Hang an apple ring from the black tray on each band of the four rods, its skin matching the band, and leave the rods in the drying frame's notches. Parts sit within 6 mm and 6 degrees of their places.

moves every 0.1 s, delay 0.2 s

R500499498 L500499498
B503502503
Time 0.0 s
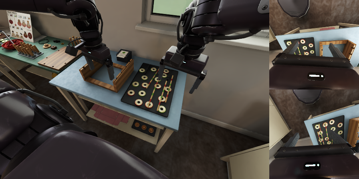C549 R538575322500600500417500555110e555487241 L463582345500600500417500555110e409499293 E534549

B511507512
R500500500 B521514525
B530520536
B537526544
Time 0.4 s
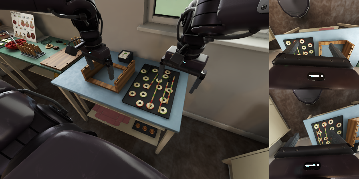C549 R537575323500600501417500555110e555487241 L463581346500600500417500555110e409500295 E534549

B542530550
B545532554
B545532555
B543531552
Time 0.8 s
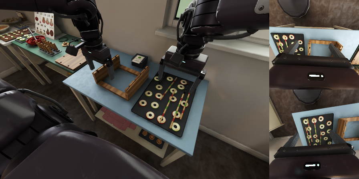C549 R537576323500600500417500555110e555487237 L463582346500600500417500555110e410499292 E534549

B539527546
B532523539
B524517530
B515510518
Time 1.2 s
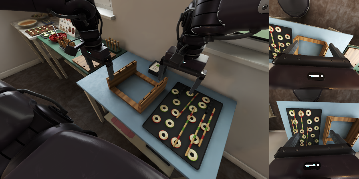C549 R537575322500600500417500555110e556486237 L463582345500600499417501555110e410500291 E534549

B505503507
hold
hold
hold
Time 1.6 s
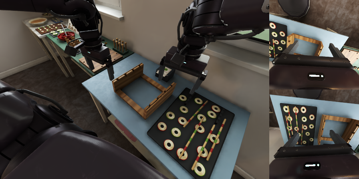C549 R538575321500600500417500555110e556486239 L463582344500600500417500555110e409499291 E534549

hold
hold
L500500500
hold
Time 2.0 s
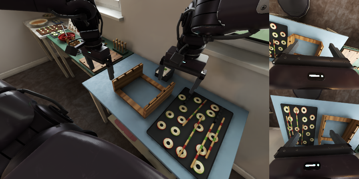C549 R538575322500600500417500555110e555487242 L463582345500600500417500555110e409500293 E534549

hold
hold
E497500
E478500
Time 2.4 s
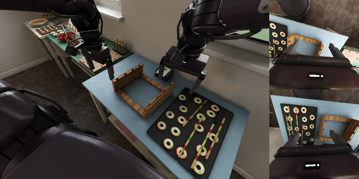C549 R538575322500600500417500555110e555486241 L463582345500600500417500555110e409500293 E534549

E449500
E421500
E408500
E418500
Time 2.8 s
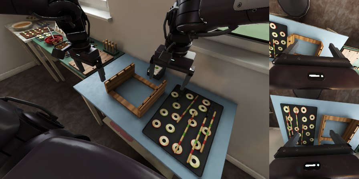C549 R526575326500600500410500544110e554487248 L449582340500600500410500544110e402500281 E526549

E447500
hold
hold
hold
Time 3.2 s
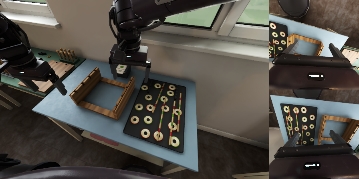C549 R495575330500600500401500513110e546487264 L418582318500600500401500513110e392500247 E508549

hold
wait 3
R501494499e498496502 L501494499e500495502
R501486499e498488502 L501486499e500487502
R501479498e498482501 L501479498e501480502
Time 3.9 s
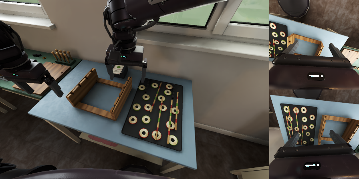C549 R493575329500600500401500511110e545487265 L416582316500600500401500511110e391500245 E507549

R501476498e498480501 L501475498e502478501
R501476498e498480501 L501475498e502478502
R501479499e498481502 L501479499e500479503
R501486499e498483504 L501486499e498482504
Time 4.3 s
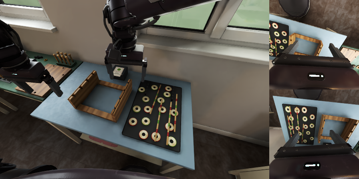C549 R493574329500600500401500511110e545486265 L416581316500600500401500511110e392499245 E507549

R501494499
hold
hold
hold
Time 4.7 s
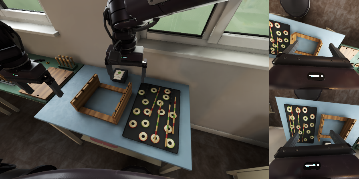C549 R493576330500600500401500511110e545487265 L416582316500600500401500511110e391500245 E507549

hold
R502500498498503501460 L503501498501502497460
R502501498495506503460 L506506498501504492460
R502502498490511505460 L512511498503507486460
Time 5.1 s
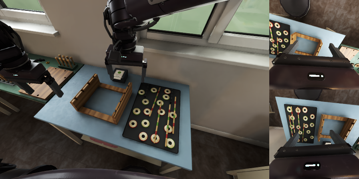C549 R493575329500600500401500511110e545486265 L416582316500600500401500511110e391500245 E507549

R502503498486516507500 L517513498505510480500
R504504499483519508467 L522511498507512476460
R507504500481520509500 L527506498509514475460e479539483
R511506502480521509500 L531499500512514476460e487531482
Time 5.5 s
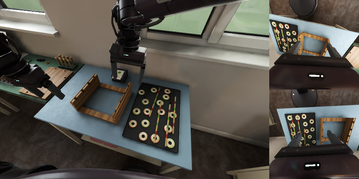C549 R493576329492599486404496528085e551490272 L421587316521598503405520522086e383510241 E507549

R514508504480521509500 L533494503514514477467e490526484
R516511505480520509500 L535489504516515478500e493522489
R517514507480520508500 L536484506517515479500
R520518509481521508500 L537481508518516481500
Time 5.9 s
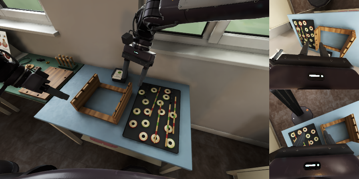C549 R497579331471588463419497558066e565501285 L434587317557581510425546547029e376525233 E507549

R523522510482522509500 L539479510519517484500
R526527510483523509500 L542478511521518486500
R529531511485524509500 L545477511522518489500
R530535511488525508500 L547479511522519492500
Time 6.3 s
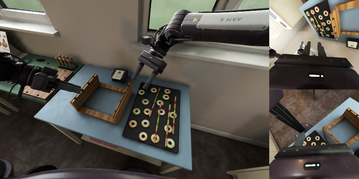C549 R506588335446570453441509580066e582518292 L450580321581558512455547576025e373534234 E507549

R529536510491526507500 L547482511522520495500
R526533509495527506500 L547487511522519498500e510550568
R523530509498527504500 L547492511521518500500
R523527509499528502500 L549499509522519503500
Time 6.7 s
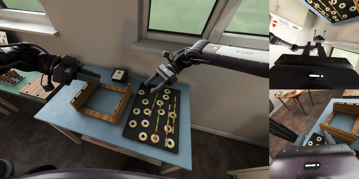C549 R518603340422553467474521594066e602539288 L470571327590544503487521597025e371548253 E507549

R525524509500529500500 L551506508523520506500
R527521507500529497500 L552514508523520508500
R528519504500529494500 L551522507522520509500
R530518500499529492500 L547530506521520510500
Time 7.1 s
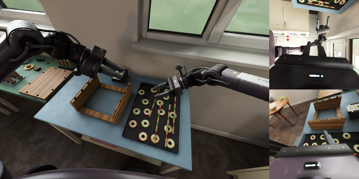C549 R528616345413550502516523596066e618552273 L491570332587549491517487598025e383562283 E507549

R533517495498528489500 L543537505521520510500
R536518488497526486500 L540543504521520511500e545491530
R539518481496524484500 L536548502520521511500e545489526
R541517475495521482500 L531553500519522511500
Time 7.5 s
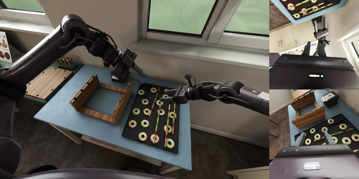C549 R542624345429560537558520579066e626555257 L512583335575565484549463579025e403561304 E507549

R540516473495518482500 L527556499518522511500
R531512477496513486500 L523558497517522510500
R519507484497508491500 L520558496517523510500
R508503492498504495500 L517558495516524510500
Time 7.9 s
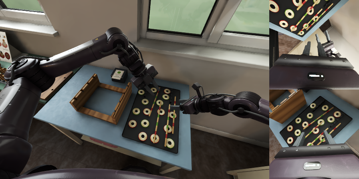C549 R560632336461577551584506554066e630554243 L527607336556581483578456544025e423557314 E507549

R502500498 L514557493515525509500
L511555492514523508500
L509551493513521507500
L506544494509516505500
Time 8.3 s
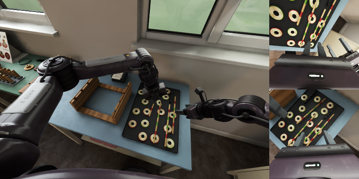C549 R565634331472581551588500547066e630554241 L535633334536592487593464501025e441559317 E507549

L503538495505509503500
L500532498503504502500
L499526499
L499518499
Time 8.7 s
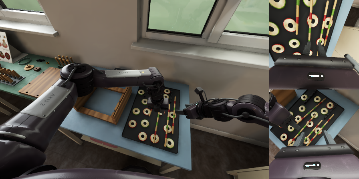C549 R565634332472581551588500547066e630554241 L539654332525596492593474473025e453564316 E507549

L499512499
L499505499
hold
hold
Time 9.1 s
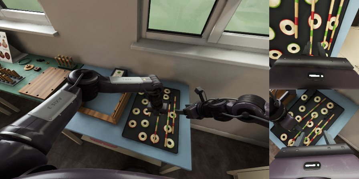C549 R565634332472582551588500547066e630554241 L539663332524597493593475472025e456569315 E507549

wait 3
L498499499
R498498498 L497498498
hold
hold
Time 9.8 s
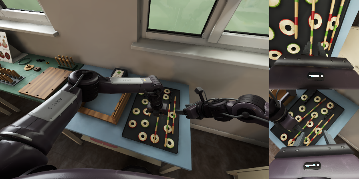C549 R565634332472581551588500547066e630554241 L539663332524597493593475472025e456569315 E507549

hold
L499503499
L499508499
L498514499500500499500
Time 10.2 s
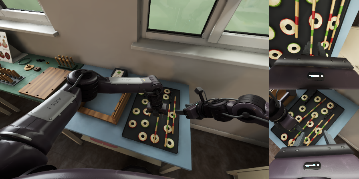C549 R565634331472581551588500547066e630554241 L538663332524597493593475472025e455569315 E507549

L498517499
L498517499
L499515499
L500510499500500500500
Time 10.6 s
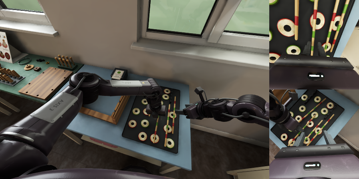C549 R565634331472582551588500547066e630554241 L538669332525597493592474472025e456572314 E507549

L500505499
L499501499
hold
hold
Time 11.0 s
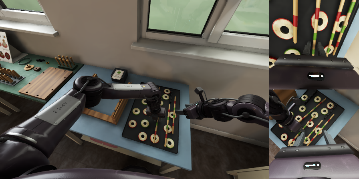C549 R565634331472581551588500547066e630554241 L538674332525597493593474472025e458575313 E507549

L499499499500500500476
hold
hold
hold
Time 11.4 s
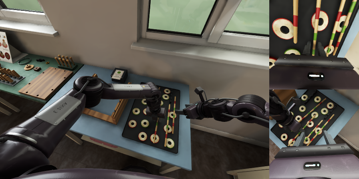C549 R565634331472581551588500547066e630554241 L538674332525597493593474472025e458575313 E507549

hold
hold
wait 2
L499495499
L499490499
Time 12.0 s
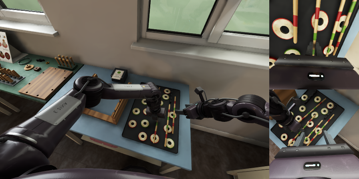C549 R565634331472581551588500547066e630554241 L538674332525597493593474472009e458575313 E507549

L497482500e497488504
R498500500 L493474500500503500500
R493502503500499499500 L483468501501508501500
R487505508500498499500 L472465502502513501500
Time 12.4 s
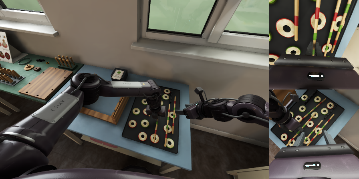C549 R565634331472581551588500547066e630554241 L538668332525597493592474472009e456572314 E507549

R477510518500497500500 L462462504503517502500
R468516526500496500500 L455461505503521503500
R463519531500495500500e479507553 L452463505503523503500
R460520533500494500500e473508554 L450466505504523503500
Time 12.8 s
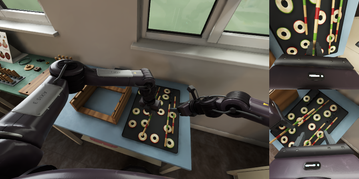C549 R557638338471582550586500551066e628554250 L524652334521597492584478451009e445561317 E507549

R459520533500494500500e470510550 L446471506504523503500
R459521532500494499500e466513546 L443476506503523503500
R458520533501494499500e461514543 L442480506503523503500
R459520533501494500500 L441483506504523503500
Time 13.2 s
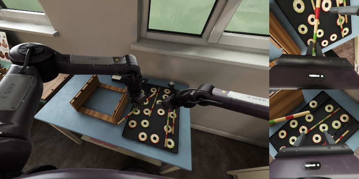C549 R540648352466582546581501558066e617558272 L502639336514599492563485423009e429547316 E507549

R463521531500494500500 L441484507504522502500
R468522526500495500500 L441484507504522503500
R478523517501496500500 L441484507504523503500
R489522509501497500500 L442484506503523503500e472486478
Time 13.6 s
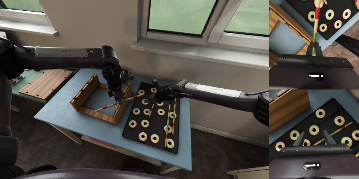C549 R523658367463582543575500566066e600565289 L476631340508600494533492406009e413538309 E507549

R497516503500498500500 L446484505503521503500
R501510500 L453486505504519503500
R502505499 L466490504503514502500
L480494502501509502500
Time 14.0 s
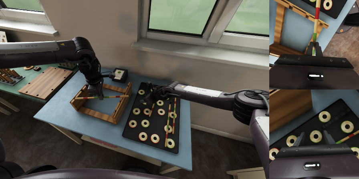C549 R518666371461582541573500569066e590571294 L451624343502600498500498400009e399532298 E507549

L491497501
L499498500
hold
hold
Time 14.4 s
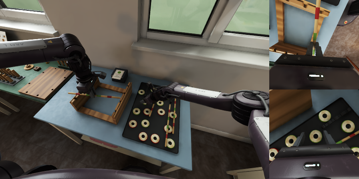C549 R518667371461582541573500569066e590572294 L443622344500600499489499401009e394532293 E507549

hold
hold
R502499499
R503499499 L502499498
hold
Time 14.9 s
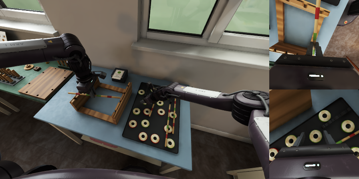C549 R518667371461582541573500569066e590572294 L443622344500600499489499401009e394531293 E507549

hold
hold
R501503499 L501500499
R502507499500500500496
R502513499 L501499499
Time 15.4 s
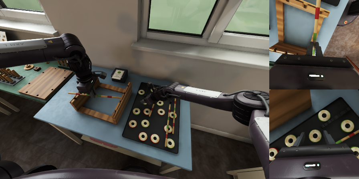C549 R519667371461582541573500569066e590571293 L443622344500600499489499401009e394531293 E507549

R502517499
R501514498
R501507499501500500496
hold
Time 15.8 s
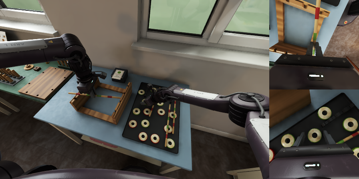C549 R519673371461582541573500569062e588575293 L443622344500600499489499401009e394532293 E507549

R501501498500500500496
hold
R501501499500500500496
hold
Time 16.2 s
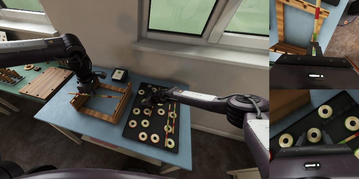C549 R519674371461582542573500569055e588576294 L443622344500600500489500401009e394532294 E507549

R501501499500500500496
hold
R501498499499501501500
R501493498499502503496
R498483496498504508500
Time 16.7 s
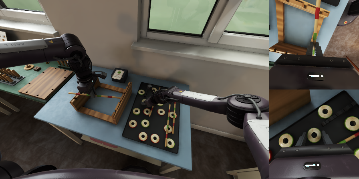C549 R519674372460582542573500569053e588576293 L443622344500600499489499401009e394532294 E507549

R495474492496506513500
R490468486494508519500
R486466482492510523500
R484466480492511526500
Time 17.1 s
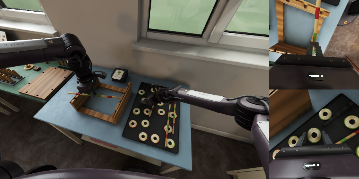C549 R518666369451577541576515563053e593575291 L443622344500600499489499401009e394531293 E507549

R482466478492511527500e521508479
R482467477491511527500
R481466478491512527500
R481466478492512527500
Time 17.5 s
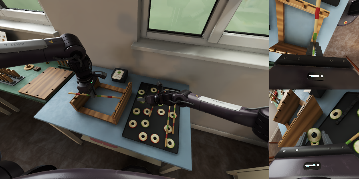C549 R510651360431559542572552545053e604577282 L443622344500600499489499401009e394532293 E507549

R482467477492512527500
R482467477492512527500
R481467478492512527500
R481468479492511527500
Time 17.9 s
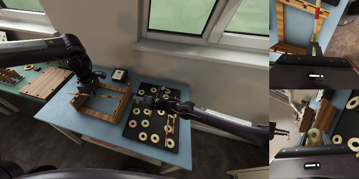C549 R502637351420534550551583524053e610584271 L443622344500600499489499401009e394532294 E507549

R480471480492511526500
R479477484493510522500
R479485490494508518500
R483492496496506512500
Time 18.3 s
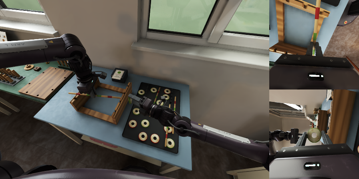C549 R493623342421510561517598506053e610593262 L443622344500600499489499401009e394532294 E507549

R489497499498503507500
R495500499e494503504
R499500498500500501500
hold
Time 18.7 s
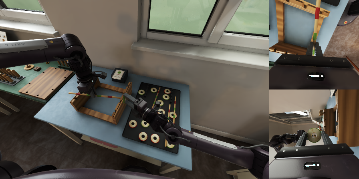C549 R487620341425500566500600500053e604601260 L444622344500600499489499401009e394532294 E507549

hold
R498500499
R494500500
R487500501
R479500502
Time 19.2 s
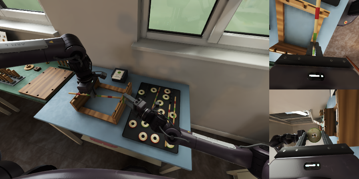C549 R486621341425500566500600500053e603601261 L443622344500600499489499401009e394532294 E507549

R469500503
R461499503
R457499503
R456499503
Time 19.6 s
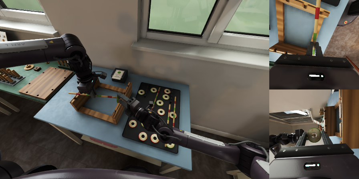C549 R476621342425500566500600500053e596605265 L443622344500600499489499401009e394532294 E507549

R462501503e465506515
R470501502
R482501501
R492500500500500500513
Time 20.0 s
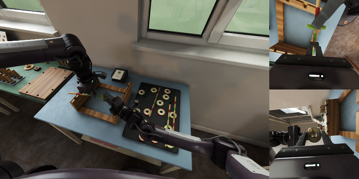C549 R458621344425500566500600500053e580610271 L444622344500600499489499401009e394532294 E507549

hold
hold
R501500499
hold
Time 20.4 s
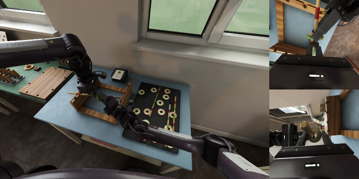C549 R452622345425500566500600500053e575611272 L444622344500600499489499401009e394532294 E507549

hold
hold
hold
hold
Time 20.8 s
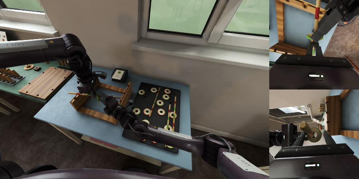C549 R452622345425500566500600500066e574611272 L444622344500600499489499401009e394532294 E507549

R506499495501500498500
R512499490502499496500
R519501484503496493500
R526505480504494488500
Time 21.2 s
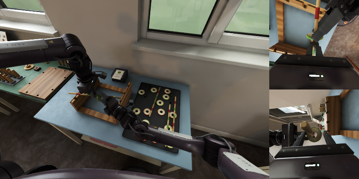C549 R453622344425501566502600500066e576611272 L444622344500600499489499401009e394532294 E507549

R528512483505492483500
R527518487507490478500
R526523490509488474500
R526525492509487473500
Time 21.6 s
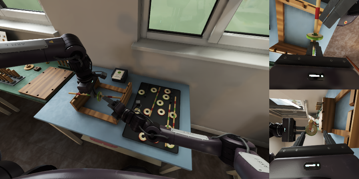C549 R463625337421511560519598507066e589605272 L444622344500600499489499401009e394532294 E507549

R526526493509488472500
R527526492509488472500
R527526492509487473500
R526526492509487473500e504476513
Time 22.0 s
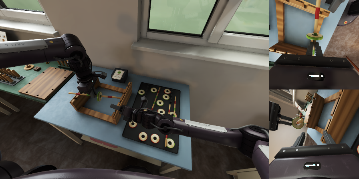C549 R474636333421537549554580526066e600593275 L443622344500600499489499401009e394532294 E507549

R526525492509488472500
R525526492509488472500
R524527492508488473500
R523527493508489475500
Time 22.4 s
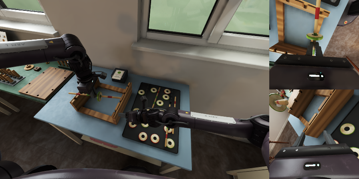C549 R486648330434562542574547548066e602583280 L443622344500600499489499401009e394532294 E507549

R517527494507491479500
R511527496506492483500
R505521498504495489500
R501513498502498494500
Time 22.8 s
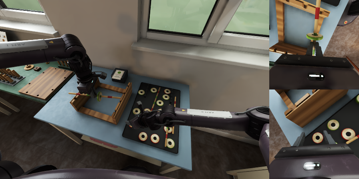C549 R495660328454579541575511565066e599579285 L443622344500600499489499401009e394532294 E507549

R501506498
hold
hold
R500499499
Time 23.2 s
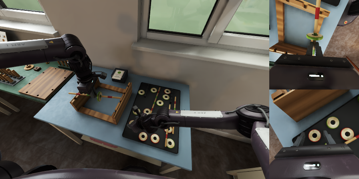C549 R496667327461582542573499569066e595581287 L443622344500600499489499401009e394532294 E507549

hold
R500503500
R499507500500500500496
R499512499
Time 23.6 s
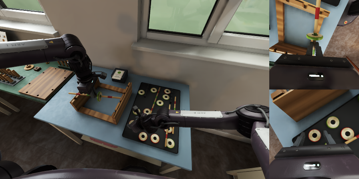C549 R496667327461582542573500569066e595581287 L443622344500600499489499401009e394532294 E507549

R500516499
R500513499
R500507499500500500496
R501503499
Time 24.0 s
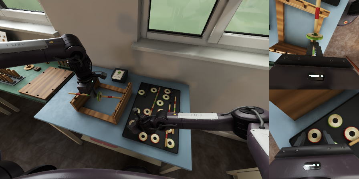C549 R496674328461582542573500569062e593583287 L443622344500600499489499401009e394532294 E507549

R501500498500500500496
hold
R501500499500500500496
hold
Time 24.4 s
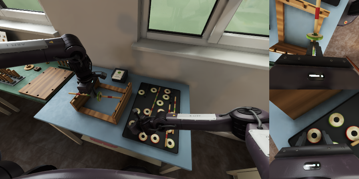C549 R496675327461582542573500569055e592584287 L443622344500600499489499401009e394532294 E507549

R501500499500500500496
R501499499
R501496499500500502500
R501491500499501504496
R500482501498504508500
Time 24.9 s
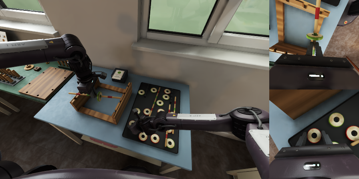C549 R496675327461582542573500569053e592584287 L443622344500600499489499401009e394532294 E507549

R500475502496506513500
R499470504494508519500
R499467506492510523500
R499466508492511525500e520498483
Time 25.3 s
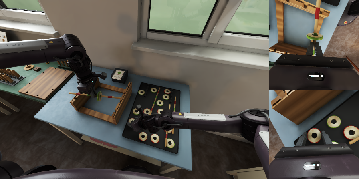C549 R496666328451577541576515563052e598583284 L444622344500600499489499401009e394532294 E507549

R498466508492512527500e518500483
R498466508492512527500
R498467508491512527500
R498466508491512527500
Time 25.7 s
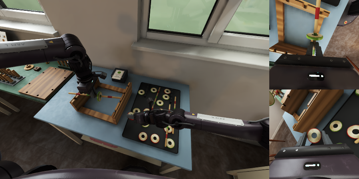C549 R495651332431559542572552545052e607581276 L443622344500600499489499401009e394531294 E507549

R498467507492512527500
R498467508492512527500
R498467508492512526500
R497468507492512526500
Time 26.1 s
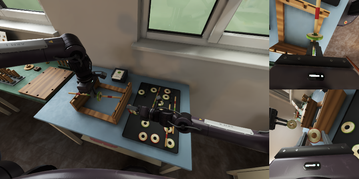C549 R494636336420534550550583524052e611585268 L443622344500600499489499401009e394532294 E507549

R495471506492511526500
R490477506493510523500
R487485505495509518500
R487492502497506512500
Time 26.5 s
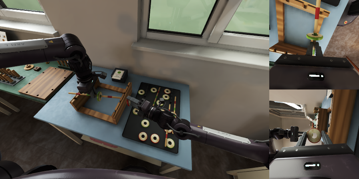C549 R492623340421509561516599506052e610592263 L443622344500600499489499401009e394532294 E507549

R490497500498503506500
R495500499499501502500e494502504
R499500499500500501500
R501499499
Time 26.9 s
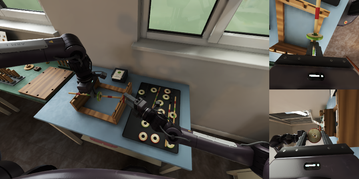C549 R487620341425500566501600500052e604600262 L443622344500600499489499401009e394532294 E507549

hold
hold
R499499499
R495500500
R489500501
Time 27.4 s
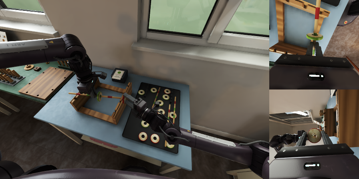C549 R486620341425500566500600500052e604600263 L443622344500600499489499401009e394532294 E507549

R483500501
R475500501
R470500502
R471500502
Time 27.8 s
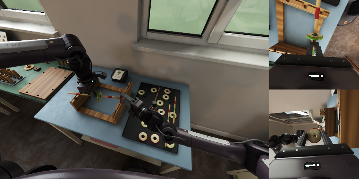C549 R481621342425500566500600500052e600602265 L443622344500600499489499401009e394532294 E507549

R476501501
R485501500
R493501499500500500514
R498500499
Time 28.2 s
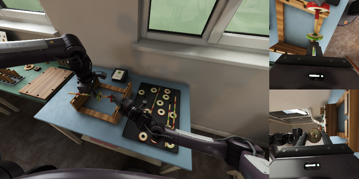C549 R469621343425500566500600500052e590606269 L444622344500600499489499401009e394532294 E507549

hold
hold
hold
hold
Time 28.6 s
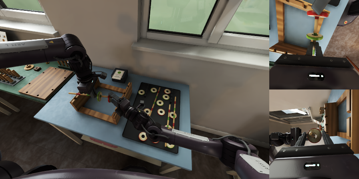C549 R467622343425500566500600500063e588607270 L444622344500600499489499401009e394532294 E507549

hold
hold
hold
R505499495500499499500
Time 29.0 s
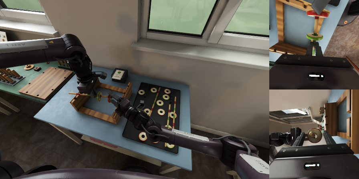C549 R467622343425500566500600500066e588607270 L444622344500600499489499401009e394532294 E507549

R511499490501498497500
R521499483503497493500e525485498
R530498478504495488500 L501499498501500500500
R536497478506492482500
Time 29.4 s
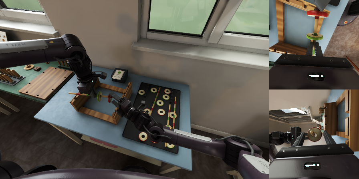C549 R469622341424502565503600501066e591606269 L444622344500600499489499401009e394532294 E507549

R538498480508489477500
R535503487509488474500 L501499499500497500500
R530511496509488473500 L500499499500492500500
R522522507509487472500 L500499499500484500500
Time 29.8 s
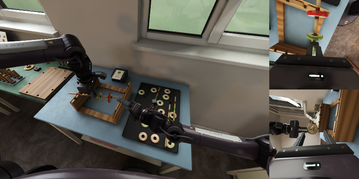C549 R483621333420517557528595511066e608592266 L443622344500600500489500401009e394532294 E507549

R516532515509487472500 L500499499500477500500
R512535519509488473500 L500499499500468500500
R512537520509488472500 L500499499500460499500
R512537519509488472500e480487530 L500500499500455500500e501500501
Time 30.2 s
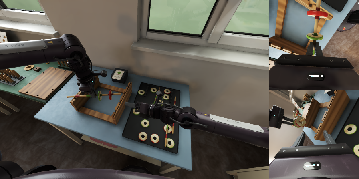C549 R494631335423543546560573532066e613580270 L443622344500600500512500401009e393533294 E507549

R512537519509488473500 L500499499500451500500e504494502
R511537519509488473500 L501498498500450500500
R510536517508489474500 L501499498500450500500
R508535511507491478500 L500500498500449500500e502501502
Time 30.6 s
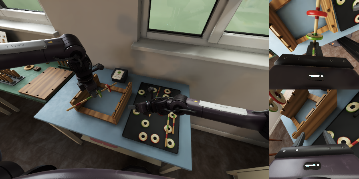C549 R499648344438567541576537553066e605575282 L443622344500600500572500431009e393533293 E507549

R505531506506493483500 L500499499500449500500e504495502
R503522502504495489500 L501498499500449500500
R502513500502498494500 L501498498500449500500e503501503
R501506498 L501499498500449500500
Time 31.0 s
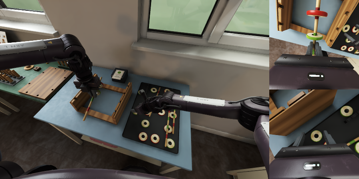C549 R502663350457580541574505567066e594574290 L444622344500600500600500502009e393533293 E507549

R500501498500500500500 L501499499500450500500e503497502
L500499499500453500500
L501498499500458501500
L501500498500464500500
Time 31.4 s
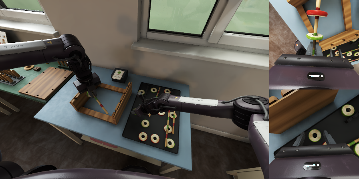C549 R502667350461582542573500569066e591575292 L443622344501600500570500572009e393533293 E507549

L501499499500472500500e502500502
L501499498500482500500
L501499499500489500500
hold
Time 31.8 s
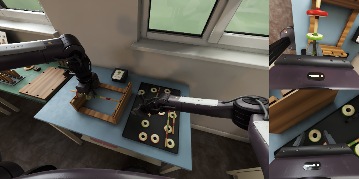C549 R502667350461582542573500569066e591575292 L443622344501600500522500598009e393534293 E507549

hold
R501504500
R501509500500500500496
R500513499
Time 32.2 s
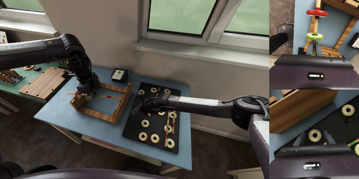C549 R502667350461582542573500569066e591575292 L443622344501600500512500599009e393534293 E507549

R500515499
R500512499
R501506499
R501502498500500500496
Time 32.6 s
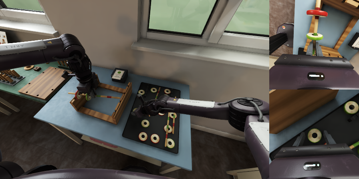C549 R502673351461582542573500569066e589578292 L443622344501600500512500599009e393534293 E507549

hold
R501500499500500500496
hold
R501500499500500500496 L501499499500499500500
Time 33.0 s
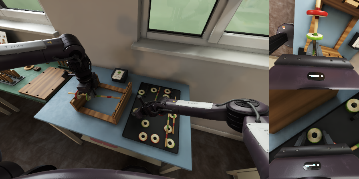C549 R502675351461582542573500569058e589579292 L443622344501600500512500599009e393534293 E507549

hold
R501500499500500500496
R501499499
R501496499500500501500
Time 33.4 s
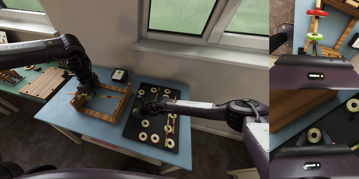C549 R502675351461582542573500569053e589579292 L443622344501600500511500599009e393534293 E507549

R500491499499501504496
R499482499498504508500 L501498498
R498474497496506513500
R497470495494508519500
R496468493492510523500
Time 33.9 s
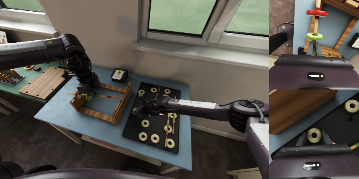C549 R502671351457580541574506567053e591578290 L443622344501600500511500599009e393534293 E507549

R494466492492511526500
R493466492492512527500
R494466492491512527500
R494466492491512527500
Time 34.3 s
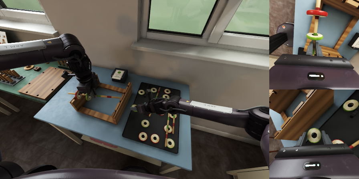C549 R500657348438567541576538553052e602580282 L443622344501600500511500599009e393534293 E507549

R493467492492512527500
R493467492492512527500e508511482
R493467492492512527500
R493467491492512527500
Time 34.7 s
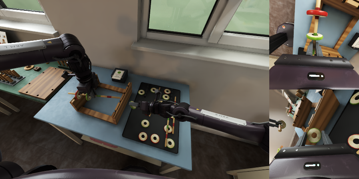C549 R497642345423544546561573532052e609585272 L443622344501600500511500599009e393534293 E507549

R492468491492511526500
R490470492492511525500
R487477495493510522500
R485485497494508518500
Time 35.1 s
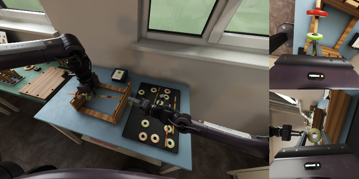C549 R493627342419518556530595512052e611591264 L443622344501600500511500599009e393534293 E507549

R486493499496506513500
R490498500498504507500
R495499499
hold
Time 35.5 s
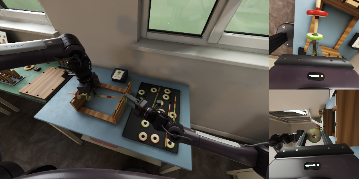C549 R487620341424502565503600501052e605600262 L443622344501600500511500599009e393534294 E507549

hold
hold
R498500499
R494500500
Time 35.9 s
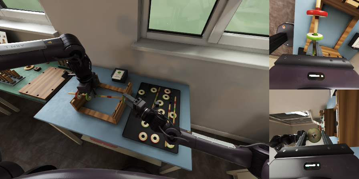C549 R486620341425501567501600500052e603601262 L443622344501600500511500599009e393534294 E507549

R487499501
R479499501
R469499503
R461499503e468510518
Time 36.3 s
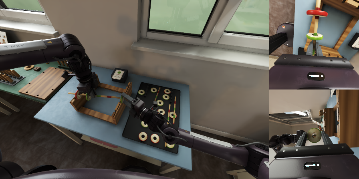C549 R483620341425501566501600500052e601602263 L443622344501600500511500599009e393534294 E507549

R456499503
R455500504
R462501503
R471501502500499500500
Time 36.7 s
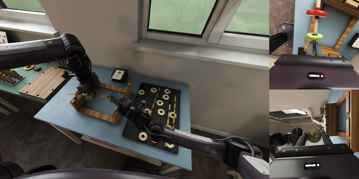C549 R466621343425501566501600500052e588607269 L443622344501600500511500599009e393534294 E507549

R483501500
R492500500500500500514
hold
hold
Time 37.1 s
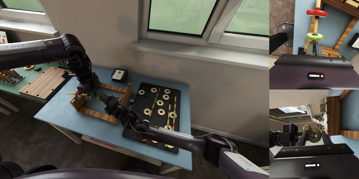C549 R453621345425501566501600500052e576610273 L444622344501600500511500599009e393534294 E507549

hold
hold
hold
hold
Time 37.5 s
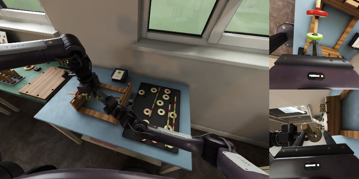C549 R451622345425501566501600500066e574610273 L444622344501600500511500599009e393534294 E507549

R505499495501500499500
R511499490501499497500
R522499483502497494500
R533498479504495490500
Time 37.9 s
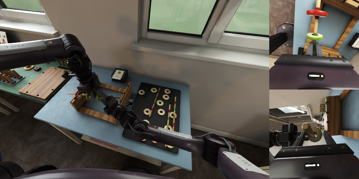C549 R452622344425501566502600500066e575610273 L444622344501600500511500599009e393534294 E507549

R545498478505493485500e552472498
R554497480507491481500
R558498483508489478500
R559502487508489476500
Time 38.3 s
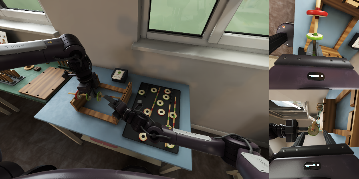C549 R466621336421510561517598506066e593603271 L444622344501600500511500599009e393534294 E507549

R558510495508489475500
R555519503508488475500
R552527511508488475500
R551533517508489476500
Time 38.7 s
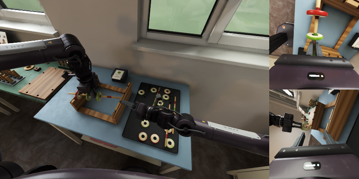C549 R491623332420532551548585523066e614584265 L443622344501600500511500599009e393534294 E507549

R551535519508489476500e505481504
R551535518508489475500
R550535517508489475500
R549535516508489475500
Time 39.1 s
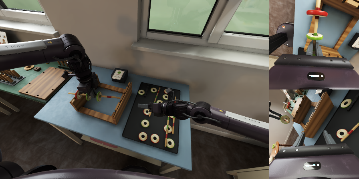C549 R514637338428555543570558542066e620573263 L443622344501600500511500599009e393534294 E507549

R547535515508490476500
R542534514507491478500
R531533510506492481500
R518529506505494485500
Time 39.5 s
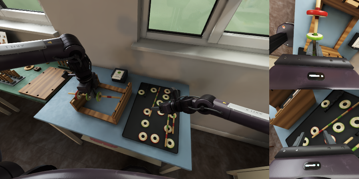C549 R536653346446574541577523560066e619570266 L443622344501600500511500599009e392534293 E507549

R508521502503496491500
R502512500502498495500
R501506498
R499501498
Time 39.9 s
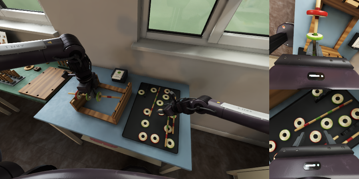C549 R545666350459581541573502569066e616571270 L443622344501600500511500599009e392534293 E507549

hold
hold
hold
hold
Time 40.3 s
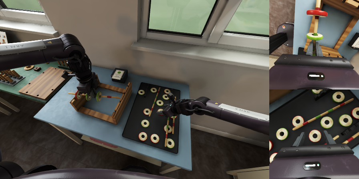C549 R546667350461582542573500569066e616572271 L443622344501600500511500599009e392534293 E507549

R499499500
hold
hold
hold
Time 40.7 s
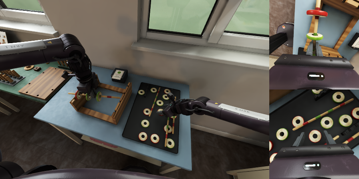C549 R545667350461582542573500569066e616572271 L443622344501600500511500599009e392534293 E507549

R500503499
R500508499500500500496
R500514499
R501516500
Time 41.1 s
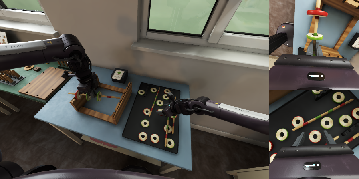C549 R545668350461582542573500569066e616572271 L443622344501600500511500599009e392534293 E507549

R500512499
R500506499500500500496
R500502499500500500496
R500500498500500500496
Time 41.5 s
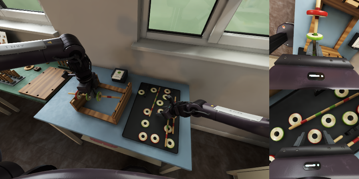C549 R545674350460582542573500569062e614575272 L443622344501600500511500599009e392534293 E507549

R500500498500500500496
R500500499500500500496
R500500499500500500496
hold
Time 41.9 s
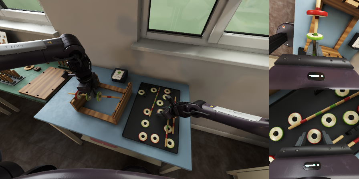C549 R545675350461582542573500569055e613576272 L443622344501600500511500599009e392534293 E507549

R500500499500500500496
R500499499
R500496499499500501506e500496502
R499490499499502504500e501495502
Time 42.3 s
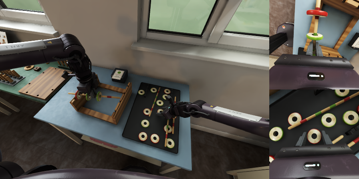C549 R545675350461582542573500569052e613576272 L443622344501600500511500599009e393534293 E507549

R495481499498504508500
R488474497496506514500
R478469496494508519500
R471467494492510523500
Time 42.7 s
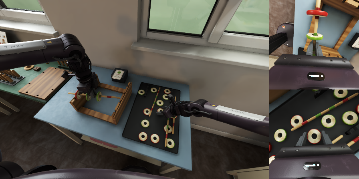C549 R544670350457580541575506566051e615573271 L443622344501600500511500599009e393534293 E507549

R466466494491511526500
R464466494492512527500
R463466493492512527500
R463466493491512527500
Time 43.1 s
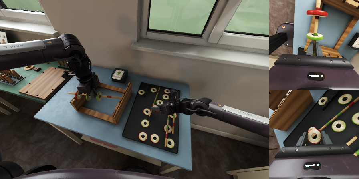C549 R532656348437567540576539552051e618574267 L443622344501600500511500599009e392534293 E507549

R464466493491512527500
R463466493492512527500
R463467493492512526500
R464468493492512526500
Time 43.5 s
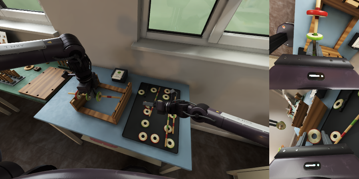C549 R516641345423543546560574531051e618580262 L443622344501600500511500599009e392534293 E507549

R464468493492512526500e485524499
R465471493492511525500e481526501
R467478495493510522500e477529502
R472486498495508518500e475528502
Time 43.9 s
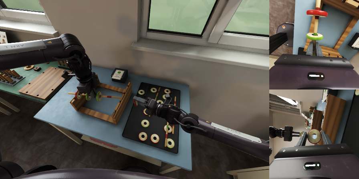C549 R499627343420518557529595511051e613590260 L443622344501600500511500599009e393534294 E507549

R480493499497505512500e480520502
R489498499498503506500
R496499499
R500499499
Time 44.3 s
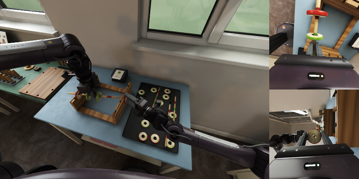C549 R487620342424501565502600501051e604601261 L444622344501600500511500599009e393534294 E507549

hold
hold
hold
hold
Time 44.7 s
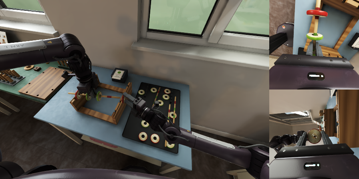C549 R486620342425501566501600500051e603602261 L443622344501600500511500599009e393534294 E507549

hold
R502500498
hold
hold
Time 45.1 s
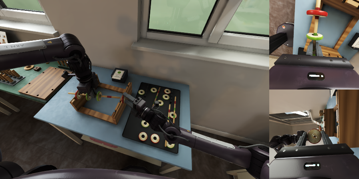C549 R486620342425501566501600500051e603602261 L443622344501600500511500599009e393534294 E507549

R500499499
hold
R499499499
R497499499
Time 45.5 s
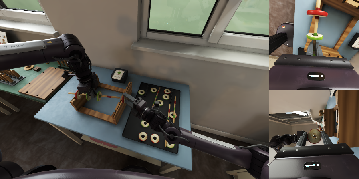C549 R486620342425501566501600500051e603602261 L443622344501600500511500599009e393534294 E507549

R492499500
R486499501
R478499502
R471499502
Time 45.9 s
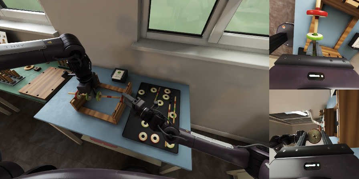C549 R484620342425501566501600500051e601603262 L443622344501600500511500599009e393534294 E507549

R470501502
R474501502
R481501501
R490501499500500500515
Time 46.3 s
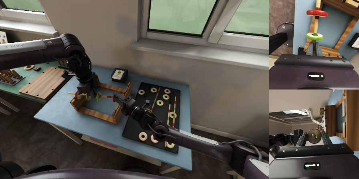C549 R472621343425501566501600500051e592607266 L443622344501600500511500599009e393534294 E507549

R497501498
hold
R500499499
hold
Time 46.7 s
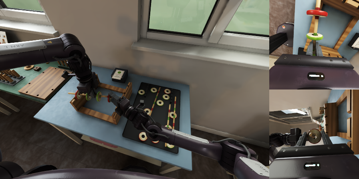C549 R466621344425501566501600500055e587609267 L444622344501600500511500599009e393534294 E507549

hold
hold
hold
hold
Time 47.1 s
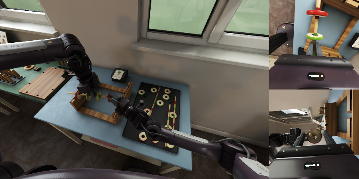C549 R466621344425501566501600500066e587609267 L444622344501600500511500599009e393534294 E507549

hold
R505499495501499499500
R511499491501499497500
R520499486501498494500
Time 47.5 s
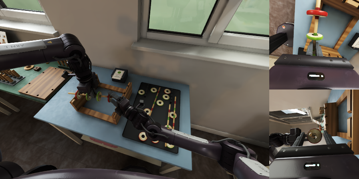C549 R466621344425501566501600500066e587609268 L444622344501600500511500599009e393534294 E507549

R529500483502497490500e533480496 L501499499
R541502485503495484500 L502500502501501501500
R549504488504493480500 L503501508
R555506493505492476500 L504503516502502500500
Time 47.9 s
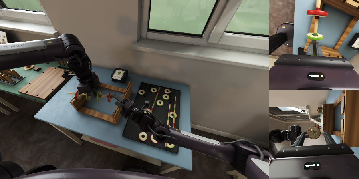C549 R474622339424507564511599502066e597604265 L444622344501600500511500599009e393534294 E507549

R558508496505492474500 L505505524503503499500
R559508496505492473500 L506506532504503499500
R559507496505491473500 L508508539505504499500
R559507496505491473500 L509508542506505499500e525502519
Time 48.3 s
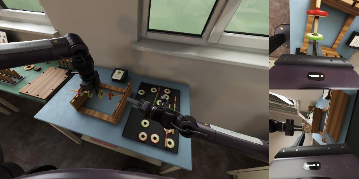C549 R497624335424530557544589512066e616586260 L445624352501600502514497599009e396535297 E507549

R559508496505491473500 L508509543506505499500
R560508496505491473500 L508509544506505499500
R559508496505492473500 L508509544506505498500
R559508497505492473500 L508509543506505498500
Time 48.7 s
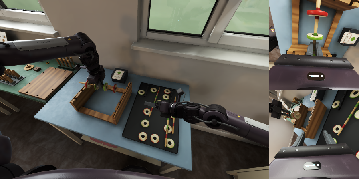C549 R524628334434555551573563526066e626570251 L448628370503600510521490597009e406536305 E507549

R558508497505492473500 L508509541506505499500
R555508497505492474500 L507507535505504499500
R549507496504493477500 L505505527504503499500
R535504497503495483500 L503502518503502500500
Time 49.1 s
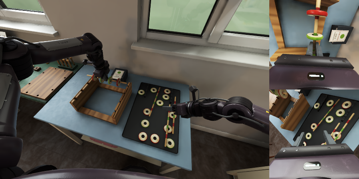C549 R550632332455574550588527540066e630562243 L452633390506598517528482594009e419542312 E507549

R520502498502497490500 L501501510502501500500
R509501499501499495500 L499500503
L499500499501500500500
hold
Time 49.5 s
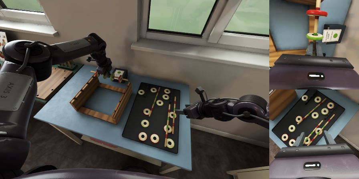C549 R566634331472582551588501548066e630559238 L453635399507598521531478592009e427545315 E507549

R499499499
hold
hold
L498499498
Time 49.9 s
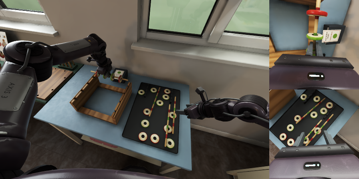C549 R567634332473582551588500548066e631559238 L453635400507597522531477592009e427546315 E507549

R498499499
hold
hold
hold
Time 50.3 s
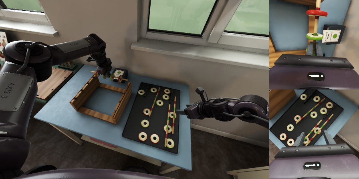C549 R566634332473582551588500548066e630559238 L453635400507597522531477592009e427546315 E507549

hold
hold
L499503498
L499508498
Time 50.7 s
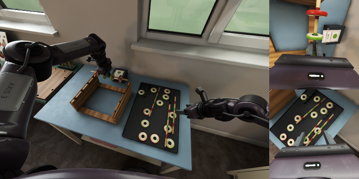C549 R566634332473582551588500548066e630559238 L453635400507597522531477592009e427546315 E507549

L499516498
L499522499
L499525498
L499523498
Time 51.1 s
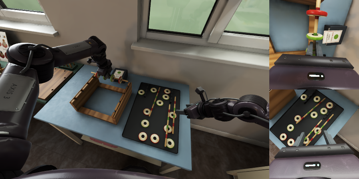C549 R566634332473582551588500548066e630559239 L453639400507597522531477592009e427548315 E507549

L500518498
L500512498
L499508498
L499505498500500500515
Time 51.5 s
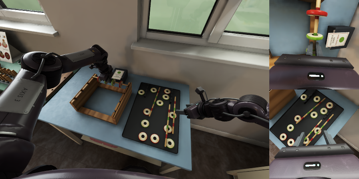C549 R566634332473582551588500548066e630559238 L453650400507597521531477592009e430554316 E507549

L499502498
hold
hold
hold
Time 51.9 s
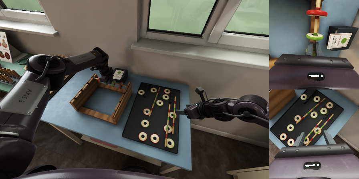C549 R566634332473582551588500548066e630559238 L453653400507597521531478592009e431556316 E507549

hold
hold
hold
R501499499 L499498498
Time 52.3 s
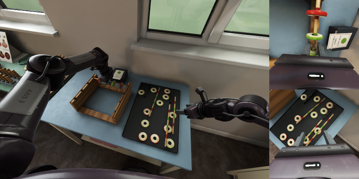C549 R566634332473582551588500548066e630559238 L453652400507597521531478592024e431556316 E507549

R508499498 L499494497
R518499497 L499488496
R532499495 L499478495e496484499
R541499493 L501469493500501499500
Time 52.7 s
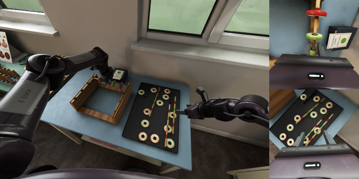C549 R568634331473582551588500548066e631559237 L453652400507597521531478592024e430556316 E507549

R535499493 L510470487500505499500
R523499496 L520477481501509498500
R511499499 L533486475501513497500
L543493469501517497500
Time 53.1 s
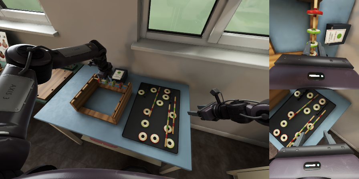C549 R583634329473582551588500548066e631555228 L455640397509597521534477591024e425547315 E507549

L549497467502519496500
L550498466502520496500e499496499
L550499465502520496500e505496501
L549500465502520496500e509500503
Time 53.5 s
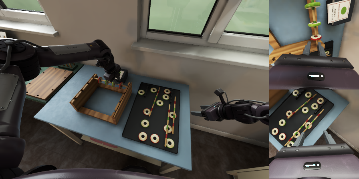C549 R586634329473582551588500548066e631554227 L473636384518596520554473580024e419543313 E507549

L549505465502520496500e511503504
L548510465502520496495e514506505
R499500499 L547514465501520496500e518508506
L546515465501519496500
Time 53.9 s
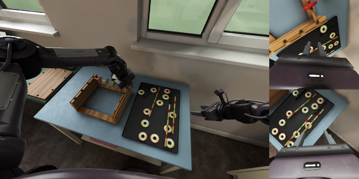C549 R586634330473582551588500548066e631554227 L496637370529594516574467558024e422542314 E507549

R499499499 L546516464502520496500
L547516465502520495500
L547516466502519495500
L546516466502519496500e535512504
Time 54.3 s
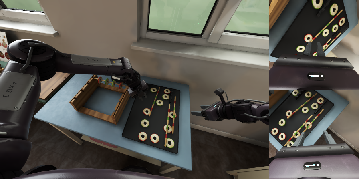C549 R586634329473582551588500548066e631554227 L518644354539592508586461532019e431546316 E507549

L546516465502520496500
L545516465502520496500
L540517469502518496500
L532518476502515496500
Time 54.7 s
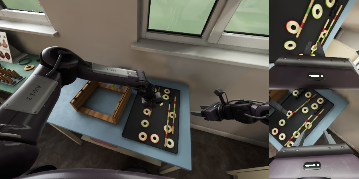C549 R586635330473582551588500548066e631554227 L539652339545589497589455504019e446552318 E507549

L519521484502512497500
L508521492501509498500
L502515497500506498500
L499509499501503499500
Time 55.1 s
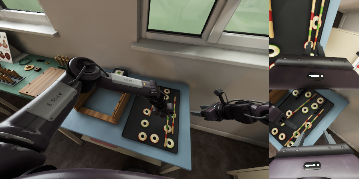C549 R586635330473582551588500548066e630554228 L553661328548587488585451481019e458559316 E507549

hold
L499500499500500500500
hold
hold
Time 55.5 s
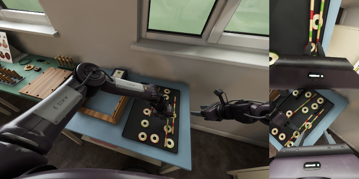C549 R586635330473582551588500548066e631554227 L554666328548587486583450475019e461563315 E507549

hold
hold
L498499500
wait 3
L498503499
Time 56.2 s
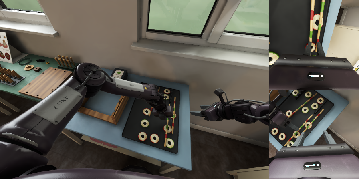C549 R586635330473582551588500548066e631554227 L554666328548587486583450476019e461563315 E507549

L498508499
L498514499
L499516499
L500512499
L501506499
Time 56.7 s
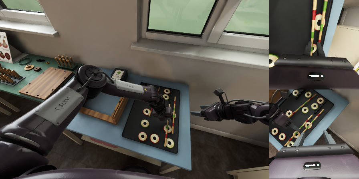C549 R586635330473582551588500548066e631554227 L554670328548587486583450476019e462565314 E507549

hold
hold
L498499499500499500481
hold
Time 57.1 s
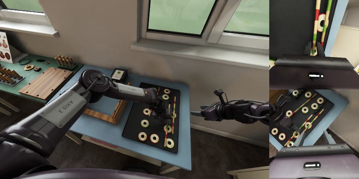C549 R586635330473582551588500548066e631554227 L554674328548587486583450476019e463568313 E507549

hold
hold
hold
hold
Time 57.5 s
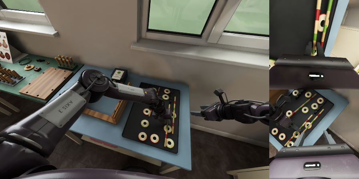C549 R586635330473582551588500548066e631554227 L554674328548587486583450476010e463568313 E507549

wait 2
L499495499
L499490499
L497482499e498487504
R498499500 L493474500500497501500e492481506
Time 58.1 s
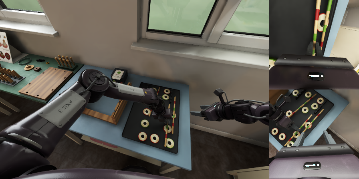C549 R586635330473582551588500548066e631554227 L554673328548587486583450476009e463568313 E507549

R493501505502500504500 L482468502498492502500e480477508
R486505512504500508500 L470466504497487504500
R474512522506499511500 L459465506496481506500
R464517532508498514500e497517534 L452464506495477507500
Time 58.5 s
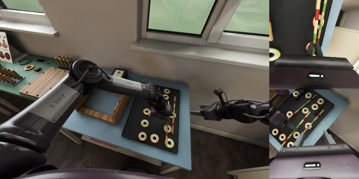C549 R585635331471580552588502548066e630554228 L550662328547587488585451482009e457559316 E507549

R459520539508496512500 L449465507495476507500
R458521542507493508500 L448467507495476507500
R456525540503489501500 L446471507495475507500e461479492
R457526539500486493500 L443476508495475508500e465482490
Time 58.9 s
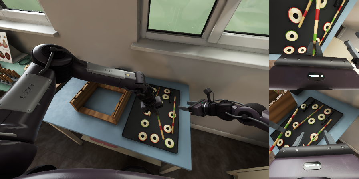C549 R571642344455568558585512551066e629562241 L531647331541591497590459514009e437548317 E507549

R460527537497483486500 L440481508494476508500e466487488
R465529532495483483500 L439485508494476507500e464488485
R475527522496486486500 L438487508495475508500
R486526511497489490500 L438486508495475508500
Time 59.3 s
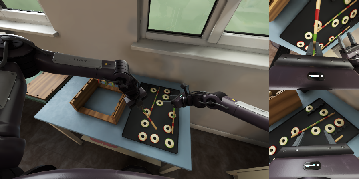C549 R553655362449572547573507569066e618572267 L507636335531595504582471550009e419540312 E507549

R495519504498493494500 L440486507495475508500
R499511500 L440486507495475508500e476493483
R501505499 L439486508495476508500e480492483
L440486508495476508500e483496485
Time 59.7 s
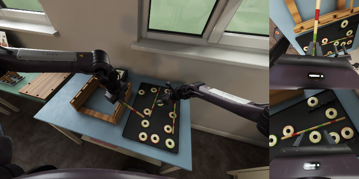C549 R546666369454582534560500580066e605574282 L480629339518598506559484579009e405536303 E507549

R500499499 L443487508495477507500e486497487
L449489507495479506500e491495490
L463492505497485505500e496498495
L479494503498491504500
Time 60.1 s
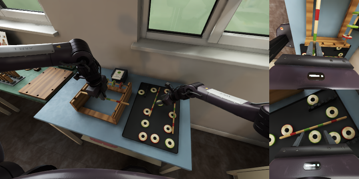C549 R546667369454582534560500580066e604575283 L454623343506600503527495596009e395533295 E507549

L491497500499496502500
L498499499
hold
hold
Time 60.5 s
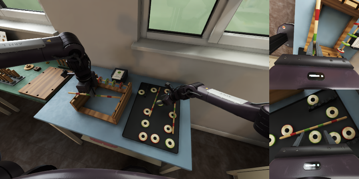C549 R546667369454582534560500580066e604574283 L443621344500600500512500599009e393533293 E507549

hold
hold
L501499498
L502499498
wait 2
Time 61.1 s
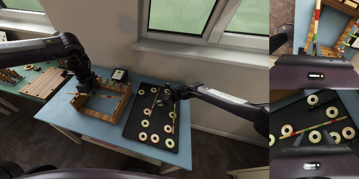C549 R546667369454582534560500580066e604574283 L443621344500600500512500599009e393533293 E507549

hold
R500503498
R501507498500500500496
R501512498
R501516498
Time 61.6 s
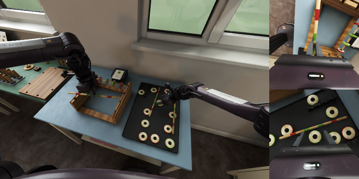C549 R546668369454582535560500580066e604575283 L443621344500600500512500599009e393533293 E507549

R500514498
R500507499500500500496
hold
R500500499500500500496
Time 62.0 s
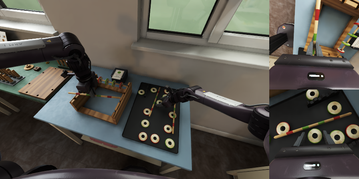C549 R546674369454582534560500580062e602578283 L443621344500600500512500599009e393533293 E507549

hold
R500500499500500500496
hold
R500500498
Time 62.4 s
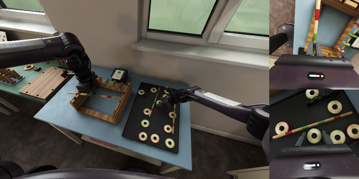C549 R546674369454582534560500580055e601578284 L443621344500600500512500599009e393533293 E507549

R500499498
R500496498500500502496
R499490498499502504500
R495481497498507506500
R490474494497511508500
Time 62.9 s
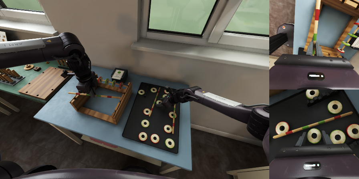C549 R546674369453582534560501580053e602578283 L443621344500600500512500599009e393533293 E507549

R481471490497517511500
R473468487498522514500
R469467484499523516500
R467467483500522519500
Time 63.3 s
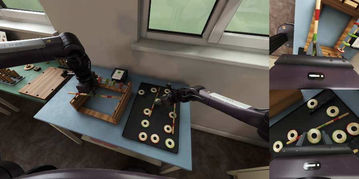C549 R541664366450577539572512568053e608577278 L443621344500600500512500599009e393533293 E507549

R465467482499518523500
R463467481497514527500
R462467480494509532500
R461467478492505537500
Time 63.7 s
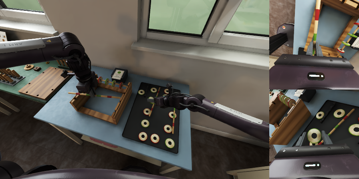C549 R526649359445563555583537542053e614582268 L443621344500600500512500599009e393533293 E507549

R462466477490504539500e496517488
R461466477488504538500
R461467478488505535500
R463470480489507531500
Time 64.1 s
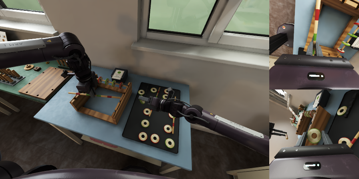C549 R509635350425534556555580525053e614588261 L443621344500600500512500599009e393533293 E507549

R466476485490509526500
R470484491492509520500
R479492496495507512500
R488498499497504506500
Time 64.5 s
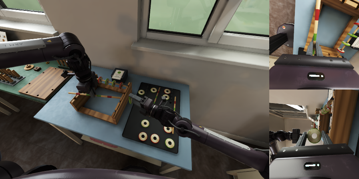C549 R493622342421506561512599506053e608600256 L443621344500600500512500599009e393533293 E507549

R494500499
hold
R501499498501500500500
hold
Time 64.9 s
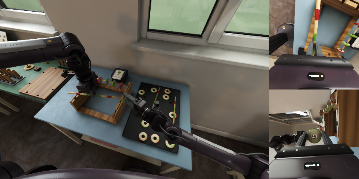C549 R486620341425500566500600499053e602606255 L443621345500600500512500599009e393533293 E507549

hold
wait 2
R501500499
R502500499
hold
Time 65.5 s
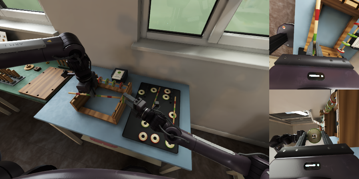C549 R486620341425500566500600500053e601606255 L443621344500600500512500599009e393533293 E507549

hold
hold
R498499499
R494499500
R487499501
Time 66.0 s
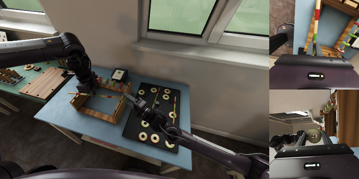C549 R486620341425500566500600500053e602606255 L443621344500600500512500599009e393533293 E507549

R479499501500501500500
R469499502
R461499503
R456499504e463510519
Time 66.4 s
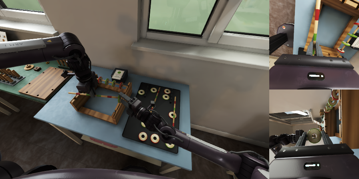C549 R479620342425500567500600500053e597609257 L443621344500600500512500599009e393533293 E507549

R455500504
R461501503
R470501502
R482500501
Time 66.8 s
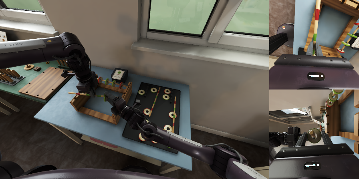C549 R459621344425500567500600500053e581614264 L443621344500600500512500599009e393533293 E507549

R492500500500500500513
R498500499
hold
hold
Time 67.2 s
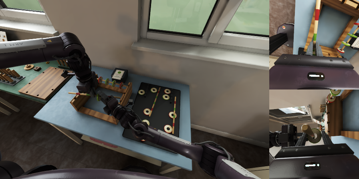C549 R452621345426500567500600500053e572615266 L443621344500600500512500599009e394533293 E507549

hold
hold
hold
hold
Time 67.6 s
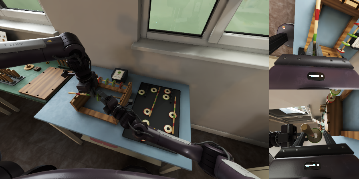C549 R452621345425500567500600500066e572615266 L443621344500600500512500599009e394533293 E507549

hold
R505499495500499499500
R510500490500499497500
R518501484500499493500
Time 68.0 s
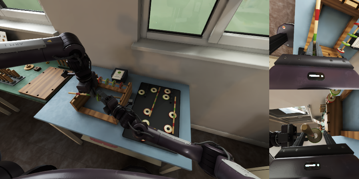C549 R452621345425500567500600500066e572615266 L443621344500600500512500599009e394533293 E507549

R526504479501498489500
R533510476501497483500
R536518476501496477500
R538523476502495474500
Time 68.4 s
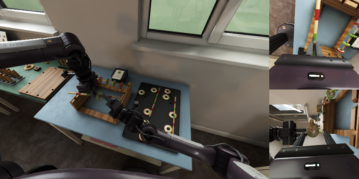C549 R461623338424510565514599501066e582613264 L443621344500600500512500599009e394533293 E507549

R539526477502495472500
R539528477502495471500
R539528476502494470500
R539528477501494470500e519481501
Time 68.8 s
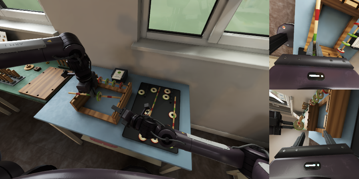C549 R478634328430539560552585506066e598605262 L443621344500600500512500599009e393533293 E507549

R539529477501495470500e515483502
R539528477502495471500
R539528477502495471500
R536529478501495471500
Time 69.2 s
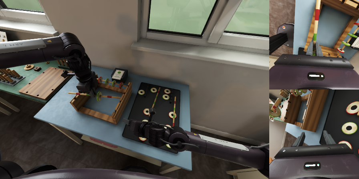C549 R495647318450565557584553513066e608597261 L443621345500600500512500599009e393533293 E507549

R532529481501495473500
R522529486501496478500
R513527491501497484500
R506520495501498490500
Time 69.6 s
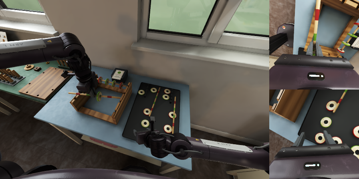C549 R510660309476580555597514521066e609594262 L443621345500600500512500599009e393533294 E507549

R502512498501499494500
R500505498
hold
hold
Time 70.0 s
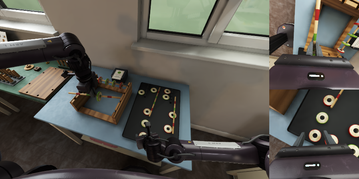C549 R512667308486582556597500524066e606594267 L443621344500600500512500599009e393533293 E507549

R501503499500497500500
R501507500500495500496
R501513500500495500500
R501517499500495500500
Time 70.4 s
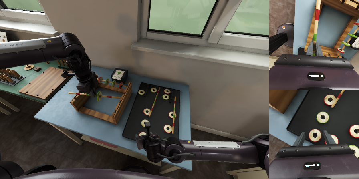C549 R512668308485582556596500527066e605594268 L443621345500600500512500599009e393533294 E507549

R501514499
R501508499500499501496
hold
R501500498500500500496
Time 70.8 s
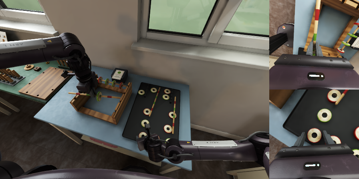C549 R512674308482582555595500532058e605593270 L443621344500600500512500599009e393533293 E507549

hold
R500500499500500500496
hold
R500500499500500500496
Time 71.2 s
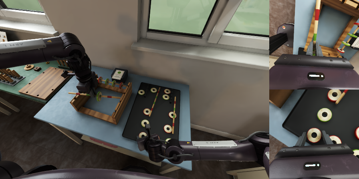C549 R513675308482582554595500532055e605593270 L443621345500600500512500599009e393533294 E507549

R500499499
R500495499500501502500
R500490499499501505496
R499481503499502510500
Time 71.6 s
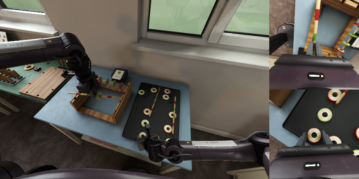C549 R512675308481582554595500532053e605593270 L443621345500600500512500599009e393533294 E507549

R496472508499504516500
R491466514498505523500
R487463520497506528500
R485462523497506530500
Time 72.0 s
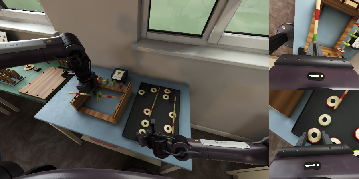C549 R511665311468578554594520527052e610590266 L443621345500600500512500599009e393533294 E507549

R485462524497507531500
R485462524497507531500
R485463524498507530500
R485463524498507530500
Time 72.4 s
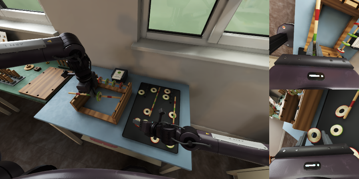C549 R504648321441560555577562516052e616587260 L443621345500600500512500599009e393533293 E507549

R484462524498506531500
R484463524497506531500
R484465523497507530500
R482471518498507527500
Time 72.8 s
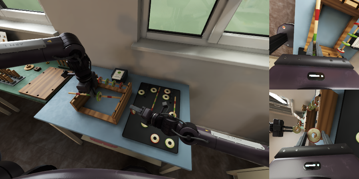C549 R497632333426530560542591506052e615589259 L443621344500600500512500599009e393533294 E507549

R480480513498505522500
R483489507499504515500e480517507
R488496502500502508500
R494499499500501504500
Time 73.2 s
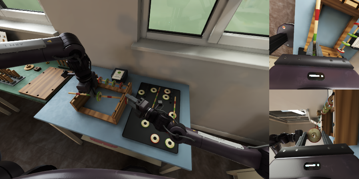C549 R489621341424504565505600500052e607598260 L443621344500600500512500599009e393533293 E507549

hold
hold
hold
R498500499
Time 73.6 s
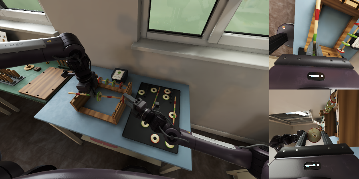C549 R486620341425500567500600500052e603601261 L443621344500600500512500599009e393533293 E507549

R495500500
R489499500
R483499501
R475500502
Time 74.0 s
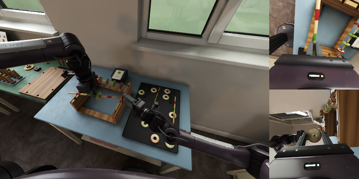C549 R484621341425500566500600500052e602602261 L443621344500600500512500599009e393533293 E507549

R469500502
R471501502
R476501501
R484501500
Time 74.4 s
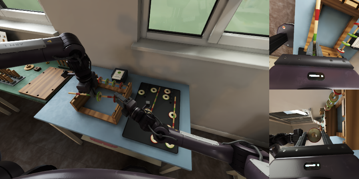C549 R473621342425500566500600500052e594606265 L443621344500600500512500599009e393533293 E507549

R493501500500500500514
R498500499
hold
hold
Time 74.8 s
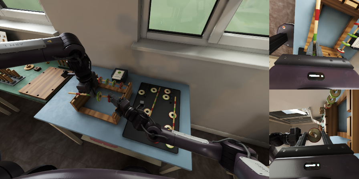C549 R466622343425500567500600500052e587609268 L443621344500600500512500599009e393533293 E507549

R501499499
hold
hold
hold
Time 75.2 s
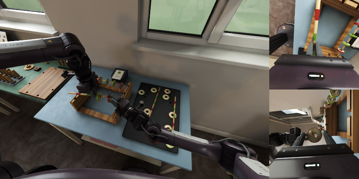C549 R466622343425500567500600500066e587609268 L443621344500600500512500599009e393533293 E507549

hold
R505499495500500498500
R510499491500500497500
R519499485499500493500
R527499479498500489500
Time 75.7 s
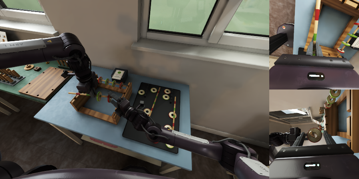C549 R467622342425501566501600500066e588609267 L443621344500600500512500599009e393533293 E507549

R535498478498500483500e537476495
R539499479498500478500e539469496
R540503484497500474500 L501499499500503500500
R538511487497499472500 L500499499500508500500
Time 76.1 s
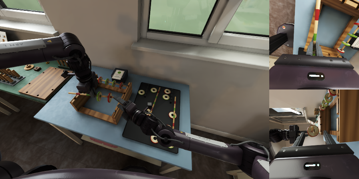C549 R478621335427516566519598497066e601602264 L443621344500600500512500599009e393533293 E507549

R535523492497499471500 L500500499500516500500
R531532496496500470500 L500499499500523500500
R529537498496500470500 L500499499501532500500
R528539498497500471500 L501499499501539500500e503494501
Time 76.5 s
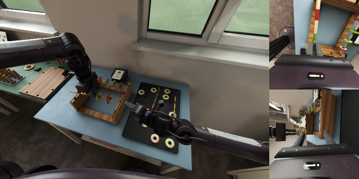C549 R495627329440547565557582494066e612589263 L443621344500600500525500597009e393532294 E507549

R528540498497500471500 L501499499500545500500
R528539498496500471500 L501499499500549500500
R526540498496500472500 L500499499500551500500e504493501
R522539498497500474500 L500499499500551500500
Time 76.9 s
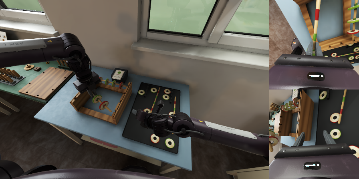C549 R507644329467571562587548490066e609589269 L443621344500600500574500567009e394531293 E507549

R515534498498500478500 L500499498500551500500
R509529497498500483500 L500499498500551500500e505493501
R504521497498500490500 L501499498500551500500
R502512498499501495500 L501498499500550500500
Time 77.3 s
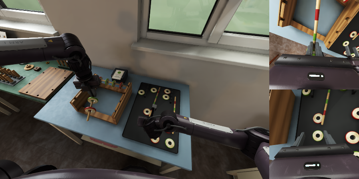C549 R517661328497581558599511489066e599595274 L443621344500600500600500495009e395528293 E507549

L501499499500550500500e501501502
L501499499500550500500
L501499499500548500500
L501499499500543500500
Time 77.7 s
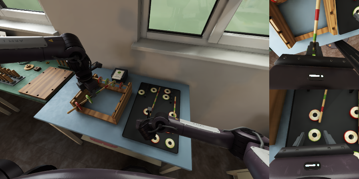C549 R518667328507582557599500488066e594599275 L443621344500600500568500426009e396526293 E507549

L501499498500535500500e500504502
L501498498500527500500
R500500499 L500499499500519500500
L500499499500511500500
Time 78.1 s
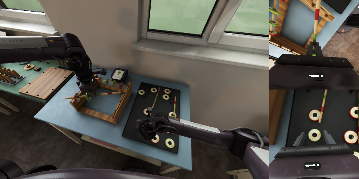C549 R518667328506582557599500488066e594599275 L443621344500600500509500400009e396526293 E507549

L501499499500505500500
hold
hold
hold
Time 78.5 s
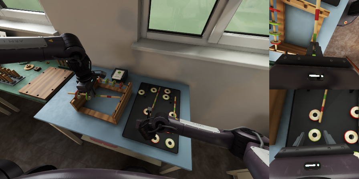C549 R518667328506582557599500488066e594599275 L443621344500600500489500401009e396526293 E507549

R501502500
R501507501500500500496
R501513501
R501516500
R501513500500500500496
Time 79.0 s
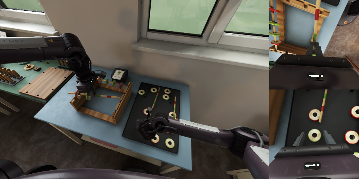C549 R518669329507582557599500488066e594598276 L443621345500600500489500401009e396526293 E507549

R501507499
R501502499500500500496
hold
R500500499500499500496
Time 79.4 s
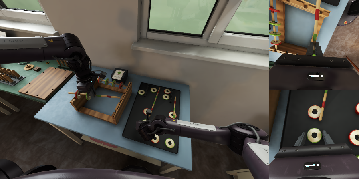C549 R518675329507582557599500488058e593596278 L443621344500600500489500401009e396526293 E507549

hold
R501500499500500500496
hold
hold
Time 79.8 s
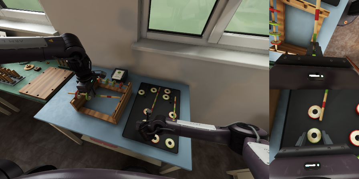C549 R518675329506582557599500489053e593596278 L443621345500600500489500401009e396526293 E507549

R501500498500500500496
R501498498501500501500
R501494499501500502500
R499486501501500507500
R496477502501500513500
R491470503502500519500
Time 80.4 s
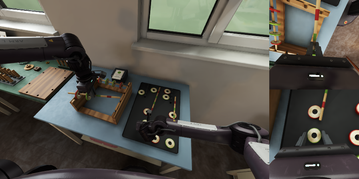C549 R518674329505582557599501489053e594595278 L443621344500600500489500401009e396526293 E507549

R486465505503500525500
R482462507503500529500
R480461508504500531500
R480460509504500531500
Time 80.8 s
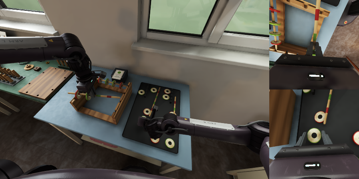C549 R514661331483579559595529489053e604587276 L443621344500600500489500401009e396526293 E507549

R480460509504500531500e514495486
R480460509505500532500e508500489
R480461508505500532500
R479462508504500531500
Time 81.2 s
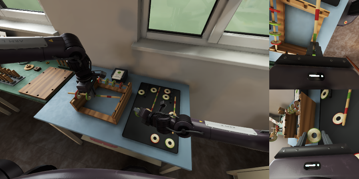C549 R505644335450559563571570491053e612583269 L443621345500600500489500401009e396526293 E507549

R479464508504500531500
R478469507504500529500
R477477506503500525500
R480486504502500518500
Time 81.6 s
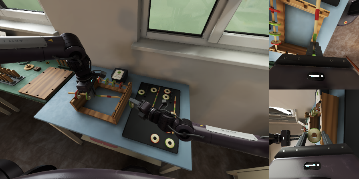C549 R495627339429525566530595497053e612587266 L443621345500600500489500401009e396526293 E507549

R485494501501500511500
R491498500501500506500
hold
hold
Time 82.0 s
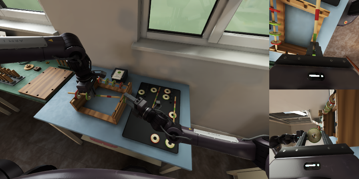C549 R487620341425502566502600500053e605596267 L443621345500600500489500401009e396526293 E507549

hold
R498499499
R495499500
R487500501
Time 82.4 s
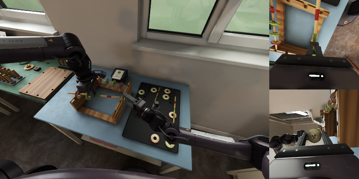C549 R486620341425500566500600500053e604597267 L443621345500600500489500401009e396526293 E507549

R479500501e483505512
R469500502
R461500503
R456500504
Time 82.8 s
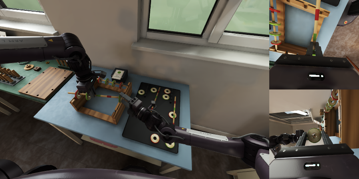C549 R480620342425500566500600500053e599599270 L443621345500600500489500401009e396526293 E507549

R455499504
R461500503
R470501501e471504510
R482501500
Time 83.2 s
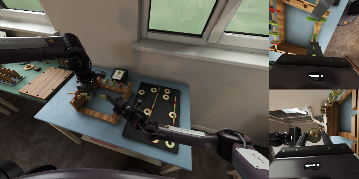C549 R461621344425500566500600500053e583605276 L443621344500600500489500401009e396526293 E507549

R492500500500500499513
R498500499
hold
hold
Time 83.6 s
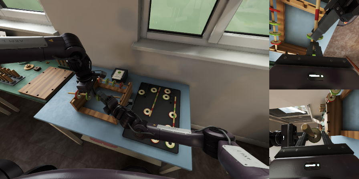C549 R451621345425500566501600500053e575606278 L443621344500600500489500401009e396526293 E507549

hold
hold
hold
hold
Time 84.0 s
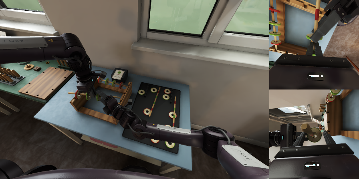C549 R451622345425501566501600500066e574606279 L443621344500600500489500401009e396526293 E507549

R505499495500500499500
R511499490499500497500
R521502484498501494500
R530505478498501489500
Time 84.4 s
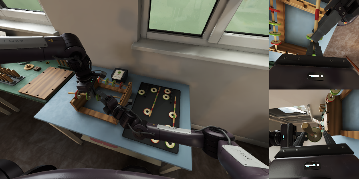C549 R452621344425501566501600500066e575606278 L443621344500600500489500401009e396526293 E507549

R540512475497501483500
R546518475496502478500
R550523475495503474500e538478492
R552526475494502472500
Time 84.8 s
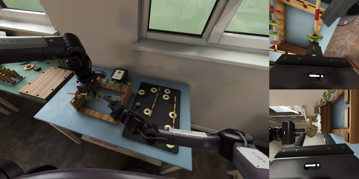C549 R464625336427517567519598496066e589602275 L443621344500600500489500401009e396526293 E507549

R553527475494502471500
R553528475494503471500
R554528475494503471500
R554528475494502471500
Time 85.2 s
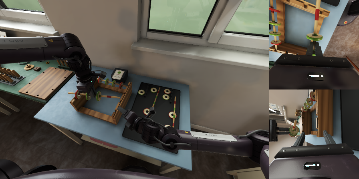C549 R487636325444549566556582487066e604593270 L443621345500600500489500401009e396526293 E507549

R554528476494503471500
R553528476494503471500
R549529477495503472500
R545530479495502474500
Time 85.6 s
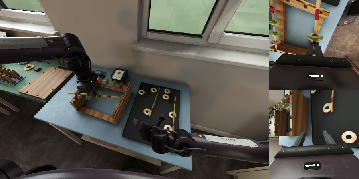C549 R510648315474574563585548478066e611589265 L443621345500600500489500401009e396526293 E507549

R532529484495502478500
R520528489496502483500
R509521495498501489500
R502513498499501494500
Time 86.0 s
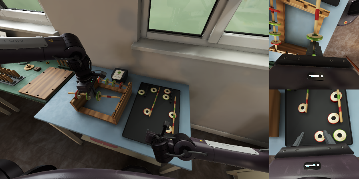C549 R529661306506582557596511473066e610594260 L443621345500600500489500401009e396526293 E507549

R500506499
hold
R500499499500500500500
hold
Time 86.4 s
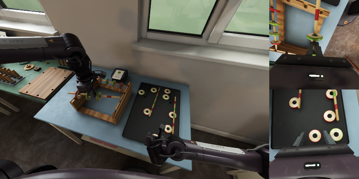C549 R531667305517582555596500471066e607598261 L443621345500600500489500401009e396526293 E507549

R500500499
hold
R500504499
R501509499500500500496
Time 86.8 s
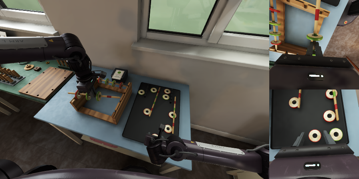C549 R531667305517582555596500471066e607598261 L443621345500600500489500401009e396526293 E507549

R501513499
R501516498
R501513499
R501507499500500500496
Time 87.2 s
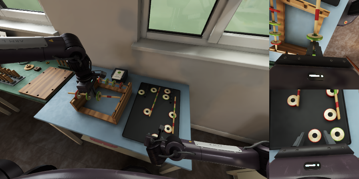C549 R531671305517582555596500471065e606597264 L443621345500600500489500401009e396526293 E507549

hold
R501500498500500500496
R501500499
R501500499500500500496
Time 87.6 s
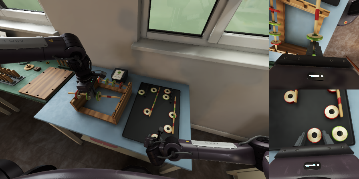C549 R531675305517582555596500471058e604596267 L443621345500600500489500401009e396526293 E507549

hold
hold
R500496499501500502500
R500491500501499505496
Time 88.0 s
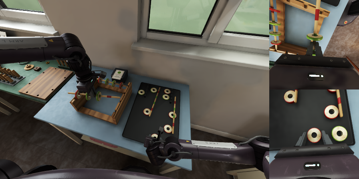C549 R531675305517582555596499471052e604596267 L443621345500600500489500401009e396526293 E507549

R496482503500499509500
R490474507498499514500
R483470512497499518500e513508469
R478468518497499522500e506510475
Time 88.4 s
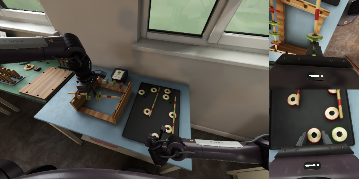C549 R530670306510583555596507472052e608593266 L443621345500600500489500401009e396526293 E507549

R474466522498500525500
R471463526500500528500
R469462528504501530500
R469461528509501532500
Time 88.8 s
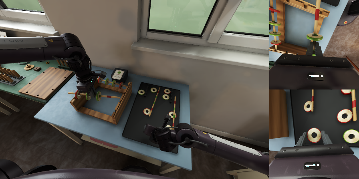C549 R521656314482584551589536472051e612596256 L443621345500600500489500401009e396526294 E507549

R468459529514501534500
R469458530517501535500
R469459530516501534500
R469462528514500533500
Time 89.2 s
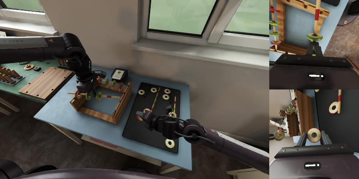C549 R506639326446560559561576478051e615594251 L443621345500600500489500401009e396526293 E507549

R470470522510499529500
R472478516507499524500
R478487509504499516500
R486496502502500509500
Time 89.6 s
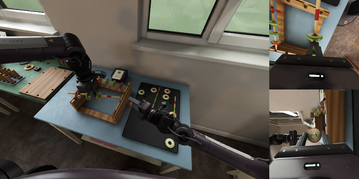C549 R493623338427516567517598495051e607603251 L443621345500600500489500401009e396526293 E507549

R494499499501500504500
R499499499
hold
hold
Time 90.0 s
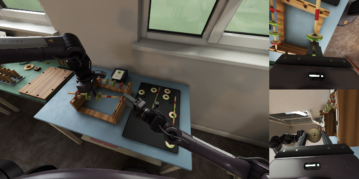C549 R486620341425500566500600500051e600609252 L443621345500600500489500401009e396526293 E507549

R498500499
R495500500
R489499500
R483499501
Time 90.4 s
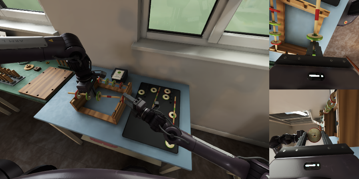C549 R485620341425501566500600500051e600609253 L443621345500600500489500401009e396526293 E507549

R475500502
R469500502
R470501502
R476501501
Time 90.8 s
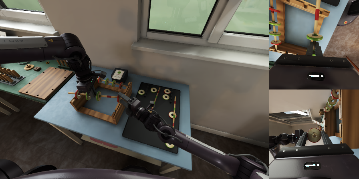C549 R477620342425500566500600500051e593612256 L443621345500600500489500401009e396526293 E507549

R485501500
R493500500500500500515
R498500499
hold
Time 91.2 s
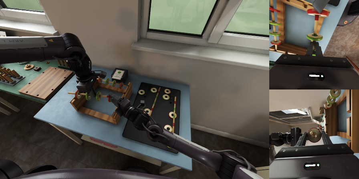C549 R467621343425501566500600500051e585615259 L443621345500600500489500401009e396526293 E507549

hold
hold
hold
hold
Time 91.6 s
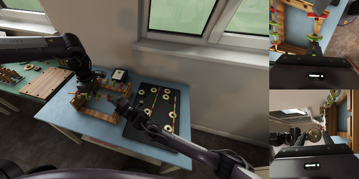C549 R466621343425501566501600499066e584615259 L443621345500600500489500401009e396526293 E507549

hold
R505499496501500499500
R511499491501499498500
R520500486501498494500
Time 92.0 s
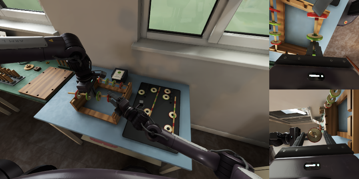C549 R466621343425501566501600499066e584615259 L443621345500600500489500401009e396526293 E507549

R529500483502497490500 L501499499501500500500
R541502485503495484500 L502500502501501500500
R550504489504493479500 L502502508502502500500
R555506493505492476500 L503505518503503499500e505508509
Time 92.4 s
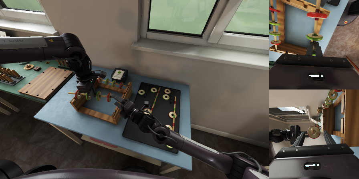C549 R474622338424506564510599502066e594611256 L443621345500600500489500401009e396526293 E507549

R558507496505492474500 L504508526505504499500e507512512
R559507497505491473500 L504511535507506499500e511514515
R560508497505491473500 L505513541508507498500e512518516
R560508497505492473500 L505514543508507498500e516515517
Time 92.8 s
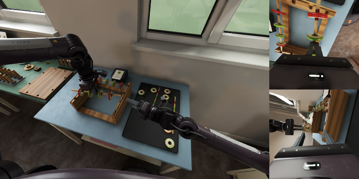C549 R497625335424530557543589511066e614594254 L444624353501600504484505401009e397529296 E507549

R560507497506492473500 L505514543508507498500
R560507497505491473500 L505511537507506499500
R559508497505491473500 L504509529506505499500
R559508496505492472500 L502506520505503499500
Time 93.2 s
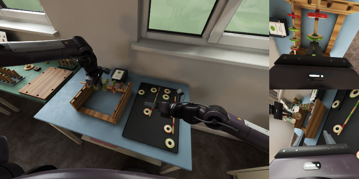C549 R524628333435555552573563525066e625576248 L446631372505599515474516405009e404535303 E507549

R558508496505492473500 L500503511503502499500
R555507497505492475500 L500500504
R549507497504493477500 L500499500501500500500
R535505497503495483500
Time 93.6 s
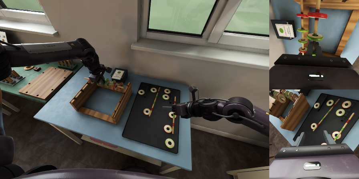C549 R550632332455574550588526539066e629566241 L447634382507598521469522408009e407538306 E507549

R521503498502497490500
R510501499501499495500
hold
hold
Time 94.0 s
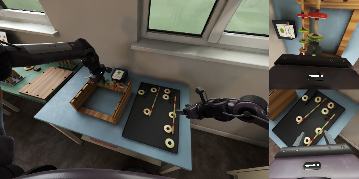C549 R566634331471581551588501548066e630562237 L447634382507597522469523408009e407538306 E507549

hold
hold
hold
R498499499 L499499499
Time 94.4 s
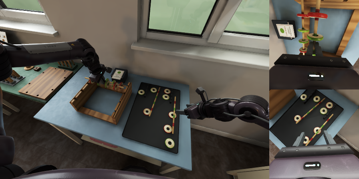C549 R567634331473582551588500547066e630562237 L447634382507597522469523408009e407538306 E507549

hold
hold
hold
L499502499
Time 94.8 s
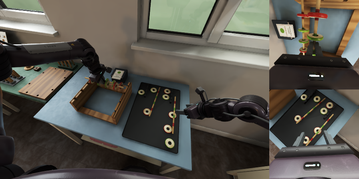C549 R566634332473582551588500547066e630562237 L447634382507597522469523408009e407538306 E507549

L499508499
L500516498
L500523498
L500525499
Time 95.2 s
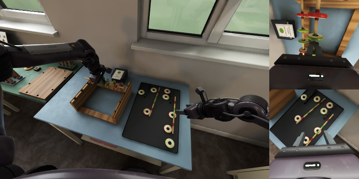C549 R566634332473582551588500547066e630562238 L447636382507597522469523408009e408539307 E507549

L500523499
L500517499
L500512498
L499508498
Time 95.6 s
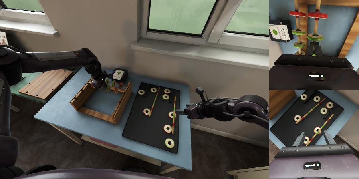C549 R566634332473582551588500547066e630562237 L447647382507597521469522408009e409544308 E507549

L499505498500500500516
L499502498
hold
hold
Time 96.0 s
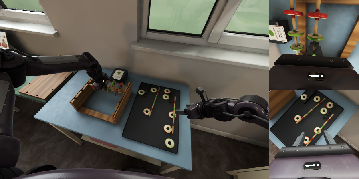C549 R566634331473582551588500547066e630562237 L447651382507597522469523408009e410546309 E507549

hold
hold
hold
hold
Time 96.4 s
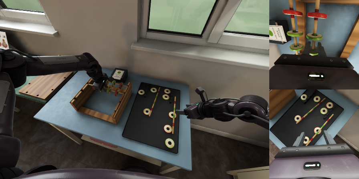C549 R566634332473582551588500547066e630562237 L447651382507597522469523408025e410546309 E507549

L500500499
L500498499
L499494498
L499486498
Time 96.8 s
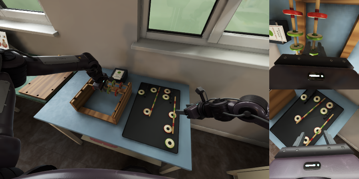C549 R566634332473582551588500547066e630562237 L447651382507597522469523408025e410547309 E507549

L499479497
L499474497
L499472498
L499474500
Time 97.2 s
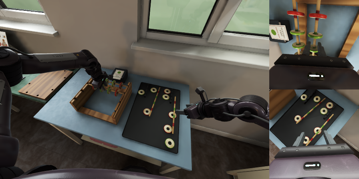C549 R566634332473582551588500547066e630562237 L447646381507597522469523408025e408544308 E507549

L500481501
L501489501
hold
hold
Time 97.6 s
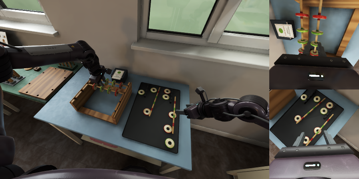C549 R566634332473582551588500547066e630562238 L447635382507597522469523408025e407539306 E507549

hold
B500497498
B499486490
B498472480
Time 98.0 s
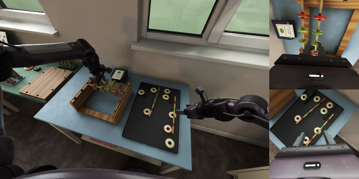C549 R566634332473582551588500547066e630562237 L447634382507597522469523408025e407538306 E507549

B496460472
B495453466
B495450464
B496453466
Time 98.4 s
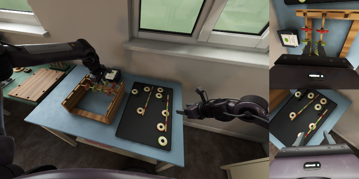C549 R568634331473582551588499547066e633562236 L449635382508597521469523408025e410538306 E507549

B496460471
B497471479
B499485489
hold
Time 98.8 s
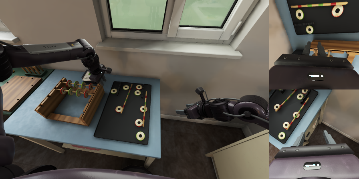C549 R565635332472582551588500547066e628562238 L446634382507597522469523408025e405538306 E507549

hold
hold
hold
hold
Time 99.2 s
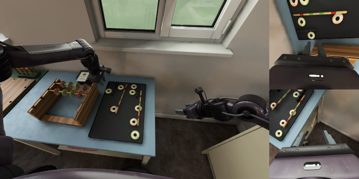C549 R565634332473582551588500548066e630562238 L446635382507597521469523408025e407538306 E507549

hold
hold
hold
hold
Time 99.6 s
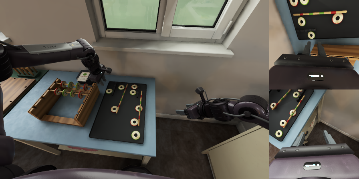C549 R566634332473582551588500547066e630562238 L447634382507597522469523408025e407538306 E507549

L504501497500496500500
L511503494499491499500
L521507491498484498500
L530511487497478498500
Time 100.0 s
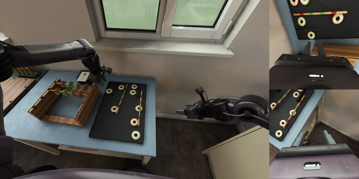C549 R566634332473582551588500547066e631562237 L448635382507597522471523407025e408538306 E507549

L536513485497473498500
L538514484496470498500
L539514484496469498500
L539513484496469498500
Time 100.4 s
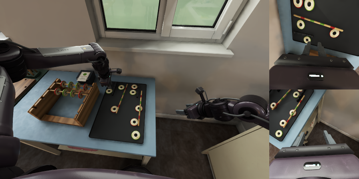C549 R566634332473582551588500547066e630562238 L460639377503598519503519402025e414542310 E507549

L539514484496469497500
L538514484497470497500
L538514484497470497500
L539514484496469497500
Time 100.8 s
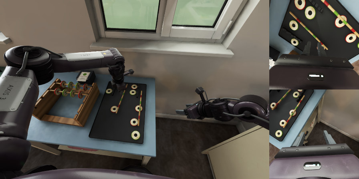C549 R566634332473582551588500547066e630562237 L478646370499599513549512413025e427550315 E507549

L538514484496469498500
L537514484497470498500
L533516486497472497500
L527518488497475498500
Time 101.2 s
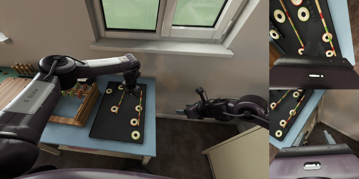C549 R566634332473582551588500547066e630562237 L496652364498600506583506445025e442558317 E507549

L517520492498480498500
L508520495499485498500
L501516498499491499500
L499510499499496500500
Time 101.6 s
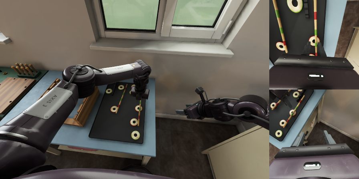C549 R566634332473582551588500547066e630562238 L508661359499600501598501480025e454566315 E507549

L499504499500498500500
hold
hold
hold
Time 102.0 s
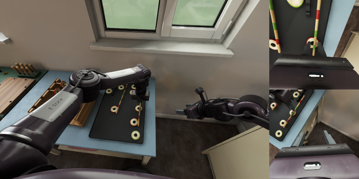C549 R566634332473582551588500547066e630562238 L509666359500600500599500489025e457570314 E507549

hold
hold
L498499499
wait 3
L499502499
L500507500
L501513499500501499500
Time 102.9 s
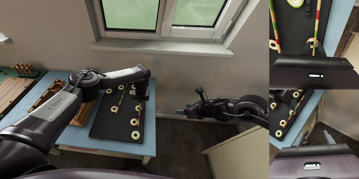C549 R566634332473582551588500547066e630562238 L509666359500600500599500489025e456569314 E507549

L500516498
L499512498
L499506499
L499503499
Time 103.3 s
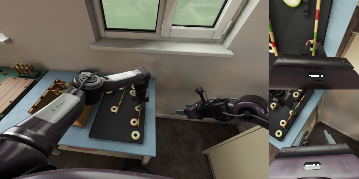C549 R566634332473582551588500547066e630562238 L509672359500600500599500489025e459572313 E507549

hold
hold
L498499498500500500475
hold
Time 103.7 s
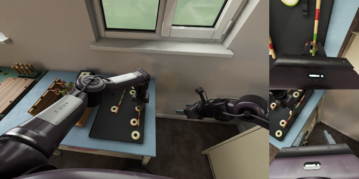C549 R566634332473582551588500547066e630562238 L509674359500600500599500488025e460574312 E507549

hold
hold
hold
hold
hold
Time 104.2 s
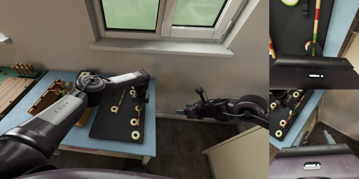C549 R566634332473582551588500547066e630562238 L509674359500600500599500488009e460574312 E507549

hold
L499495499
L498489499
L496482498500501500500
R498499498 L493477497500503500500
R492502496 L485474495500509500500
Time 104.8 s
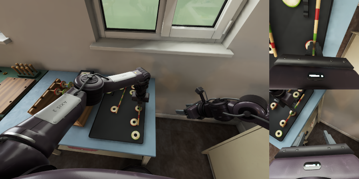C549 R566634332473582551588500547066e630562238 L509671359500600500599500488009e459572313 E507549

R483505494 L474475492500516500500
R469510490500501500500 L464478491500523500500
R456515485500502500500 L458480490500528500500e457479502
R448518482 L456481489499529500500
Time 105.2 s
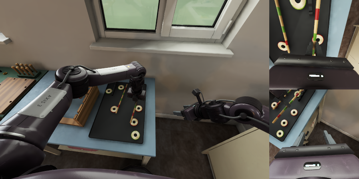C549 R561636330473582551588500547066e629563239 L501660357500600501595500470009e447566316 E507549

R444519481500502500500 L456481489499529500500
R443520480500502500500 L456481489500529500500
R443521480500502499500 L456480490500530500500
R443521481500502499500 L456481490500530500500
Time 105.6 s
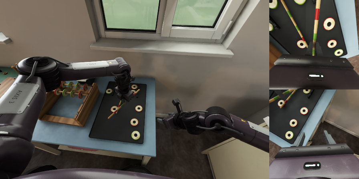C549 R538645322474582551590500544066e625575249 L482652353500600500573500431009e427557315 E507549

R444520481501502500500 L456481489500529500500
R447521481501502500500 L456481489499529500500
R454522483500502500500 L457481489499529501500
R468524488 L459482490500528501500
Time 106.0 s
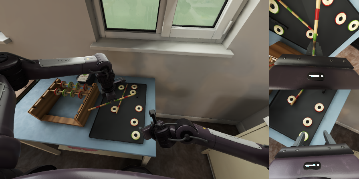C549 R513655314476582552591500542066e611592260 L463643349501600501535500406009e408549308 E507549

R481523493 L465484491500525500500
R493518497 L475488493500518500500
R500511499500501501500 L486492496500511500500
R502505499 L494496498e499495498
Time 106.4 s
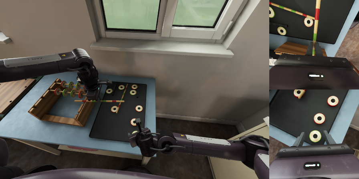C549 R501665310478582553592499540066e600599269 L446636345501600500495500400009e395544298 E507549

Re499498504 L499498499500501501500
hold
hold
R500500498
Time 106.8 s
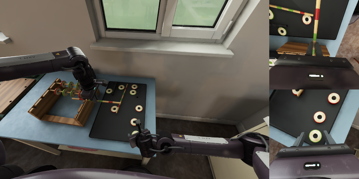C549 R501667310478582553592500539066e599598271 L443635344500600500488500401009e392542295 E507549

hold
L502499499
hold
L502499499
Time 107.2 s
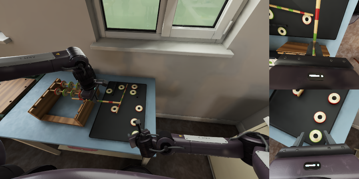C549 R500667310477582553592500539066e599598271 L443635344500600500489500401009e393542296 E507549

hold
hold
hold
R502503499
R502507499501500500496
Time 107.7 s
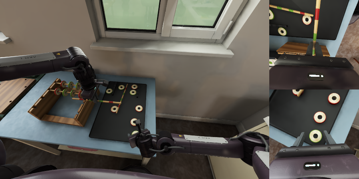C549 R500667310477582553592500539066e599598271 L443635344500600500489500401009e393542296 E507549

R502513500
R502516500500499500500
R502513499
R500508498
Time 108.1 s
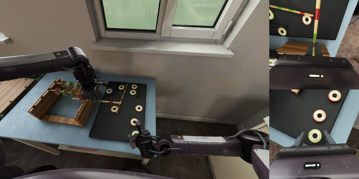C549 R501672310478582553592500539066e598597273 L443635344500600500489500401009e393542296 E507549

R500503498500500500496
hold
R501500499500500500496
hold
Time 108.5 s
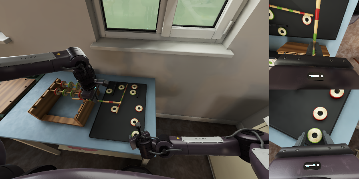C549 R501675310477582553592500540058e597597274 L443635344500600500489500401009e393542296 E507549

R501500499500500500496
hold
R501499499
R501496499500501501496
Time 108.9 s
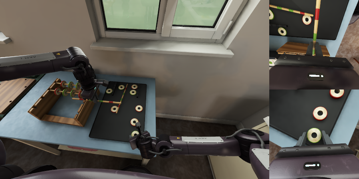C549 R501675310477582553592500540053e597597273 L443635344500600500489500401009e393542296 E507549

R501492500500501504500
R500485502501502509500
R498478506502504514500
R497475511504506520496
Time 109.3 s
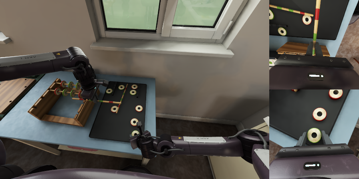C549 R501672310474581553592504539052e599596273 L443635344500600500489500401009e393542296 E507549

R496473517505507526500
R495472521505506529500
R495473521504505530500
R495474521502504529500
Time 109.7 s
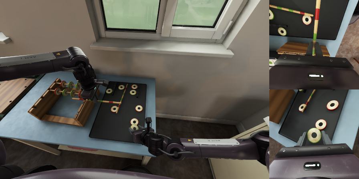C549 R499661316455566560589533532051e606592270 L443635344500600500489500401009e393542296 E507549

R494475520498503528500
R494476519494503528500
R494476518491502527500
R494477518489502527500
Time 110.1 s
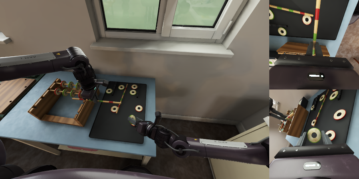C549 R496650326434541563568569526051e610591265 L443635344500600500489500401009e393542296 E507549

R494477518488503526500
R492478518490504526500
R491479517492505525500
R488484513494505522500
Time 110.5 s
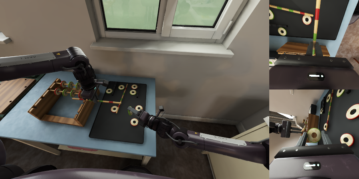C549 R494639335424522561535593510051e610592264 L443635344500600500489500401009e393542296 E507549

R485489509497505518500
R486494505499504513500
R491498502499502507500
R496499500500501503500
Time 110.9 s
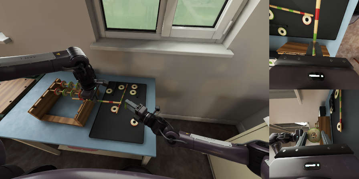C549 R488634340424503565505600501051e603600264 L443635344500600500489500401009e393542296 E507549

hold
hold
hold
hold
hold
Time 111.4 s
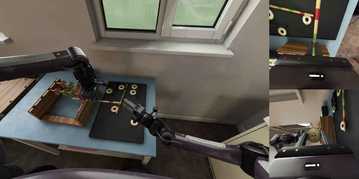C549 R486633341425500566500600501051e600603264 L443635344500600500489500401009e393542296 E507549

hold
R502499498
hold
R501500499
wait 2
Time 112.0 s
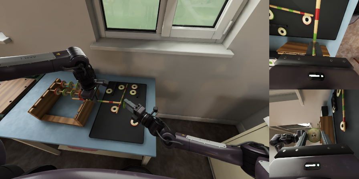C549 R486633341425500566500600501051e600603263 L443635344500600500489500401009e393542296 E507549

R498499499
R495499499
R488499500e491502509
R479500501e484504512
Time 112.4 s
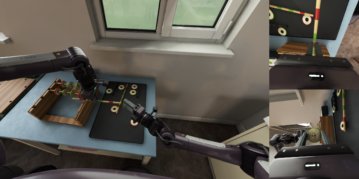C549 R485633341425500566500600501051e600603264 L443635344500600500489500401009e393542296 E507549

R469500503e475509512
R460499503
R456499504499500499500
R455500504
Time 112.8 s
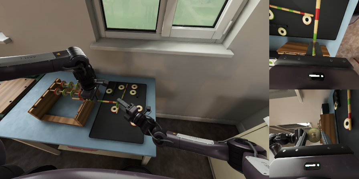C549 R474634342425499566500600501051e592605268 L443635344500600500489500401009e393542296 E507549

R461501503500500500500
R470501502
R482501501
R492501499500500500515
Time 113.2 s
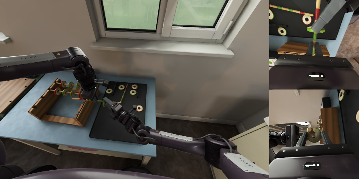C549 R455634344425500566500600500051e576610272 L443635344500600500489500401009e393542296 E507549

R498500499
hold
hold
hold
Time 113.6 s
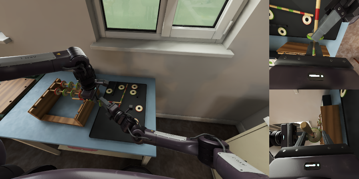C549 R451635345425500566500600500064e571612273 L444635344500600500489500401009e393542296 E507549

hold
hold
R505499495500500499500
R511499490501499497500
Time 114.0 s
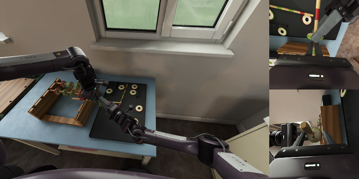C549 R451635345425500566500600500066e571611273 L444635344500600500489500401009e393542296 E507549

R521498485502497493500
R530498481503496488500
R539498480504494483500e547473505
R546497481506492478500
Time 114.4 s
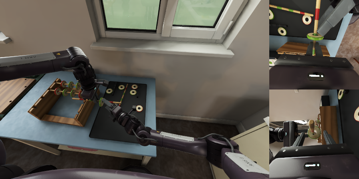C549 R458634340423505564509600502066e578610272 L444635344500600500489500401009e393542296 E507549

R550497484507490474500
R550499487506490472500
R547504495506490471500
R541510504507489471500
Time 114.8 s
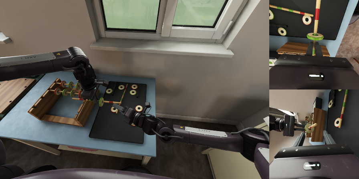C549 R478634332422528556542590514066e600595273 L443635344500600500489500401009e393542296 E507549

R533520517507489471500
R527528528507490471500e491476524
R523531533506490471500e482481529
R522532535506490471500
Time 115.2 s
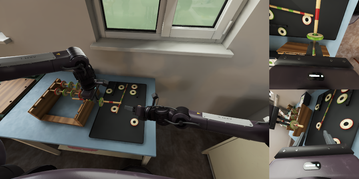C549 R494640337432555549572561531066e610580275 L443635344500600500489500401009e393542296 E507549

R521532533507490472500
R519532528506491474500
R513530520505493478500
R508527512504495483500
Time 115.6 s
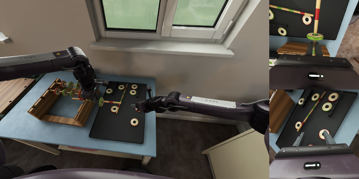C549 R504655352454575547585522548066e601573286 L443635344500600500489500401009e393542295 E507549

R504520504503496489500
R502512500502498495500
R501505498
R500500498500500500500
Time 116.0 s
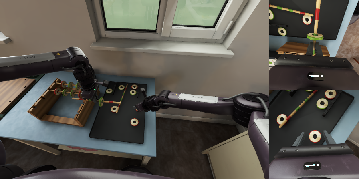C549 R507666357468582548583500555066e591573293 L443635344500600500489500401009e393542295 E507549

R500499499
hold
hold
R501502498
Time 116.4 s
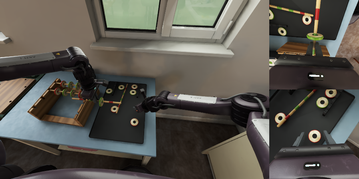C549 R507667357468582548583500555066e590574293 L443635344500600500489500401009e393542295 E507549

R501507497500500500496
R501513497
R501516498
R500513498
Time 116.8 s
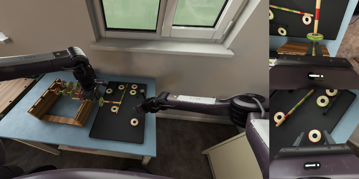C549 R507669357468582548583500555066e589575293 L443635344500600500489500401009e393542295 E507549

R500507499
R500503498500500500496
R501500499
R501499499500500500496
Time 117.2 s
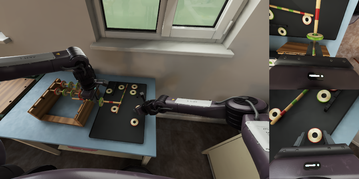C549 R507674356468582548583500555058e587578293 L443635344500600500489500401009e393542295 E507549

hold
R501499499500500500496
hold
R501499499500500500496
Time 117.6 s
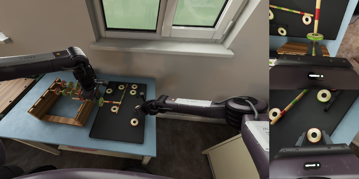C549 R507674356469582548583500555054e587578293 L443635344500600500489500401009e393542295 E507549

R501496499500501502500
R501491499500502504506
R499484498498503508500
R498478496497504513500
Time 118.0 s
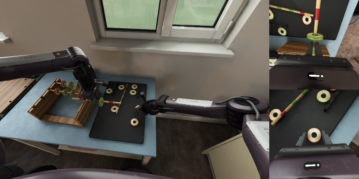C549 R507673356467582548584502554052e588578292 L443635344500600500489500401009e393542295 E507549

R496475492496506519500
R493475489495508523500e522502484
R491475489494509526500
R491475488494509527500
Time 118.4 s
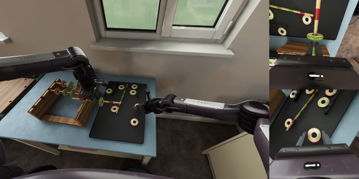C549 R505664354453575547585524547052e596577288 L443635344500600500489500401009e393542295 E507549

R491475487494509527500
R490475488494510528500
R490475488494510528500
R491475488494509527506
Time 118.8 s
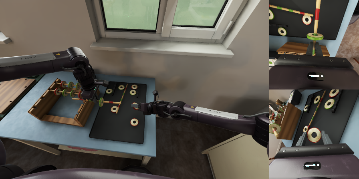C549 R501653349433556549573561531052e604581279 L443635344500600500489500401009e393542295 E507549

R490476488494509527500
R489476487494510528500
R489477488494510527500e496520485
R488478489494509526500e492521488
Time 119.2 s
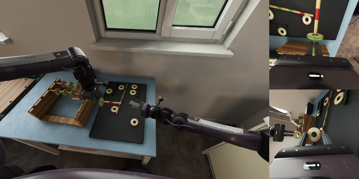C549 R496643344422530555544589514052e608588270 L443635344500600500489500401009e393542296 E507549

R485484492495508522500e486523491
R483489495496507518500e482523495
R486494498498505513500
R490498499499502507500
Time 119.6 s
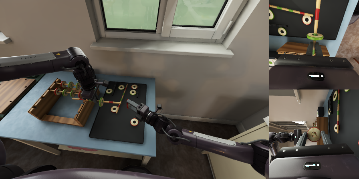C549 R490634341423506564510599502051e605598264 L443635344500600500489500401009e393542296 E507549

R495499499
R499499499500500501500
hold
hold
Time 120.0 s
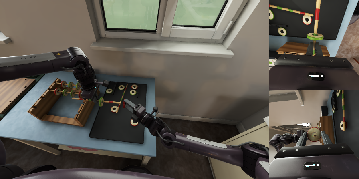C549 R486633341425500566500600500051e600603263 L443635344500600500489500401009e393542296 E507549

R498500499
R495500499
R490500499500500499500
R483499500
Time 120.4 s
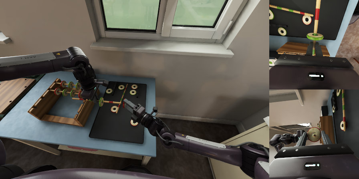C549 R485633341425500566500600500051e600603263 L443635344500600500489500401009e393542296 E507549

R475499501
R470500502
R470501502
R475501501
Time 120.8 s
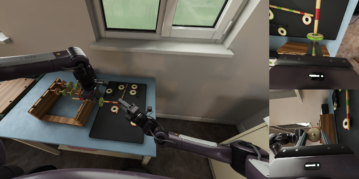C549 R476633341425500566500600500051e594606265 L443635344500600500489500401009e393542296 E507549

R484501500
R493501499500500500515
R498500499
hold
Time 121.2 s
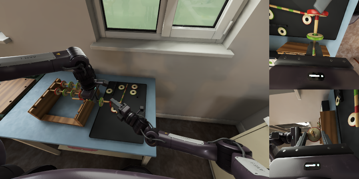C549 R467634342425500566501600500051e585610268 L443635344500600500489500401009e393542296 E507549

hold
hold
hold
hold
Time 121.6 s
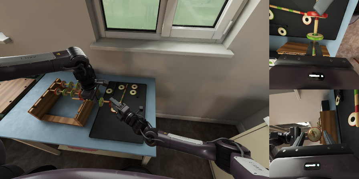C549 R466635342425501566501600500066e584610268 L443635344500600500489500401009e393542296 E507549

hold
hold
hold
R505500496500500499500
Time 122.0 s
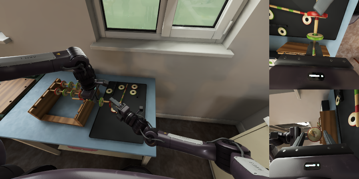C549 R466634342425501566501600500066e584610268 L443635344500600500489500401009e393542296 E507549

R510499491501499497500
R517498486502498494500
R524497484502497490500e529482500
R529495486503495485500
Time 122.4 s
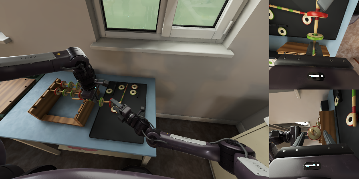C549 R469634340424503565504600501066e587609268 L443635344500600500489500401009e393542296 E507549

R531493491504494480500
R532492496505493476500
R532491499505491474500
R533490500505491473500 L500496499
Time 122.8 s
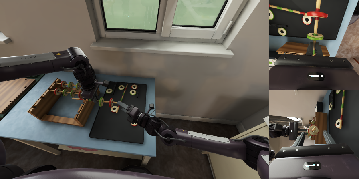C549 R481632335423520560530595507066e601598268 L443635344500600500489500401009e393542296 E507549

R532490500505492473500 L500491499e501494500
R532491500505492473500 L501484498e503487500
R532491500505491473500 L501479498e502486499
R532490500505491473500 L500477498e502485498
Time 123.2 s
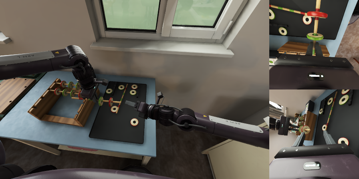C549 R496628335429546553564574520066e613581269 L443632344500600500489500401009e393541295 E507549

R532491501504492473500 L500478499e503484498
R532491501504492473500 L500483499e504489500
R531491500505492473500 L500489499
R529492500505492474500
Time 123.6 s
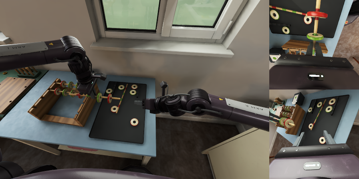C549 R510625336447568550585541534066e617567272 L443623344500600500489500401009e393534294 E507549

R526492500504493477500e493477514
R518494500502495484500
R511497499501497490500
R505499499501499495500
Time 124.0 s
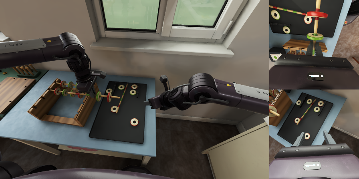C549 R523621336468580551589506546066e615556276 L443621344500600500489500401009e393533293 E507549

R501499499
R500499499
hold
hold
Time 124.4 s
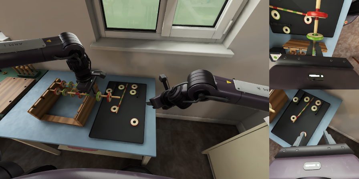C549 R525620336473582551588500547066e614553278 L443621344500600500489500401009e393533293 E507549

hold
hold
R499500498
hold
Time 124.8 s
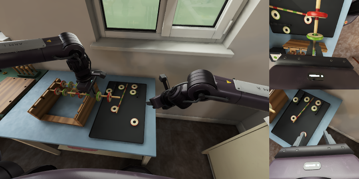C549 R525620336473582551588500547066e614553278 L443621344500600500489500401009e393533293 E507549

hold
hold
hold
B500504503
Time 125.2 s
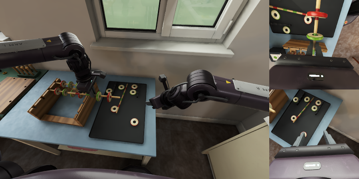C549 R524620336473582551588500547066e614553278 L443621344500600500489500401009e393533293 E507549

B501515514
L499499499 B502529528
B502540538
B502544542
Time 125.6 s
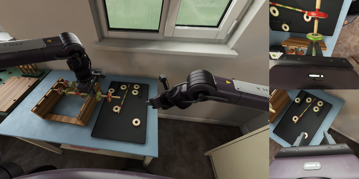C549 R523620336472581551588501547066e613553277 L442620344499600500489500401009e392533295 E507549

B502541540
R503499497500500500500 B501532531
B500517517
hold
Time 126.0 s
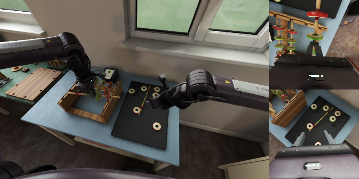C549 R525620336473582551588499547066e619553275 L444621344501600500489500401009e398533293 E507549

hold
hold
hold
hold
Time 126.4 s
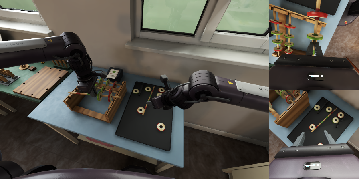C549 R525621336472582551588500547066e614554277 L444620344500600500488500401009e392532294 E507549

hold
hold
hold
hold
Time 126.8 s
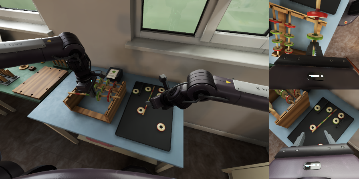C549 R525620336473582550588500547066e615553278 L443621344501600500489500401009e394533293 E507549

hold
hold
hold
hold
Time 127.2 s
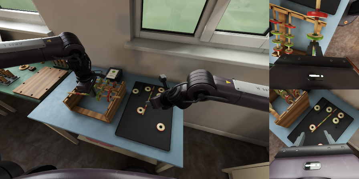C549 R524621336473582551588500547066e614553278 L443621344500600500489500401009e393533293 E507549

hold
hold
hold
hold
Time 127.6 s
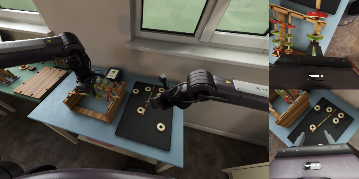C549 R524621336473582551588500547066e614553278 L443621344500600500489500401009e393533293 E507549

hold
R500503506
R501509516501499501500
R502517530502499501500
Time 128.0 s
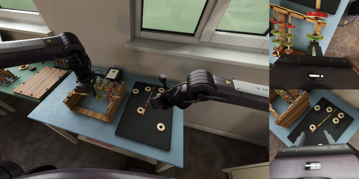C549 R524621337473582551588500548066e614553278 L443621344500600500489500401009e393533293 E507549

R503524543503499502500
R503528550503498502500
R503530553504498502496
R502530554504498502500e478515518 L500499498500497500500
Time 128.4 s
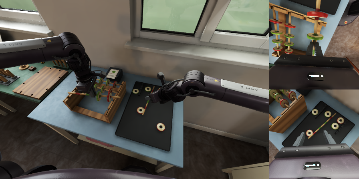C549 R525630352470580552587500549066e612558280 L443621344500600500489500401009e393533293 E507549

R503531555504498502500e473515520 L500499498500492500500
R503530556504498502500e468518520 L500499499500484500500
R503530554504498502500e463519520 L500499499500477500500e504494502
R502529549504498502500 L500499499500470500500
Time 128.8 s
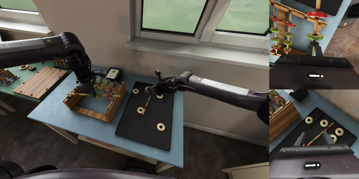C549 R526644377466576555586500552062e602565287 L443621344500600500498500400009e393533293 E507549

R502527543504498502500 L501498498500465500500
R502527533503499502500 L501499498500459500500
R501527522503499502500 L500499498500454500500e503500503
R501522511 L500499498500451500500e504494502
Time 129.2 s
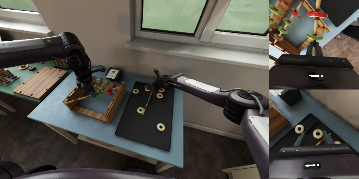C549 R527657398463573557584500554062e585573295 L443621344500600500545500411009e393532293 E507549

R501514502 L501498498501449500500
R501506498501500500500 L502498498500449500500
L501499498500449500500e504501504
L501500499500449500500e506493503
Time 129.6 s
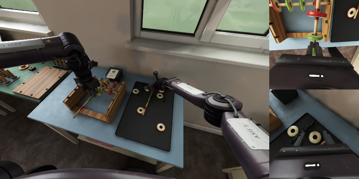C549 R527666403461571559583500555062e572580297 L443621344500600500594500467009e393532292 E507549

L501499499500449500500
L501498499500449500500
L500499499500450500500e503500503
L500499499500452501500e505495503
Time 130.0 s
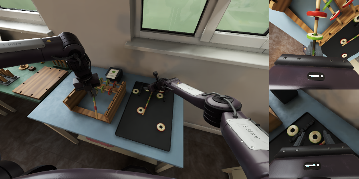C549 R527666403461571559583500555062e572581297 L443621344500600500590500543009e393532293 E507549

L501499498500455501500
L502499498500463500500
L501499499500470500500
L500499499500479500500e503500503
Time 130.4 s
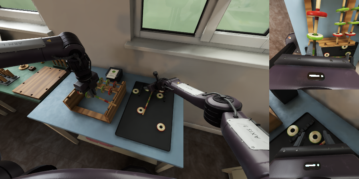C549 R527666403461571559583500555062e572581297 L443621344500600500540500592009e393532293 E507549

L501499499500487500500
L501499498500493500500
L501499498
hold
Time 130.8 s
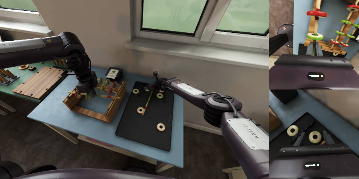C549 R527666403461571559583500555062e572581297 L443621344500600500513500599009e393533293 E507549

hold
hold
hold
hold
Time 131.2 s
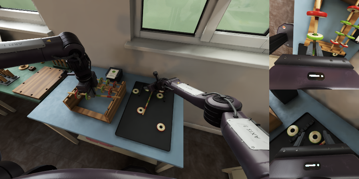C549 R527666403461571559583500555062e572581297 L443621344500600500512500599009e393533293 E507549

R501498497
hold
hold
hold
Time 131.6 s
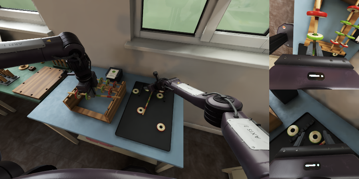C549 R527666403461571559583500555062e573581297 L443621344500600500512500599009e393533293 E507549

hold
R501503498
R501508498
R501513498
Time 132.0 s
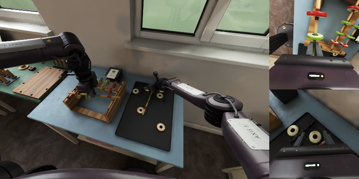C549 R527666403461571559583500555062e573581297 L443621344500600500512500599009e393533293 E507549

R500515498501500501496
R500511497
R501504497
R502500497
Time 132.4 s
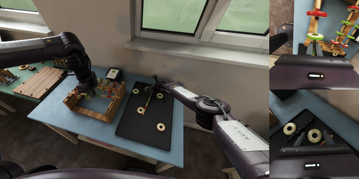C549 R527673403461570559583500555062e566585296 L443621344500600500512500599009e393533293 E507549

hold
hold
hold
hold
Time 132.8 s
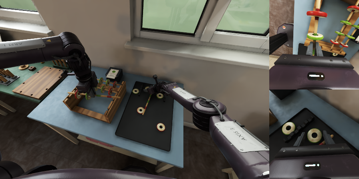C549 R527673403461570559583500555062e564586296 L443621344500600500512500599009e393533293 E507549

R501499497500500500496
hold
R500499496500500500496
hold
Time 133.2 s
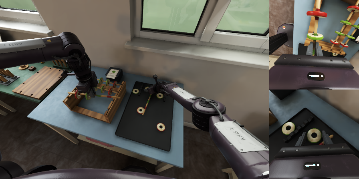C549 R527674404461570559583500555055e563586296 L443621344500600500512500599009e393533293 E507549

hold
R501499497500500500496
hold
hold
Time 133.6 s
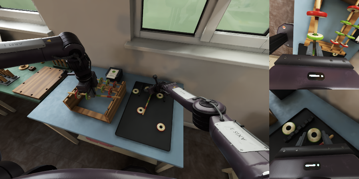C549 R527674404461570559583500555052e564586296 L443621344500600500512500599009e393533293 E507549

R501499496500501500506
hold
hold
R501496497499500501500
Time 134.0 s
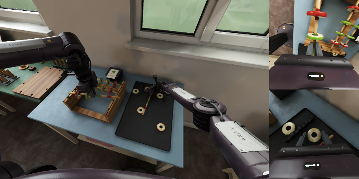C549 R527673403461570560584500555051e564586296 L443621344500600500512500599009e393533293 E507549

R501491496499501503500
R499483492499504505500
R497477487499507507500
R493474480500510508500e541500487
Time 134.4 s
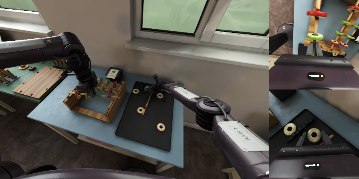C549 R527671403460570560585503553051e567585295 L443621344500600500512500599009e393533293 E507549

R489473474501512509500
R485471468502513511500
R481468462503514514500
R478467457502513518500
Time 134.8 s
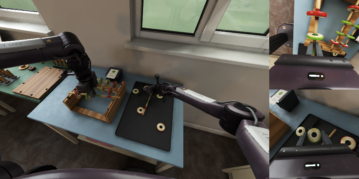C549 R523660394462565566591514538051e586584290 L443621344500600500512500599009e393533293 E507549

R475467455501511524500
R474467455499508530500
R473467454497504536500
R472466454496501539500
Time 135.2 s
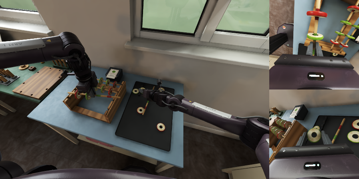C549 R514646375458551575588542521051e600588279 L443621344500600500512500599009e393533293 E507549

R471465453494501541500
R471466453493501542500
R471468455493502538500
R473471462494504532500e489522482
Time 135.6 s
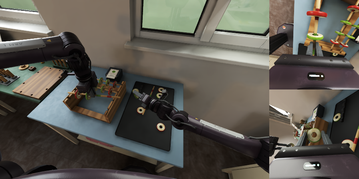C549 R502631355437526574550586512051e607594265 L443621344500600500512500599009e393533293 E507549

R474479473495506526500e481523489
R477487483496506519500
R483494492498504511500
R490498498499502505500
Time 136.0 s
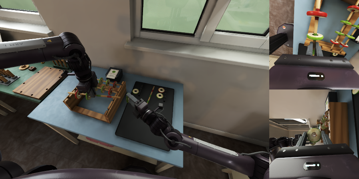C549 R490620341436504577508600502051e603604256 L443621344500600500512500599009e393533294 E507549

R496500499500500502500
hold
hold
hold
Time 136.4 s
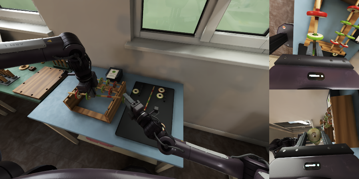C549 R486620340438500579500600500051e598609255 L443621344500600500512500599009e393533294 E507549

hold
hold
R500499500
hold
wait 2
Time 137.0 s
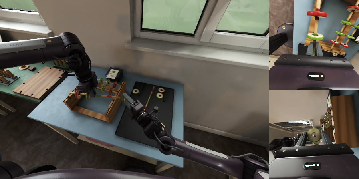C549 R486620340438500578500600500051e598609255 L443621344500600500512500599009e393533294 E507549

R499500499
R495500499
R487499500
R479499502
R469499503
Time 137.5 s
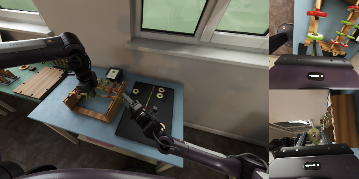C549 R484620341438500578500600500051e597610256 L443621344500600500512500599009e393533294 E507549

R461499503
R456499504
R456499504
R462500503e463505513
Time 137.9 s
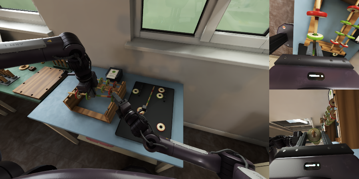C549 R469620343438500578500600500051e585614260 L443621344500600500512500599009e393533294 E507549

R471501502e471502510
R482501501e481501505
R492500499500500500515e489500503
R498500498
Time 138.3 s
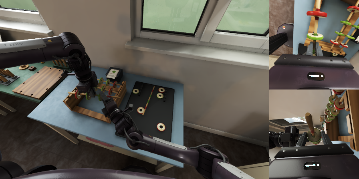C549 R453620344438500578500600500051e569617264 L444621344500600500512500599009e394533293 E507549

hold
R501499499
hold
hold
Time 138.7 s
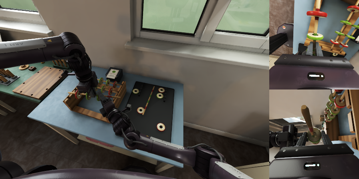C549 R452621344438500579500600500051e566617265 L444621344500600500512500599009e394533294 E507549

hold
hold
hold
hold
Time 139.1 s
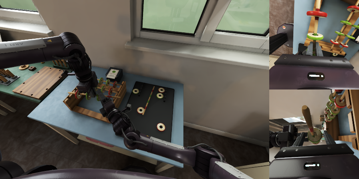C549 R452621344438500579500600500066e567617265 L444621344500600500512500599009e394533294 E507549

R504499495500500499500
R509499489499500498500
R518499482498500495500
R528499477497500491500
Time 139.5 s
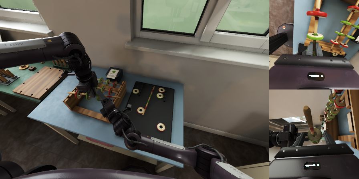C549 R453621343438501579502600500066e567617265 L444621344500600500512500599009e394533293 E507549

R540499478496500485500
R550498481495500481500
R557498484494500478500
R559501486493500476500
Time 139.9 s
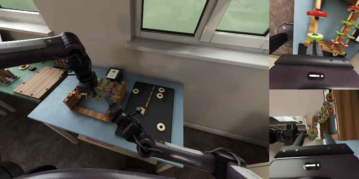C549 R467621335440517578519598494066e581616261 L444621344500600500512500599009e394533294 E507549

R558508489493500476500
R556516490493500475500
R554526491492500475500
R552533492492500475500
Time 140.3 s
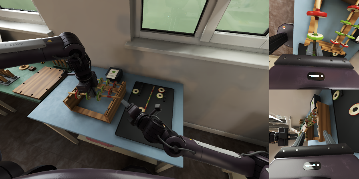C549 R492623329451545575553584485066e602605257 L443621344500600500512500599009e393533294 E507549

R551537493492500475500
R550538493493500476500
R550538493493501476500
R549538492492501475500
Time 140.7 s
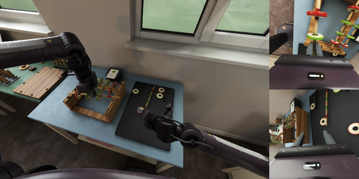C549 R515638326472568568580556477066e612597253 L443621344500600500512500599009e393533294 E507549

R546538493492500476500
R540536494493500478500
R528534495495500482500
R516529496496500486500
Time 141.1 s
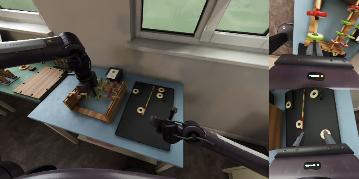C549 R536654323500580560594521472066e614596250 L443621344500600500512500599009e393533294 E507549

R508521498497500491500
R502512498499500496500
R501506498500500498500
R500501499
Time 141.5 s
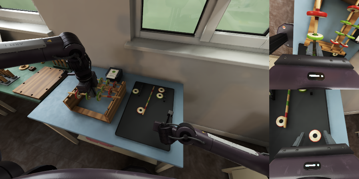C549 R543666322515582555596501472066e612597254 L443621344500600500512500599009e393533293 E507549

hold
hold
R500504499
R500509499500500500496
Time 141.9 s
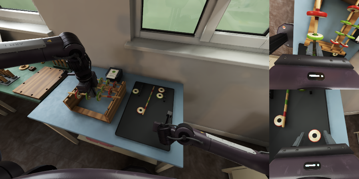C549 R543667322516582555596500472066e611596255 L443621344500600500512500599009e393533294 E507549

R500514500
R500516500
R501512500
R501506499500500500496
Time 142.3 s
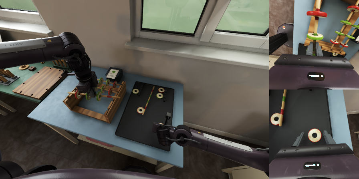C549 R543672323517582555596500472063e611595258 L443621344500600500512500599009e393533294 E507549

R500502498
R500500498500500501496
hold
R501500499500500500496
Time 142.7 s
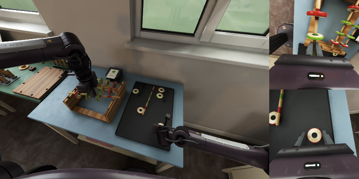C549 R543674323516582555596500471055e610595260 L443621344500600500512500599009e393533294 E507549

hold
R501500499500500500496
hold
R500496499500500502500
R499491500501500504496
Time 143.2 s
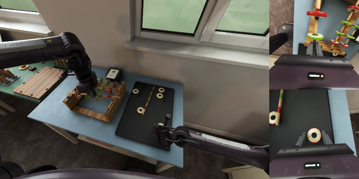C549 R543674323516582555596500472053e610595260 L443621344500600500512500599009e393533294 E507549

R494482501502499509500
R487473504504499516500
R477467507505498522500
R468463511506497527500
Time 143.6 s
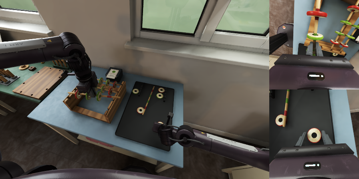C549 R541668323507582557595511472052e613593257 L443621344500600500512500599009e393533293 E507549

R463462512506497529500
R461461513506497530500
R460461513507497531500
R460461513507498532500
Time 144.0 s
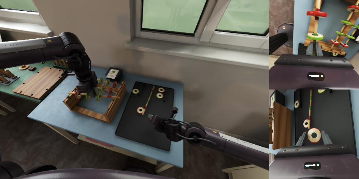C549 R526652328472572563583551478052e618588253 L443621344500600500512500599009e393533294 E507549

R460461513507498531500
R460461513507497531500
R460463512507497531500
R461464512507497529500
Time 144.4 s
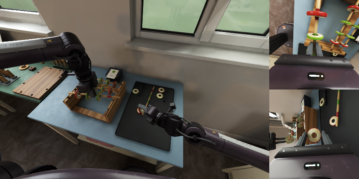C549 R508635335441544567551585488052e617590252 L443621344500600500512500599009e393533294 E507549

R463472509506498526500
R468481506504498522500
R478490504503499514500e480515508
R487496501502500507500
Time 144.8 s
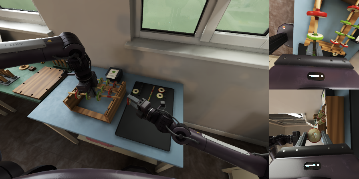C549 R491621340426510567511599498052e608600254 L443621344500600500512500599009e393533293 E507549

R495499499501500504500
hold
hold
R500499499
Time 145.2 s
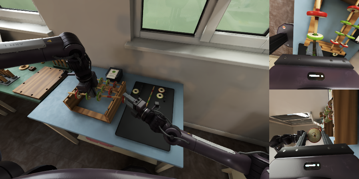C549 R486620341426500567500600500052e602605256 L443621344500600500512500599009e393533293 E507549

hold
R498499499
R496499499
R490499500
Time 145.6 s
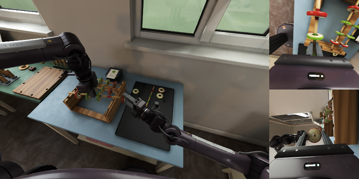C549 R486620341426500567500600500052e602606256 L443621344500600500512500599009e393533294 E507549

R483499501
R474499502500500499500
R470500503
R471500502
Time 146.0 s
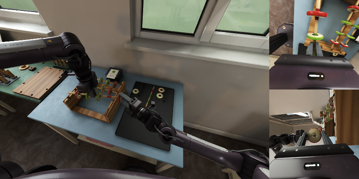C549 R479620342426500567500600500052e598608258 L443621344500600500512500599009e393533294 E507549

R476501501
R485501500
R493501499500500500514
hold
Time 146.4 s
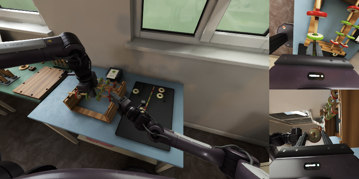C549 R467620343426500567500600500052e588612262 L443621344500600500512500599009e393533293 E507549

hold
hold
hold
hold
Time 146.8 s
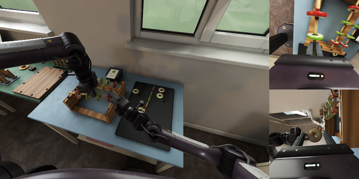C549 R466621343426500567500600500066e586612263 L443621344500600500512500599009e393533294 E507549

hold
R505499496501499499500
R510499492501499497500
R519500486501498494500
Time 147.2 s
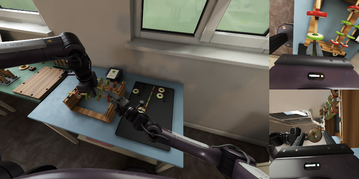C549 R466621343425501567501600500066e586612263 L443621344500600500512500599009e393533294 E507549

R529501482502497490500 L501499499
R540502485503495485500 L499501502502501500500
R548504489504493480500e546462497 L496503507503502500500
R554505494505492476500e546455496 L491507514504503499500
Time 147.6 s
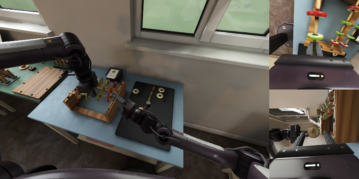C549 R476621337423509564513599503066e596608260 L443621345500600500512500599009e393533294 E507549

R557507496505492474500e540454492 L487512521506505499500
R558508497505492473500e534455489 L482516528509508498500
R558508497505491473500 L480517531511509498500
R558507497505491473500 L481516529510508498500
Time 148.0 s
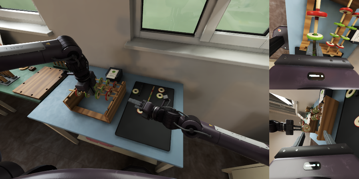C549 R500624334424533557548587513066e615590257 L438626353502600507519492598009e392535293 E507549

R559507497505492473500 L485513524508506499500
R559508497505492472500 L489508516506504499500
R559509497505491472500 L494504509504503499500
R559508497505491473500 L498501504
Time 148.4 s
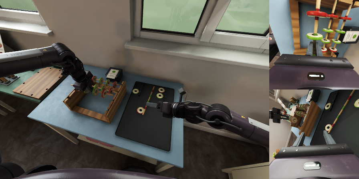C549 R526628333437558551576559527066e626573250 L431633365506598520529479594009e389539291 E507549

R559508498505492473500
R555508498505492474500
R548507497504493477500 L500499498
R535505498503495484500
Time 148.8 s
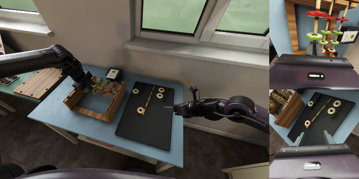C549 R552632332458576550589521541066e629564243 L429634367507597522530477592009e389540291 E507549

R521503499502497490500
R509501498500499495500 L500499499
R503500499
hold
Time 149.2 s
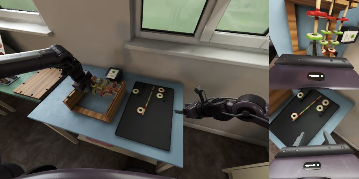C549 R565634332472582551588500548066e630561239 L429634367507597522530477592009e388540291 E507549

hold
hold
hold
hold
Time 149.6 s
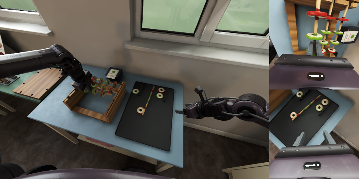C549 R566634332473582550588500548066e630561239 L429634367507597522530477592009e388540291 E507549

hold
L500503499
L500508499
L501516499
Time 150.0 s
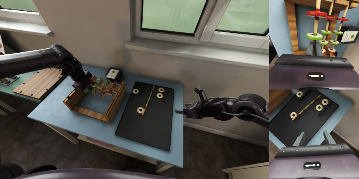C549 R565634332473582550588500548066e630561239 L429634367507597522530477592009e388540291 E507549

L501523499
L500524499
L499522499
L500518499
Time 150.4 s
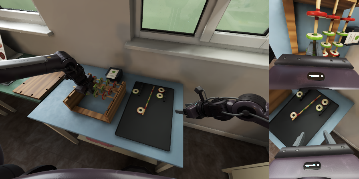C549 R565634332473582550588500548066e630561239 L430642367507597522530477592009e390543293 E507549

L500513499
L500508499500500500500
L500504499500500500515
L500502499
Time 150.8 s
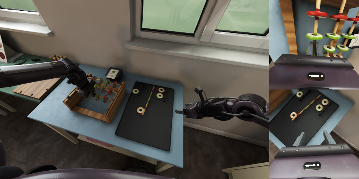C549 R565634332473582550588500548066e630561239 L430650367507597522530477592009e391547295 E507549

hold
hold
hold
hold
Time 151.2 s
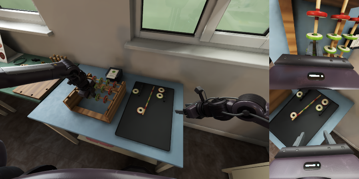C549 R565634332473582550588500548066e630561239 L430651367507597522530477592011e391547295 E507549

hold
hold
hold
hold
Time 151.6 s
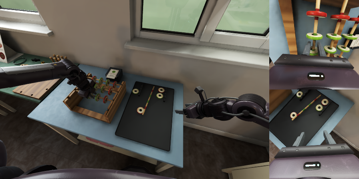C549 R565634332473582550588500548066e630561239 L430651367507597522530477592024e391547295 E507549

L499499499
hold
hold
hold
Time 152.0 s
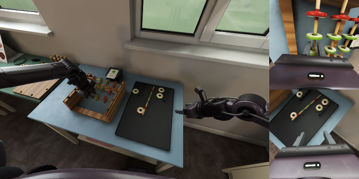C549 R565634332473582550588500548066e630561239 L429651367507597522530477592024e391547295 E507549

hold
L500495498
L499490497
L499483497
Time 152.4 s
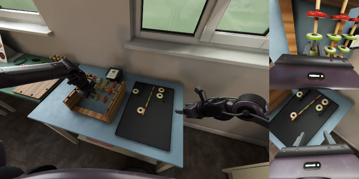C549 R565634332473582550588500548066e630561239 L429651367507597522530477592024e391547295 E507549

L499476497
L500472498
L501472499
L501477501
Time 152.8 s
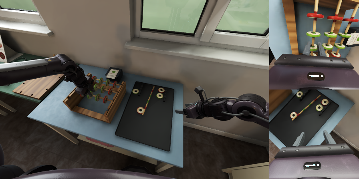C549 R565634332473582550588500548066e630561239 L429643366507597522530477592024e389545293 E507549

L500485501
L500492500
hold
hold
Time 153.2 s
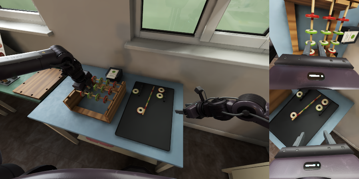C549 R565634332473582550588500548066e630561239 L429634367507597522530477592024e388542291 E507549

B500500499
B500498491
B500494475
L502499499 B500489459
B500486446
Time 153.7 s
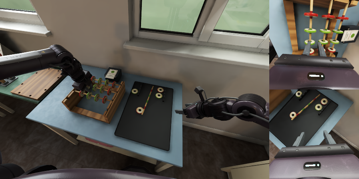C549 R566634332473582550588500548066e631561240 L429634367507597522530477592024e388542290 E507549

B500484438
B499484435
B499485439
B499487447
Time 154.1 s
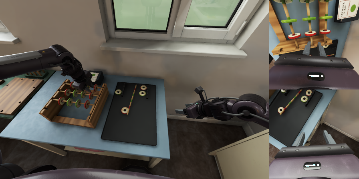C549 R566634332473582550588500547066e629561242 L429634367507597522530477592024e385542288 E507549

B500490460
R498499499 B500494476
hold
hold
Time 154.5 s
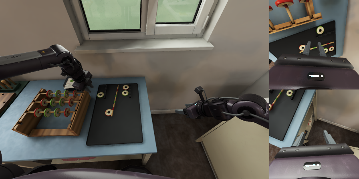C549 R565634332472582550588500548066e629561241 L429634367507597522530477592024e386542290 E507549

hold
hold
hold
hold
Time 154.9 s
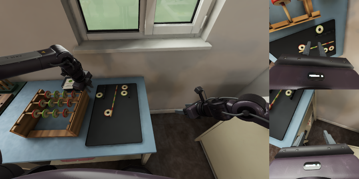C549 R566634332473582550588500548066e631561239 L429634367507597522530477593024e389542291 E507549

hold
hold
hold
L503502500500504500500
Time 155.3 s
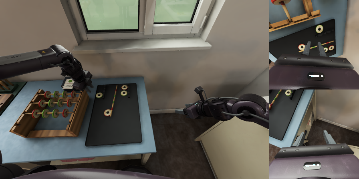C549 R565634332473582550588500548066e630561239 L429634367507597522530477592024e388542291 E507549

L508505501499509501500
L515511502498516503500
L521516505497523504500
L524519506498528508500
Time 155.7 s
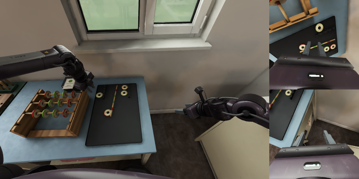C549 R566634332473582550588500548066e631561239 L432636367508598520540479589024e390542293 E507549

L524521507499532512500
L524520507499534514500
L525520507499534514500
L527521506495530507500
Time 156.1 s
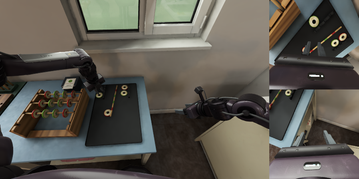C549 R565634332473582550588500548066e630561239 L442645371501599514577490563024e402543303 E507549

L527521505491526500500e537522517
L524522504490523497500e535528514
L520524502491521496500
L513523501494518497500
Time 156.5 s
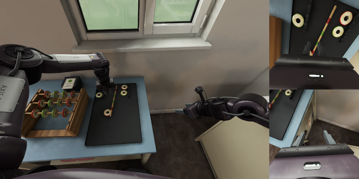C549 R565633332473582550588500548066e630560239 L454654374498600505597501523024e419546313 E507549

L506522500498514500500e523523503
L502516499500508501500
L499511498500504501500
L498504499500502500500
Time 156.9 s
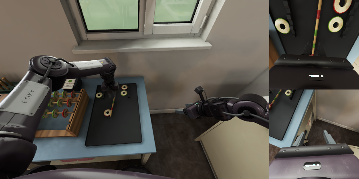C549 R565634332473582550588500547066e630561239 L459665374500600497600500498024e431557316 E507549

L499500499
hold
hold
L500502499
L500506500500501500500
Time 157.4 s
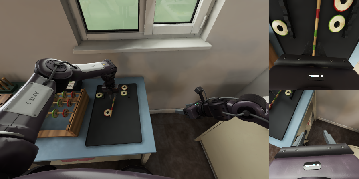C549 R565634332473582550588500548066e630561239 L459667375500600497600500496024e434560316 E507549

L501513500
L500516500e515521499
L500513499
L498508498
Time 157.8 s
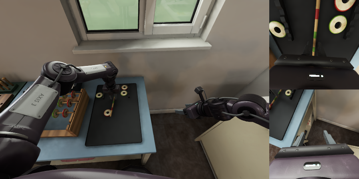C549 R565634332473582550588500548066e630561239 L460672375500600496600500495024e436563316 E507549

L499503499
hold
hold
L499499498500500500476
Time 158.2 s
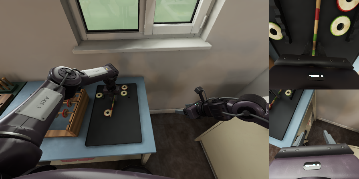C549 R565634332473582550588500548066e630561239 L460675376500600496600500495024e439567316 E507549

hold
hold
hold
hold
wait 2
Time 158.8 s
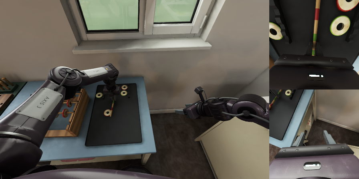C549 R565634332473582550588500548066e630561239 L460675376500600496600500495010e439567316 E507549

hold
hold
hold
L499499497
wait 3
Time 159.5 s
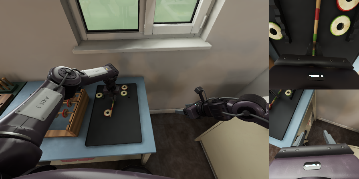C549 R565634332473582550588500548066e630561239 L460675375500600496600500495009e439567316 E507549

L499495498
L499490498
L498483498500499500500
L497477496500497500500
L495474492500491500500
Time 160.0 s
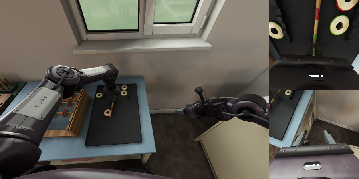C549 R565634332473582550588500548066e630561239 L460673375500600496600500495009e437566316 E507549

L493475487500485500500
L490477482500479500500
L489479480500474500500
L488480479500472501500
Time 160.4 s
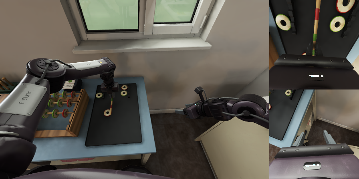C549 R565634332472582550588500548066e630561239 L458663372500600497600500508009e427558315 E507549

L488480478500472501500
L488480478500471500500
L488480479500471500500e476494488
Re499502503 L488480479500471501500e480486488
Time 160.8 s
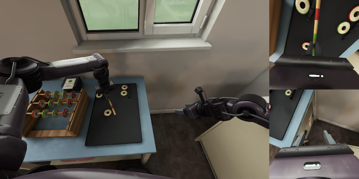C549 R565634332473582550588500548066e630561239 L453654364500600498588501548009e413555310 E507549

L488480479501472501500e482482488
L489479478501472501500e482484487
L489480478500471500500e484487487
L489482480500473500500e487487488
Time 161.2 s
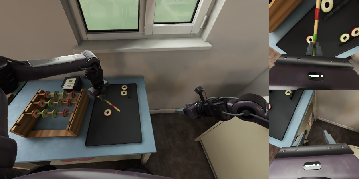C549 R565634332473582550588500548066e630561239 L448645355500600499559500581009e401549304 E507549

L490484482500476500500e490486489
L493487487500483500500e493491492
L495492492500490500500e497494496
L498496496500495500500
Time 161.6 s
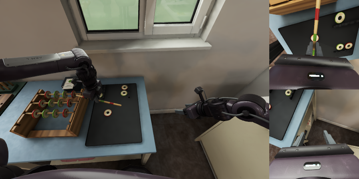C549 R565634332473582550588500548066e630561239 L444637346500600500521500598009e394543297 E507549

hold
hold
hold
hold
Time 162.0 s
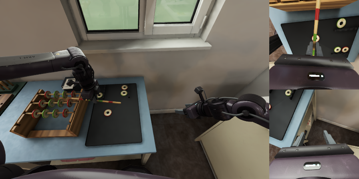C549 R565634332473582550588500548066e630561239 L443635344500600500511500599009e392541295 E507549

hold
L500500499
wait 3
L500499499 B500502503
B501507513
B501514528
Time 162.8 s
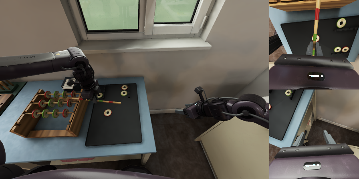C549 R565634332473582550588500548066e630561239 L443635344500600500512500599009e393541296 E507549

B501522542
B501528553
B501533562
B501536568
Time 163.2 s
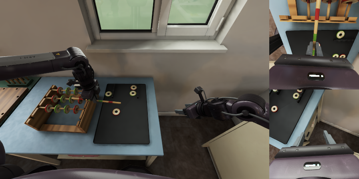C549 R564634332472582550588501548066e631561236 L442635344500600500512500599009e394541298 E507549

L500499498500500500500 B501537570
B501536570
B500534566
B500530560
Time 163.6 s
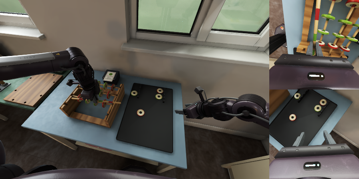C549 R565634332473582550588500548066e633561235 L443635344500600500511500599009e397541298 E507549

B501526551
B501520539
B501513526
B501506512
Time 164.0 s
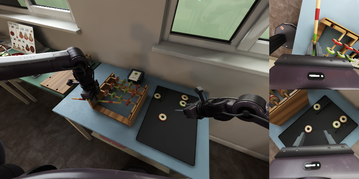C549 R566634332473582550588500548066e633561237 L443635344500600500511500599009e396541297 E507549

hold
hold
hold
hold
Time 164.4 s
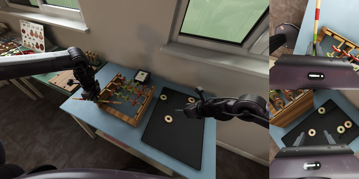C549 R566634332473582550588500547066e631561239 L443635344500600500512500599009e393541296 E507549

hold
R497502506500499500500 L499493499
R496507514500497500500 L500485499
R494514527500493500500 L501478500e502486499
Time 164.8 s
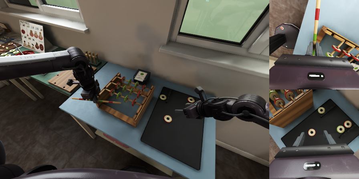C549 R565634332473582550588500548066e631561239 L443635344500600500511500599009e393541296 E507549

R491519539500491501500 L500475499e503482498
R487522548503492508500 L500477499e502486498
R485522552505493515500 L499483499e503489499
R485522553506494518500 L500490499
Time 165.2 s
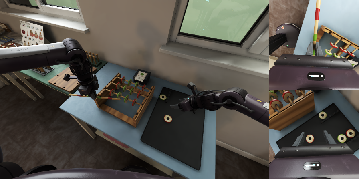C549 R562641347465581547582502557066e627567251 L443625344500600500512500599009e392536294 E507549

R485522553506494516500
R488525548503490502500
R491529541500486488500 L499500499
R495527529499486482500
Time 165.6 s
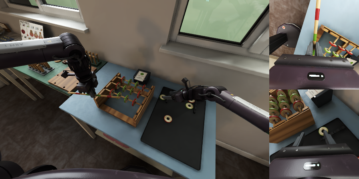C549 R555652371443568547574515566066e616578266 L443621344500600500511500599009e393533293 E507549

R499525515498488481500
R502518506499493488500
R501510500500497496500
R502505497
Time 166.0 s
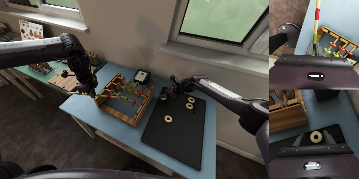C549 R554664381453581535560501580066e598577286 L443622344500600500512500599009e393533293 E507549

hold
hold
hold
R501502499
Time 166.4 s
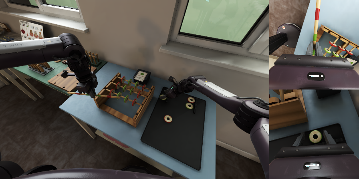C549 R554667382454582534559500580066e594578289 L443621344500600500512500599009e393533293 E507549

R502505498500500500496
R502512498
R502516498
R500513497
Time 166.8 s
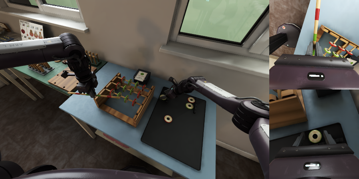C549 R555669382454582534559500580066e594578289 L443622344500600500512500599009e393533293 E507549

R501507498500500500496
R500502498
R500500498500501500496
hold
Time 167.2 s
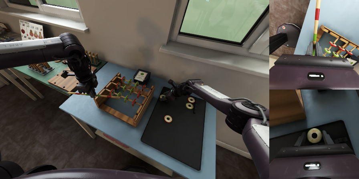C549 R555674382454582534559500581058e590581290 L443622344500600500512500599009e393533293 E507549

R500499498500500500496
hold
hold
R500495498500500501500
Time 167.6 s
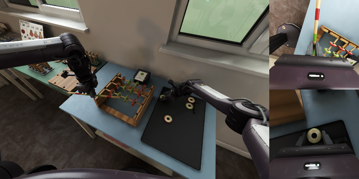C549 R555674382454582534560500580053e590581290 L443622344500600500511500599009e393533293 E507549

R500490497499502504496
R497481494496505509500
R492474488494507513500
R487469480492510518500 L503499498
R482467473491512523500 L506499498
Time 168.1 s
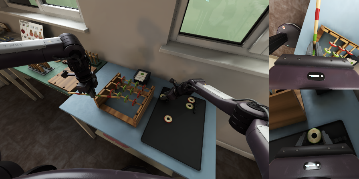C549 R554670381450580534563506578053e593580288 L443622344500600500512500599009e393533293 E507549

R479467470490513525500 L512499497
R478466470489514526500 L518499496
R478466469489514527500 L523499496
R478466469489514527500 L526499496
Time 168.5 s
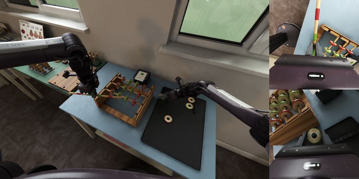C549 R547656371433566534568537563052e606583276 L446622344500600500511500599009e394533294 E507549

R477467469489514527500 L529499496e520493514
R477467469490514527500 L530499496e523487513
R477467469490514526500 L529499496e524490513
R477468469489514526500 L527499495e521496512
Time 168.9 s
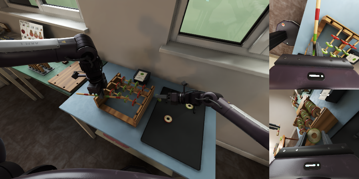C549 R537641357419542541557572539052e615589258 L457622343500600500512500599009e401531299 E507549

R476468470489514526500 L523499496e517499510
R476470472490514526500 L518499497e514500508
R476477478491512523500 L512499498
R476485486493510519500 L507500498
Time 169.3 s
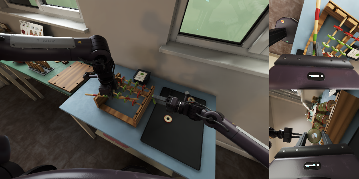C549 R526627344418517554529594515052e617594240 L469621341500600500511500599009e409528304 E507549

R481492494495507512500
R487497498497504506500
R493500499499501503500
hold
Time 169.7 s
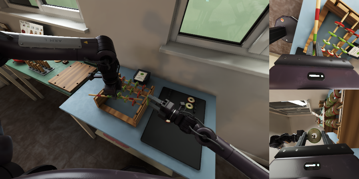C549 R517620338424501565503600501052e613601232 L473622341500600500511500599009e412528306 E507549

hold
hold
hold
R497499499
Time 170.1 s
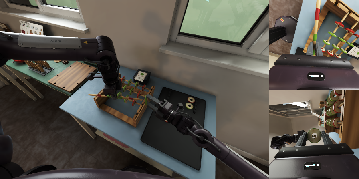C549 R516620338425500566500600500052e612602231 L473622341500600500511500599009e412528306 E507549

R493499500
R486500501
R478500502
R468499503
R460499503
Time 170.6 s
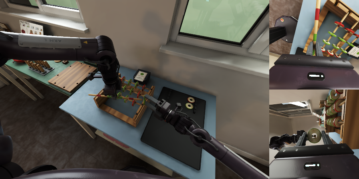C549 R512620338425500566500600500052e610604233 L473622341500600500511500599009e412528306 E507549

R455500504
R455500504 L500499499
R460500503
R469501502
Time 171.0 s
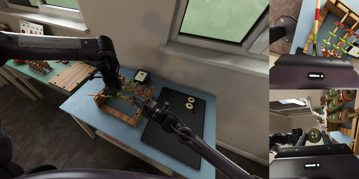C549 R496620340425500566500600500052e599613239 L473622341500600500511500599009e412528306 E507549

R481502500
R491500500500500500514
R497500499
hold
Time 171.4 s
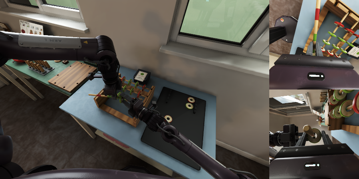C549 R482621342425500566500600500052e589618243 L473622341500600500511500599009e412528306 E507549

hold
hold
hold
hold
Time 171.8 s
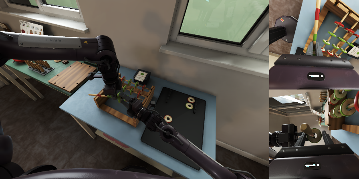C549 R481621342425500566500600500065e588618244 L473621341500600500512500599009e412528306 E507549

hold
hold
hold
R501499499
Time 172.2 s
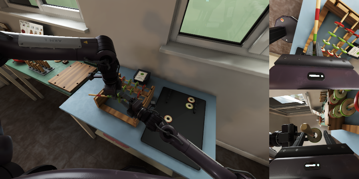C549 R481621342425500566500600500066e589618244 L473622341500600500511500599009e412528306 E507549

hold
R501499499
hold
hold
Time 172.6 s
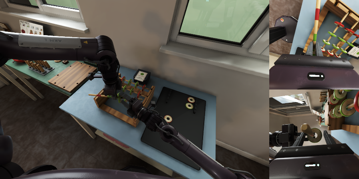C549 R481621342425500566500600500066e589618244 L473622341500600500511500599009e412528306 E507549

R504500495500500499500
R510500490500500497500
R521499484500500493500
R532498480499500488500
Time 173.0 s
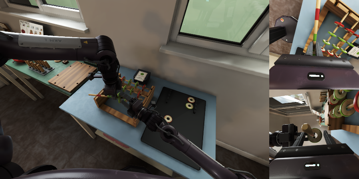C549 R482621341425501566501600500066e590618243 L473622341500600500512500599009e412528306 E507549

R543498478498500482500
R552498479497500478500
R557500482497500474500
R558503486497500472500
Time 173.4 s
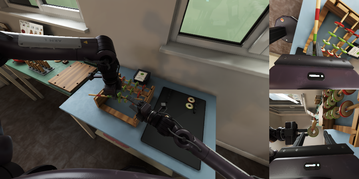C549 R495620333427516566519598498066e604609237 L473621341500600500512500599009e412528306 E507549

R555513493497500471500
R550524500496500471500
R546534507496500471500
R544542511497500471500
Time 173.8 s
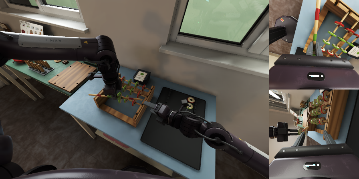C549 R520623328440547565557582494066e621589235 L473621341500600500512500599009e412528306 E507549

R543545512497500470500
R542545511496500471500
R538544510496501472500
R534542509497501474500
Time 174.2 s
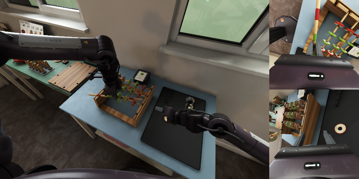C549 R540641332467572562587548490066e622587239 L473622341500600500511500599009e412528306 E507549

R524538506498500478500
R514532503498500483500
R506521501499500489500
R501512499500500495500
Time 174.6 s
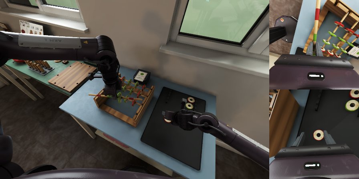C549 R555660336498581558599511489066e618592244 L473621341500600500511500599009e412528306 E507549

R500505498500500498500
hold
hold
hold
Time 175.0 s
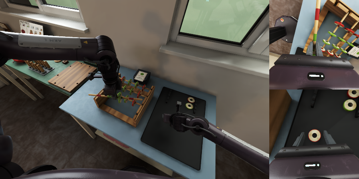C549 R557667337507582557599500489066e615595247 L473621341500600500511500599009e412528306 E507549

hold
R498499500
hold
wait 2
R499504499
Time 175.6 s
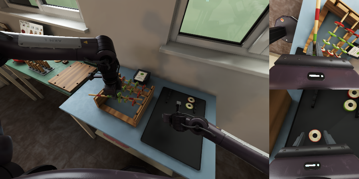C549 R557667337507582557599500489066e615595247 L473621341500600500511500599009e412528306 E507549

R499509500500500500496
R499513500
R499515500
R499512499
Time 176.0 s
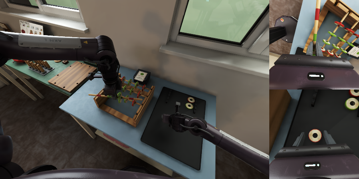C549 R556669337507582557599500489066e615596247 L473621341500600500512500599009e412528306 E507549

R499507499500500500496
hold
R500500499500500500496
hold
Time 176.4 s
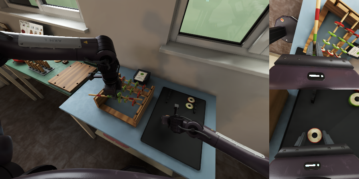C549 R556674337507582557599500489058e613597248 L473621341500600500512500599009e412528306 E507549

R500499499501500500496
hold
R500500499500500500496
hold
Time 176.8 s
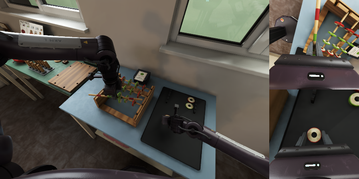C549 R556674337507582557599500489053e614597248 L473621341500600500512500599009e412528306 E507549

R499500499500500500496
R499499499
R499496499500500502500
R499490499500500504500
R496481499501500509500
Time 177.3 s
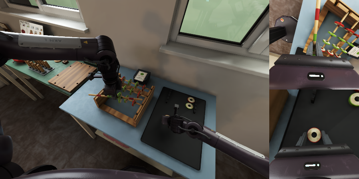C549 R556674337506582557599500489051e614597248 L473621341500600500511500599009e412528306 E507549

R491473499502500515500
R484467499503500522500
R478463499503500527500
R474461498503500530500
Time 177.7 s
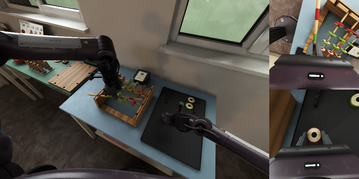C549 R553665337491580559598519489051e617594245 L473621341500600500512500599009e412528306 E507549

R472461499504500531500
R472461499504500531500
R472461499504500532500
R472461499505500532500
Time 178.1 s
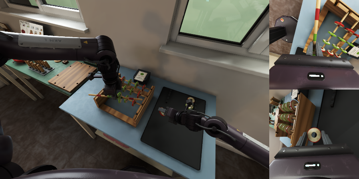C549 R542648337457565563579561490051e622588238 L473621341500600500511500599009e412528306 E507549

R472461499505500531500
R472461499504500531500
R471464499504500530500
R472472500504500526500
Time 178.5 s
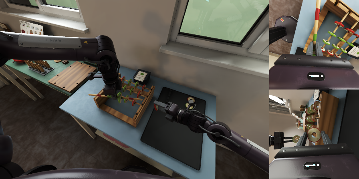C549 R529630337433534566541591495051e622587234 L473621341500600500511500599009e412528306 E507549

R474482500503500521500e483524503
R480491500502500514500
R487496500501500508500
R493499499
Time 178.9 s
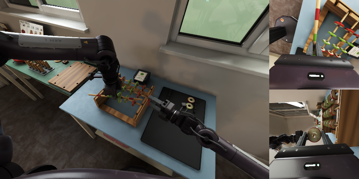C549 R518620337425504566505600499051e617597232 L473622341500600500511500599009e412528306 E507549

R498500499500500501500
hold
hold
hold
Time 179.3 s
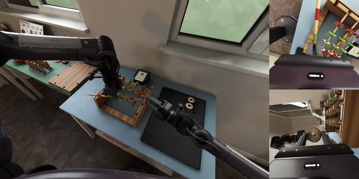C549 R516620337425500566500600500051e614600233 L473622341500600500512500599009e412528306 E507549

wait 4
R498499499
R495499499
R489500500
R482500501
R474499502
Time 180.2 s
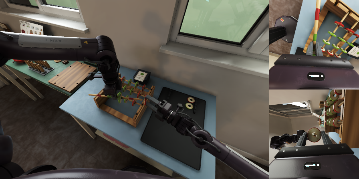C549 R515620337425500566500600500051e613601233 L473622341500600500511500599009e412528306 E507549

R469500503
R470501503
R474501502
R484501500
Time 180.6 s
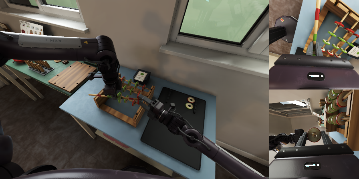C549 R504620339425500566500600500051e607607237 L473622341500600500511500599009e412528306 E507549

R492501499500500500515
R497500499
hold
hold
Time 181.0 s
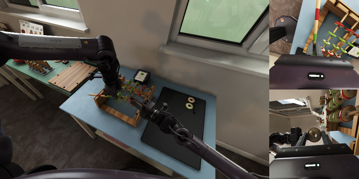C549 R496621339425500566500600500051e602611240 L473622341500600500511500599009e412528306 E507549

hold
R500499499
hold
hold
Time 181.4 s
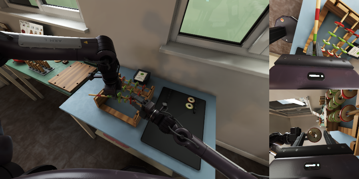C549 R496621340425500566500600500066e601611240 L473622341500600500511500599009e412528306 E507549

hold
R504499496501500499500
R509499491501499497500
R516499486501498494500
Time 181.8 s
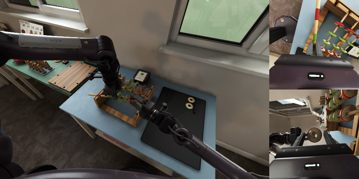C549 R496621340425500566500600500066e601611240 L473622341500600500511500599009e412528306 E507549

R521499482502497490500
R523499482503495484500
R523498485504494479500
R522498488505492476500
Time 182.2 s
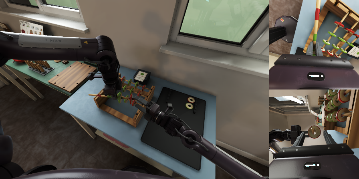C549 R502621334424506564509600502066e609605236 L473622341500600500512500599009e412528306 E507549

R521498491505492474500
R520498492505492473500
R519499492505491473500
R516502496505491473500
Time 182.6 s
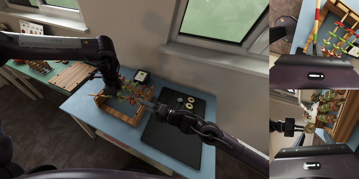C549 R512620329424530557543589512066e620590237 L473622341500600500511500599009e412528306 E507549

R513506501505492473500
R509511506505492473500
R506515509504492473500
R505517511504492473500
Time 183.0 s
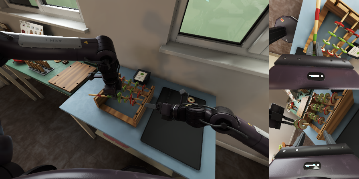C549 R520621328435555552573563526066e623583243 L473622341500600500512500599009e412528306 E507549

R504517511505491473500
R504516510505492474500
R504514509504493477500
R503510507503495484500
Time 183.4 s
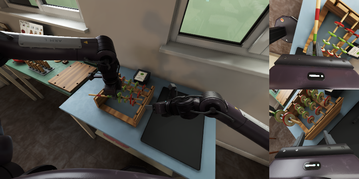C549 R523629333455575549588526540066e617586258 L473622341500600500511500599009e412528306 E507549

R502506504502498490500
R502502500501499495500
hold
hold
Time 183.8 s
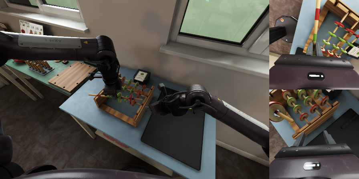C549 R524634336472582551588501547066e611587268 L473622341500600500511500599009e412528306 E507549

hold
hold
B500500502
B500499512
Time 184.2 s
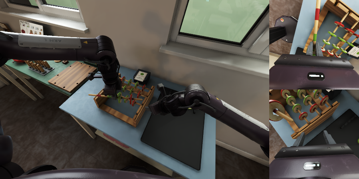C549 R525634336473582551588499548066e610587268 L473622341500600500511500599009e412528306 E507549

B499498529
B498497544
R498499499 B498497550
B499498545
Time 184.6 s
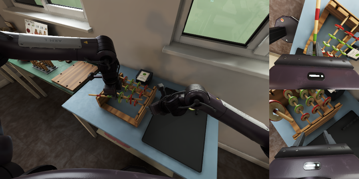C549 R524634336473582551588500548066e610587268 L473622341500600500512500599009e412528306 E507549

B500499531
hold
hold
hold
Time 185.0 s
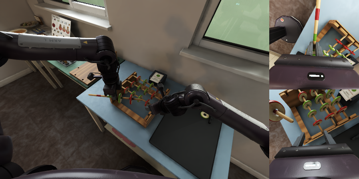C549 R525634336473582551588499548066e611587268 L473622341500600500511500599009e413528306 E507549

hold
hold
hold
hold
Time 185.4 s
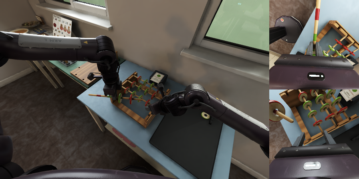C549 R524634336473582551588500548066e610587268 L473622341500600500512500599009e412528306 E507549

hold
hold
hold
hold
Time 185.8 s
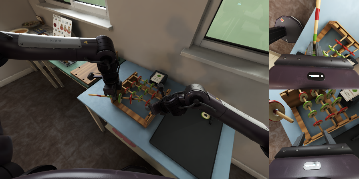C549 R525634336473582551588500548066e610587268 L473622341500600500512500599009e412528306 E507549

R507501499500498500500
R517504500500495500500
R532508501500492499500
R546511501499489499500
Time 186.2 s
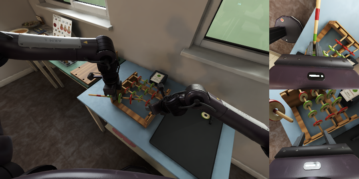C549 R526634336472582550587500549066e612586267 L473622341500600500511500599009e412528306 E507549

R555513502499487499500
R559514503499488499496
R560514503498490498500 L499499499500503500500
R560515503498492497500 L499499499500508500500
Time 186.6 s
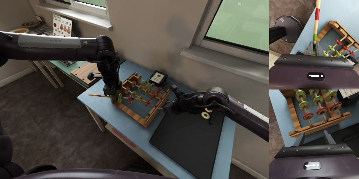C549 R544639338466583544579499562066e621580254 L473622341500600500512500599009e412528306 E507549

R560515503498492498500 L499500499500516500500
R560515503498491498500 L499500499500523500500
R560515503498489498500 L500499499500532500500
R558515503498486499500 L499499499500539500500e505492499
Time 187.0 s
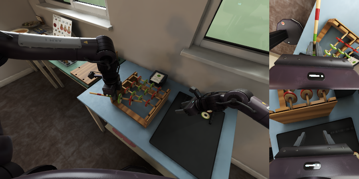C549 R572646340463585537569499572062e626573246 L473622341500600500525500597009e412528306 E507549

R554514502499482499500 L499499499500542500500
R550514501500480499500e490495535 L499499499500543499500
R539510501500484500500e488492536 L498499499500536499500
R525505501500489499500e488493529 L498500499500524500500
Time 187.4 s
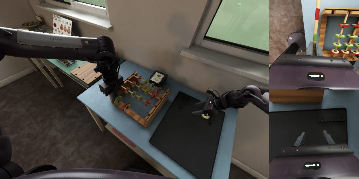C549 R598653341457587526552500586062e625572251 L473621341499600500573501569009e413525305 E507549

R515505498500492499500e490495525 L499499499500517500500
R513505499500493500500e488491525 L499499498500515500500
R513505499500493500500e488486526 L499499498500515500500
R514504500500493499500e486486526 L499499499500515500500
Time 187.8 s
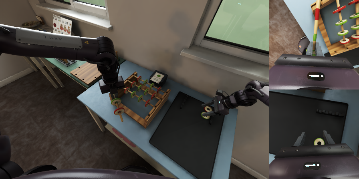C549 R611657341453586517534500594062e621569263 L473622341500600500595500532009e414522304 E507549

R516506499500493499500e483493527 L499499500500518499500
R516514498500491500500e475505531 L499500499500531499500e502501501
R514519498500490499500e471517530 L498500499500544500500
R507515498500492499500e478518519 L499499499500550500500e503500502
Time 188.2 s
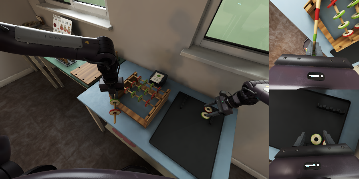C549 R618660342451586512523500597062e616564273 L473621341500600500600500507009e415521304 E507549

R501510497500496500500e488512508 L499499499500551500500e500505503
Re494507504 L499500498500551500500
R498500497500500499500 L499499498500550500500e502502502
L499499499500547500500
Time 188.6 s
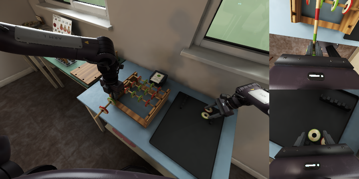C549 R622667342450586506512500599062e608569281 L473622340500600500579500439009e414521304 E507549

L498499500500542500500
L499499500500534500500e503499501
L499499498500526500500e499506502
L499500498500517500500
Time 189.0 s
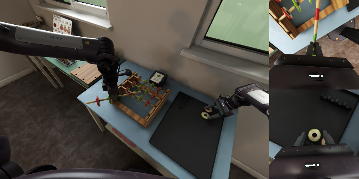C549 R622667342450587506511500599062e608569281 L473622341500600500519500402009e415520304 E507549

L499500499500510500500
L499499499500505500500
hold
hold
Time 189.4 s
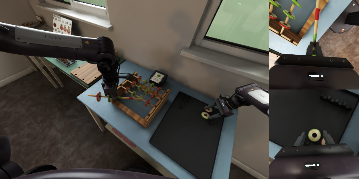C549 R622667342450587506511500599062e608569281 L473621341500600500490500400009e415521304 E507549

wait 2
L498499499
R496497498
R496497497 L498500499
L498500499
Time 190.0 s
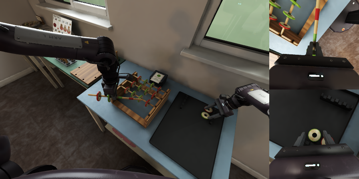C549 R622667342450587506511500599062e608569281 L473621341500600500489500401009e415521304 E507549

hold
hold
R498503498
R498508498
R497513498e492513503
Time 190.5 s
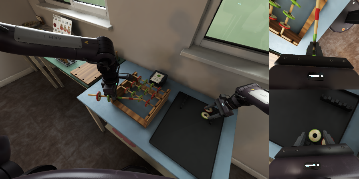C549 R621667342450587506511500599062e609568280 L472621341500600500489500401009e414521304 E507549

R498515497500500500496
R498511498
R498506498
hold
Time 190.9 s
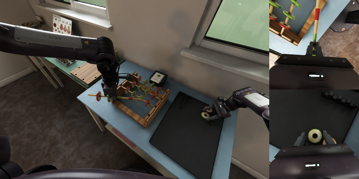C549 R621672341450587505511500599062e606573281 L473622341500600500489500401009e414521304 E507549

R498499498501500500496
hold
R498498498500500500496 L499499499
hold
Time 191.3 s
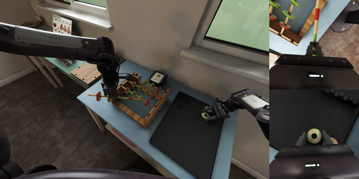C549 R621674341450586506511500599055e605575281 L473622341500600500489500401009e415521304 E507549

R498498498500500500496
hold
R498494498499501501500
R497488499498503502496
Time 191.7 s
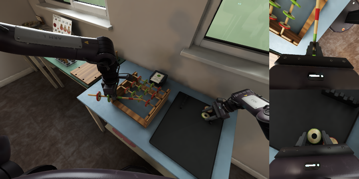C549 R621674341450586506511500599053e605575281 L473621341500600500489500401009e414521304 E507549

R489480499495506506500e503490501
R477473497491510511500
R462470496488514515500
R448469497486516518500
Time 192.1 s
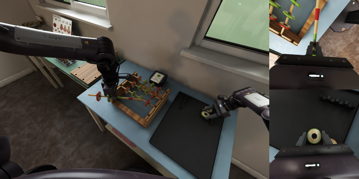C549 R618669341444583504518507598053e606572281 L472622341500600500489500401009e414521304 E507549

R442470496485517520500
R441471496484518521500
R442472496484518521500
R443473496484517520500
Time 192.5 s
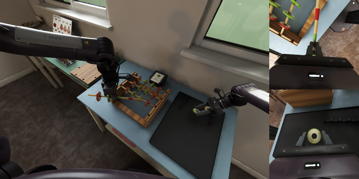C549 R596656341425565505536535587053e612566277 L473622341500600500489500401009e414521304 E507549

R444473496485517520500
R445472496485517519500
R445472497485518519500
R443472497485519520500
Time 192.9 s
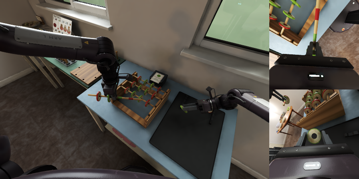C549 R571644340410542513540565564053e620572263 L473622341500600500489500401009e414521304 E507549

R442472497484519521500
R442472497484519521500
R442473497484519521500
R443473497484519521500
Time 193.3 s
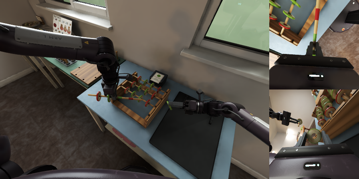C549 R546632339407520531531588535053e622584246 L473622341500600500489500401009e415521304 E507549

R448478498486518519500
R456484499488516516500
R468491499491511512500
R481497500494507507500
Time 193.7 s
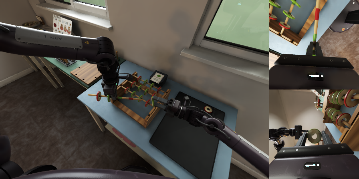C549 R522621338415503552509599508053e617596236 L473622341500600500489500401009e415521305 E507549

R492500500
hold
hold
hold
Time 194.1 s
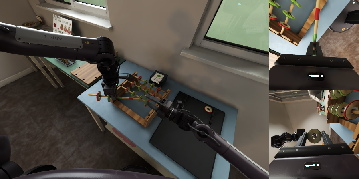C549 R515620338420500559500600500053e611603233 L473622341500600500489500401009e415521305 E507549

R499499499
hold
hold
R500500500
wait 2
R497500499
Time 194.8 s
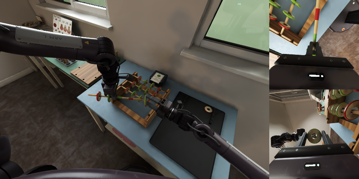C549 R515620339419500559500600500053e611603233 L473622341500600500489500401009e415521305 E507549

R493500499
R486499500
R479499502500500501500
R468499503
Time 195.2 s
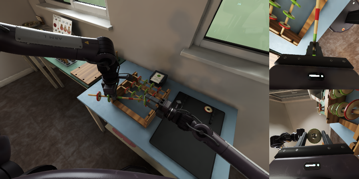C549 R514620339419500559500600500053e610604234 L473622341500600500489500401009e415521305 E507549

R460499503
R455499503
R454499504
R460500503
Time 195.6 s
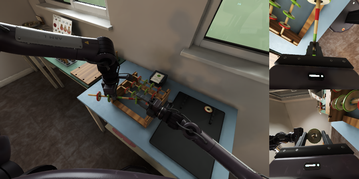C549 R500620340419499559499600500053e602610238 L473622341500600500489500401009e415521305 E507549

R469501502
R481501501
R491501500500500500513
R497500499
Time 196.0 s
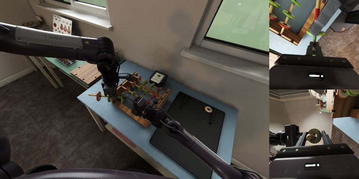C549 R483620342419499559499600500053e591617245 L473622341500600500489500401009e415521304 E507549

hold
hold
hold
hold
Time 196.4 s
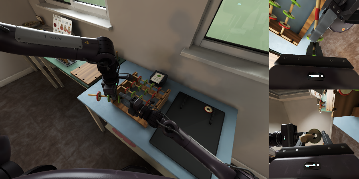C549 R480621342419499559499600500053e589618246 L473622341500600500489500401009e415521304 E507549

hold
hold
hold
hold
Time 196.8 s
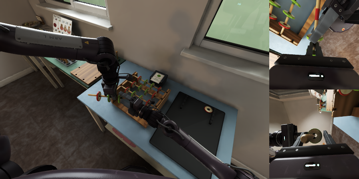C549 R480621342419499559499600500066e589618246 L473622341500600500489500401009e415521304 E507549

R502499498
hold
R501499499
hold
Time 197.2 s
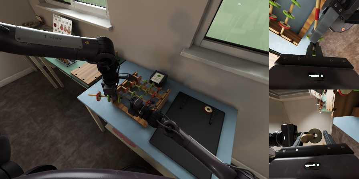C549 R481621342419499559499600500066e589618245 L473622341500600500489500401009e415521304 E507549

hold
R504499496500500499500
R510499491501499498500
R521499485501499496500
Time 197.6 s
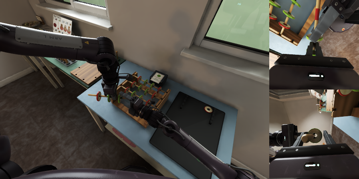C549 R481621342419499559499600500066e589618245 L473622341500600500489500401009e415521304 E507549

R532499481502498494500
R543499479503496491500
R551498479504494489500
R555498480504493489500
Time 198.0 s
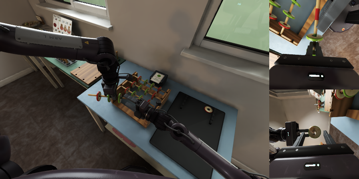C549 R490621337418503558505600502066e598613241 L473622341500600500489500401009e415521304 E507549

R558499483505491490500
R557502490505490491500
R557507497505490492496
R556512505506489492500
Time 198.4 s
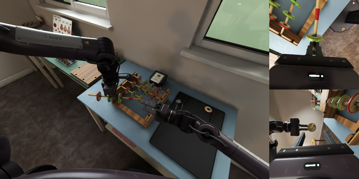C549 R513620329414514550521597510066e618595234 L473622341500600500489500401009e415521305 E507549

R556516511506489492500
R556517513507491492497
R555518513507492491500
R555518513508493489500
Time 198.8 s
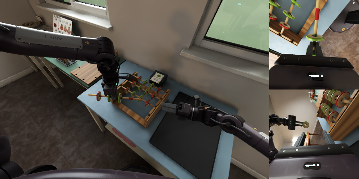C549 R539626330410521537531593522062e625582234 L473622341500600500489500401009e415521305 E507549

R555518513508494487500
R555519513508495485500
R555519514509497483500
R555520514509499480500
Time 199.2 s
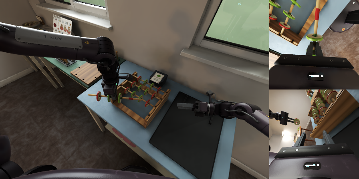C549 R564634336410532530542583536061e625578242 L473622341500600500489500401009e415521304 E507549

R556521514509500478500
R556521514508500476500
R557521514508500475500
R557520515508501475500
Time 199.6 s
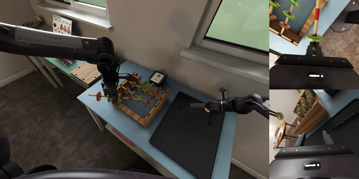C549 R590643343422552534562562548061e625573250 L473622341500600500489500401009e414521304 E507549

R557521515508501476500
R553521513507501477500
R546522512506500478500
R533523508505500482500
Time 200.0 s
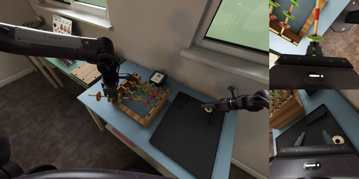C549 R616653350445572542580529553061e623571256 L472622341500600500489500401009e414521304 E507549

R518523505503500487500
R507519501502499492500
R501511500
R498505499501500499500
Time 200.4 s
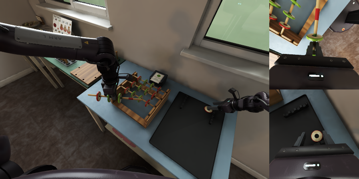C549 R632664354466581547584504554061e621573260 L472622341500600500489500401009e414521304 E507549

hold
hold
hold
hold
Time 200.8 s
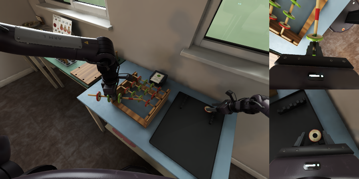C549 R632667354468582548583500555061e620574261 L472622341500600500489500401009e414521304 E507549

hold
R498498498
R497497498
R497498499
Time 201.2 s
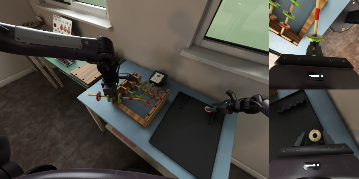C549 R632667355468582548583500555061e620574261 L472622341500600500489500401009e414521304 E507549

hold
hold
hold
hold
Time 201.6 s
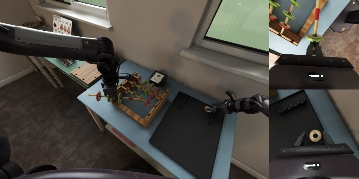C549 R632667355468582548583500555061e620574260 L472622341500600500489500401009e414521304 E507549

hold
R498501499
R498506500
R498512500
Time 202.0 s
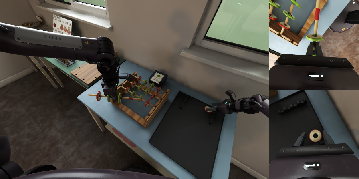C549 R632667355468582548583500555061e620574260 L472622341500600500489500401009e414521304 E507549

R498516499
R498513499
R499507498
hold
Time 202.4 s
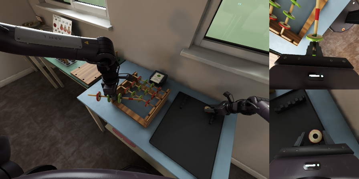C549 R631672355468582548583500555061e618577263 L472622341500600500489500401009e414521304 E507549

R498506497498500500500
hold
hold
hold
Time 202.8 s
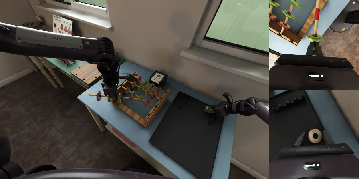C549 R632673356469581549583498555060e618578265 L473622341500600500489500401009e415522305 E507549

hold
R498499498500500500496
hold
hold
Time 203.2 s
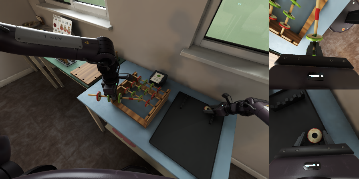C549 R632674355468582548583500555061e617578265 L473622341500600500489500401009e414521304 E507549

R498499499500500500496
hold
R498499499500500500496
hold
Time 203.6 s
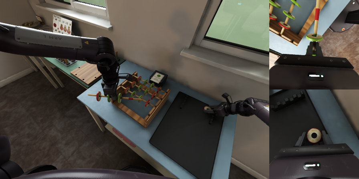C549 R632674355468582548583500555054e617578265 L472622341500600500489500401009e414521304 E507549

R498499498500500500496
hold
hold
R498499499500500500506
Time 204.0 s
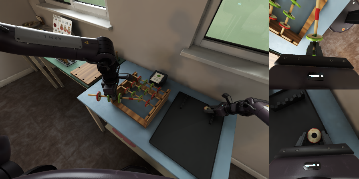C549 R632674355468582548583500555053e617578265 L472622341500600500489500401009e414521304 E507549

hold
hold
R498496499
R498492499499501502500
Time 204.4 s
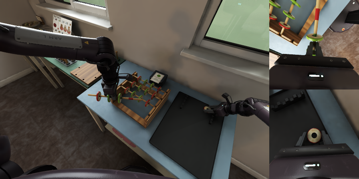C549 R632674355468582548583500555052e617578265 L472622341500600500489500401009e414521304 E507549

R494485498499502505500
R485479496498503509500
R472475493497505513500
R457473492496506517500
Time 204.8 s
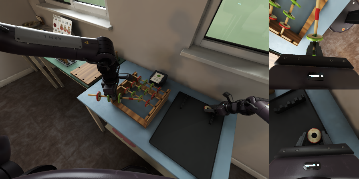C549 R630671355466581548584504554052e618577264 L472622341500600500489500401009e414521304 E507549

R448473490496506520500
R443473490495507521500
R441473490495507522500
R441474490495507522500
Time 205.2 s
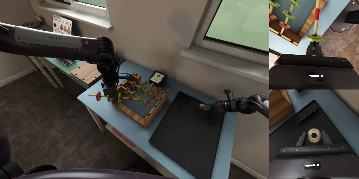C549 R614660352451574547585527546052e623575254 L472622341500600500489500401009e414521304 E507549

R442474490495507522500
R442473490496508521500
R441473489496508521500
R442474489495507522500
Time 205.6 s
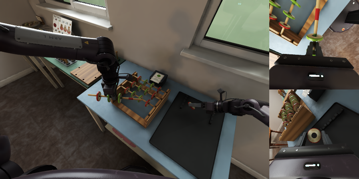C549 R588649348434558547575558533052e626575244 L472622341500600500489500401009e414521304 E507549

R442474490495507522500
R442475490495508522500
R442475490495508522500
R442474490495507521500
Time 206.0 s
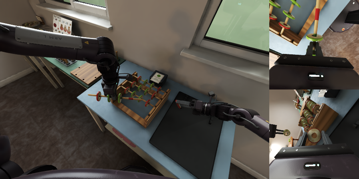C549 R562638344424539552555581520052e626578237 L473622341500600500489500401009e415521305 E507549

R442475490496507521500
R443476490496508521500
R448480492496507519500
R456485494496505516500
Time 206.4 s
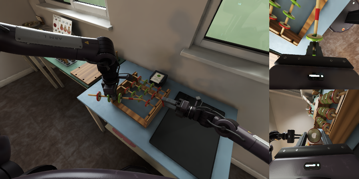C549 R537627340421517559527596508052e623586234 L473622341500600500489500401009e415521305 E507549

R468492497497504511500e484523504
R481497499498503507500
R491498499
R497500499
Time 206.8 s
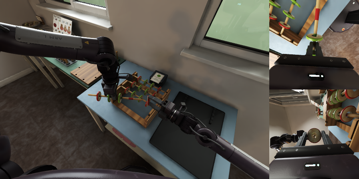C549 R518620338425502566503600500052e615598233 L473622341500600500489500401009e415521305 E507549

hold
hold
R500499499
hold
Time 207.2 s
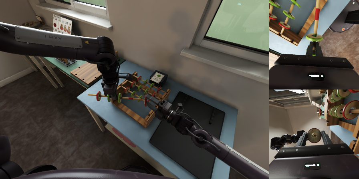C549 R515620338425500566500600500052e613600234 L473621341500600500489500401009e415521304 E507549

hold
R501500499
hold
R501500499
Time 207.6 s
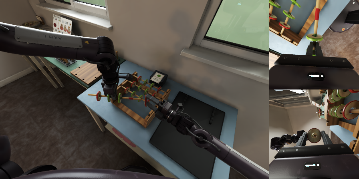C549 R515620338425500566500600500052e614600234 L473621341500600500489500401009e415521304 E507549

hold
hold
R497499499
R494499500
R488499501
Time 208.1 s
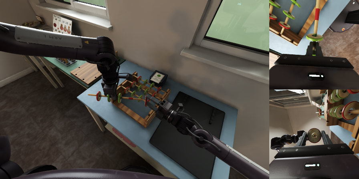C549 R516620338425500566500600500052e614600234 L473621341500600500489500401009e415521304 E507549

R482500501
R474499501
R469499502
R469500502
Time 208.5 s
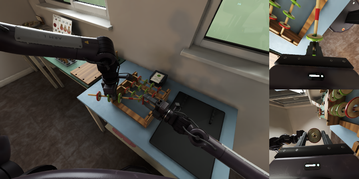C549 R511620339425500566500600500052e611603235 L473621341500600500489500401009e415521304 E507549

R474501502
R483501501
R491501499500500501514
hold
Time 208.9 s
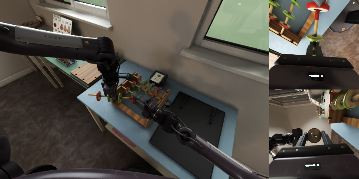C549 R498620340425500566500600500052e603610240 L473621341500600500489500401009e415521304 E507549

R500500499
hold
hold
hold
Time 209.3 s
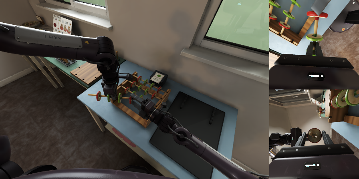C549 R496621340425500566499600500063e601611241 L473621341500600500489500401009e415521304 E507549

hold
hold
R504499495501499498500
R509499491501499497500
R517500486501498494500
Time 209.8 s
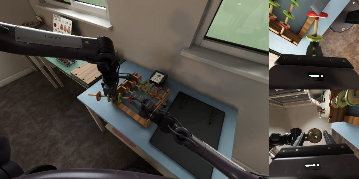C549 R496621340425500566499600500066e601611241 L473621341500600500489500401009e415521304 E507549

R524501483502497490500 L501499499500501500500
R531502486503495484500 L503501500500503500500
R536504490504493480500 L507504502500505500500
R538506495505492476500 L513508506500510500500
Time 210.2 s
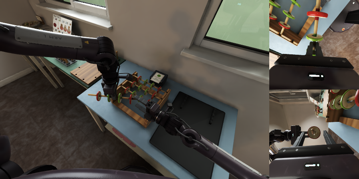C549 R503621335423506564509600502066e609605237 L473621341500600500488500401009e415521304 E507549

R538507498505492474500 L520512510500516500500
R539508499505492473500 L526516513500521499500
R539508499506492473500 L529518514500524499500
R539507499506492473500 L526516513501522500500
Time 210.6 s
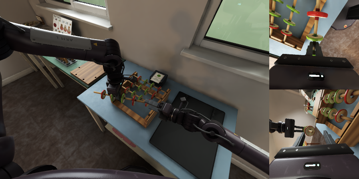C549 R519624333423529557543590511066e622588237 L478625344499600500473500404009e422523308 E507549

R538507498505491473500 L522513510501518500500
R538507498505491473500 L515509506501512499500
R538508498505492473500 L507505504500507499500
R537508498505492472500 L502502501
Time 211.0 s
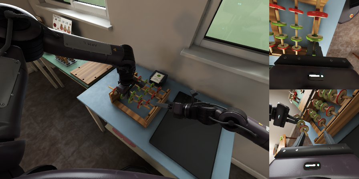C549 R537627332434555551573563526066e627575237 L490633350500600500443499418009e435526313 E507549

R536507498505492473500
R535507498505493475500
R532507498504494478500
R523505499503495483500
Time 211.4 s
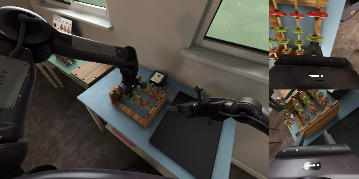C549 R554631332455575549588526540066e629569237 L493634351500600500438500422009e438527313 E507549

R513502499502497489500
R505501499
R501500499500500499500
R499499499
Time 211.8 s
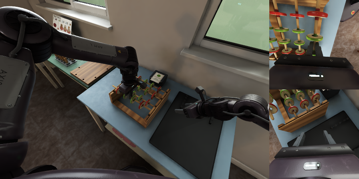C549 R565634332472582551588501548066e629567237 L493634351500600500438500422009e438527313 E507549

hold
hold
hold
hold
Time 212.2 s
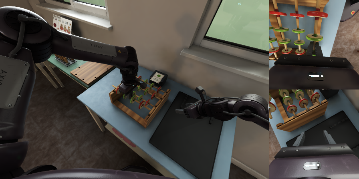C549 R566634332473582551588500548066e629567237 L493634351500600500438500421009e438527313 E507549

L499503499
L499508499
L499517499
L499523499
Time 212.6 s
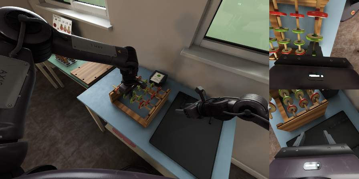C549 R566634332473582551588500548066e629567237 L493635351500600500438500421009e438528313 E507549

L499525499
L499522500
L499518499e502518504
L499513499501500500500e499516503
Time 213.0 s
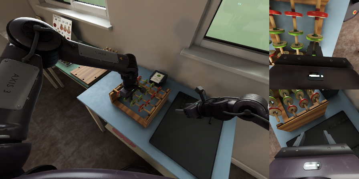C549 R566634332473582551588500548066e629567237 L492645351500600499438500421009e440534315 E507549

L499508498e501510502
L499505499500500500515e502505501
Le503505501
hold
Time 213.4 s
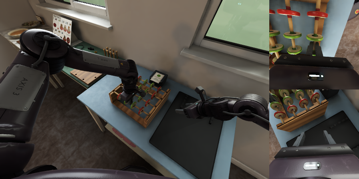C549 R566634332473582551588500548066e629567237 L493651351500600500438500421009e440539316 E507549

hold
hold
hold
hold
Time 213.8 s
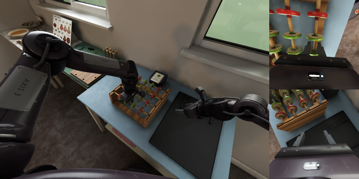C549 R566634332473582551588500548066e629567237 L493652352500600500438500421024e440540317 E507549

L499495499
L499488499
L499478499
L499470498
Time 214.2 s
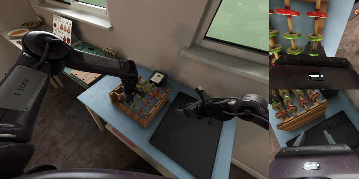C549 R566634332473582551588500548066e629567237 L493651352500600500438500422024e440540316 E507549

L498469491
L497471484
L496475474
L494480466
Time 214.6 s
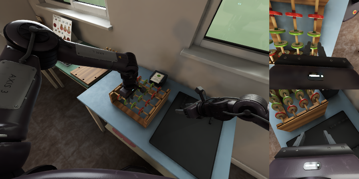C549 R566634332473582551588500548066e629567237 L492640350500600500438500422024e437533315 E507549

L494484463
L495486466
L496490475
L498494485
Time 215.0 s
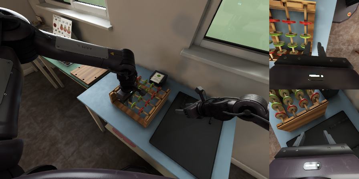C549 R566634332473582551588500548066e629567237 L491631337500600500438500422024e429526312 E507549

L499498493
hold
hold
L498499499
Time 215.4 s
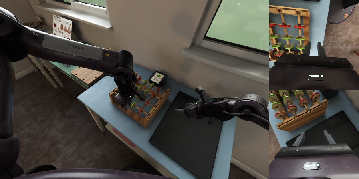C549 R566634332473582551588500548066e629567237 L490628330500600500438500422024e426525310 E507549

hold
hold
hold
hold
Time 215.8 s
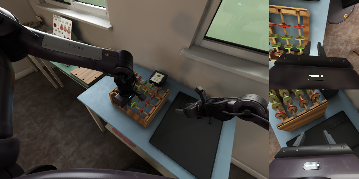C549 R566634332473582551588500548066e629567237 L490628329500600500438500421024e426525310 E507549

hold
hold
hold
hold
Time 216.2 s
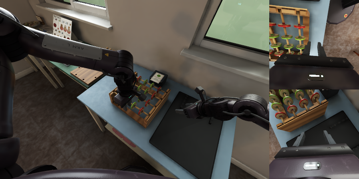C549 R566634332473582551588500548066e629567237 L490628329500600500438500421024e426525310 E507549

hold
hold
hold
hold
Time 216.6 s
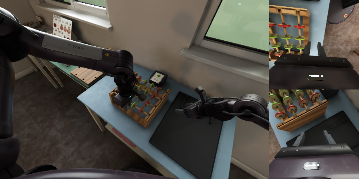C549 R566634332473582551588500548066e629567237 L490628329500600500438500421024e426525310 E507549

done
